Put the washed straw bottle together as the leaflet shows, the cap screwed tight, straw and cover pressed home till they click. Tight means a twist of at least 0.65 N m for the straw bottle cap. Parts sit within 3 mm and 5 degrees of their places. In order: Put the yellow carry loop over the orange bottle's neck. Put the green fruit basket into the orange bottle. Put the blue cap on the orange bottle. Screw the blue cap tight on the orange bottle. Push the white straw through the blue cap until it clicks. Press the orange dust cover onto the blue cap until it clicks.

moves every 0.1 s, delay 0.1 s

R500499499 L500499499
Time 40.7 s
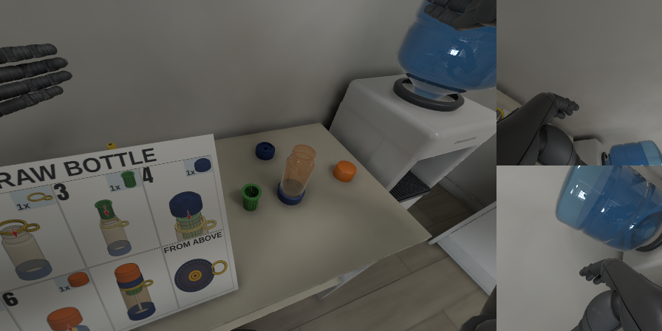C546 R563496352441489580578519560096t515488623i521606624m504606625r487607622l472604602e622554287 L435522315591483537530469410096t515512623i521394624m504394625r487393622l472396602e374581227 E480536

R500495498e501497499 L500495498
R501487496501500500500e501489497 L500487497501500500500e503491500
R501477494e500480496 L501477496e505483500
R501470495e498476500 L501470496e507478501
R500469497e496475502 L500469497e507475501
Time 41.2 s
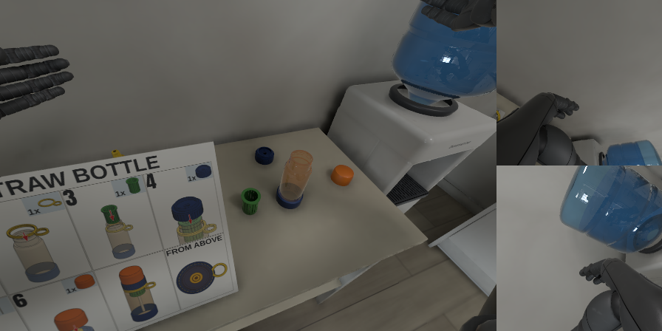C544 R562495354441488580578518560096t515488623i521606624m504606625r487607622l472604602e621555290 L435521318591482537530470410096t515512623i521394624m504394625r487393622l472396602e374581230 E480536

R499473500e497476500 L499474499e507476499
R498476501e499476497 L499477501e507478498
R498480502e502476494 L499481502e507480497
R499487502499500500500e504479490 L499487502499500500500e507485496
R499496502 L499497501e505494497
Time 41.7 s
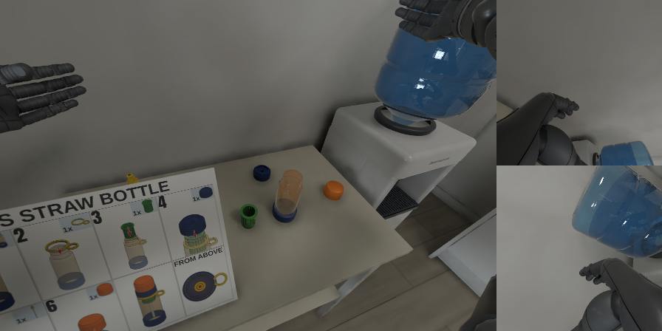C541 R559498362441488580578518560096t515488623i521606624m504606625r487607622l472604602e618557296 L432524325591482537531469410096t515512623i521394624m504394625r487393622l472396602e375585236 E480536

hold
hold
L499498500
hold
R500499499
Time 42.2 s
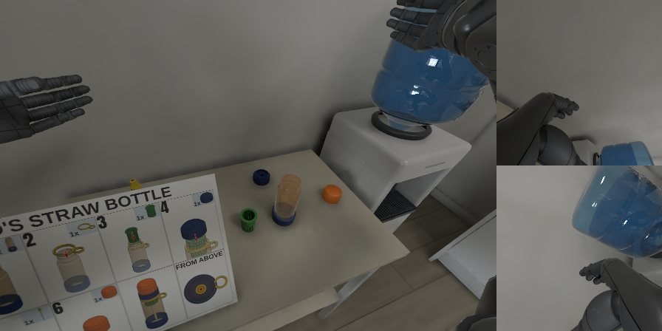C541 R559499363441489580578519560096t515488623i521606624m504606625r487607622l472604602e618557296 L431526326591483537531469410096t515512623i521394624m504394625r487393622l472396602e375586236 E480536

Ri499500500m500495500r500499500
Ri497500500m500471496r500482501l500495503
Ri495500500m501447477r501452490l503467506
Ri495500500m502447460r502438461l507440489
Rm502469455r502456449l507443460
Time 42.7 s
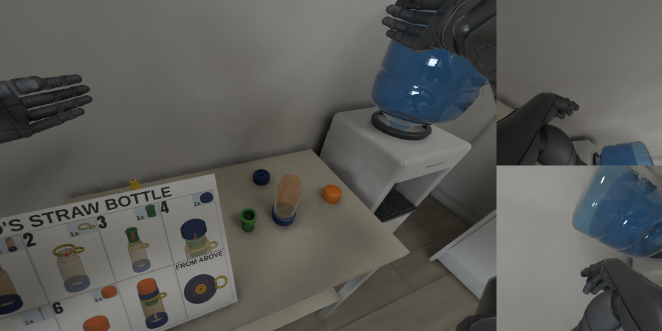C541 R559499363441489580578519560081t515488623i517605624m505563612r488571618l474583609e618557296 L431526326591483537531469410096t515512623i521394624m504394625r487393622l472396602e375586237 E480536

Rm501489471l502470455
Rm500499489r501498481l500496471
Rm500499497l500501489
Rr500500495l501500495
hold
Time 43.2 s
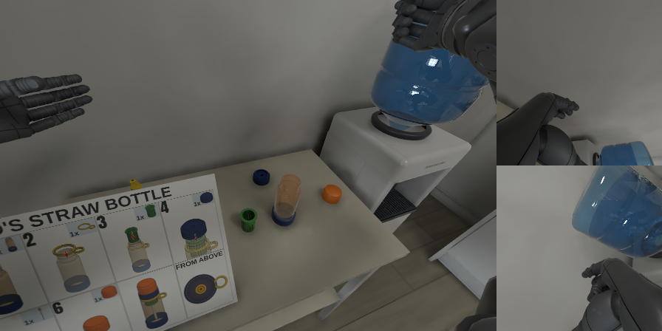C541 R559499363441489580578519560072t515488623i515605624m506543575r490540568l478539561e618557296 L431526326591483537531469410096t515512623i521394624m504394625r487393622l472396602e375586237 E480536

hold
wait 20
R495502507499497500500t500503501i500492502
R491508516498494501500t500508502i500486502
R483517529496489502500t500511501i500491501
R479524536494485504500t500512501i500495500
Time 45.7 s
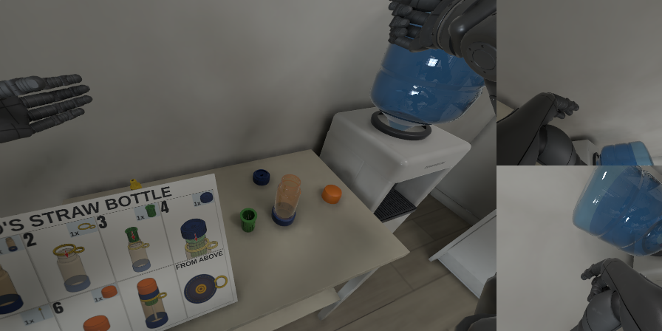C541 R556501367437489577575520563061t515493624i515595626m506543575r490540566l479539559e617559297 L431526326591483537531469410096t515512623i521394624m504394625r487393622l472396602e375586237 E480536

R475530540494482507500t500509500i500496500
R473533540494482509500t500513501i501483500m500500498r500500499l500500499
R473534535495482511500t500499500i500499500m500501500r500500501l501500500
R473533530495483513500t500507500i500493500r501500500
R475530523496484515500t500497499i500507500m500500501r500500501l500500501
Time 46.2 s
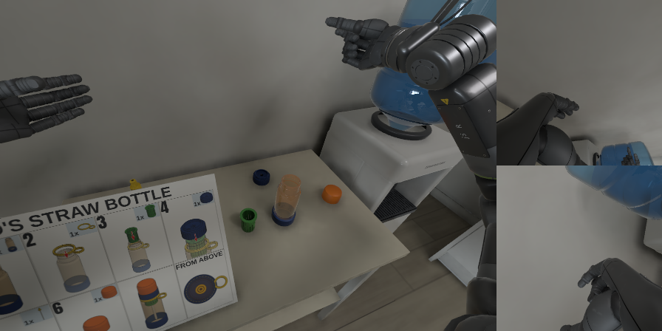C541 R545514382421488560554533577041t515507625i516583626m506543573r490540566l479539559e614566299 L431526326591483537531469410096t515512623i521394624m504394625r487393622l472396602e375586236 E480536

R476527518496486517500
R477523514497487518500i500505499
R477520511497487518500
R478516508497488518500t500499500
R480513505496489519500
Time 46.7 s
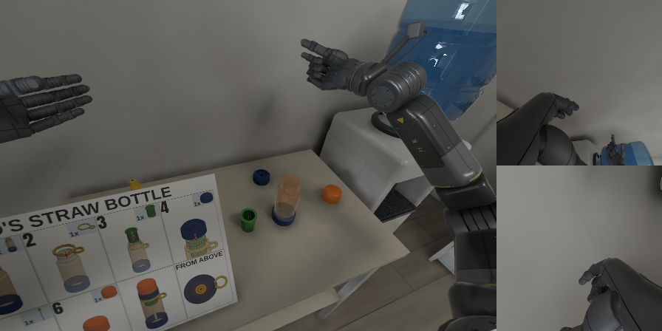C541 R534527391415468542523549584047t515504624i516589625m506543574r490540566l478539560e608577302 L431526326591483537531469410096t515512623i521394624m504394625r487393622l472396602e375586236 E480536

R481510503496490520500
R482507501496490520500
R482504500497491519500
R482502499496491519500
R484500498496491520500
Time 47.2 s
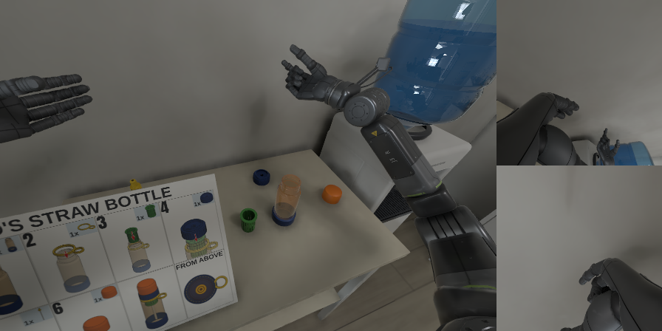C541 R525531393423445530492556582048t515504625i515589625m506543574r490540566l478539560e601587304 L431526326591483537531469410096t515512623i521394624m504394625r487393622l472396602e375586236 E480536

R485498498495491520500
R485497497495491520500
R486495496495491519500
R486495496494491520500
R487494496494491519500
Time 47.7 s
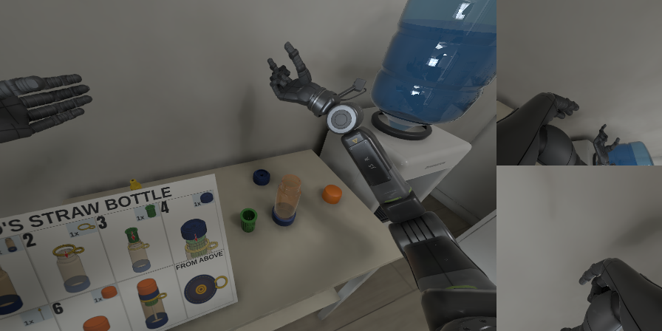C541 R518530392440424526462555575048t515504625i515589625m506543574r490540566l478539560e592595306 L431526326591483537531469410096t515512623i521394624m504394625r487393622l472396602e375586236 E480536

R487493496494491520500
R488492497494491519500
R488492497493491519500
R488492496492491519500
R488492496492490519500
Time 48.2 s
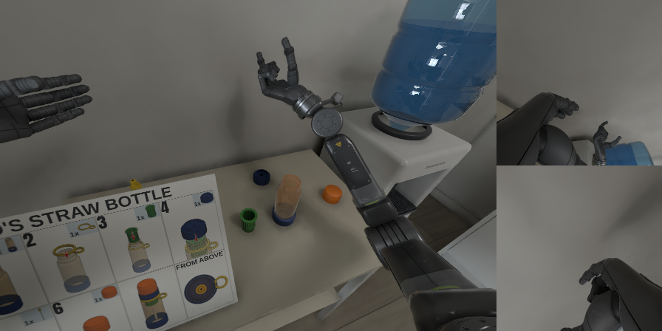C541 R514526391462412527436546562048t515504625i515589625m506543574r490540566l478539560e581601308 L431526326591483537531469410096t515512623i521394624m504394625r487393622l472396602e376586236 E480536

R488491496492490518500
R488491497492490518500
R487492497491490517500
R487493497490489517500
R487493497490489517500e482502503
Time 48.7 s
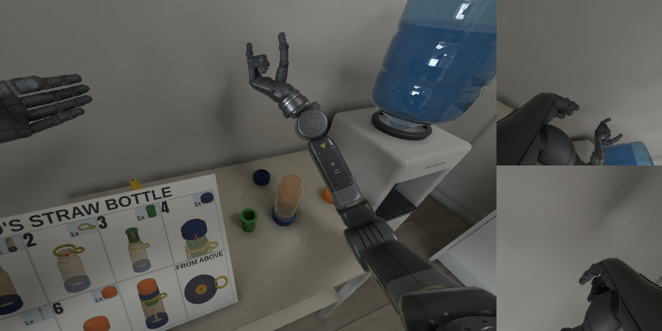C541 R508523390486408537415530542048t515504625i515589625m506543574r490540566l478539560e570605309 L431526326591483537531469410096t515512623i521394624m504394625r487393622l472396602e376586236 E480536

R486492497490489517500e472506501
R485493498490489516500e461510499
R484493498489489516500e459510498
R484495498488488515500e459509496
R484495498488488515500e461506496
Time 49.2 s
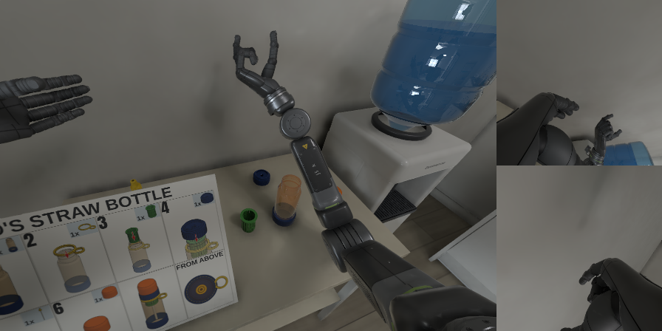C541 R502521390500413549404513524048t515504625i515589625m506543574r490540566l478539560e558608309 L431526326591483537531469410096t515512623i521394624m504394625r487393622l472396602e376586236 E480536

R483496498488488515500e464504495
R482496498488488514500e464502495
R481496497487488513500e462501494
R479498497486487513500e463500493
R479499497486487513500e463498492
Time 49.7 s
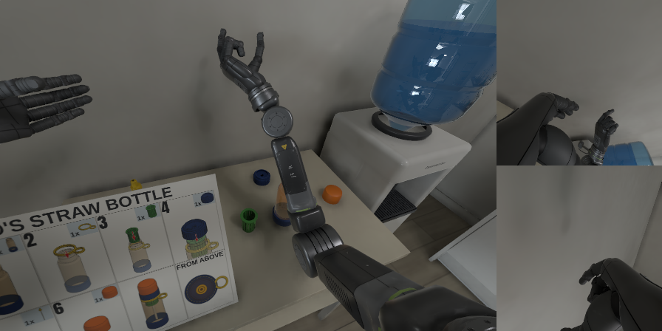C541 R494519390508426566400493504048t515504625i515589625m506543574r490540566l478539560e540609307 L431526326591483537531469410096t515512623i521394624m504394625r487393622l472396602e376586236 E480536

R477500497486487512500e466496492
R477501497486487511500e469495492
R476502496485488510500e473495493
R476502496484488510500e475495493
R474503496484488510500e477494494
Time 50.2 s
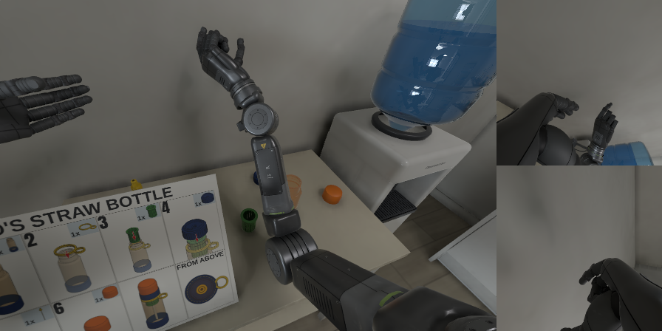C541 R483521390505444583404474488048t515504625i515589625m506543574r490540566l478539560e525608303 L431526326591483537531469410096t515512623i521394624m504394625r487393622l472396602e376586236 E480536

R473504495483487509500e479493494
R472507494483487508500e480494493
R472509494482488507500e482494494
R471511493482488507500e484495495
R471511493482488506500e487494496
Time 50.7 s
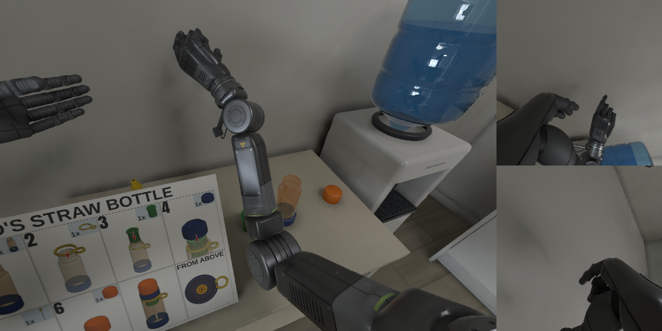C541 R468526388492471595413455479048t515504625i515589625m506543574r490540566l478539560e514605300 L431526326591483537531469410096t515512623i521394624m504394625r487393622l472396602e376586236 E480536

R471513491481489505500e489495497
R471514491481489504500e491494498
R472517490480490503500e493495499
R472518490480490502500e495495501
R473520490479491501500e498496503
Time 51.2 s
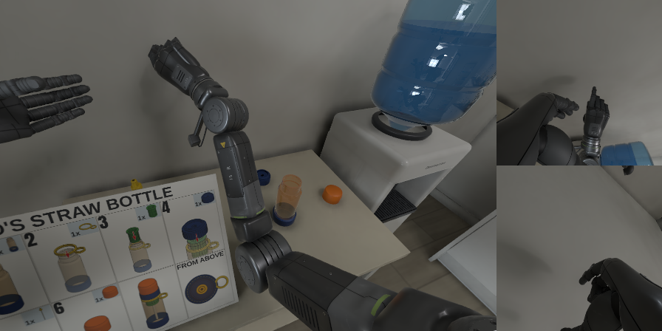C541 R453534385476500597420443480048t515504625i515589625m506543574r490540566l478539560e510603299 L432526326591483537531469410096t515512623i521394624m504394625r487393622l472396602e376586236 E480536

R473522490479492501500e500496505
R475523489479492500500e502495506
R476525488479493499500e506495509
R478527488478493498500e515494516
R479528488478494498500e518493519
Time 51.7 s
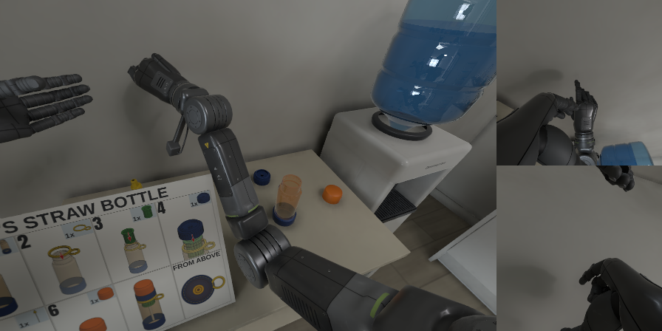C541 R441545380465529589422438489048t515504625i515589625m506543574r490540566l478539560e511601301 L432526326591483537531469410096t515512623i521394624m504394625r487393622l472396602e376586236 E480536

R482530489478495497500e516491517
R484530489478496496500e511491514
R486531489478497495500e510489514
R488532489478497495500e510489515
R490532490479498495500e511488514
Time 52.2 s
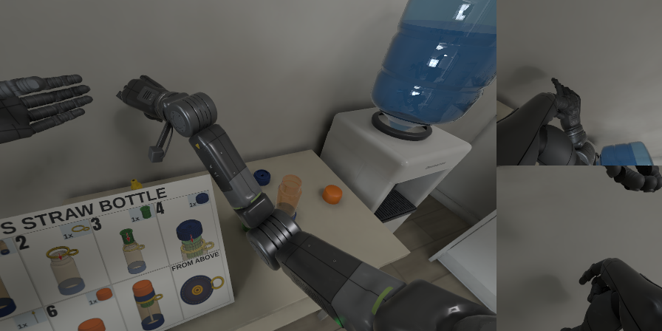C541 R432561374462560571419442505048t515504625i515589625m506543574r490540566l478539560e517597308 L432526326591483537531469410096t515512623i521394624m504394625r487393622l472396602e376586236 E480536

R492534490478499494500e511487514
R494533490478499494500e511485514
R496531491480500494500e510486513
R498521494486500496500e506490509
Re502495504
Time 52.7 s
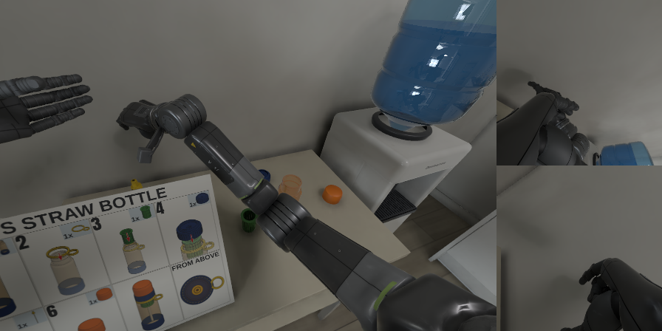C541 R428578369467583545414454522048t515504625i515589625m506543574r490540566l478539560e522591315 L432526326591483537531469410096t515512623i521394624m504394625r487393622l472396602e376586236 E480536

hold
hold
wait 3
R502498499
hold
hold
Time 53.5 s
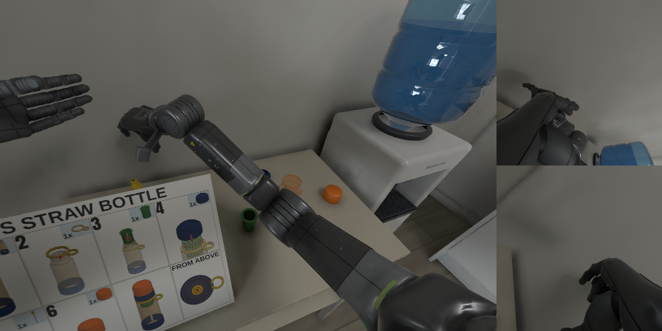C541 R427580368469586540413457525048t515504625i515589625m506543574r490540566l478539560e523590316 L432526325591483537531469410096t515512623i521394624m504394625r487393622l472396602e376586236 E480536

hold
R501511496492500498500e500497501
R501524494485500496500e502493504
R501533492479501494500e499493503
R502533492479501494500e494497499
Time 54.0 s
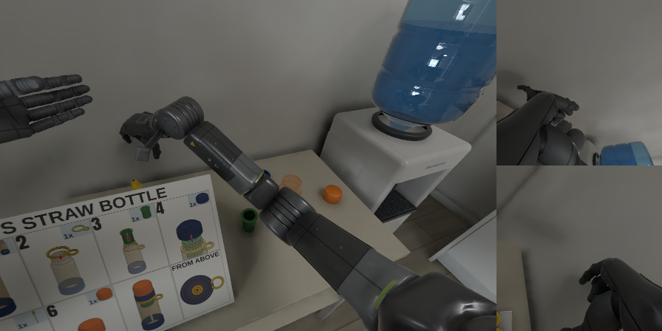C541 R428588366473592527412465531048t515504625i515589625m506543574r490540566l478539560e523589317 L432526326591483537531469410096t515512623i521394624m504394625r487393622l472396602e376586236 E480536

R502534491478501494500e489501495
R504533491478501495500e488502493
R505533492478502495500e489503493
R506533492478502496500e490502494
R507534492478502496500e491502495
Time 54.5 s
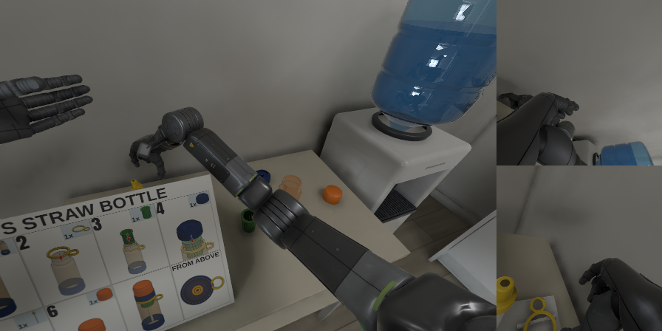C541 R429602362481598497410484541048t515504625i515589625m506543574r490540566l478539560e520589314 L432526326591483537531469410096t515512623i521394624m504394625r487393622l472396602e376586236 E480536

R507532492479502497500
R507526494483502498500
R505518496489501499500
R503509497494500499500
hold
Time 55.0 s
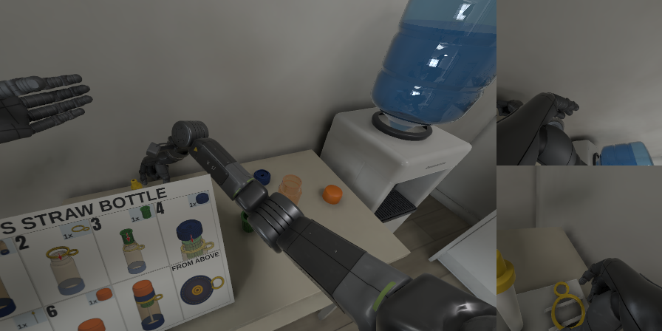C541 R431616358484594470411500545048t515504625i515589625m506543574r490540566l478539560e517590313 L432526325591483537531469410096t515512623i521394624m504394625r487393622l472396602e376586236 E480536

hold
R502498500
hold
hold
R500509499e504501500
R499519498e506503500
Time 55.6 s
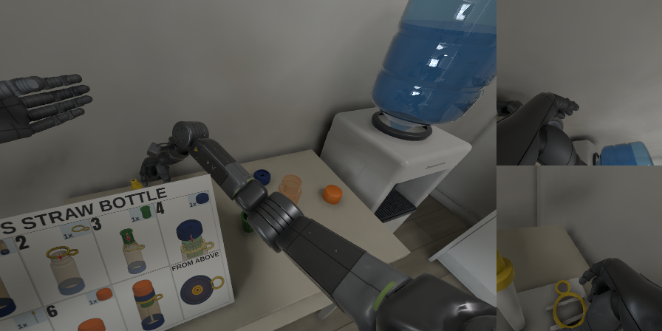C541 R431615358485594469411501545048t515504625i515589625m506543574r490540566l478539560e517590313 L432526325591483537531469410096t515512623i521394624m504394625r487393622l472396602e376586236 E480536

R500526498e508505501
R501522498e507504501
R501513499e505502501
Re502500500
R501499499
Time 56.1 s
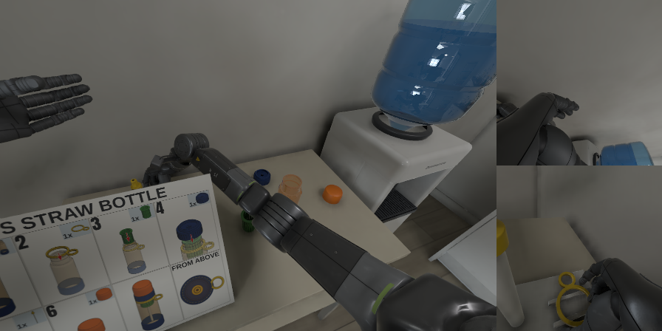C541 R431625357485594469411501545048t515504625i515589625m506543574r490540566l478539560e520591313 L432526325591483537531469410096t515512623i521394624m504394625r487393622l472396602e376586236 E480536

hold
hold
R501499500t500504500i500493501
hold
Rt500504500
Rt500504500i500496500
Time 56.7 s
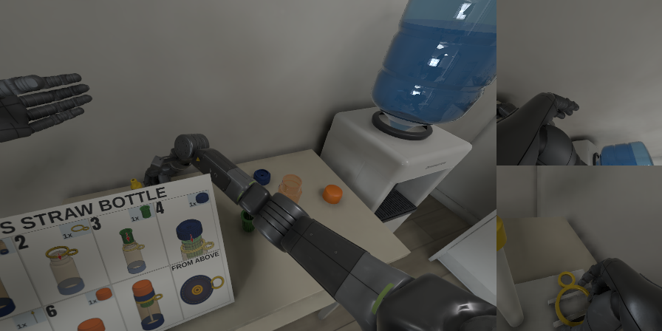C541 R431625357485594469411501545042t515507625i515584626m506543574r490540566l478539560e520591313 L432526325591483537531469410096t515512623i521394624m504394625r487393622l472396602e376586236 E480536

Rt500504500
Rt500502500i500499500
Rt500508500i500492499m500500498r500500498l501500498
Rt501515499i501485498m500500497r500500497l501500497
R502492499500499500500t501517499i501483498m500500497
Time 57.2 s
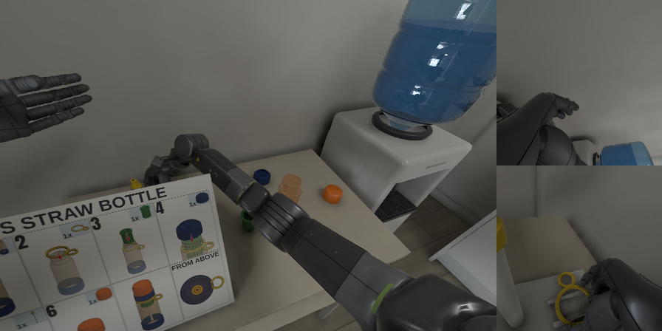C541 R431625357485594469411500545039t515509625i515582625m506543573r490540565l479539559e520591313 L432526325591483537531469410096t515512623i521394624m504394625r487393622l472396602e376586236 E480536

R504480500500497500500t501519498i501482498m500500497r500500497l501500497e506486509
R509465502500494501500t501519498m500500497r500500497e512476517
R517454504500491500500m500500497l501500497e514471518
R523447504500489500500m500500497r500500497
R525442504500488500500m500500497l500500498
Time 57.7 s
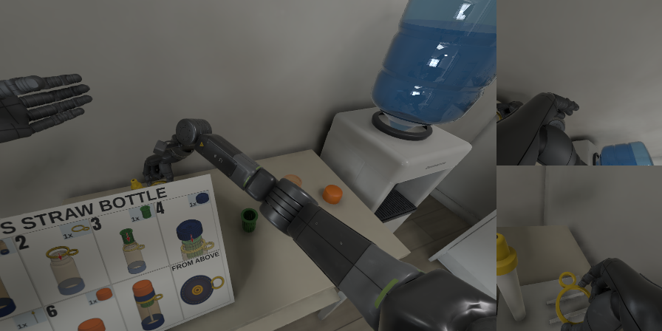C541 R436610358488594468407500536038t515510624i514581625m506544568r490540561l479539554e524582320 L432526325591483537531469410096t515512623i521394624m504394625r487393622l472396602e376586236 E480536

R526442505500487500500
R525442505500487500500t500518498m500500497r500501497l500501498
R525443505500488500500
R524445504499489500500
R522452504499490500500i502481497m500501498r500501499l500501499
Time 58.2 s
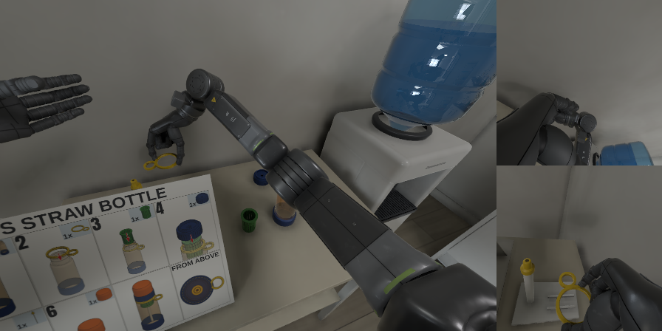C541 R446586361494594467402500519038t515510624i514581625m506544564r490540557l479540552e526570324 L432526325591483537531469410096t515512623i521394624m504394625r487393622l472396602e376586236 E480536

R517462502500492500500
R511477501500495500500
R506489500500497500500r499501499l500501499
hold
R501499499
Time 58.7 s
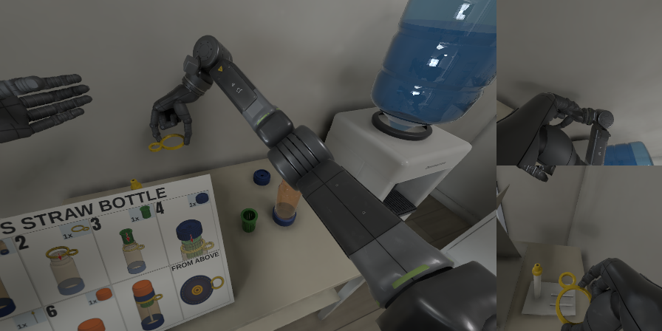C541 R452573362497594466400500509039t515509624i515581625m506545563r490542556l478541551e525558326 L432526325591483537531469410096t515512623i521394624m504394625r487393622l472396602e376586236 E480536

hold
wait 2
B499498500
B497491500
B494481500
B490470500
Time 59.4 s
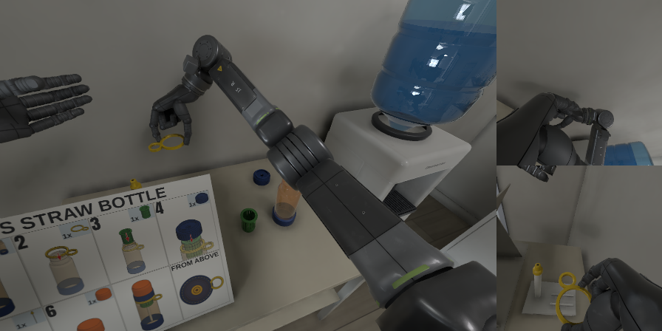C541 R452573362497594466400501509039t515509624i515581625m506545563r490542556l478542551e528558326 L432526325591482537530469410096t515512623i521394624m504394625r487393622l472396602e379586236 E480536

B487460499
B484452499
B481445499
B479439499
B478436499
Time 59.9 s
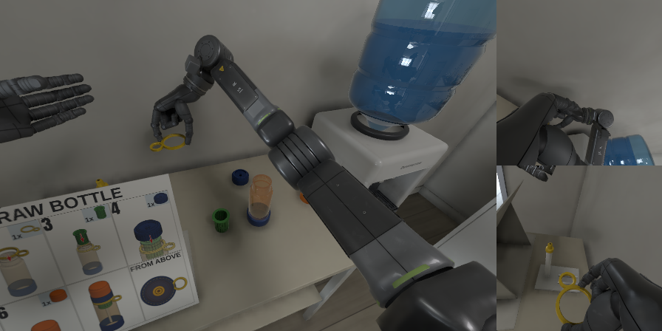C541 R452573362497594466400500509039t515509624i515581625m506545563r490542556l478542551e526558326 L432526325591483537530469410096t515512623i521394624m504394625r487393622l472396602e377585236 E480536

B478433499
B477431499
B478433499
Rt499519498r500501500 B478436499
B480440499
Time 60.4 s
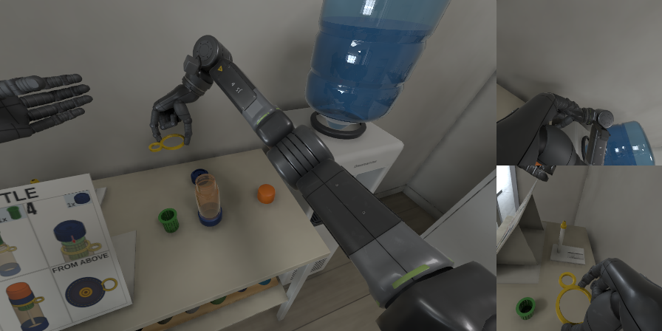C541 R452573362497594466400500509039t515509624i514581625m506545563r490542556l478542551e525557325 L432526325591483537531469410096t515512623i521394624m504394625r487393622l472396602e376586236 E480536

B481444499
B484452500
B486459500
B490469500
B493479499
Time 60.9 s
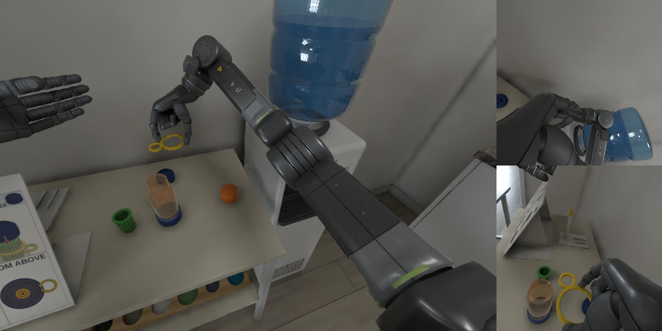C541 R451573362497594466400500509038t513510624i515581625m506545563r490543556l478542550e524557325 L431526325591483537531469410096t515512623i521394624m504394625r487393622l472396602e375586236 E480536

B497490500
hold
hold
Rt502519498i502482498
hold
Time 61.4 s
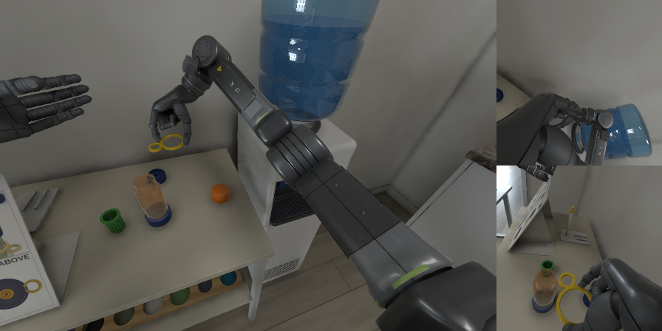C541 R451573362497594466400500509038t513510624i515581625m506545563r490543556l478542550e525557325 L431526326591482537531469410096t515512623i521394624m504394625r487393622l472396602e376586236 E480536

hold
hold
hold
hold
hold
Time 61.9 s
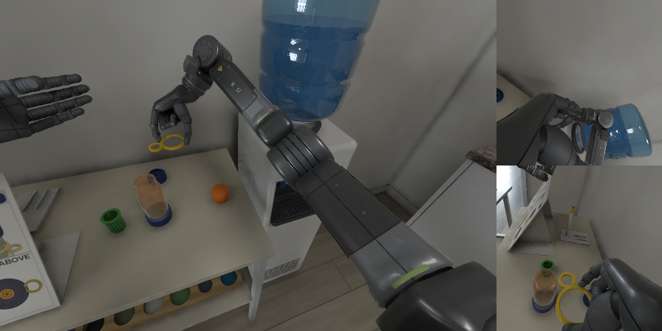C541 R452573362497594466400500509038t514510624i515581625m506545563r490543556l478542550e525557326 L432526325591483537531469410096t515512623i521394624m504394625r487393622l472396602e376586236 E480536

hold
hold
E504500
E524498
E555496
E588494
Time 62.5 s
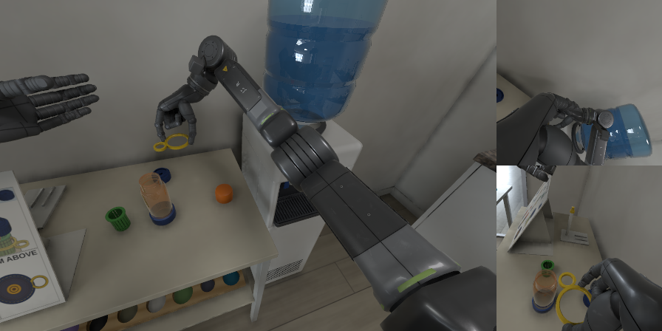C541 R457573364496594466401500513038t514510624i515581625m506545563r490543556l478542550e529557324 L436526328593483533527469409096t515512623i521394624m504394625r487393622l472396602e376586241 E483536

E610493
Rt503518498 E613493
E595494
E562496
hold
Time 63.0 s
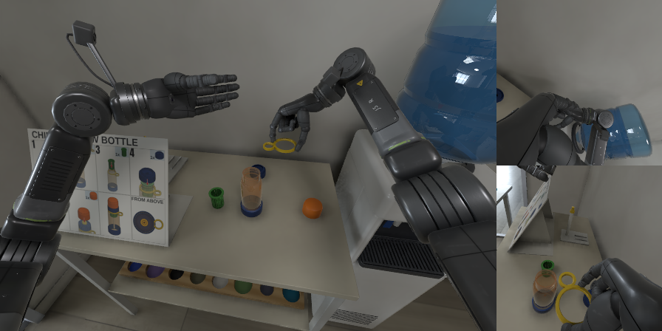C539 R528574366479594472420500560038t515510624i515581625m506545563r490543556l478542550e571558297 L492527346597483484479469407096t515512623i521394624m504394625r487393622l472396602e398586299 E512534

hold
hold
hold
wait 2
R489504496500498500500t500518498
R477509492500496500500
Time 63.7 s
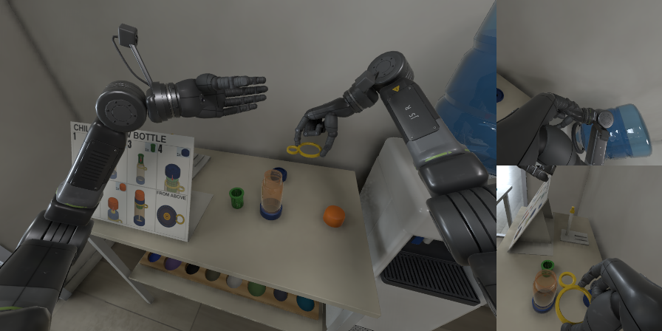C539 R538574364478594474424500565038t516510624i515581625m506545563r490543556l478542550e576558292 L500527346596483477472469409096t515512623i521394624m504394625r487393622l472396602e403586306 E516534

R460514488500493500500
R453516486500491500500
R453516487500490500500e482510503
R461515489501491500500e488504502
R475516493e495503501
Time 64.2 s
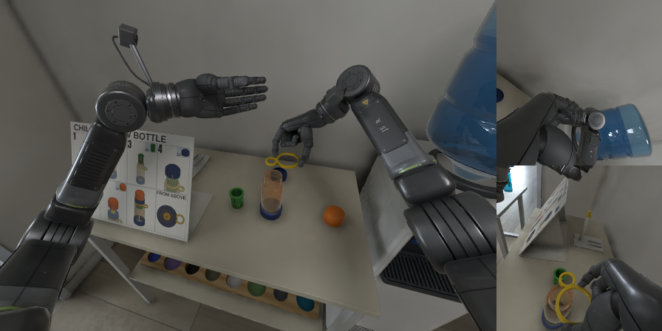C539 R521580360481594471418500557038t515510624i515581625m506545563r490543556l478542550e570564293 L500527346596483477472469409096t515512623i521394624m504394625r487393622l472396602e403586306 E516534

R487517495500497501500e499506499
R497514497
R500506498
hold
hold
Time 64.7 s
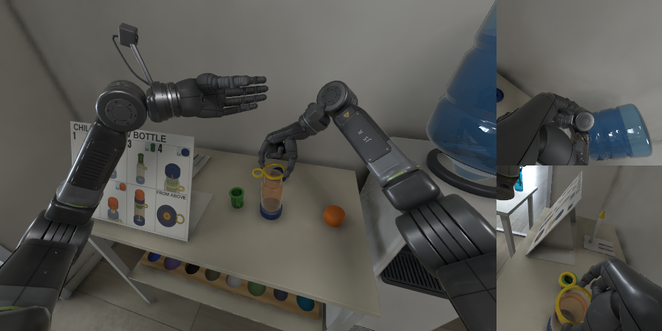C539 R514587358482594470415500552038t515510624i515581625m506545563r490543556l478542550e569566292 L500527346596483477472469409096t515512623i521394624m504394625r487393622l472396602e403586306 E516534

hold
hold
R501506499499500501500
R500512500498500501500e499499500
R500516500e500501500
R501514499499500500500
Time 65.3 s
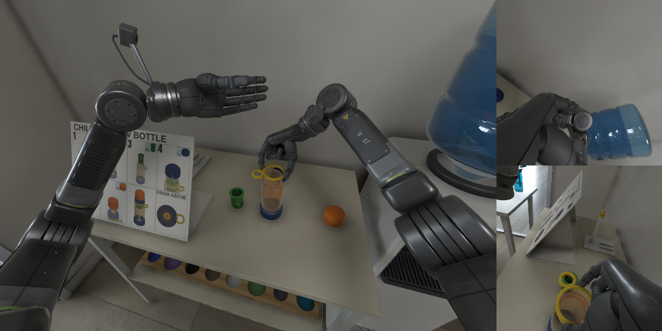C539 R514589358481593469415500552038t515510624i515581625m506545563r490543556l478542550e569567292 L500527346596483477472469409096t515512623i521394624m504394625r487393622l472396602e403586306 E516534

R501515498
R501515498
R501510499t499518498
hold
hold
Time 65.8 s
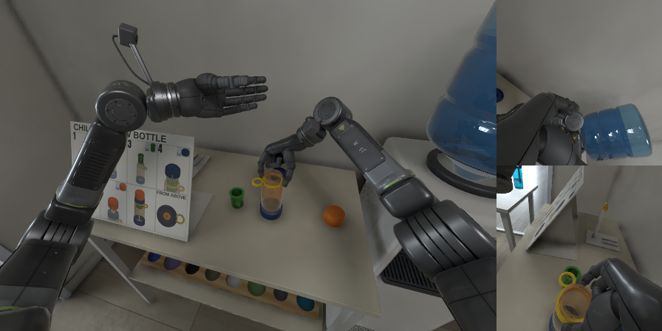C539 R514596358481593468415501552038t514510624i515581625m506545563r490543556l478542550e570569292 L500527346596483477472469409096t515512623i521394624m504394625r487393622l472396602e403586306 E516534

hold
Lm500501500
Li498500500m500515500r500508501l500501501
Li496500500m500547485r500538496l502520507
Li495500500m501555465r502563471l505552498
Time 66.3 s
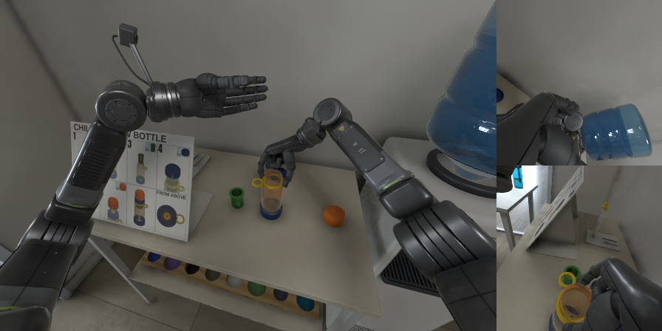C539 R514596358481593468415501552038t514510624i515581625m506545563r490543556l478542550e570569292 L500527346596483477472469409096t515512623i521394624m504398625r487395622l472396602e403586306 E516534

Lm502542453r502554450l507562471
Li498500500m502518464r502526452l505541452
Lr501505473l502514462
Rt502518498 Ll500500482
hold
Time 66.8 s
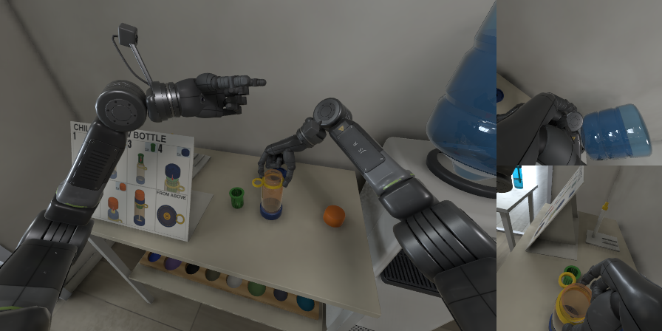C539 R514596358481593468415501552038t514510624i515581625m506545563r490543556l478542550e570569292 L500527346596483477472469409072t515512623i516395624m506457575r490460568l478462563e403586306 E516534

Rt501509499i501491499 Lt500495501i500505501r500499498
Rt499500500i500500501 Lt500489501i500511501
Rt499499500i500501500 Lt500488501i500511501
Rt500499500i500501500 Lt500487500i500512500
Rt500498500i500502499 Lt500488500i500512500
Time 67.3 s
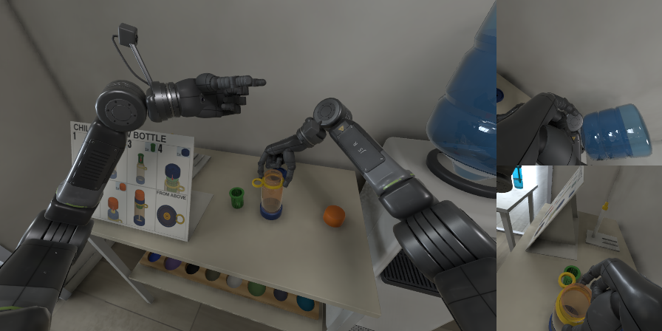C539 R514596358481593468415501552041t514508624i515583626m506545563r490543556l478542550e570569292 L500527346596483477472469409057t515502624i516405625m506457575r490459566l478461560e403586306 E516534

Rt500498500i500503500 Lt500484500i500517500m500500499r500500499l501499498
Rt500495500i500506500m500499504r500500503l500499503 Lt500497500i500502500m500499500r500501500l501499499
Rt501497500m500498507r500499504 Lt500491500i500509500
Rm500499509r500498507l501498506 Lt500502500i500496500r500500501
Rl500499503
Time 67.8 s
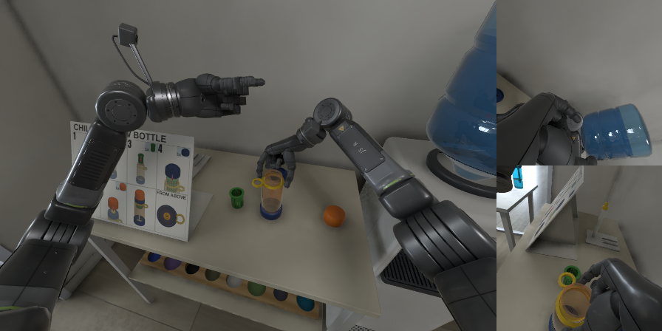C539 R514596358481593468415501552047t514504624i515589626m506543566r490542559l478541553e570569292 L500527346596483477472469409036t515488624i515419625m506456574r490460566l479461559e403586306 E516534

R500493498m500501504r500501503 L501503500502501503500
R500482498r500500502l500500502 L501512502506502507500
R501470497501501502500m500500502r500500502 L501519504510504512500
R502461496502502505500r500499502 L501522504512504515500
R502464492504503510500l501500502 L501521504513504516500
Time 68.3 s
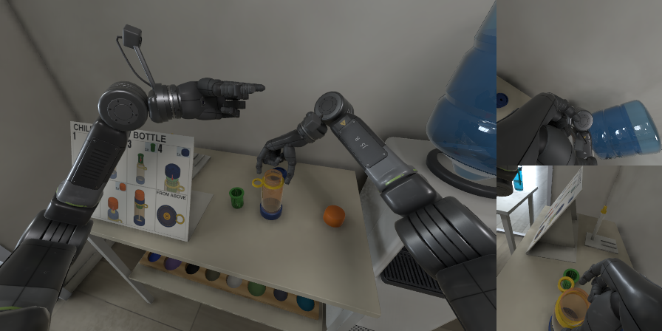C539 R514589358480593469415499553048t515504624i515590625m506543574r490541565l478540558e571566292 L500532347596494473472474408038t515489624i516416625m506456575r490460566l479460559e403585306 E516534

R502473487507503515500 L503520503513503517500
R502490481508502517500r500500501 L503519503513503517500
R502500477509502518500 L503518503513503517500
R501507474510501518500 L502517502514503517500
R501511471510502518500 L502516502514502517500
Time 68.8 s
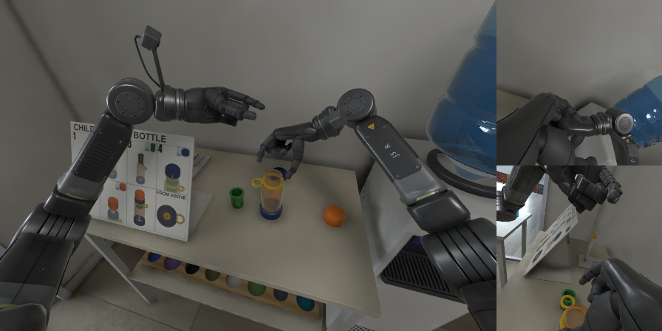C539 R513581351457588481420473554048t515504624i515590625m506543574r490540566l479540559e584581284 L501543349592526470472486405038t515489624i516416625m506456575r490460566l479460559e402582308 E516534

R502513468509503518500 L502515502514501518500
R503515465507505518500e515554457 L503514502513501517500
R505517463506507518500 L503514501513502517500
R506518461504509518500 L503515501513502517500
R511518461503510518500 L502516501513502518500
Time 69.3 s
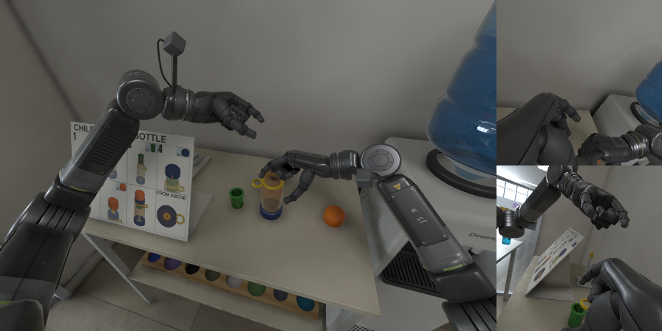C539 R514588337433574497436445554048t515504624i515590625m506543574r490541566l479540559e592605263 L501552351580556476472499404038t515489624i516416625m506456575r490460566l479460559e403577311 E516534

R517517461500511518500 L502516502514502517500
R526515465498510517500 L502516503514503517500
R534513469496510516500 L502518503513503517500
R535510475497508515500 L501519503512503517500
R530506480499506513500 L500522504512504517500
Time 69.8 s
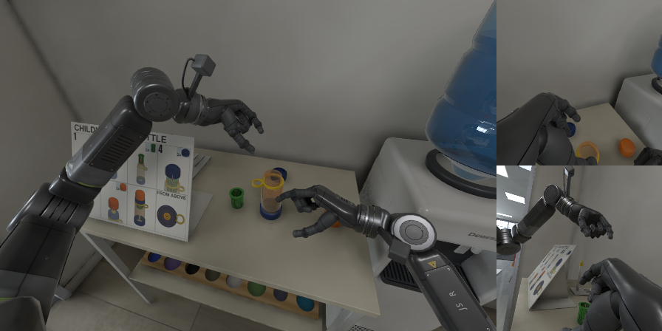C539 R524595322416554509464432564048t515504624i515590625m506543574r490541566l479540559e597620235 L501561354560579488466511406038t515489624i516416625m506456575r490460566l479460559e405574313 E516534

R519503486500504510500 L498523505513505518500
R509501493 L497525507512505517500
L495527508512506517500
L494531509511507517500
L492533510510508518500
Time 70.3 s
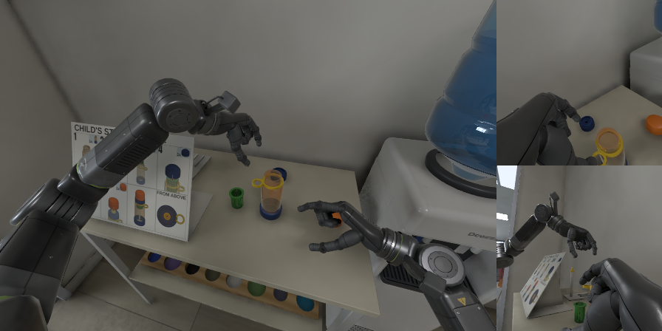C539 R530596318411544514475429566048t515504624i515590625m506543574r490541566l479540559e596622227 L499574358535594501454518413038t515489624i516416625m506456575r490460566l479460559e406574314 E516534

L491534510509508517500
L490534509509509517500
L490533508508509518500
L491531507508510518500
L492530505508510518500
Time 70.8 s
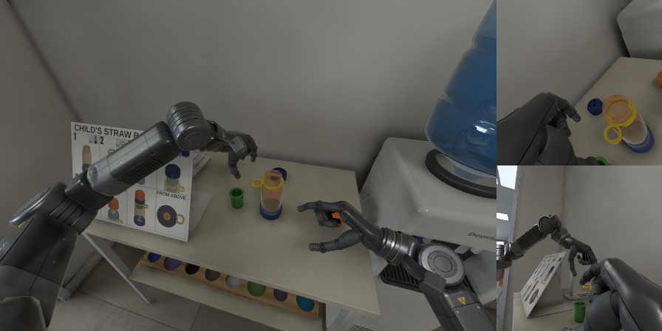C539 R530596318411544513475429566048t515504624i515590625m506543574r490541566l479540559e596622228 L494589362511599510440515422038t515489624i516416625m506456575r490460566l479460559e406575313 E516534

L492530503508510517500
L491530502507510517500
L491528502507510516500e499501499
L492526502506509514500e499501499
L495519501504506510500
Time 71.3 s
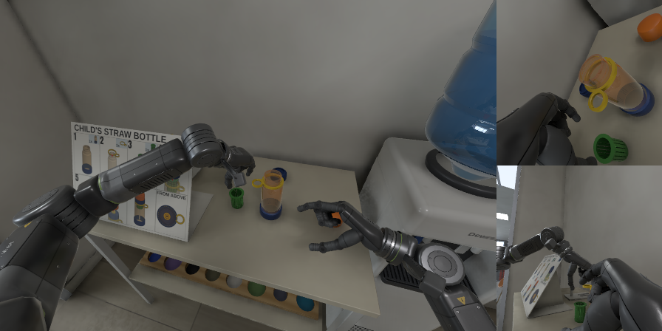C539 R530596318411544513475429566048t515504624i515590625m506543574r490541566l479540559e596622228 L488605365484596524424503435038t515489624i516416625m506456575r490460566l479460559e406577312 E516534

L498510499502503505500
hold
hold
hold
hold
hold
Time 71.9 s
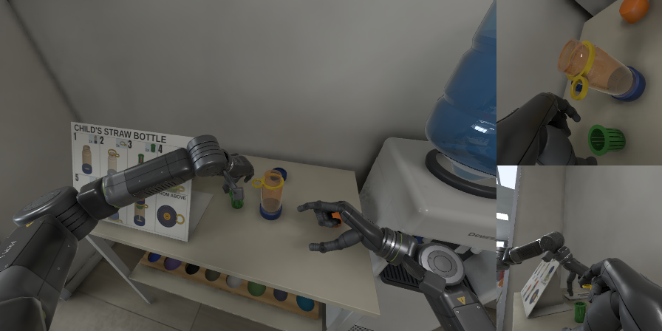C539 R530596318411544513475429566048t515504624i515590625m506543574r490541566l479540559e596622228 L487609366479594527421500438038t515489624i516416625m506456575r490460566l479460559e406577312 E516534

L500498499
R499499499 L500497498
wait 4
R499497499501500501500
R497492501501501504500
R495485504501502508500e498501503
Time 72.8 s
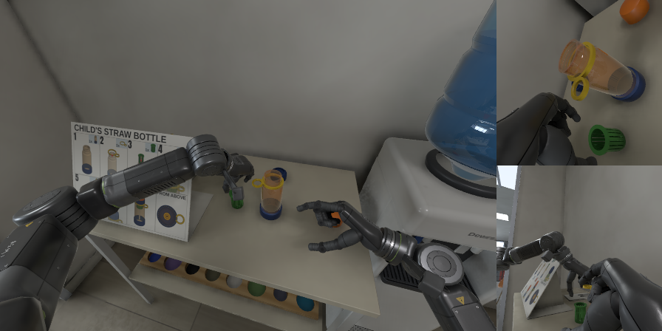C539 R529595318411543514476428566048t515504624i515590625m506543574r490541566l479540559e595623228 L487608365479594527421500438038t515489624i516416625m506456575r490460566l479460559e406577312 E516534

R494479508501504513500e501499505
R494474512501506517500e503497507
R495471516499508520500e502497508
R497470520497510522500e501496510
R499475524493511523500e501496510
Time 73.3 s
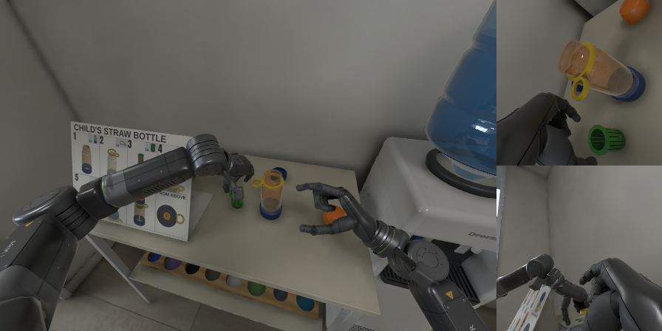C539 R527583325404518523502426567048t515504624i515590625m506543574r490541566l479540559e596621231 L487608365479594527421500438038t515489624i516416625m506456575r490460566l479460559e406577312 E516534

R502482528489513524500e501496511
R503493531484515522500e502496511
R504505532480516519500
R504518531476515516500e503495510
R503528528473514513500e503494510
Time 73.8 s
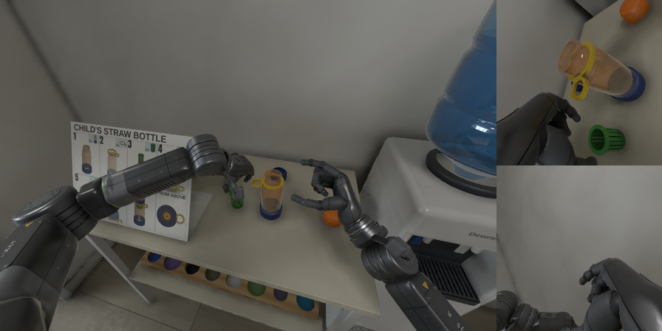C539 R528579339409496541537448577048t515504624i515590625m506543574r490541566l479540559e597620235 L487608365479594527421500438038t515489624i516416625m506456575r490460566l479460559e406577312 E516534

R501538523472513508500e503494509
R499542517473511504500e503495509
R498543510475509502500e503495508
R498539505478506500500e503495507
R498532501481504499500e502496505
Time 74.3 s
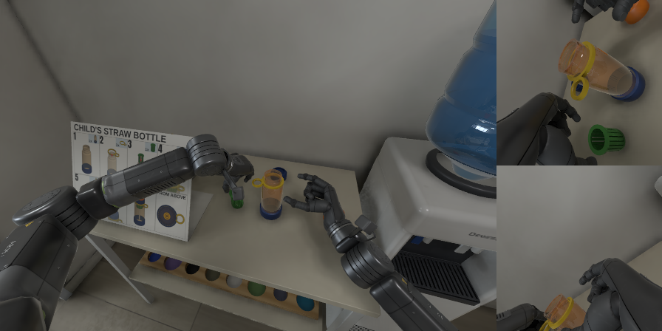C539 R528598348418507556555488582048t515504624i515590625m506543574r490541566l479540559e598617239 L487608365479594527421500438038t515489624i516416625m506456575r490460566l479460559e406577312 E516534

R498523499487503498500e501497504
R499512499493502499500
hold
R500500499499500500500
R500499499
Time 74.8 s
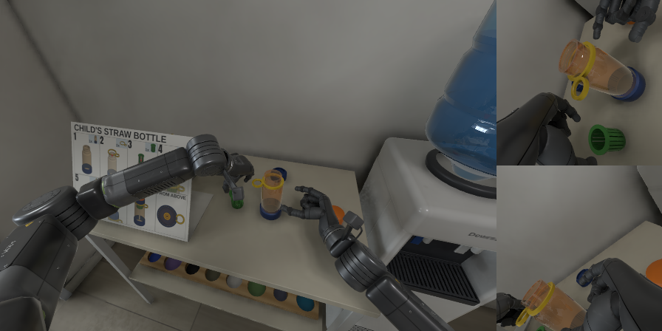C539 R527607349420517557558500581048t515504624i515590625m506543574r490541566l479540559e598616241 L487608365479594527421500438038t515489624i516416625m506456575r490460566l479460559e406577312 E516534

hold
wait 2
L499509500
L499518501
L498524501
L499520501
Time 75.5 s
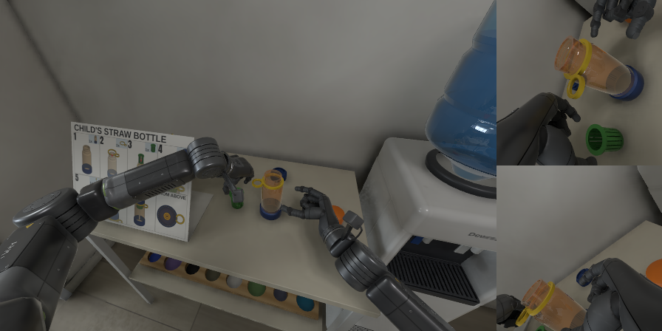C539 R527607349420518557558500581048t515504624i515590625m506543574r490541566l479540559e598616241 L487611366479594527421500438038t515489624i516416625m506456575r490460566l479460559e405578312 E516534

L500512500
L500505499
hold
hold
hold
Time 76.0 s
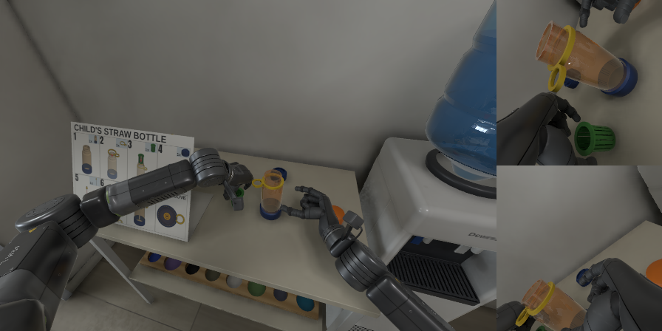C539 R527607349420518557558500581048t515504624i515590625m506543574r490541566l479540559e598616241 L487617366479594527421500438038t515489624i516416625m506456575r490460566l479460559e405581310 E516534

Lt500495500i500505500
hold
Lt500495500i500505500
Lt500496500i500505500
Li500505500
Lt500497500i500505500
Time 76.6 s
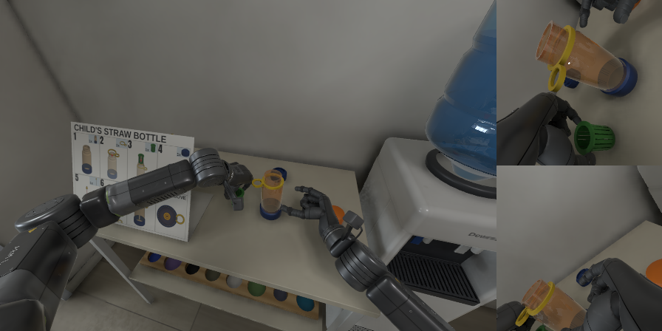C539 R527607349420518557558500581048t515504624i515590625m506543574r490541566l479540559e598616241 L487617366479594527421500438030t515484625i515423625m506456575r490460566l479460559e405581310 E516534

Li500503500m500500499r500500499
Lt500494499i500504499m500500497r500500497l500500498
L500492499
L501480499t500493499i500506499m500500497r500500497l500500497
L502464501m500500497r500500497
L505451502500501500500m500500497r500500497l500500498
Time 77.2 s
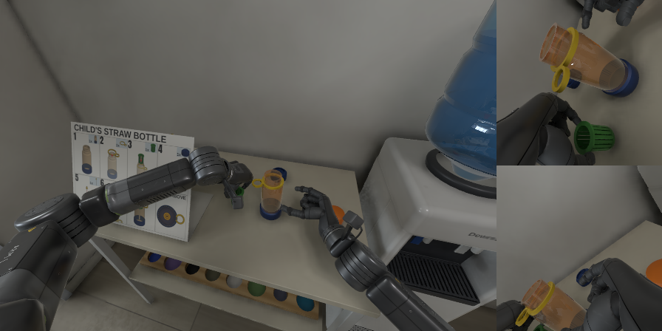C539 R527607349420518557558500581048t515504624i515590625m506543574r490541566l479540559e598616241 L487615366479594527421500438028t515483624i515424625m506456571r490460563l479460557e405580311 E516534

L509444505500502500500m500500497l500499498
L514442508500504500500e518472517
L519442508500505500500m500500498r500499498l500499498
L524443504500506500500
L528447496500507500500
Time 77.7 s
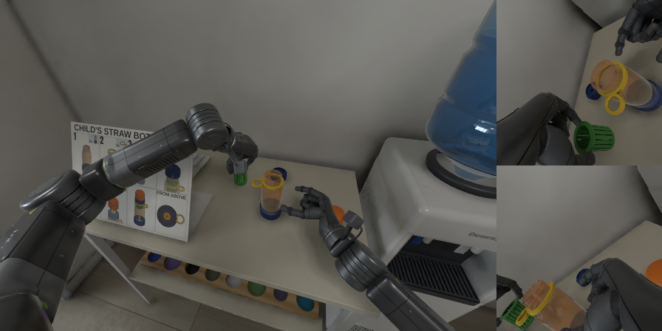C539 R527607349420518557558500581048t515504624i515590625m506543574r490541566l479540559e598616241 L492588369480594528418500442028t515483624i515424625m506456567r490459560l478459554e414567319 E516534

L532451487501508500500
L536463480501508500500
L538479474501507500500
L534495475500505500500
L526506479500504500500
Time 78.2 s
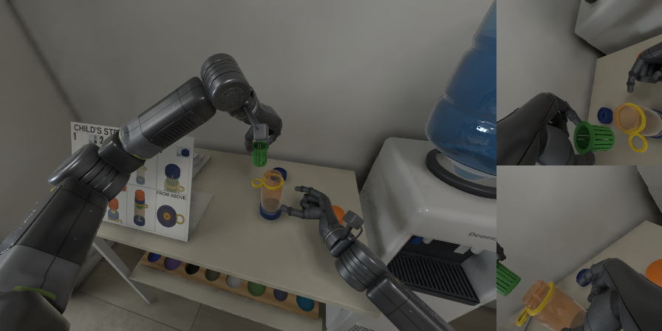C539 R527607349420517557558500581048t515504624i515590625m506543574r490541566l479540559e598616241 L508571362484594531412500453028t515483624i515424625m506456567r490459559l478459553e427560324 E516534

L516509486
hold
hold
hold
hold
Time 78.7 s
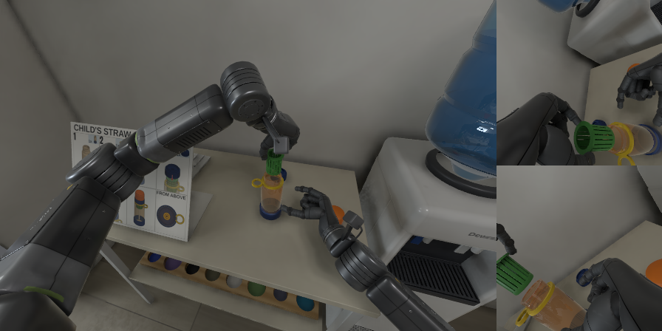C539 R527607349420517557558500581048t515504624i515590625m506543574r490541566l479540559e598616241 L514574358484594531411500455028t515483624i515424625m506456567r490459559l478459553e430561324 E516534

L500499499500501500500
L500503499
L499509499501500499500
L499515499
L499517499
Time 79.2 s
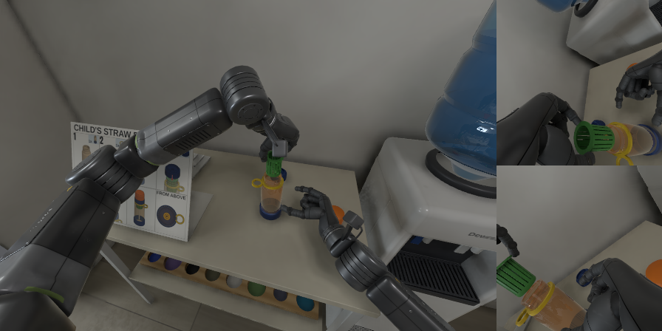C539 R527607349420517557558500581048t515504624i515590625m506543574r490541566l479540559e598616241 L514576358485594531411501455028t515483624i515424625m506456567r490459559l478459553e429562324 E516534

L500519499
L500522499
L500524499e494511497
L499524499
L499518499
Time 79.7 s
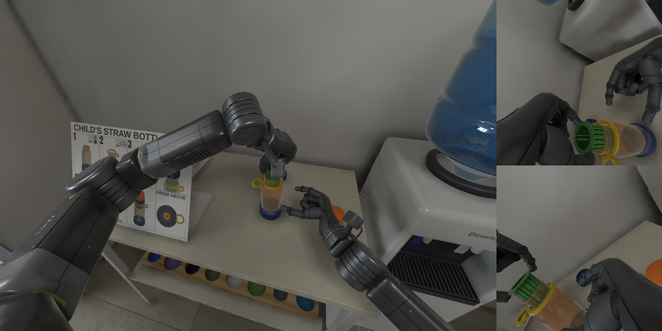C539 R527607349420517557558500581048t515504624i515590625m506543574r490541566l479540559e598616241 L514586358485594532411501455028t515483624i515424625m506456567r490459559l478459553e427568323 E516534

hold
hold
hold
Lt500496500i501505500r500499500
Lt500499500i500502500
Lt500501500i500499500r500501500
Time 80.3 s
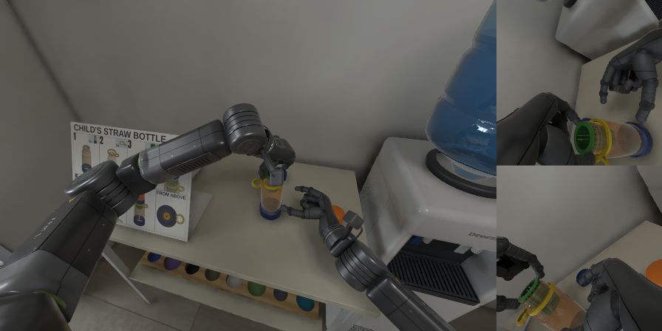C539 R527606349420517557558500581048t515504624i515590625m506543574r490541566l479540559e598616241 L514590358485594532411501455029t515484624i515424625m506456567r490459559l478459553e426570322 E516534

Lt500501500i500498500r500501500
Lt500502500i500498500
Lt500502500i500498500
Lt500505500i500495500m500500501r500500501l500500501
L500499499m500501504r500500502l500501503
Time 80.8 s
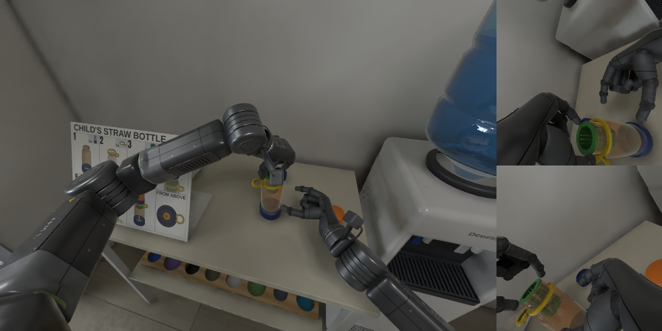C539 R527606349420517557558500581048t515504624i515590625m506543574r490541566l479540559e598616241 L514590358485594532411501455034t515486624i515420625m506456567r490459559l478459553e426570322 E516534

Lm500500505l500501504
Lm500500505r500500502l501501504
L500497499m500500504r500500502l501501503
R504498497 L500488500r500500502l501501502
R506497495501499500500 L500477502499499499500r500500502
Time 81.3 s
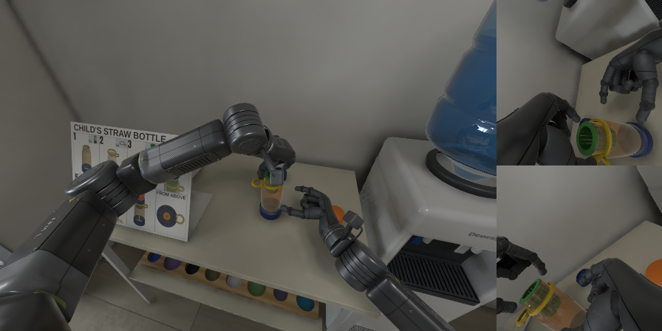C539 R527606349420517557558500581048t515504624i515590625m506543574r490541566l479540559e598616241 L514590358485594532411501455038t515490624i515417625m506457573r490460562l479461558e426570322 E516534

R503498498 L501473510497497497500r500500502l500500501
R496500502 L502477520496496495500r500500502
R493501504 L504490535496495493500r500500502
L506503546495495491500
L508516550493495490500
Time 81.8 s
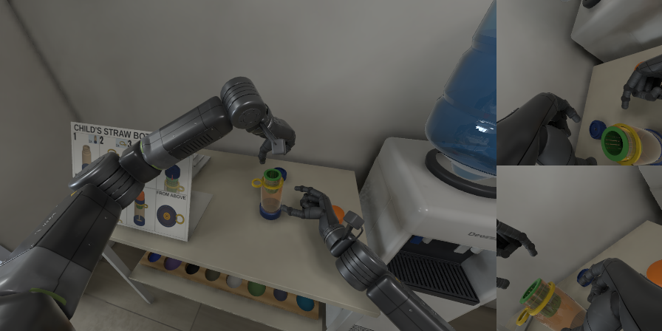C539 R527607349419517557557500582048t515504624i515590625m506543574r490541566l479540559e598616241 L515581367490596526413505450038t515490624i515417625m506457574r490460565l479461559e429566324 E516534

L510524551491494490500
R500498499 L512531548490491492500
L513535545490488494500
L514539541490486497500
L514541537491485498500
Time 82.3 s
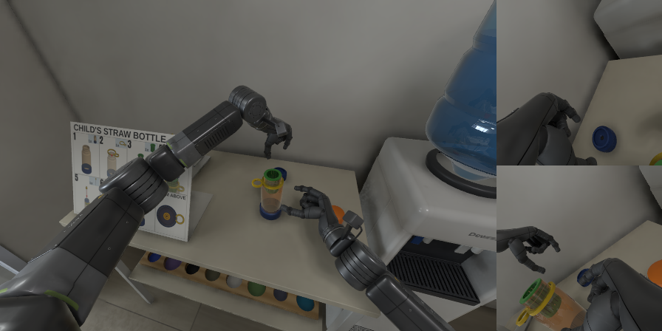C539 R527607349419517557557500582048t515504624i515590625m506543574r490541566l479540559e598616241 L521596391500600508423505436038t515490624i515417625m506457574r490460566l479461559e444570324 E516534

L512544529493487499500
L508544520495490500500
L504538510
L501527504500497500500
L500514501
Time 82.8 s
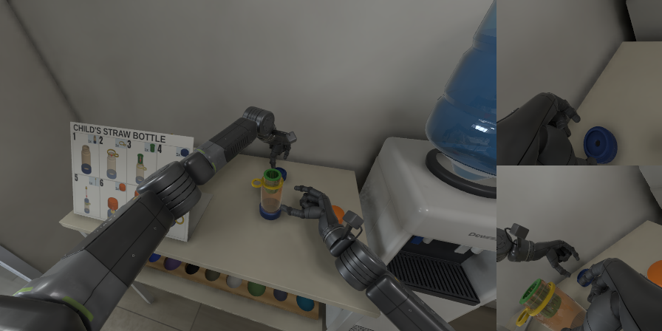C539 R527606349419517557557500582048t515504624i515590625m506543574r490541566l479540559e598616241 L525614399500600499433500426038t515490624i515417625m506457574r490460566l479461559e457572323 E516534

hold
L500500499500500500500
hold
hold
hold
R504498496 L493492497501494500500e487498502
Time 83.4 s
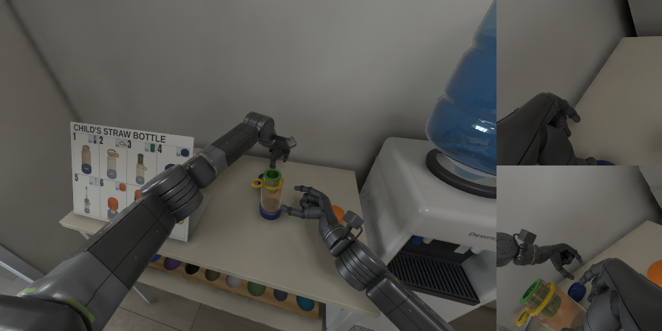C539 R527606349419517557557500582048t515504624i515590625m506543574r490541566l479540559e598616241 L525616400500600500433500425038t515490624i515417625m506457574r490460566l479461559e458573323 E516534

R507497494 L485486495501488499500
R503498497 L476481490501483500500
R495500502 L473480485500482500500
R492501504 L476482483500482501500
L481487484499483500500
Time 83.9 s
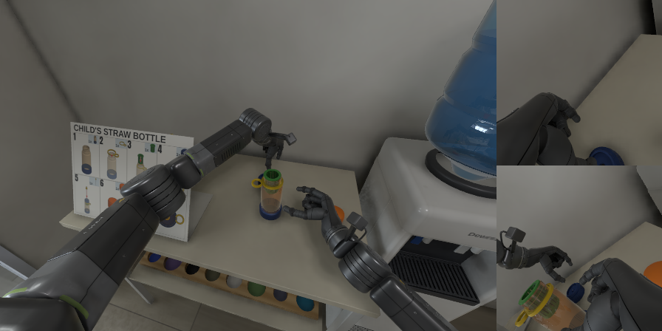C539 R528606348419517557557500582048t515504624i515590625m506543574r490541566l479540559e598616240 L518611397500600501448501415038t515490624i515417625m506457574r490460566l479461559e447574324 E516534

R499499500 L489501488499487500500
L494515492499492500500
L497523495499496501500
L498520497
L499511499
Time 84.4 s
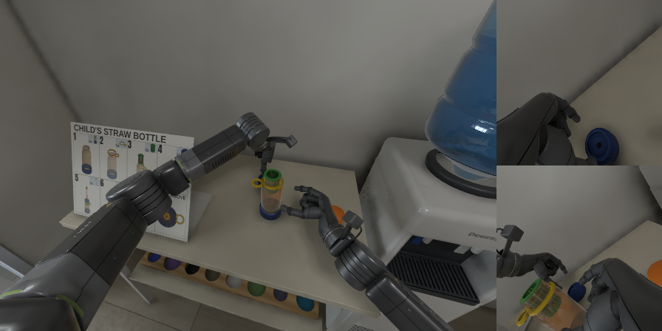C539 R527607349419517557557500582048t515504624i515590625m506543574r490541566l479540559e598617241 L512614392500600500465500406038t515490624i515417625m506457574r490460566l479461559e441578322 E516534

L500504499
hold
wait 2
Lt500501500i500498500m500500501
Lt500505501i502493501m499499512
Lt500513501i505485501m498488533
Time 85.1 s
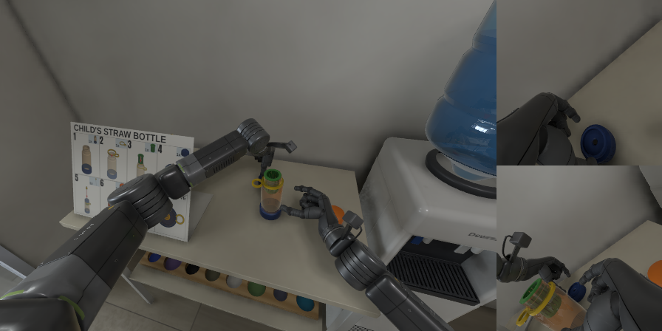C539 R527607349419517557557500582048t515504624i515590625m506543574r490541566l479540559e598617241 L512616392500600500465500406038t515490624i515417625m506457574r490460566l479461559e441578322 E516534

Lt500519499i506481499m499458547
Lt501517498i507485498m501445537
Lm502452517
Lt500504499m502473502
hold
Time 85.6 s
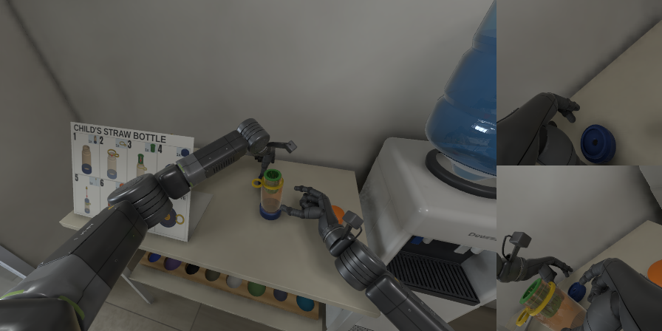C539 R527607349419517557557500582048t515504624i515590625m506543574r490541566l479540559e598617241 L512616392500600500465500406096t515511623i523395625m506405626r490460566l479461559e441578322 E516534

hold
hold
Ri500501500m500500501 Lm500499500
Rt500496500i502505500m500501511
Rt500490500i505511500m499512533
Rt500486499i506513499m499542546
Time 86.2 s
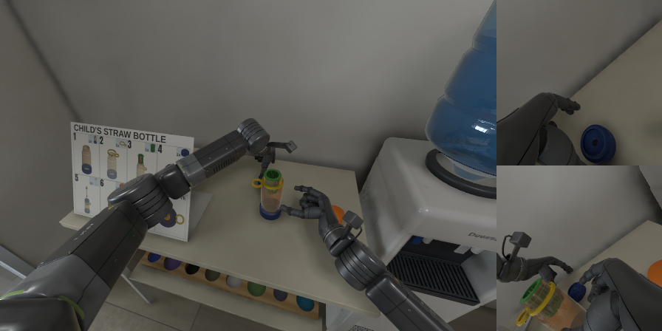C539 R527607349419517557557500582049t515503624i515591626m506543577r490541566l479540559e598617241 L512616392500600500465500406096t515512623i524395625m507394625r490460566l479461559e441578322 E516534

Rt500488499i507510499m500556537
Rm501548517
Rm501527503
hold
hold
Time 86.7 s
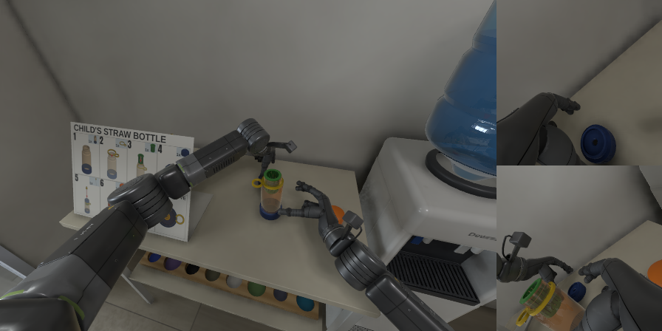C539 R527607349419517557557500582096t515488623i524605624m506604626r490541566l479540559e598617241 L512616392500600500465500406096t515512623i524395625m507394625r490460566l479461559e441578322 E516534

hold
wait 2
R491502505t500510502i500493501m500495500 L500507499t500495501i500506501m500506500
R482505512m500489500 L500516499t500489501i500512501m500511500
R474506518i500494501 L500524499t500489501m500512500
R473505519t500504500i500496500m500496500e476504522 L499524500t500489500i500506499m500511500
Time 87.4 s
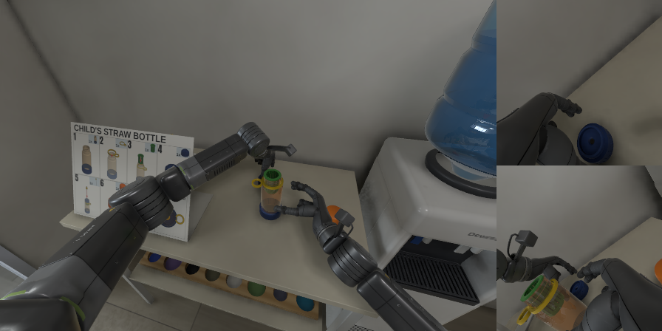C539 R522608353419517557557500582086t515497625i524598626m506597626r490541566l479540559e592619244 L513621392500600500465500406082t515502624i524407627m507404625r490460566l479461559e441581322 E516534

R475503516t501500500i500499500m500501500e478502520 L499521500t500495500i500500499m500505500
R479502512t500506501i500497501m500498500r500500499l500500499 L499517499t500496500i500502499m500504500
R488501507t500501500i500498500m500498500r500499500l500499500 L500510498t500497500i500500499
Rt500505500r500500499 Lt500493500i500502500m500503500r500500498l500500498
Rt500510500i500496500m500496499r500500497l500500498 Lt500499500m500501500r499500500l501500500
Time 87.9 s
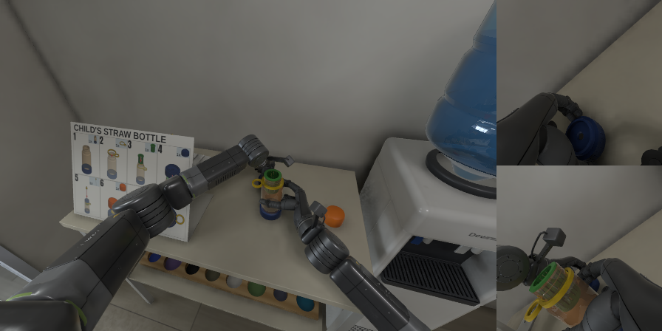C539 R514610358419517557557500582079t515501625i524594626m506595626r490540566l479539559e585620250 L512629392500600500465500406071t515495624i524409625m506410625r490460566l479461559e442584320 E516534

Rt500517500i499493500m500492499l501500497 Lt500501500r500500501l500500501
Rt500495500i500501500m500501500r500500501l500500501 Lt500503500i500501500m500499500l500500501
Rt500489499r500500502l500500502
Rl500500502
Rt500498499i500499499m500496500r500500501 Lt500497500i500502500m500503500
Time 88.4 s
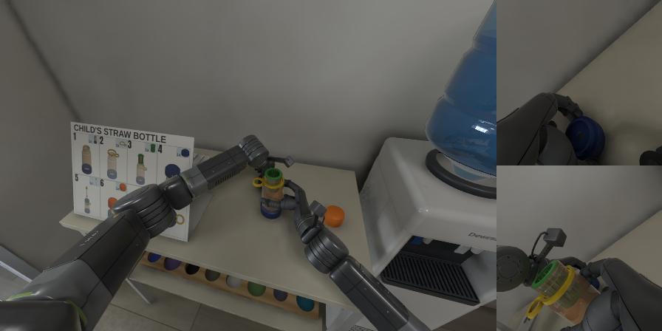C539 R514610358419517557557500582078t515501625i524594626m506594626r490540565l479539559e585620250 L512629392500600500465500406070t515495624i523411625m506411625r490460566l479461560e442584320 E516534

Rt500503500 Lt500495500i500505500m500505500
Rt500505500i500497500 Lm500505500
Rt500505500i500495500m500495500 Lt500495500i500505500m500505500
Rt500504500i500494500m501495500 Lt500496500i500505500m500505500
Rt500504500m501495500 Lt500496500i500505500m500505500
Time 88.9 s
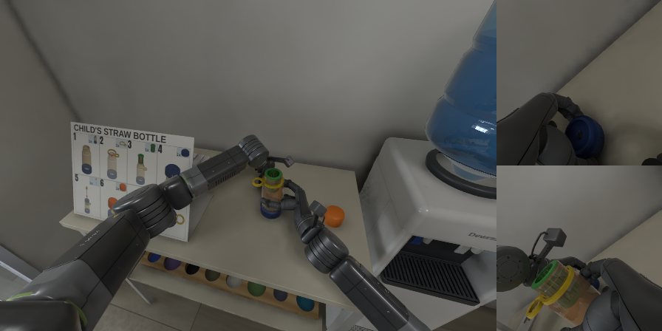C539 R514610358419517557557500582067t515505625i523588625m506587626r490540566l479539559e585620250 L512629392500600500465500406058t515490624i523417625m506417625r490460566l479461560e442584320 E516534

Rt500504500i500495500m500501500 Lt500499500i501500500m500501500
Rt500504500i500495500 Lt501475496i499511499m500511497r500500498l500500499
Rt500504500i500495500 Lt504451485i498523496m499522493r500500497l501500497
Rt500504500i501500500 Lt507437470i497534491m499531488
Rt501523497i499489499m500488498r500500499l500500499 Lt507439471r500500497l501499497
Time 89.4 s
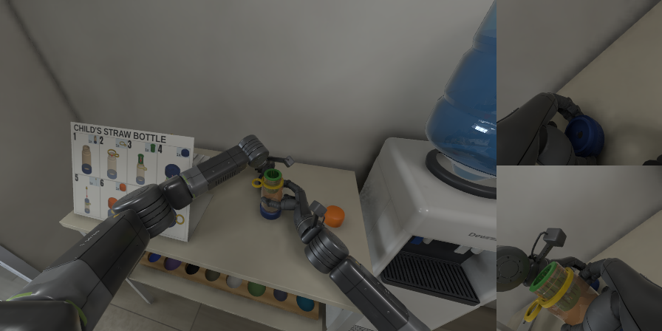C539 R514610358419517557557500582062t515509624i524583625m506587626r490540566l479539559e585620250 L512629392500600500465500406053t515487624i524418625m506419625r490460564l479461558e442584320 E516534

Rt504547487i498476496m500475494r500500497l501500498 Lt508438469i497537489m499534487r500500497l501500497
Rt507561472i497464491m499468489l501500497 L500497499l500500498
Rm499470490r500500497 L500488499r500500497l500500498
Rt507561470i497461489m499467489r500500497l501500497 L500475499
Rr500500497 L500460497t509436467i496535490r499500497l500499498e496482507
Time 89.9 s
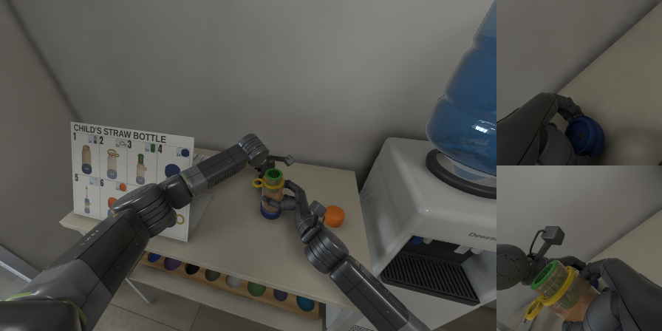C539 R514610358419517557557500582054t516514624i524583625m506583625r490540562l479539556e585620250 L512625392500600500465500406053t514488625i525420625m505421625r491460560l479460554e441583321 E516534

Rr500500497l500500498 L500451494500501500500e495478507
Rt507561469r500500497l500500498 L501447488500502500500e493477506
L502445483500503500500t510436467m500532488r500499499l500499499
L501445480500503500500
Rt509562469r500501498l500501499 L501445479499503500500
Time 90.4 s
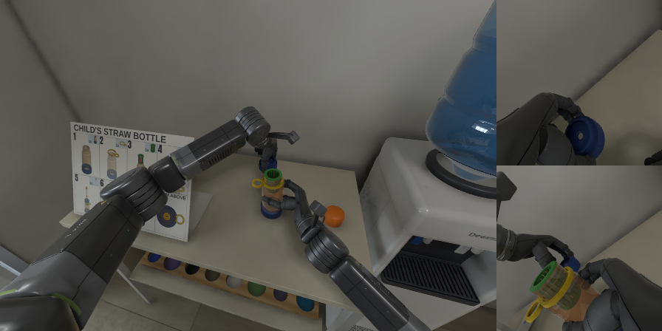C539 R514610358419517557557500582054t515513625i526582625m507583625r490540558l479539553e585620250 L513602387500600500462500407053t514488625i524420625m506421625r490459557l478459552e438573324 E516534

L501447477499503500500r500499499l500499499
L501451473499503500500
Rr499501499l500501499 L501462464500503500500
L501473455r500498499e490491500
L501487450500502500500e488498499
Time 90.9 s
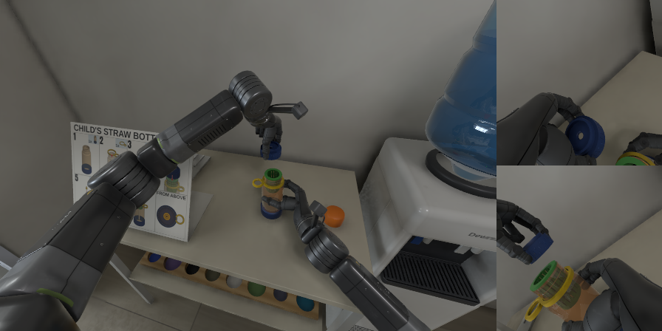C539 R514610358419517557557500582054t515513625i526582625m507583625r490541557l479540552e585620250 L513583375500600500459500409053t515488625i525420625m506421625r490458556l478458551e436566325 E516534

Rr500502499l500501499 L501496452
L501507465
L501512479499498500500
L501511491499487500500
L500505496500473500500
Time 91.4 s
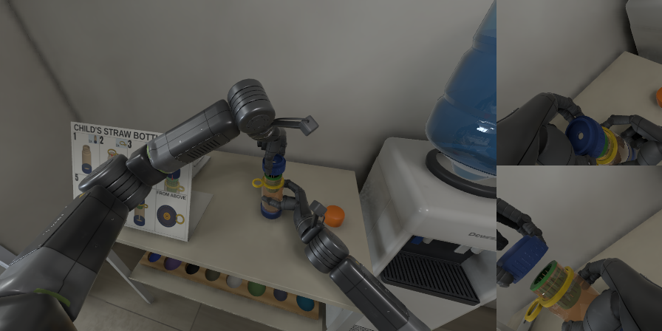C539 R514610358419517557557500582054t515513625i526582625m507583625r490543556l478542551e585619250 L513584359500600500462500408053t515488625i525420625m506421625r490457556l478458551e433568324 E516534

L501500498500458501500e528487505
L501499498500450501500e531470506
L501498499500445501500e533454506
L500498499500445500500e533445502
L499498499500445500500e536437497
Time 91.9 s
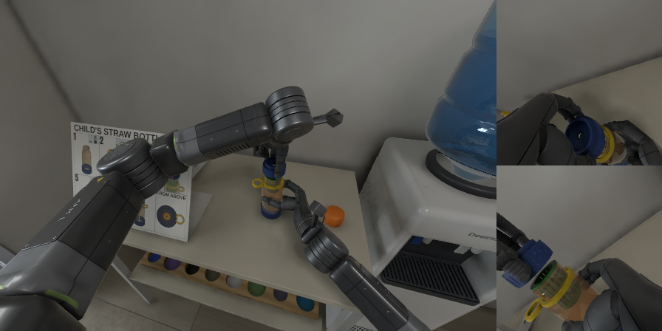C539 R514610358419517557557500582054t516513625i526582625m507583625r490543556l478542551e585619250 L513585358500600499536499407053t515488625i525420625m506421625r490457556l478458551e446554326 E516534

L499497499500445500500e540437491
Rt509562468 L499498499500445501500e545446486
L499498500501445500500e546458483
Re499499499 L500498499501450500500e543471482
L499498499500459500500e537482484
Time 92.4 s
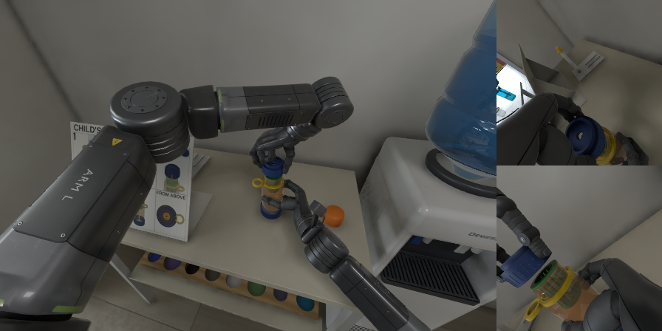C539 R514610359419517557557500582054t516513625i526582625m507583625r490543556l478542551e584620250 L513585359500600500595500468053t515488625i525420625m506421625r490457556l478458551e465531320 E516534

L499499498500475500500
L499499499500489500500t510436466m499531488
hold
hold
hold
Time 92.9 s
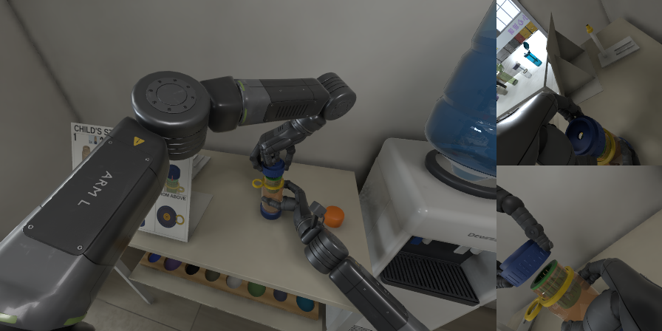C539 R514610358419517557557500582054t516513625i526582625m507583625r490543556l478542551e584620250 L513585358500600500600500491053t516488625i525420625m506421625r490457556l478458551e471529318 E516534

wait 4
L500505498t507440472i496532491m499528490e502498498
L501510497500500499500t507444476i496529493m499525492e503499499
L501512497t506447479i496528494m499524493e504499499
L500511498t505449481i497527494m500523493e501502500
L499509499t502451482e501502500
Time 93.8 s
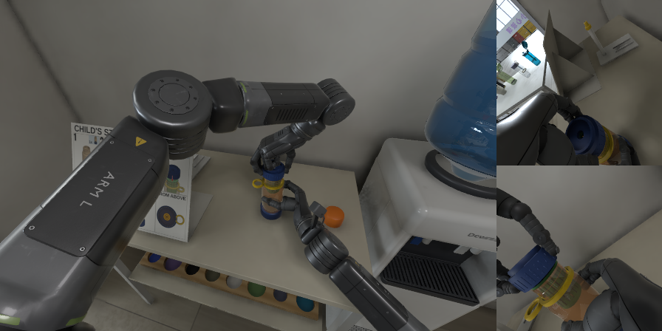C539 R514610358419517557557500582054t516513625i526582625m507583625r490543556l478542551e584620250 L514588358500600500600500490053t519487625i522418625m505421625r490457556l478458551e472529317 E516534

L499509499500502500500t501453483i499527494m501522493
L499506499500515500500t500453484i499526495
L499502500500530500500t500454484m501521494
R500498499500500500500 L497500500500545500500
L497500500500553500500t499455485i499525495
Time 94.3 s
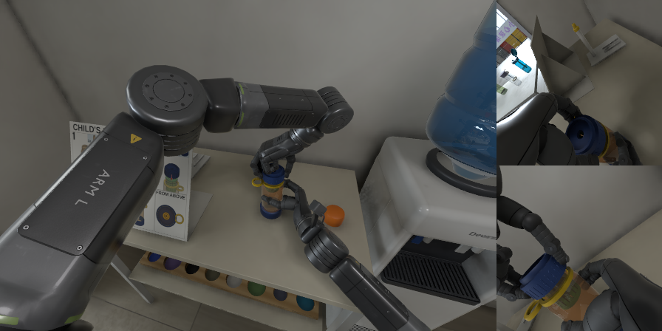C539 R514610358419517557558500582054t517513625i525582625m507582625r490543556l478542551e584620250 L514591357500600500595499467053t519487624i522418625m506421625r490457556l478458551e466526318 E516534

L497500500501559500500
L498500501501559500500m500521494
L498500501500560500500e447492501
R500498499 L498500501500560500500
L498500500500560500500
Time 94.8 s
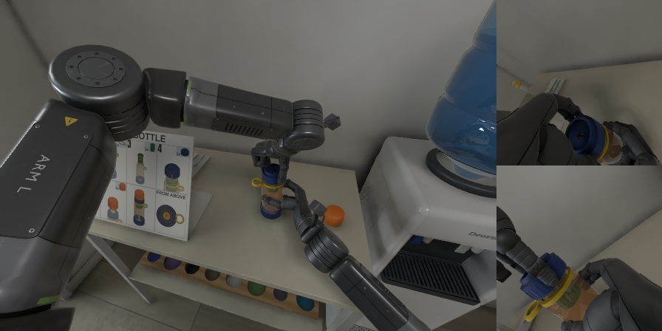C539 R514610358419517557558500582054t516513625i525582625m507582625r490543556l478542551e585619250 L513591358500600499530499405053t517487624i523419625m506420625r490457556l478458551e443521319 E516534

L499500500500559500500e447512499
L500500501500558500500
L500500501500556499500t500456486
L500500500500551499500e469520499
L500500500500548499500
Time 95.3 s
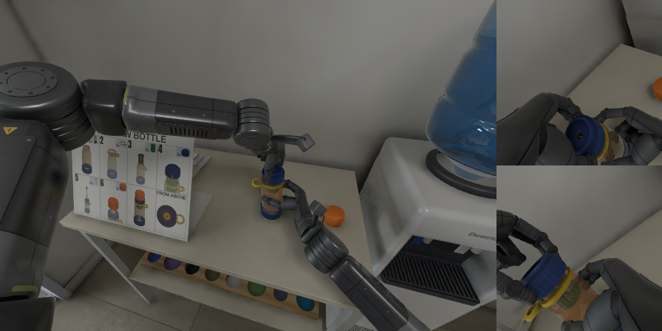C539 R514610358419517557558500582054t516513625i525581625m507582625r490543556l478542551e585620250 L513591359499600499443499418053t516487624i523419625m506420626r490457556l478458551e423528319 E516534

L501500500500545500500
L501500501500545500500e493542508
L502500501500545500500e503552511
L501500500499548500500e514557512
L500500500499553500500
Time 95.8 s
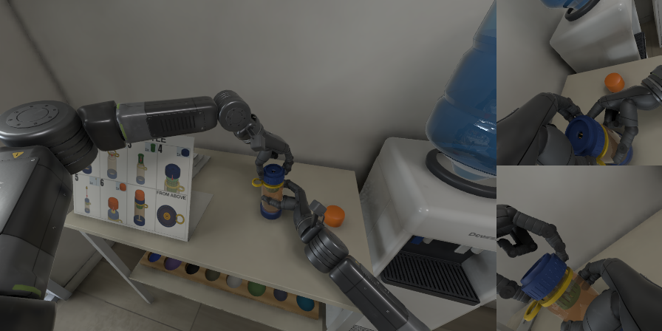C539 R514610358420517557558500582054t517513625i525581625m507582625r490543556l478542551e585620250 L514591359499600500404499470053t515487624i523419625m506420626r490457556l478458551e420541321 E516534

L501500499499554500500
L501500499500551500500
L502500498500537500500
L501500498500521500500
hold
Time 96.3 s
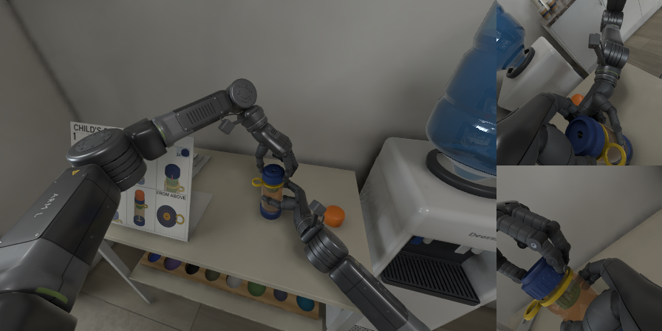C539 R514610358420517557558500582054t518513625i525581625m507582625r490543556l478542551e584620250 L514592359500600500413500549053t515487624i523419625m506420626r490457556l478458551e437554326 E516534

hold
L499499499
Lt501466492i498518497m500517496
L500499499500498501500t500488499i499506500m500506499
L500500499500497501500t500501500i500499500m500499500
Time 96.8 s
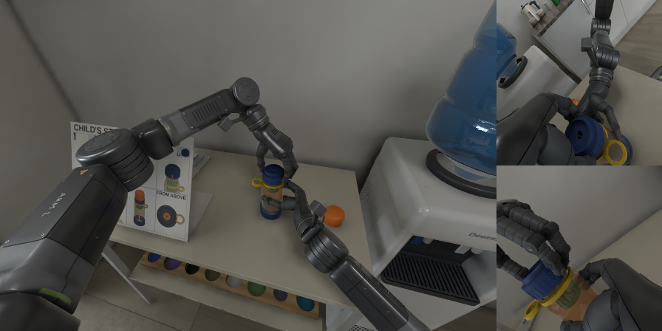C539 R514610358419517557558500582054t518513625i525581625m507582625r490543556l478542551e585620250 L514592359500600500414500551054t515488624i523419625m506420626r490457556l478458551e437554326 E516534

Lt500501500m500499500
L499500500500497500500t500501500i500498500m500498500
L499499499500485500500t500501500i500498500m500498500e484496498
L499499499500470500500t500505499i500495500m500495500r500501501l500501501
Ri495462488m499469490 L498498499501456500500t501509500i500489500m500490500r500501502l500500503
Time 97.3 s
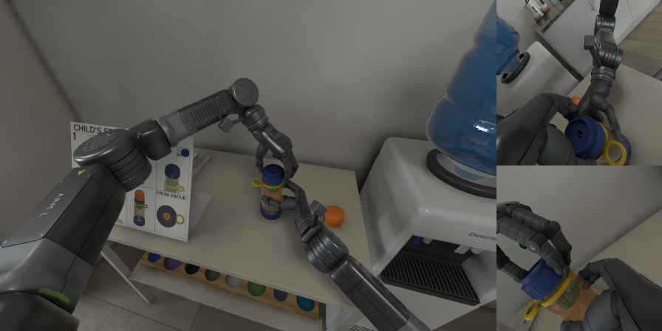C539 R514610358419517557557500582054t517513625i525581625m507582625r490543556l478542551e585619250 L514592359499600500408500540060t514491624i524415626m506416626r490457556l478458551e431553325 E516534

L498498499501448500500t501507500i500491500r500502506l500501504
L499498498500447500500t500502501i500496500m500496500r500501504l501502506
L500498498500449499500t500499500i500501499m500502499r500503504e479477492
L501499498500452499500t500498500i500503500r500502504l500500502
L500498498500452499500i500504500m500502500l500500502e497482497
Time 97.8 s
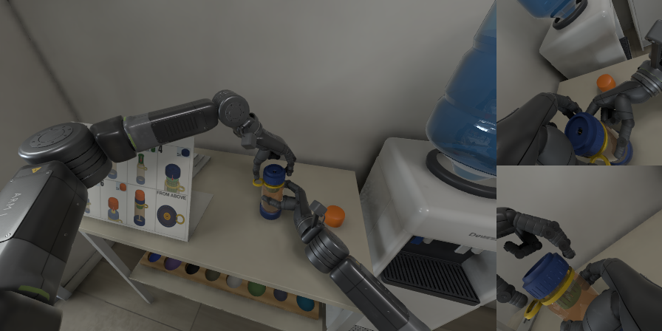C539 R514610358419517557557500582054t518513625i523582625m507582625r490543556l478542551e585620250 L513592359499600500405499470075t515497625i524407625m506408626r490459561l478460557e420547322 E516534

L500498498500452500500
L500498498500448500500r500499502l501501502
L501499498500444500500
L501498498500441500500
L500499498500440500500e548488507
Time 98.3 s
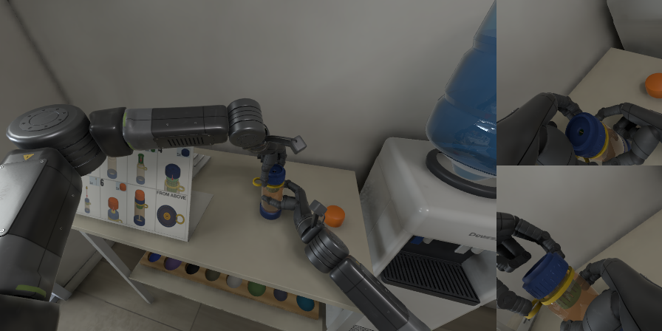C539 R514610358419517557557500582054t518513625i523582625m507582625r490543556l478542551e585620250 L513592359500600499464499407071t515496624i524411625m506410626r490460566l479461560e428539323 E516534

L500499498500440501500
L501499497500440501500
L501499496500440501500e559491499
Rt505562468 L501499497500439501500e557487494
L501498498500440501500e558480489
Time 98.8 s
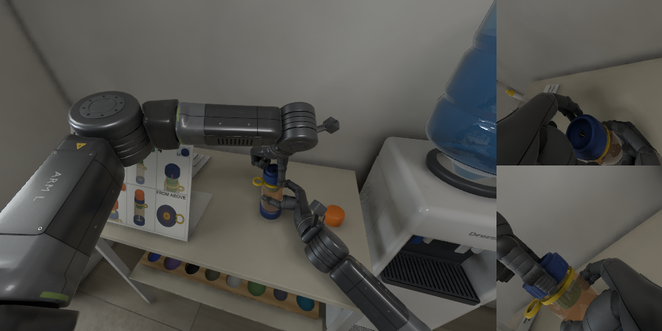C539 R514609358419517557557500582054t518513625i523582625m507582625r490543556l478542551e585619250 L513592358501600500547499412070t515496624i524411625m506410626r490460566l479461560e447537324 E516534

Re501500501 L501499497499441500500e555484486
L501498498500446500500e548490487
L501497498500454500500e539499489
L500498499500471500500
L500500499500487500500
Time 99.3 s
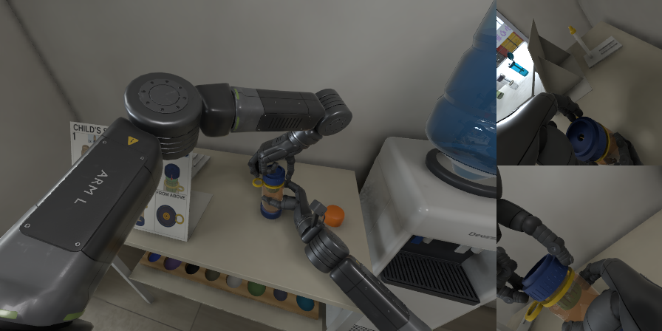C539 R514610358419517557557500582054t515513625i523582625m507582625r490543556l478542551e585619250 L514591358500600500598500483070t515496624i524411625m506410626r490460566l479461560e470530319 E516534

L499499499
hold
hold
L499499499500502500500t500495500i500505500m500505500
L499499500500503500500
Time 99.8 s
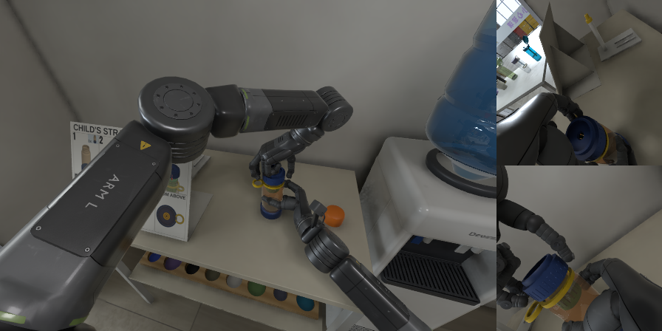C539 R514610358419517557557500582054t515513625i523582625m507582625r490543556l478542551e585619250 L514592357500600500600500494070t515496624i524411625m506410626r490460566l479461560e472531318 E516534

Lt500495500i500505500m500505500
Lt500495500i500505500m500505500
L499499499t500501500i500505500m500505500
L499499499500503500500t500501500i500505500m500505500
L499499499500516500500i500499500m500505500
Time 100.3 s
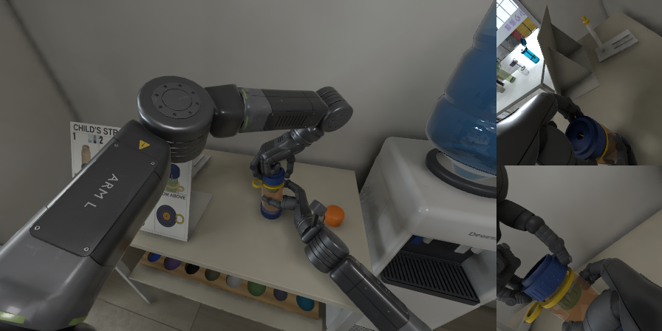C539 R514610358419517557557500582054t515513625i523582625m507582625r490543556l478542551e585619251 L514592358500600500600500491058t515491624i524418625m506418626r490460566l479461560e472531318 E516534

L499499499500531500500i500499500m500506500
L498499499500547500500t500491500i500504500m500503499e470479502
L498499500500555500500t501474497i499513499m500510497r500499498l500500498
L498499500500561499500t502459491i498520496m500517494r500500497
L498500501500562499500t503456488i498522495m500520493l501500497e447490503
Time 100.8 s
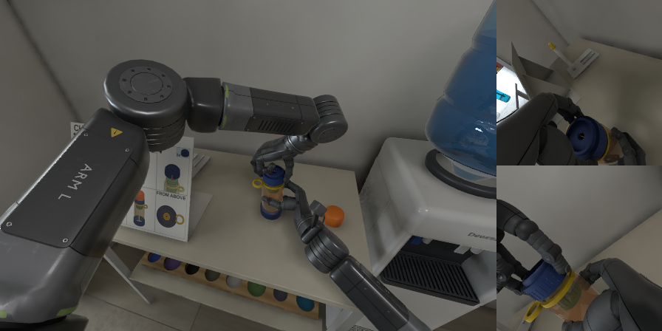C539 R514610359419517557558500582054t515513625i523582625m507582625r490543556l478542551e585620251 L513592358500600500582500442055t516491624i524419626m506422625r490460565l479461559e462525319 E516534

L498499501500562500500t503456488i498524495m500522493r500500497
L499499501500562500500r500500497l501499497e445498499
L500499500500562500500
L500499500500561499500t503456487r499500497l500500498
L500499500500557499500l500500498e453518498
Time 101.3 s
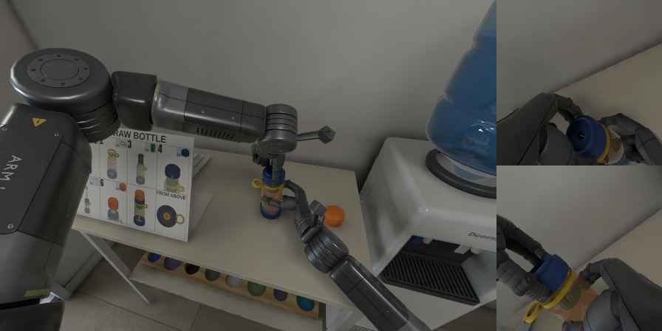C539 R514610358419517557557500582054t515513625i523582625m507582625r490543556l478542551e585619251 L513592359500600499496499400053t516490625i524420625m506423625r491460561l479460555e437523319 E516534

L500499500500553499500r500499497l500500498
L501499500500550500500
L501499500500547500500r500499498l500499498
L501500500500545500500
L501499500499546500500e497540508
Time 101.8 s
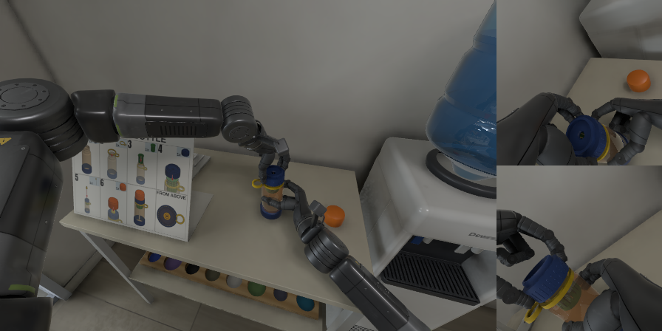C539 R514610358419517557557500582054t515513625i523581625m507582625r490543556l478542551e585620250 L514592359499600500422500437053t516489624i524420625m506422625r490459557l479460552e421532319 E516534

L502499499499547500500r500499499l500499499e507552511
L501499499498551500500e521558513
L501500499498555500500
L501500498499558500500r499499500
L501500498500555500500
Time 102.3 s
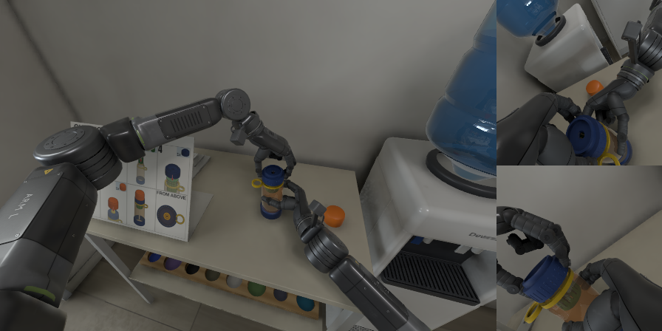C539 R514610358419517557558500582054t515513625i523581625m507582625r490543556l478542551e585619250 L514592359500600500402500520053t516489624i524419625m506422625r490458556l478458551e430554325 E516534

L501500497500544501500
L501500498500526501500
L500499499500511501500
hold
L498499499
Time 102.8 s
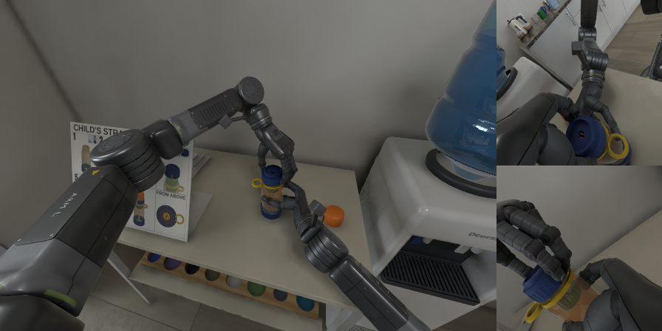C539 R514610358420517557558500582054t515513625i523581625m507582625r490543556l478542551e584619251 L514592359500600500423501564053t516489624i524420625m506422625r490458556l478458551e442555326 E516534

Rt509562468 Lt502460490i498522496m499520494
L499500499501498501500t500481498i499510499m500509498
L499500500501497501500t501500500i500499500m501500500
Lt501501500m501499500
L499500499500497500500t501501500i500499500m500499500
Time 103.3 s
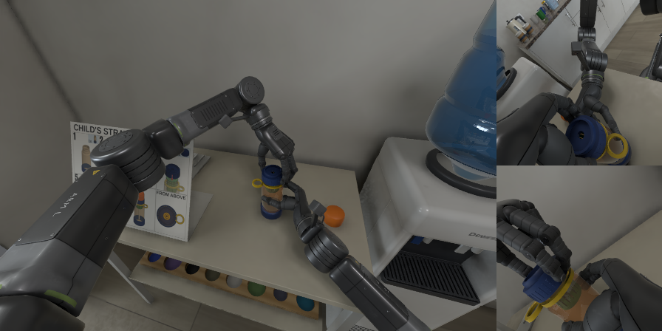C539 R514610358419517557557500582054t516513625i523581625m507582625r490543556l478542551e585619251 L514592359500600500423500564055t515490625i524419625m506421625r490457556l478458551e442555326 E516534

L499500499500487500500t501502500i500499500m500499500
L499500500500472501500t500504500i500497500m500497500
L498499500501457501500t500507500i499491500m500491500r500501502l500502504e456497495
L498499500501446500500i499490500m500490500r500502506l500501503
L498498499501443499500t500502500i499495500m499492500r500500505l501502506
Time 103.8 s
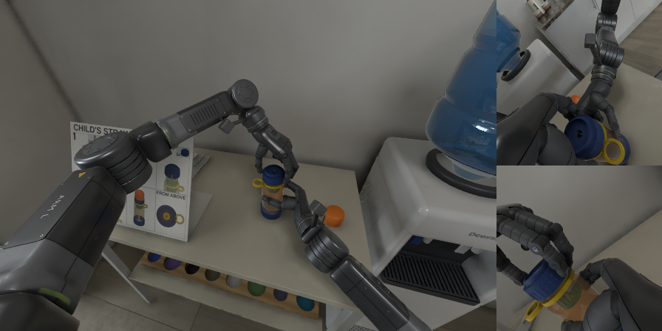C539 R514610358419517557557500582054t516513625i523582625m507582625r490543556l478542551e585619250 L514593359499600500405499530070t515496625i524411626m507412625r490458557l478460553e428554324 E516534

L499498498500446499500i500501500m500499500r500501503l501501504e465482490
L500498498500449499500t500498500i500504500m500502500r500500502l500500503
L501498497500451499500m500503500r500500502l500500502
L500499497500451499500r500500502e498486498
L500498497500450500500r500500502
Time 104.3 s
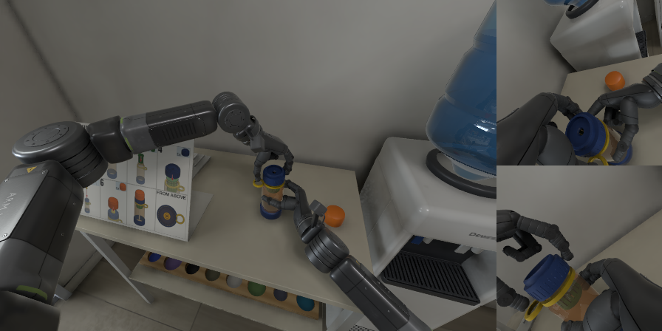C539 R514610358419517557557500582054t516513625i523582625m507582625r490543556l478542551e585619250 L513592359500600500414499449071t515496625i524411625m506410626r490459563l478461558e419546321 E516534

L500499498500446500500r500500502l501500501
L501498498500443500500r500500502
L501499498500440500500
L501498498500439501500r500501501e550491508
L501499498500437501500
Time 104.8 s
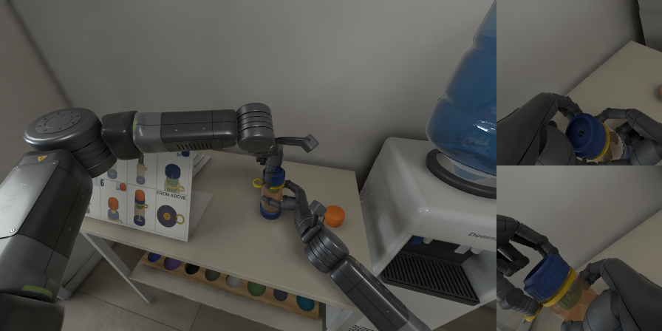C539 R514610358419517557557500582054t516513625i523582625m507582625r490543556l478542551e585619251 L513593359501600499485499401070t515496625i524411625m506410626r490459566l479461559e432542324 E516534

L501499497500436501500e560494503
L501500496500437501500e560484497
L501499496500440501500e558471490
L501498497500446501500e553472487
L501497498500457501500e542481488
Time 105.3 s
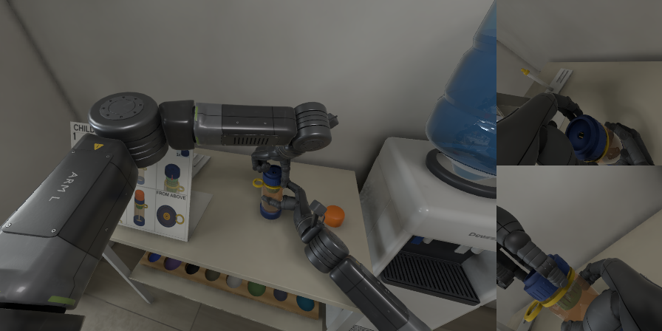C539 R514610358419517557557500582054t516513625i523582625m507582625r490543556l478542551e585619250 L513593358501600500568499427070t515496625i524411625m506410626r490460566l479461559e453536324 E516534

L500498499500475500500
L499499500500490500500
hold
hold
L500499498500502500500t500499500i500501500m500502500
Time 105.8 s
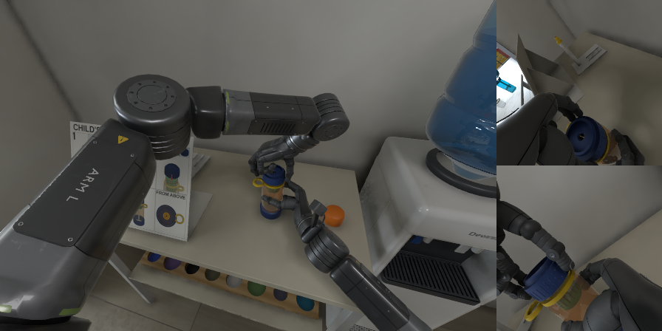C539 R514609358419517557557500582054t516513625i523582625m507582625r490543556l478542551e585619250 L513592358500600500591500459070t515496625i524411625m506410626r490460566l479461559e464531320 E516534

L500499498500503500500t500496500i500505500m500505500
hold
Rt506562468i497463489 Lt500496500i500505500m500505500
Lt500496500i500505500m500505500
L499499500500503500500t500496500i500505500m500505500
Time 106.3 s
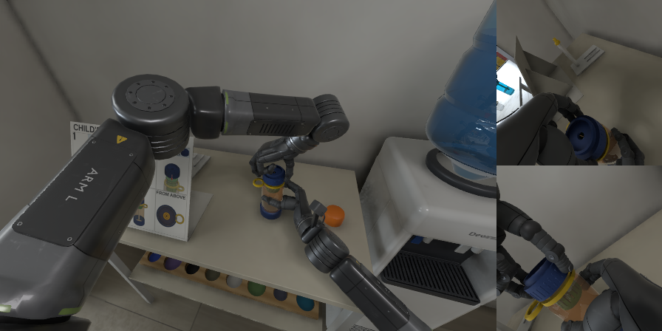C539 R514609358419517557557500582054t516513625i523582625m507582625r490543556l478542551e585619250 L513592357500600500590500457062t515492625i524416625m506415626r490460566l479461559e463531321 E516534

L499499500500515500500t500501500i500505500m500505500
L499499500500531500500i500499500m500505500e477489501
L498499500500546500500t499498500i500500499m500501500
L498499500500555500500t500481498i500507499m500506498r500500498l500500499
L498499500500559500500t502464494i499517498m500513496r500500497l500500497e447493501
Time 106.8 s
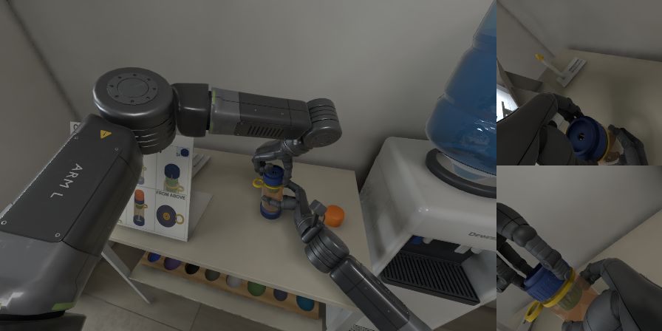C539 R514610358419517557558500582054t515513625i522582625m506582625r490543556l478542551e585619251 L513593358500600500565500424058t515493624i524419625m506421626r490460566l479461559e452527321 E516534

L499499500500560499500t503456488i498522496m500519493
L499498501500561499500m500520494r500500497l501499497e443502497
L500499501500560499500t502457487i498525495m500522493r500500497
L500498500500558500500l501499498
L501499500500556500500r500500497l500500498e460517496
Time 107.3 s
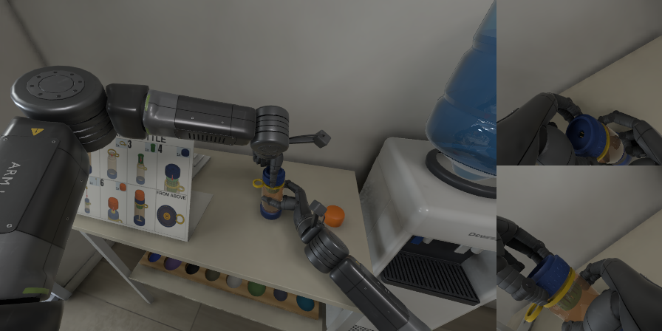C539 R514609358419517557557500582054t515513625i522582625m506582625r490543556l478542551e585619251 L513593359500600499483499401053t516488624i524419625m506422625r490460562l479460555e432528321 E516534

L501499500500553500500
L501499500500549499500r500499497l500500498
L501499500499546499500
L501498500499543500500
L501498500499539500500r500499498l500499499
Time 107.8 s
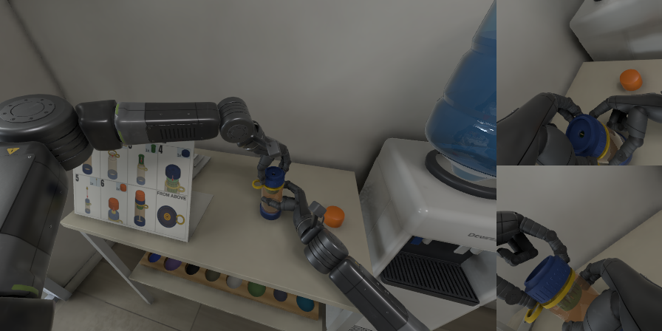C539 R514610358419517557557500582054t515513625i523581625m507582625r490543556l478542551e585620250 L514593359500600500412500452053t516488624i524419625m506422625r490459558l479460552e419539321 E516534

L501498499499526499500
hold
L500498498499503500500r500499499l500499499
hold
hold
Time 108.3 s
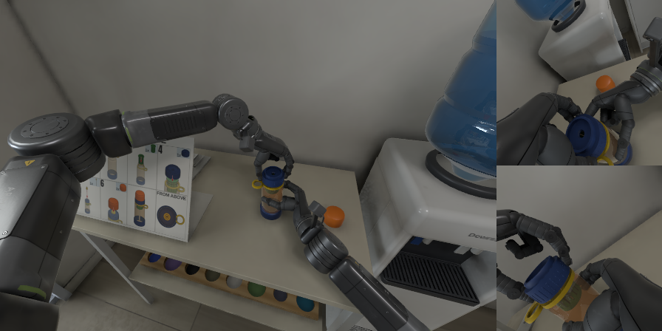C539 R514610358419517557557500582054t515513625i523581625m507582625r490543556l478542551e585620250 L514593359501600500402501480053t516488624i524419625m506421625r490458556l478458551e420544322 E516534

L500498498499502501500
L501498498499512501500e506503502
L501498499500524501500
L501498499500532501500
L501498499499533501500
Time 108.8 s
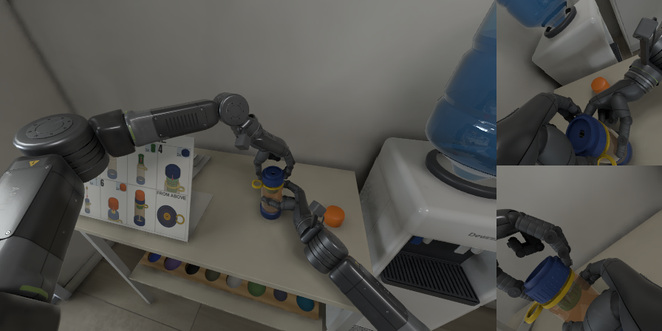C539 R514610358419517557557500582054t515513625i523581625m507582625r490543556l478542551e585620251 L514593359500600501400500494053t516488624i524419625m506421625r490458556l478458551e422545322 E516534

L501498498499523500500
hold
hold
L499498497500501501500t498457487r499499500
hold
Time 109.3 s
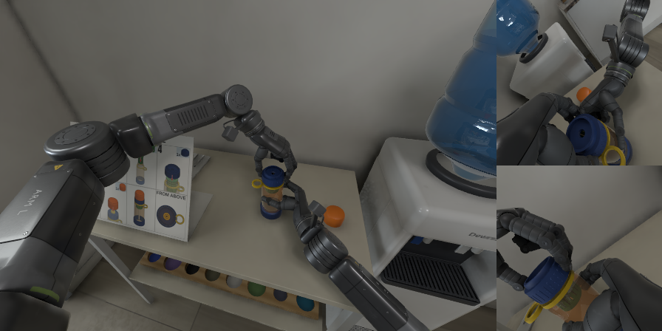C539 R514610358420517557558499581054t515513625i523581625m507582625r490543556l478542551e584620250 L514593359501600500403501524053t519488624i524419625m506422625r490458556l478458551e428549324 E516534

hold
L500498499499513501500
L500498498499525501500e527501505
L501498498500534501500t496457487m500521494
L501498497500533501500
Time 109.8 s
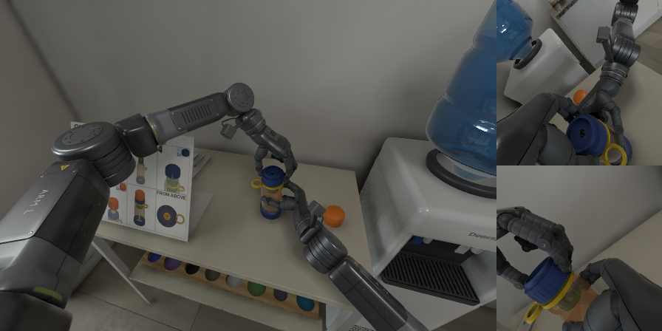C539 R514609358420517558558499581054t515512625i523581625m507582625r490543556l478542551e584620250 L514593359501600500409501541052t521488625i523419625m505423625r489457556l478458551e435550325 E516534

L500498497500524501500
Lt488457487m501518494
Ri498465490 Lt485457486
Lt484457486
Lt483456486
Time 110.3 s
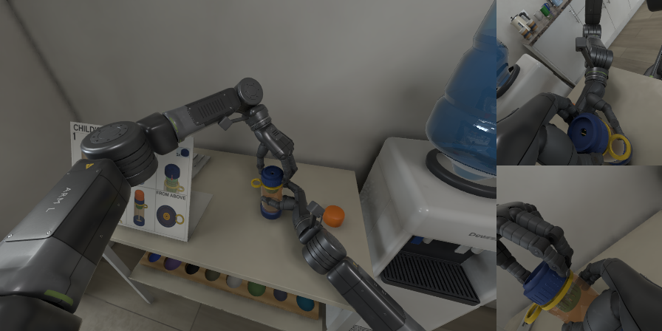C539 R514609358421517559560499580055t515511625i523580625m507581625r490543556l478542551e583621250 L515593359501600500421501561051t526488624i521419625m504425625r489457556l478458551e441550326 E516534

Rt503537491i499482497m499484497 L499499497t494478497i501513499m501509498
Rt499500500i499500500m500499500 Lt501500500i500501500m500501500
Rt500499500i499501500m500501500 Lt500501500i500499500m500499500
Rt500499500i499502500m500502500 Lt499501500i500499500m500498500
Ri500503500m500502500 L499500499500502501500t499501500i500498500m500498500
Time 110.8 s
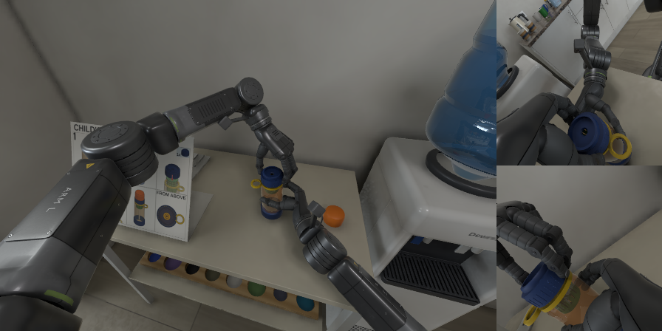C539 R514610358420517558559500581060t515507625i523581625m507582625r490543556l478542551e584620250 L515593359501600500422501562055t527490624i521417625m504423625r489457556l478458551e441550326 E516534

Rt500500499i500503500m500503500 Lt499502500i500498500m500497500
Rt500494499i500508500m500508500r500498504l500499503 Lt495508500i501492500m501490500r500502503l501502502
Rt501491499i500510500m499511500r500499504 L500499498t492507500i502490500m502486500r501503504l500501502
Rt500495500i500507500m499507500r500498507l501498506 Lt492504500i502493500m502491500r500500505l500501504
Rt500501500i500501500m500502500l501499503 Lt494500500i501499500m501497500r500500503l500501503
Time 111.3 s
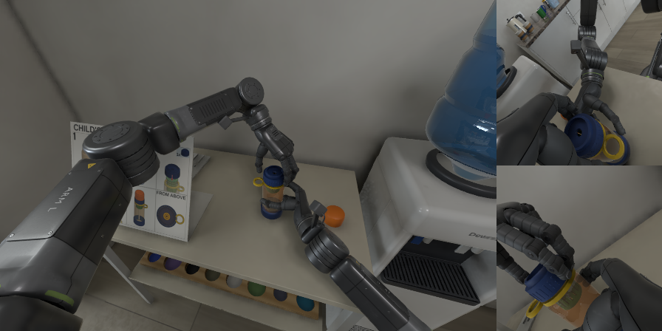C539 R514610358419517557558500582076t515501624i523591625m507592625r490542559l478541553e585619250 L514593359500600500423500563073t521497624i523407625m505411625r490460559l478459553e442550326 E516534

Ri500497500m500498500r500500504 L500492499t496499500i501503500r500500502l501503504
Rt500503500m500496500r500500503l500500502 L500481499i500504500r500500502l501502503
Rr500500504 L499470499500497500500r500500502l501500504
L497465500501492500500r500500502
Rr500499503l500500502 L492467503501486499500r500500502l500500502e484482498
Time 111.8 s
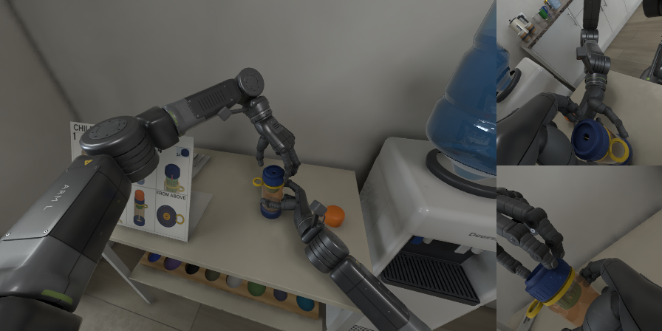C539 R514610358419517557557500582071t515504624i523589625m506590625r490541566l478539558e585619250 L514586359500600500421500562071t516496624i523410625m506410625r490459563l479461558e442548326 E516534

L486473508502482499500r500500502l500500501e474485495
L479481512503479498500t499500500e468489495
L475486515504479498500r500501501e465494493
Rl501500500 L470490518505480497500e463497492
Rr500500499 L467494520505480497500e464498491
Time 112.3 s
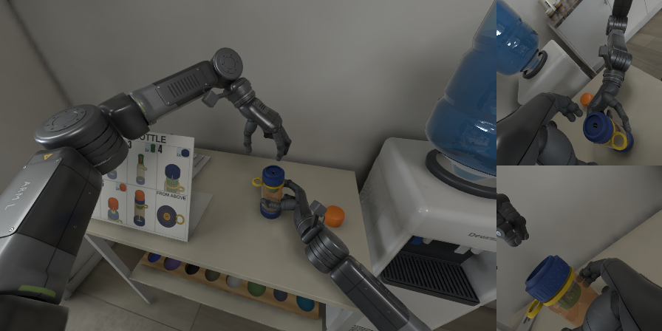C539 R514610358419517557557500582071t515504624i523589625m506589625r490540568l478539559e585619250 L506576364502600505407500536071t515496624i523410625m506410625r490460566l478461560e430542324 E516534

L464497522505480497500
L463497522505480497500
Rr500501499 L461498523505479497500
L460498522504479497500
L460498523503479498500e473501487
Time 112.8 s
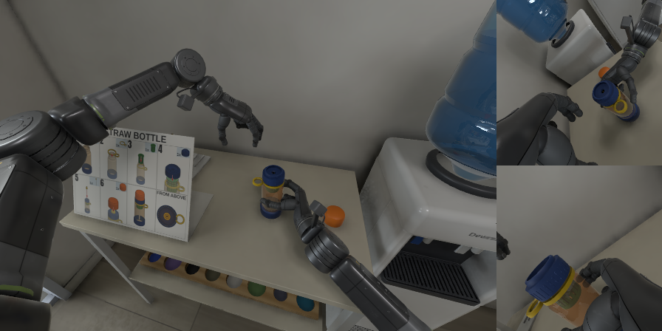C539 R514610358419517557557500582071t515504624i523589625m506589625r490540567l479539559e585619250 L489575376504599513400503503071t515496624i523410625m506410625r490460566l479461560e413542319 E516534

L459498523502480498500e476500487
L459499523501480498500e479497487
L458499522500479498500e481499488
L458499522500479498500
L459499521499479498500
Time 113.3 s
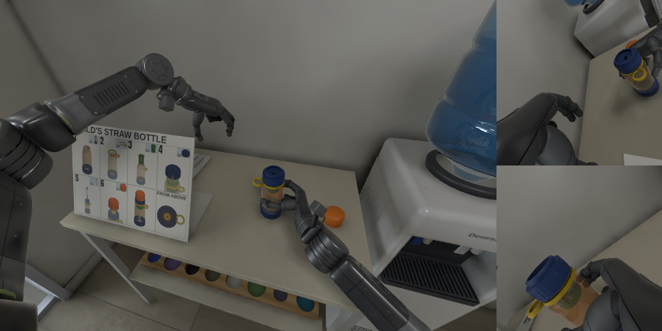C539 R514610359419517557557500582071t515504624i523589625m506589625r490540567l479539559e585619251 L470575387502599516405507470071t515496624i523410625m506410625r490460566l479461560e402542313 E516534

L461499521498479498500
L462499519497479498500
L464499518497479499500
L465498517497480499500
L466499516496480499500e499494499
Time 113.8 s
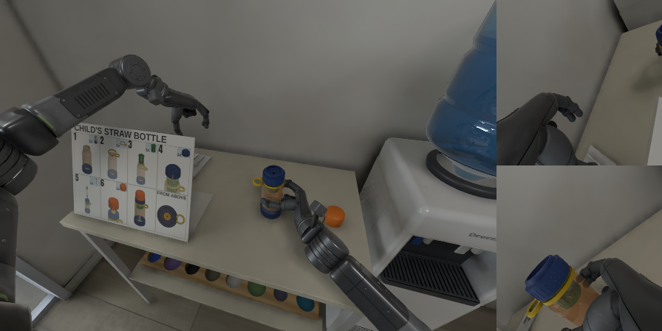C539 R514610358419517557557500582071t515504624i523589625m506589625r490540567l479539559e585619250 L451575397501599512420508440071t515496624i523410625m506410625r490460566l479461560e398543310 E516534

L466500515495480499500
L467500515494479499500
L468501515494480500500
L471504513495482500500
L476507511496485500500
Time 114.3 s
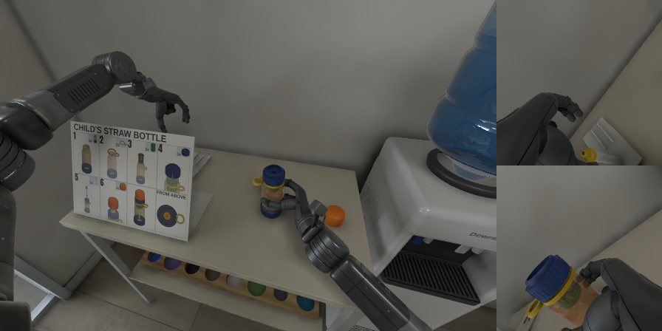C539 R514609358419517557557500582071t515504624i523589625m506589625r490540567l479539559e586619250 L434576404500600502446502416071t515496624i523410625m506410625r490460566l479461560e399540310 E516534

L484507507497489500500
L493504503
hold
hold
L501498498
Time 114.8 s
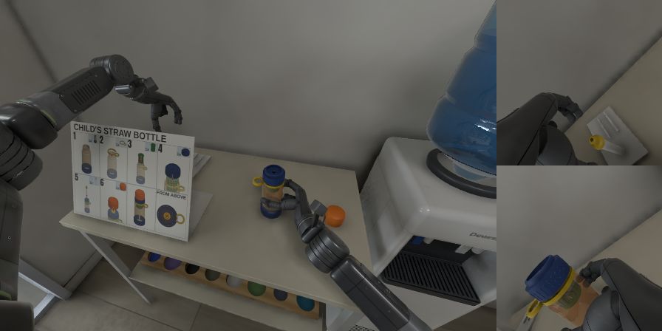C539 R514609358419517557557500582071t515504624i523589625m506589625r490540567l479539559e586619250 L430578406500600499455499411071t515496624i523410625m506410625r490460566l479461560e400541311 E516534

hold
hold
hold
R501499499 L502497498
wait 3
L501509499t500497500i500503500m501503500
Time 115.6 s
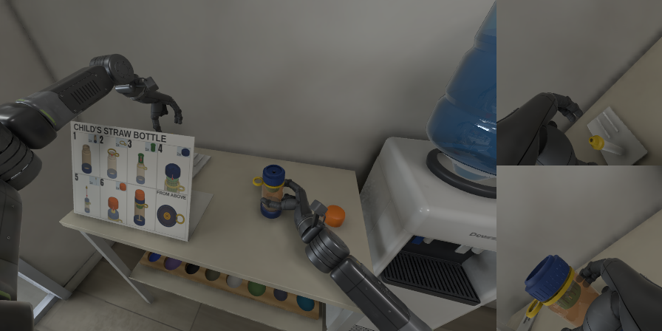C539 R514610358419517557557500582071t515504624i523589625m506589625r490540567l479539559e586619250 L430578406500600500455500411071t515496624i523410625m506410625r490460566l479461560e400541311 E516534

L501518499t500492500i500509500m501508500
L501524499t500488500i500512500m500512500
L501519499t500489500i500512500m500512500
L500512499t500489500i500512500m500512500
L501504498t500490500i500511500m500512500
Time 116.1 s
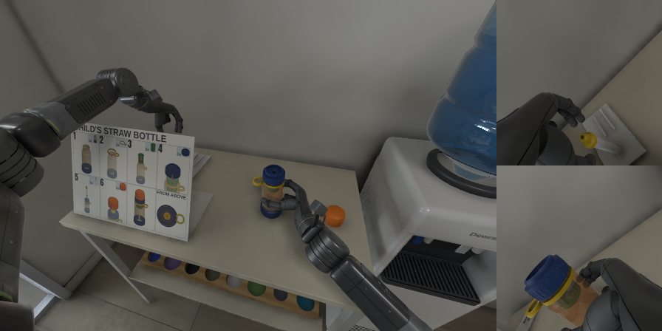C539 R514610358419517557557500582071t515504624i523589625m506589625r490540567l479539559e586619250 L430586406500600499455499411046t515484624i523424625m506423625r490460566l479461560e399544311 E516534

Lt500491500i500505500m500505500
Lt500497500i500504500m500505500
Lt500496500
Lt500495499i500504499m500504499l500500499
Rt500507500i501494500m500495500 Lt500498500i500502500m500502500l501500500
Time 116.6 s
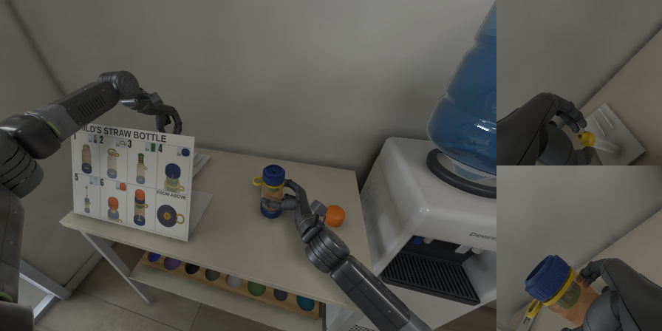C539 R514610358419517557557500582071t515504624i523589625m506589625r490540567l479539559e586619250 L430587406500600500455500411025t515474624i523434625m506434625r490460566l478461560e399545311 E516534

Lt500495500i500504500m500505500
Rt500507500i500494500m500495500
Rt500506500i500501500m500495500 Lt500495500i500505500m500505500
Rt500502500i500499500m500499500 Lt500495500i500505500m500505500
Rt501506500i500496500m500498500r500500498l500500499 Lt500496500i500505500m500505500
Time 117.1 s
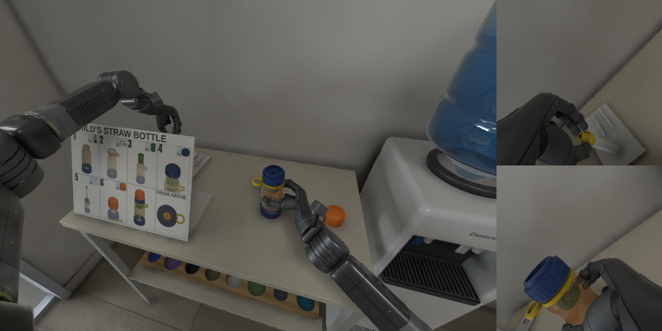C539 R514610358419517557557500582060t515510624i524585625m506585625r490540567l479539559e586619250 L430587406500600500455500411014t515468624i523439625m506439625r490460566l479461560e399545311 E516534

Rt501511500i499494500m500496499r500500497l500500497 Li500505500m500503500
Rt501512500i499494500m500494499 Lt500501500i500505500m500500499
Rt501513499i499493500m500493499r500500497 Li500505500m500500499
Ri500493500r500500497l501501498 Lt500494498i500501499m500503498
Rl501501498 Lt501488497i499502499m500506499r500499498l500500498
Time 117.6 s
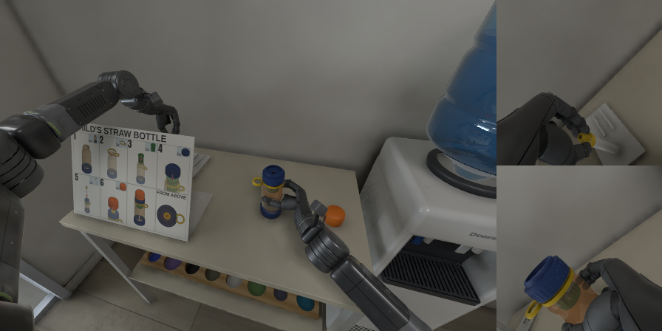C539 R514610358419517557557500582059t515511624i524584625m506584625r490540563l479540556e586619250 L430587406500600500455500411011t515469625i524445626m506441625r490460566l479461560e399545311 E516534

Rr500500497l500501498 Lt501491498i499500499m500504499r500500497l500500497
L500492499i499503499e502493500
Rr500500497l500500498 L500480499t501492498i499504498r500500497l500500497
L501464499t501491498i499505498m499503499r500500497
Rr500501497l500501498 L501451498l501499498
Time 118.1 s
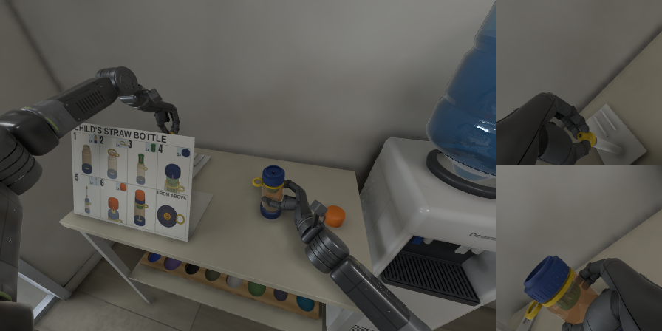C539 R514610358419517557557500582058t515511624i524584625m506584625r491540559l479541553e586619250 L430583407500600500455500411007t515466625i524443626m507444625r490460562l479461556e399543311 E516534

L501444498i499505498r500500497l501499498
L501441498m500503499l501499498
Rt500512499r499501499l500500499 L501443498t500491497i499506498r500499497l500500498
L501446499l500500498
L504456497l500499498
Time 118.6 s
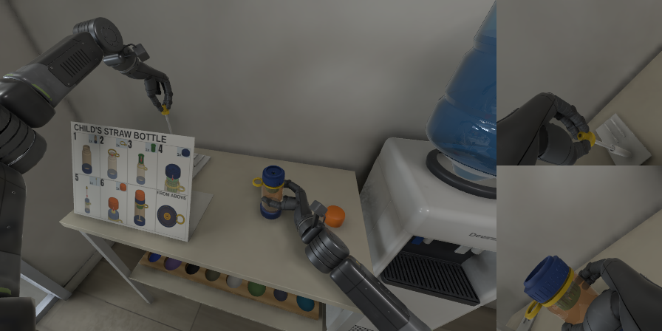C539 R514610358419517557557500582058t515511624i524584625m506584625r490542556l478542551e586619250 L430558407500600500455500411007t515465625i524443625m506444625r490459558l479460553e405534313 E516534

L508467495t501491497m500503499r499499499
L518479489500501500500t501490497l500499499e502487496
L531485482i499506498r500499499
L544488475500502500500m500504498r500499499
L552490471r500498499
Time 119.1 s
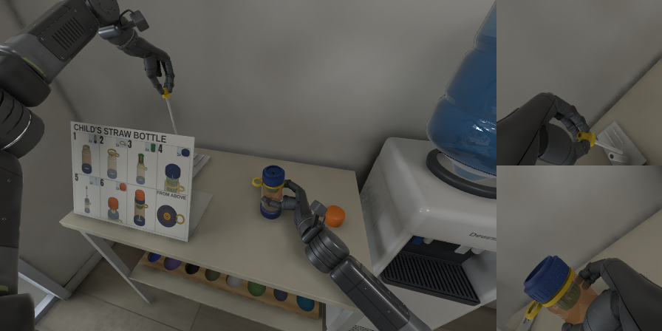C539 R514610358419517557557500582058t515511624i524584625m506584625r490542556l478542551e585619250 L438546402500600500454500411006t515465624i524443625m506444625r490458556l478459551e410526312 E516534

L555492469500502500500t501489496i498507497
L557492469500502499500e499492496
L556492469500502499500t502489497e503490497
L555492469500502500500i499507498e508489499
L555492469500502500500e512489501
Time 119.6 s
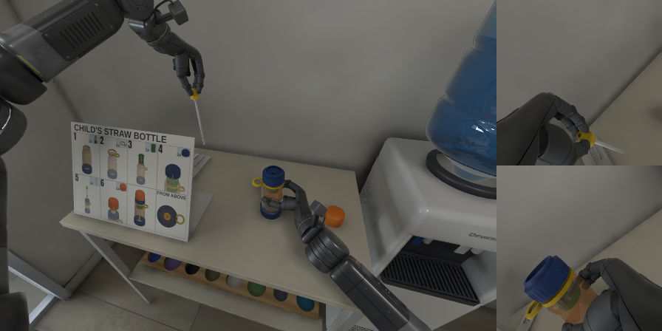C539 R514610358419517557557500582058t515511624i524584625m506584625r490542556l478542551e585619250 L465543388500600500451500413006t515465624i524443625m506444625r490457556l478459551e408522310 E516534

L556492469500502500500
L555492469500502500500
L556494468500502500500
L555495468500502500500e523487503
L555497467500502500500e525487503
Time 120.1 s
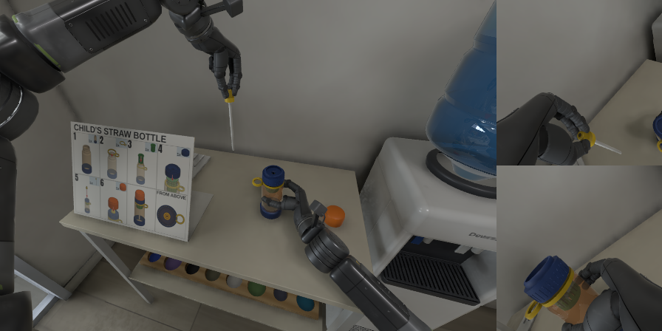C539 R514610358419517557557500582058t515511624i524584625m506584625r490542556l478542551e585619250 L488540375500600500449500414006t515464624i524443625m506444625r490457556l478459551e414518311 E516534

L553499467500503500500e526486502
L551503467499503500500
L544507472499503499500
L532512480
L517512489
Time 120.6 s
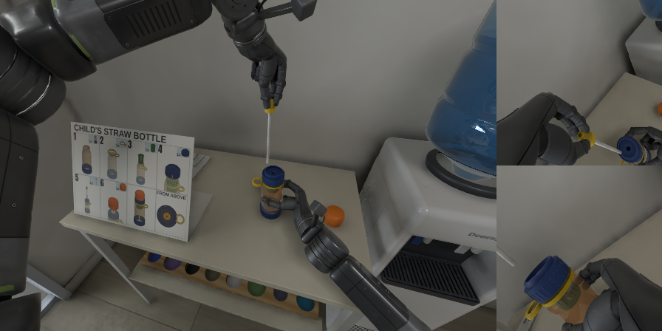C539 R514610359419517557557500582058t515511624i524584625m506584625r490542556l478542551e585619251 L512542361500600500445500417006t515464624i524443625m506444625r490457556l478459551e427513313 E516534

L506507495
hold
hold
hold
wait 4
L499505496504500500500i498508497
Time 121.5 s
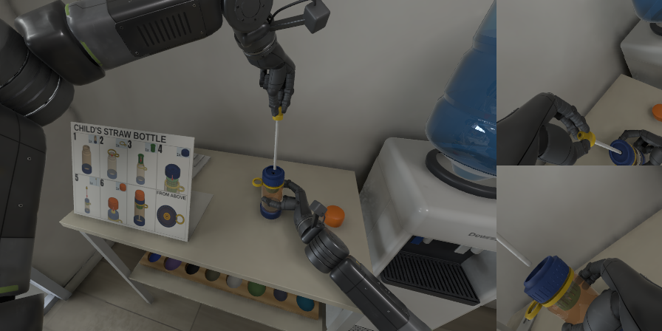C539 R514610358419517557557500582058t515511624i524584625m506584625r490542556l478542551e585619251 L514545360501600499445500417006t515464624i524443625m506444625r490457556l478459551e428513313 E516534

L498511494507500500500
L499515494507500500500
L499515497e495502500
L500520498e497505502
Rt502512499r500501499 L500526499e497507503
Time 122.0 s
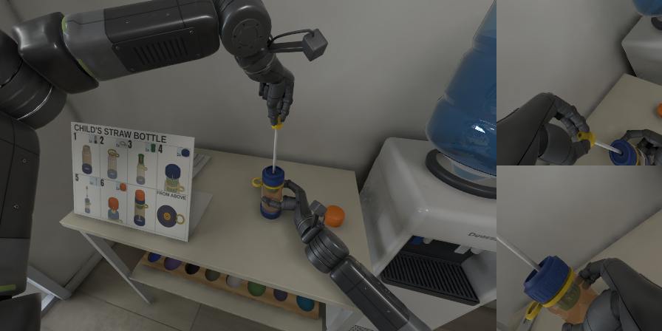C539 R514610359419517557557500582058t515511624i524584625m506584625r490542556l478542551e585619251 L514551359500600507445506417006t515465624i524443625m506444625r490457556l478459551e425514313 E516534

L500533499
L500538499
L500540499
L500540499
L500540498e499514506
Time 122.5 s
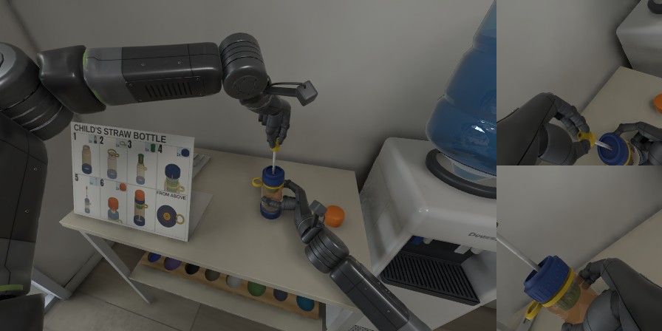C539 R514610358419517557557500582058t515511624i524584625m506584625r490543556l478542551e585619251 L514567359500600506445506417006t515465624i524443625m506444625r490457556l478459551e423519315 E516534

L500539498
L500533498
L500525499
L500518499
L500514499
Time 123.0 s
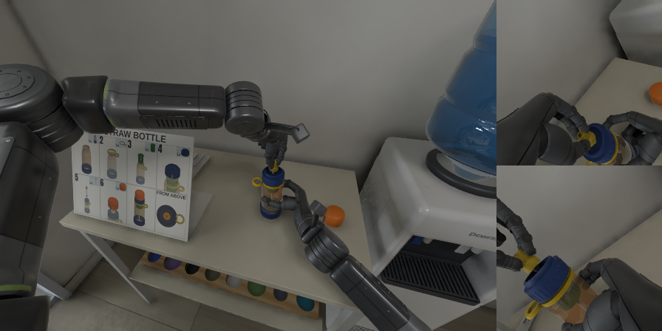C539 R514610358419517557557500582058t515511624i524584625m506584625r490543556l478542551e585619250 L514583358501600506445506417006t515465624i524443625m506444625r490457556l478459551e423527318 E516534

L500512499
L500512499
L500516499499500501500
L500519499
L499518499t501488496i499505498
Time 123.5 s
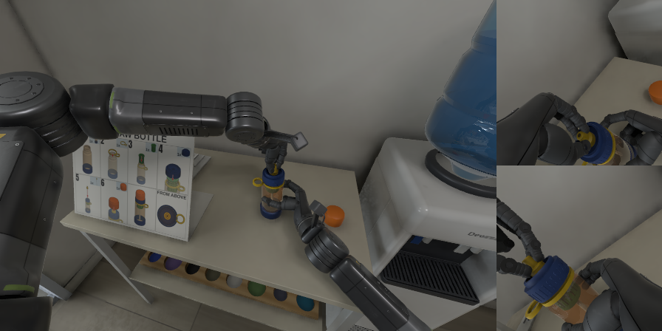C539 R514610359419517557558500582058t515511624i524584625m506584625r490543556l478542551e585619251 L514586359501600508445507417006t515466625i524444625m506446623r490457556l478459551e423528319 E516534

hold
L499511499
L499505499e501496499
L499499499e501496499
L499495499e499495498
L499494498
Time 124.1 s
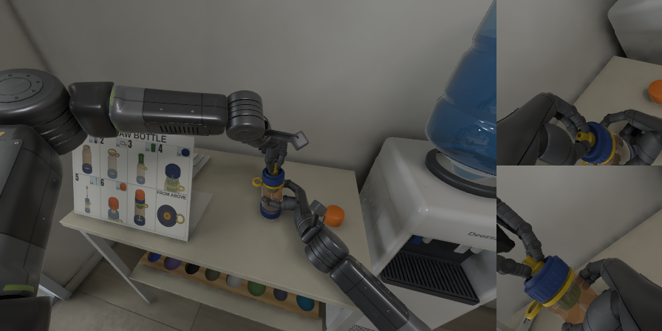C539 R514610359419517557557500582058t515511624i524584625m506584625r490543556l478542551e585619251 L514585359500600507445506417006t515466624i524444625m506445623r490457556l478459551e423527319 E516534

hold
hold
Lt501489497m500505498
hold
Rt500513499m499494500 Lt500495499i499503499m500503499
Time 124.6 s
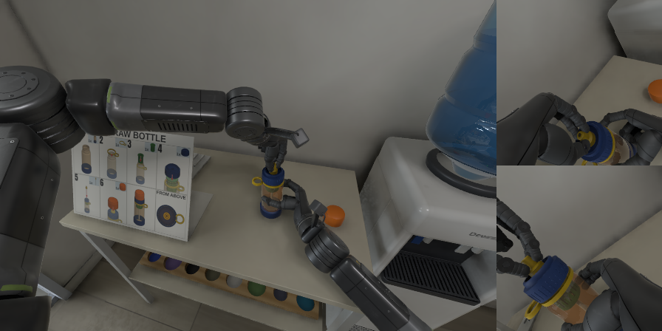C539 R514609358419517557557500582058t516511624i524584625m507584625r490543556l478542551e585619251 L513584358500600506445505417006t515465624i524443625m506445624r490457556l478459551e423526318 E516534

Lt500500499i500501500m499500500
Lt500501500i500499500m500499500
Lt500501500i500498500m500498500
Lt500502500i500498500m500497500
Lt500503500i500497500m500497500
Lt500508500i500492500m500491500r500502504l500500502
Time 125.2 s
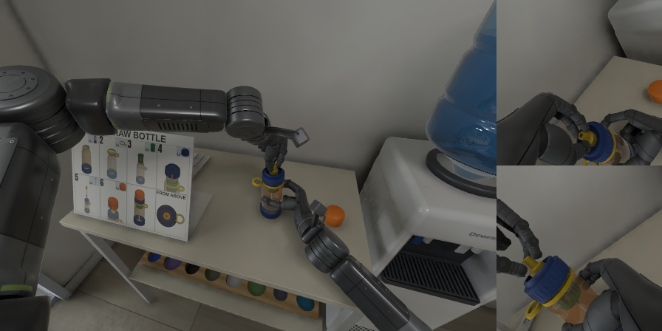C539 R514610358419517557557500582058t515511624i524584625m506584626r490543556l478542551e585619251 L514584358500600506445505417011t515467624i525440626m506442625r490457556l478459551e423526318 E516534

Lt500513500i499487500m500486501r500501503l500501503
Lt500517500i499483500m500482501r500502507l501502506
Lt500518500i499482500m500481500r500500504
Lt500515500i500484500m500484500r500500504l500500503
Lr500500502l500500502
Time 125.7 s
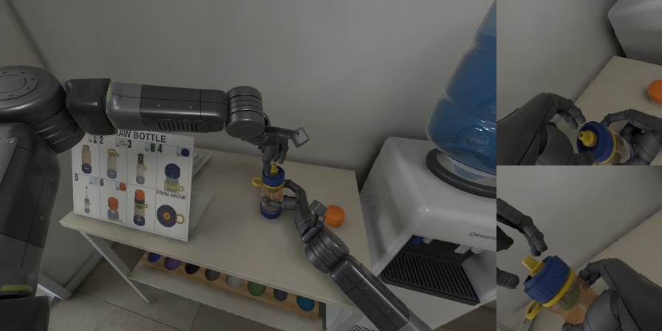C539 R514610358419517557557500582058t515511624i524584625m506584626r490543556l478542551e585619251 L514584358500600506445505417048t515485625i524422626m506422626r490459562l479461556e423526318 E516534

Lr500500502l500500502
Li500499500
Lr500501501
Lr500501501
L500493499
L500482499500501500500
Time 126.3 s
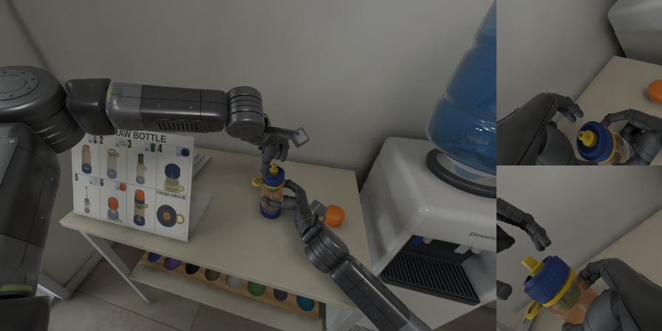C539 R514610358419517557557500582058t515511624i524584625m506584626r490543556l478542551e585619251 L514584358500600506445505417067t515494624i524412626m506412625r490459565l478461559e423526318 E516534

L505475498501504500500r500500501l500500501
L513478496502509500500
L527491493503513499500
L540507491505515499500e525504508
L550519490505516498500e535509511
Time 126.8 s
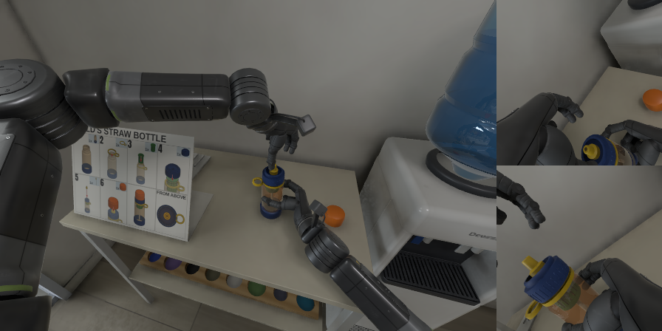C539 R514610358419517557557500582058t515511624i524584625m506584626r490543556l478542551e585619251 L520577357502600508435507424067t515494624i524412626m506412625r490460566l478461560e425524318 E516534

L555525491503518499500e541514512
L556529492500520500500e544520512
L555531493498521501500
L554533492496521502500
L551535490494520503500
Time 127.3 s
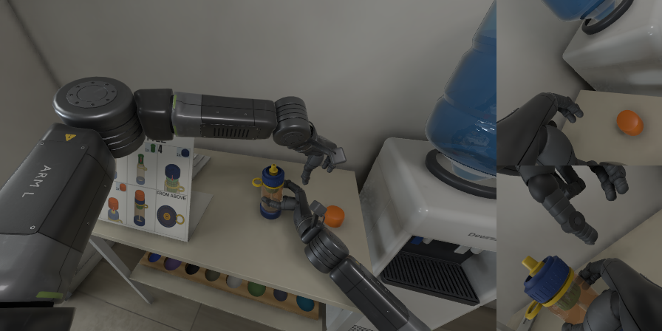C539 R514610358419517557557500582058t515511624i524584625m506584626r490543556l478542551e585619251 L545590354504600509415508447067t515494624i524412626m506412625r490460566l478461560e443532323 E516534

L543540489494517504500
L532546490495512503500
L518545494497507502500e525530499
L508536497e513521499
L502522499
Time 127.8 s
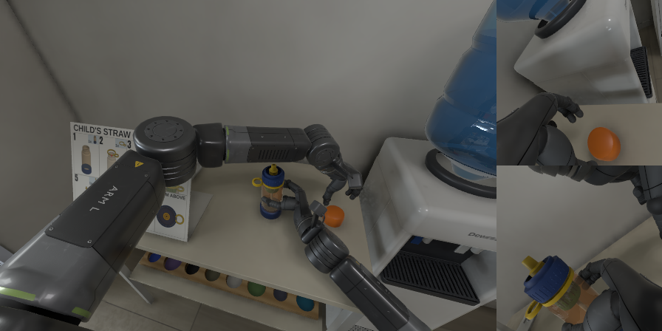C539 R514610358419517557557500582058t515511624i524584625m506584626r490543556l478542551e585619250 L561610350500600500406500466067t515494624i524412626m506412625r490459566l478461560e462548324 E516534

hold
hold
hold
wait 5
L498508499
L498517499
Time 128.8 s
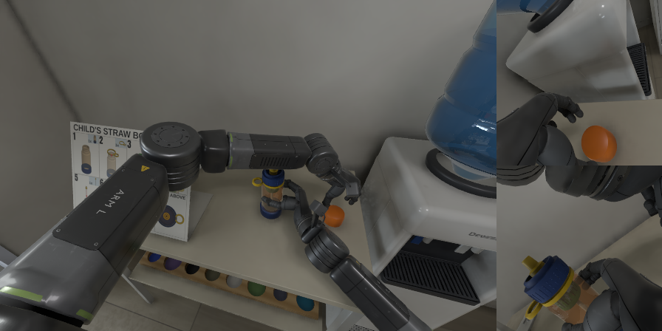C539 R514610358419517557557500582058t515511624i524584625m506584626r490543556l478542551e585619250 L561614350500600500406500466067t515494624i524412626m506412625r490460566l478461560e464551324 E516534

L498525499
L499525500
L500523499
L500519499
L500510499
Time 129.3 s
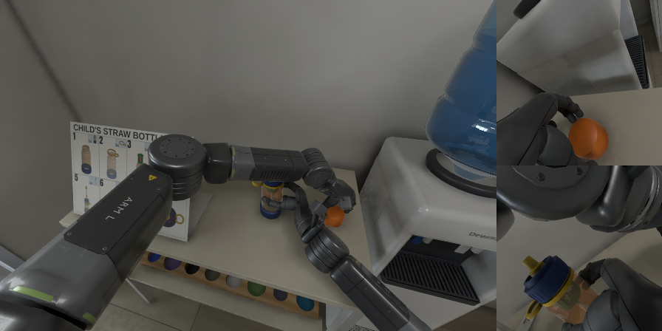C539 R514610358419517557557500582058t515511624i524584625m506584626r490543556l478542551e585619250 L561625350500600500406500466067t515494624i524412626m506412625r490459566l478461560e464557324 E516534

L499504499
hold
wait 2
Lt500498500i500502500m500503500
Lt500495500i500504500m500505500
Lm500505500
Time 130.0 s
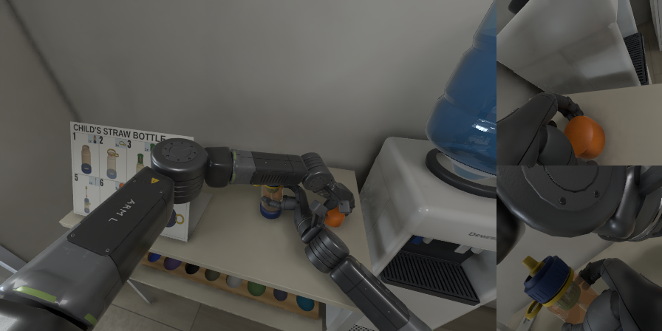C539 R514610358419517557557500582058t515511624i524584625m506584626r490543556l478542551e585619250 L561627350500600500406500466065t515493624i524413626m506414625r490460566l478461560e465559324 E516534

Lt500496500i500504500m500505500
Ri499493500m501494499 Lt500496500i500504500m500505500
Lt500496500i500504500m500505500
Lt500501500i500505500m501500500
Lt500498500i500501500m500501500
Lt501492500i500502500m500504499r500500498l501500499
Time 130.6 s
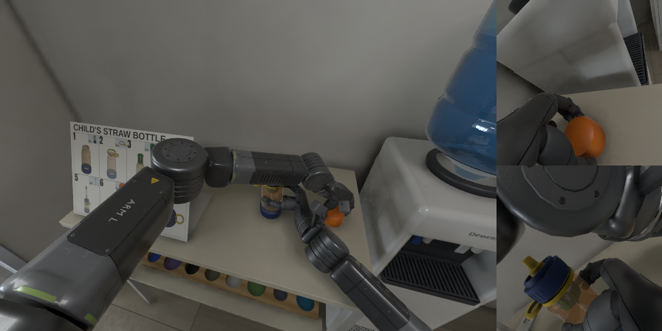C539 R514610358419517557557500582058t515511624i524584626m507584626r490543556l478542551e585619250 L561627350500600500406500466056t515490625i524419626m506420626r490460566l478461560e465559324 E516534

Lt501485498i499504499m500507498r500500497l501500497
L499496499t501484498i499506499m500507498
L499486499t501485498i499508499m500508498r500500497l501500497e501491501
L499473499m500509498r500500497l501500498e498483501
L497458500l500500498e494474501
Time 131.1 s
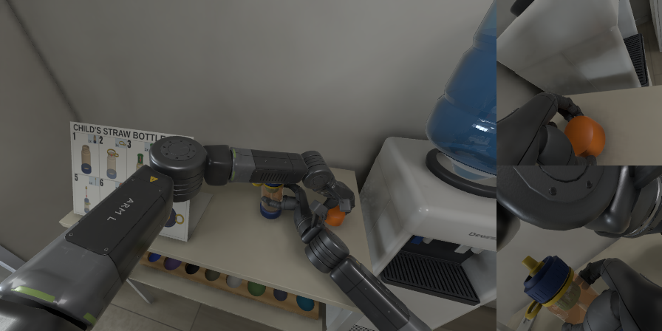C539 R514610358419517557557500582058t515511624i524584626m507584626r490543556l478542551e585619250 L561624350500600500406500466052t515487624i524419625m506420625r490460563l479460556e464558324 E516534

L494448501t500486499r500500497l500500498
L488442503500499500500
L482443505m500508499r500499497l500499498
L474445507500498500500
L468449508500498500500t500485498r500499498l500499498e470473500
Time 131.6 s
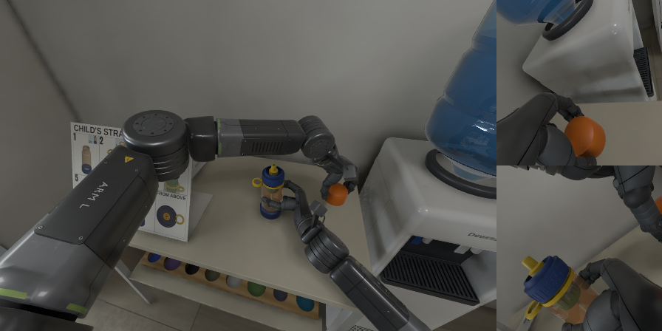C539 R514610358419517557557500582058t515511624i524584626m507584626r490543556l478542551e585619250 L555599352500600501406500465052t515488625i524420625m506421625r490459558l479460553e456543325 E516534

L462453508500497500500e466475499
L459456508r499499498l500499498e463478497
L455459507499498500500e460483496
L452463508499498500500e459487495
L449468507499498500500e458490493
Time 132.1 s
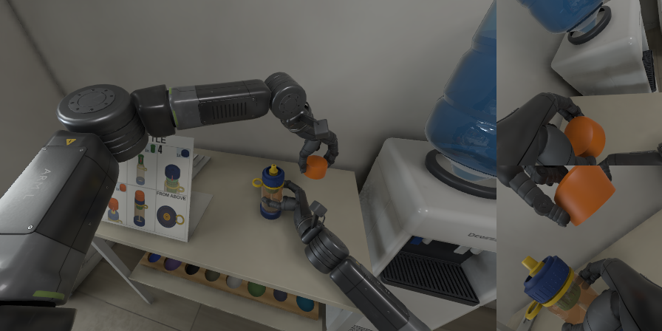C539 R514610359419517557557500582058t515511624i524584626m507584626r490543556l478542551e585620250 L538580356501600501408501462052t515487624i524420625m506421625r490458556l478458551e442534324 E516534

L448474507500498500500
L451483506500498501500
L458493505500498501500
L472506503
L485513501
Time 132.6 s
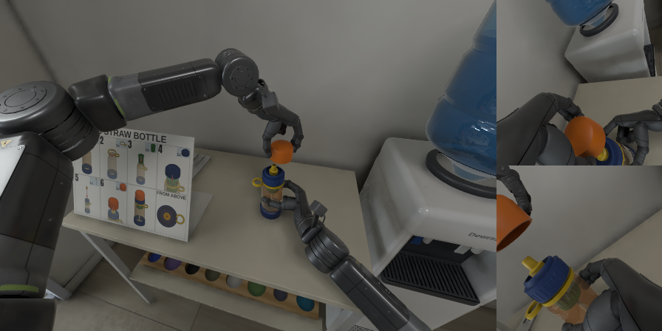C539 R514610358419517557557500582058t515511624i524584626m507584626r490543556l478542551e585619250 L515572359500600500409500459052t515487624i524420625m506421625r490458556l478458551e421532320 E516534

L495512500
hold
hold
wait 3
L502499498
hold
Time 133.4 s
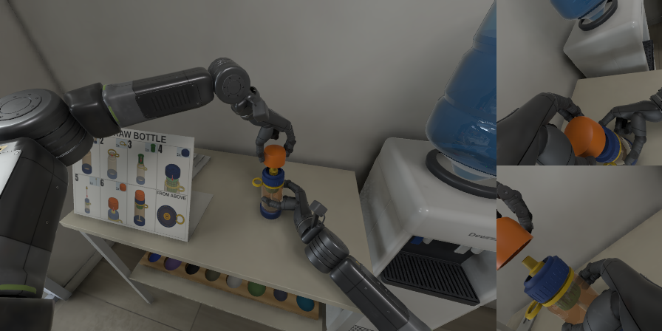C539 R514610358419517557557500582058t515511624i524584626m507584626r490543556l478542551e585619250 L514576359500600500409500459052t515487624i524420625m506421625r490458556l478458551e420534320 E516534

hold
hold
L500509499t501481497i499509499m500510498r500499500
L500518499501500500500t503468493i499516498m500516496r500499501l500500501e498506501
L499522499t504460489i498520496m500520494e498507501
L500518499r500499500e497505500
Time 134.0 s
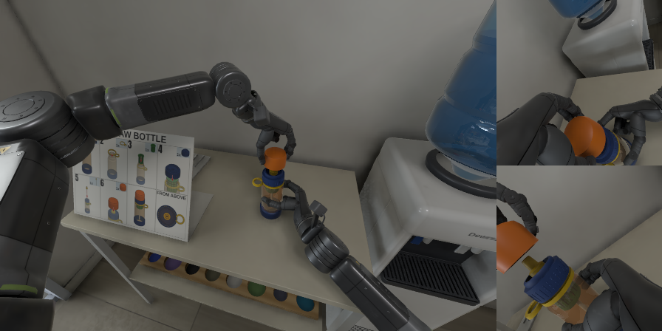C539 R514610358419517557557500582058t515511624i524584626m507584626r490543556l478542551e585619251 L514579359500600500409500459051t515487624i524420625m506421625r490458556l478458551e420535320 E516534

L500514499t504459488i497522496m499521494l501500499
L500513498
L500511498r500500499
L500510498
L501514498
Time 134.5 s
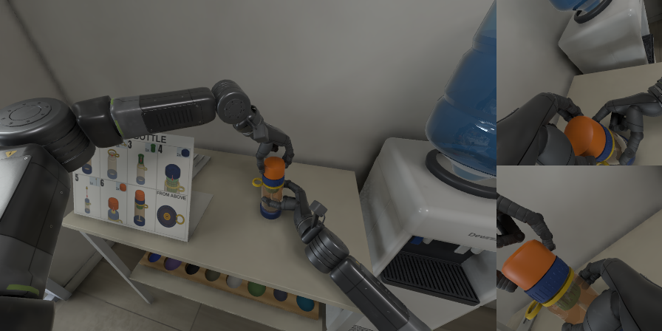C539 R514610359419517557557500582058t515511624i524584626m507584626r490543556l478542551e585619251 L514586359500600501409501459051t515487624i524420625m505422625r490457556l478458551e419538320 E516534

L500517499
L500517498
L500514498
Rt501512499m499493498 L500509498
L500503498
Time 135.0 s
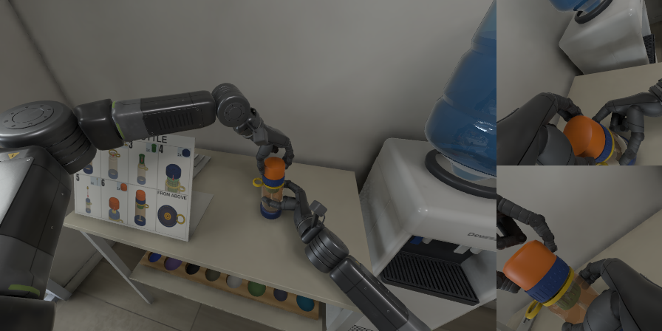C538 R514610359419517557557500582058t515511624i524584626m507585626r490543556l478542551e585619251 L514587360501600502409502458051t513487624i523421625m505423625r490457556l478458551e419539321 E516534

L500498498
L500494498
L500494498
L500494498
hold
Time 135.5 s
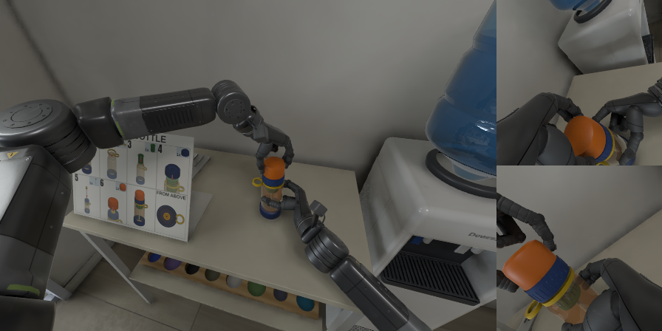C539 R514610358419517556557500582058t515511624i524584626m506584625r490543556l478542551e585619250 L514586359500600501409501459051t514487624i524421625m505422625r490457556l478458551e419538320 E516534

hold
hold
L501499499
L500501499
L500501498
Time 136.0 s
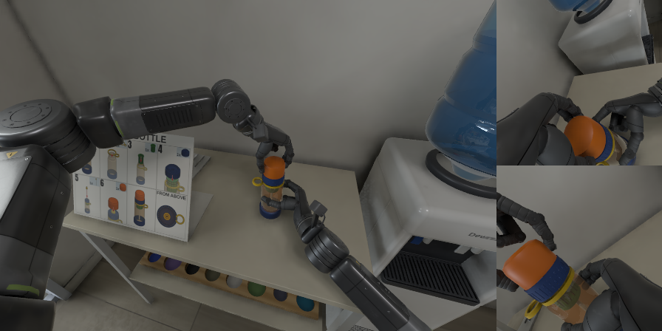C539 R514610358419517556557500582058t516511624i524584626m506584625r490543556l478542551e585619250 L514586359500600501409501459051t514487624i524421625m505422625r490457556l478458551e419538320 E516534

L500500498
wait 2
Rt500506500i500497500m500497500 Lt502478497i499511499m500511498
Rt501500500i500499500m500499500 Lt501500500i500501500m500501500
Rt500499500i500501500m500501500 Lt500501500i500499500m500499500
Rt500499500i500502500m500502500 Lt500501500i500498500m500498500
Rt500499500i500503500m500503500 Lt500501500i500498500m500498500
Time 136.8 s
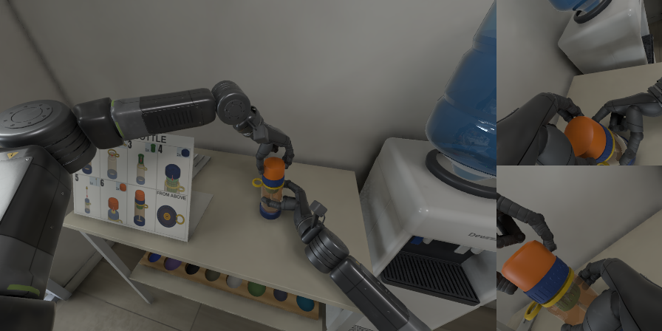C539 R514610358419517557557500582061t515509624i524584626m506584625r490543556l478542551e585619250 L514586359500600501409501459054t514490625i524420626m505421625r490457556l478458551e419538320 E516534

Rt500498500i500504500m500503500 Lt500501500i500497500m500498500
Rt500492500i500507500m500507500r500500503l500499503 Lt501507500i500492500m500492500r500502504l500501503
Rm500505500r500499503 Lt501506500m501492500r500501503
Rt500495500m500504500r500498507l501498506 Lt501503500i500497500m501495500r500502507l501502506
Rt500499500r500499504 Ll500501503
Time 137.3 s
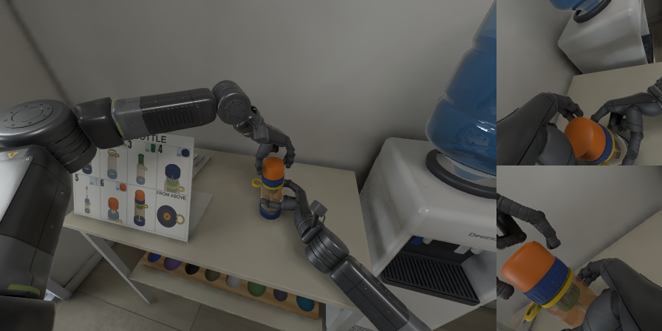C539 R514610358419517557557500582076t515501624i524592626m506592625r490541559l478540554e585619250 L514586359500600501409500459069t515496625i524411626m506412625r490459560l478460554e419538320 E516534

R505497496r500499503l500500503 L500493499t500499500r500500504
R513496490r500500502l500500502 L500482498t500499500r500500502l500500502e500490498
R525493482r500500502 L497470493r500500502
R535489474r500500502 L492462483
R541484471r500500502l501500501 L485461473r500500502l500500502
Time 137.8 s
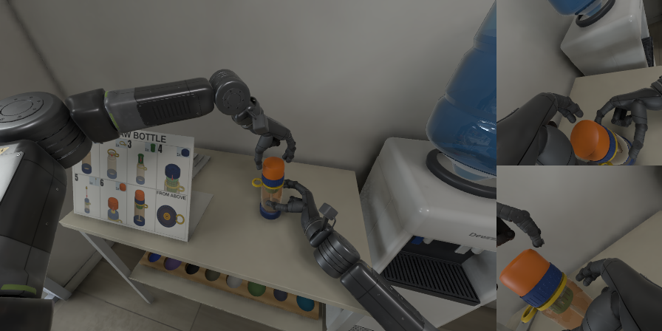C539 R522608353419517557558500582077t515501624i524592626m506592625r490541564l478539558e593618245 L513577357500600501409500459068t515495625i524412626m506412625r490459565l478461558e418534319 E516534

R539480471e542480475 L481464467
R533479476 L481471468
R525482482r500500501l500500501 L485479475l501500501
R516489489 L490487484
R507494494 L496492492
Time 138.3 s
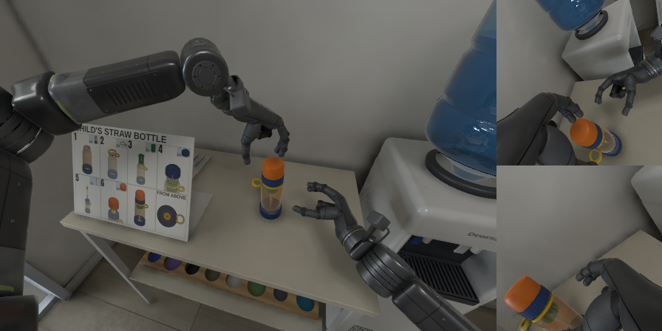C539 R535601344420517557558500582077t515501624i524592626m506592625r490541566l479539560e606611237 L506566346500600501409501459068t515495625i524412626m506412625r490459566l479461560e410529314 E516534

L499497497
hold
R500499500
hold
hold
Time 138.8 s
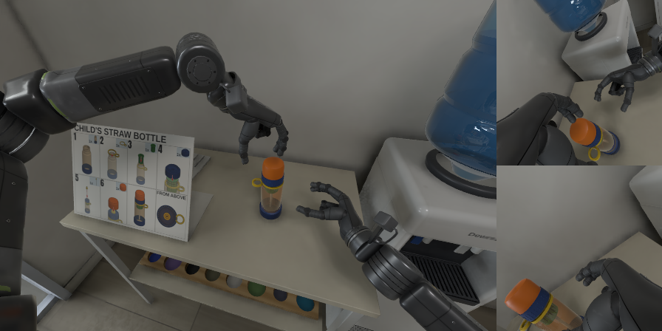C539 R536600343419517557557500582077t515501624i524592626m506592625r490541566l479539560e608610236 L505564344500600501409500459068t515495625i524412626m506412625r490459566l479461560e409529313 E516534

hold
hold
hold
hold
hold
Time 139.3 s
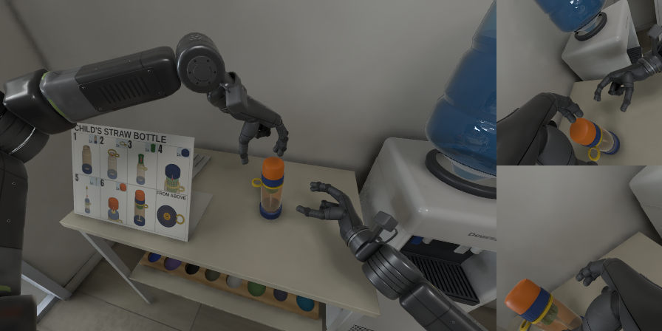C539 R536600343419517557557500582077t515501624i524592626m506592625r490541566l479539560e608610236 L505564344500600501409500459068t515495625i524412626m506412625r490459566l479461560e409529313 E516534

hold
hold
hold
hold
hold
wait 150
done
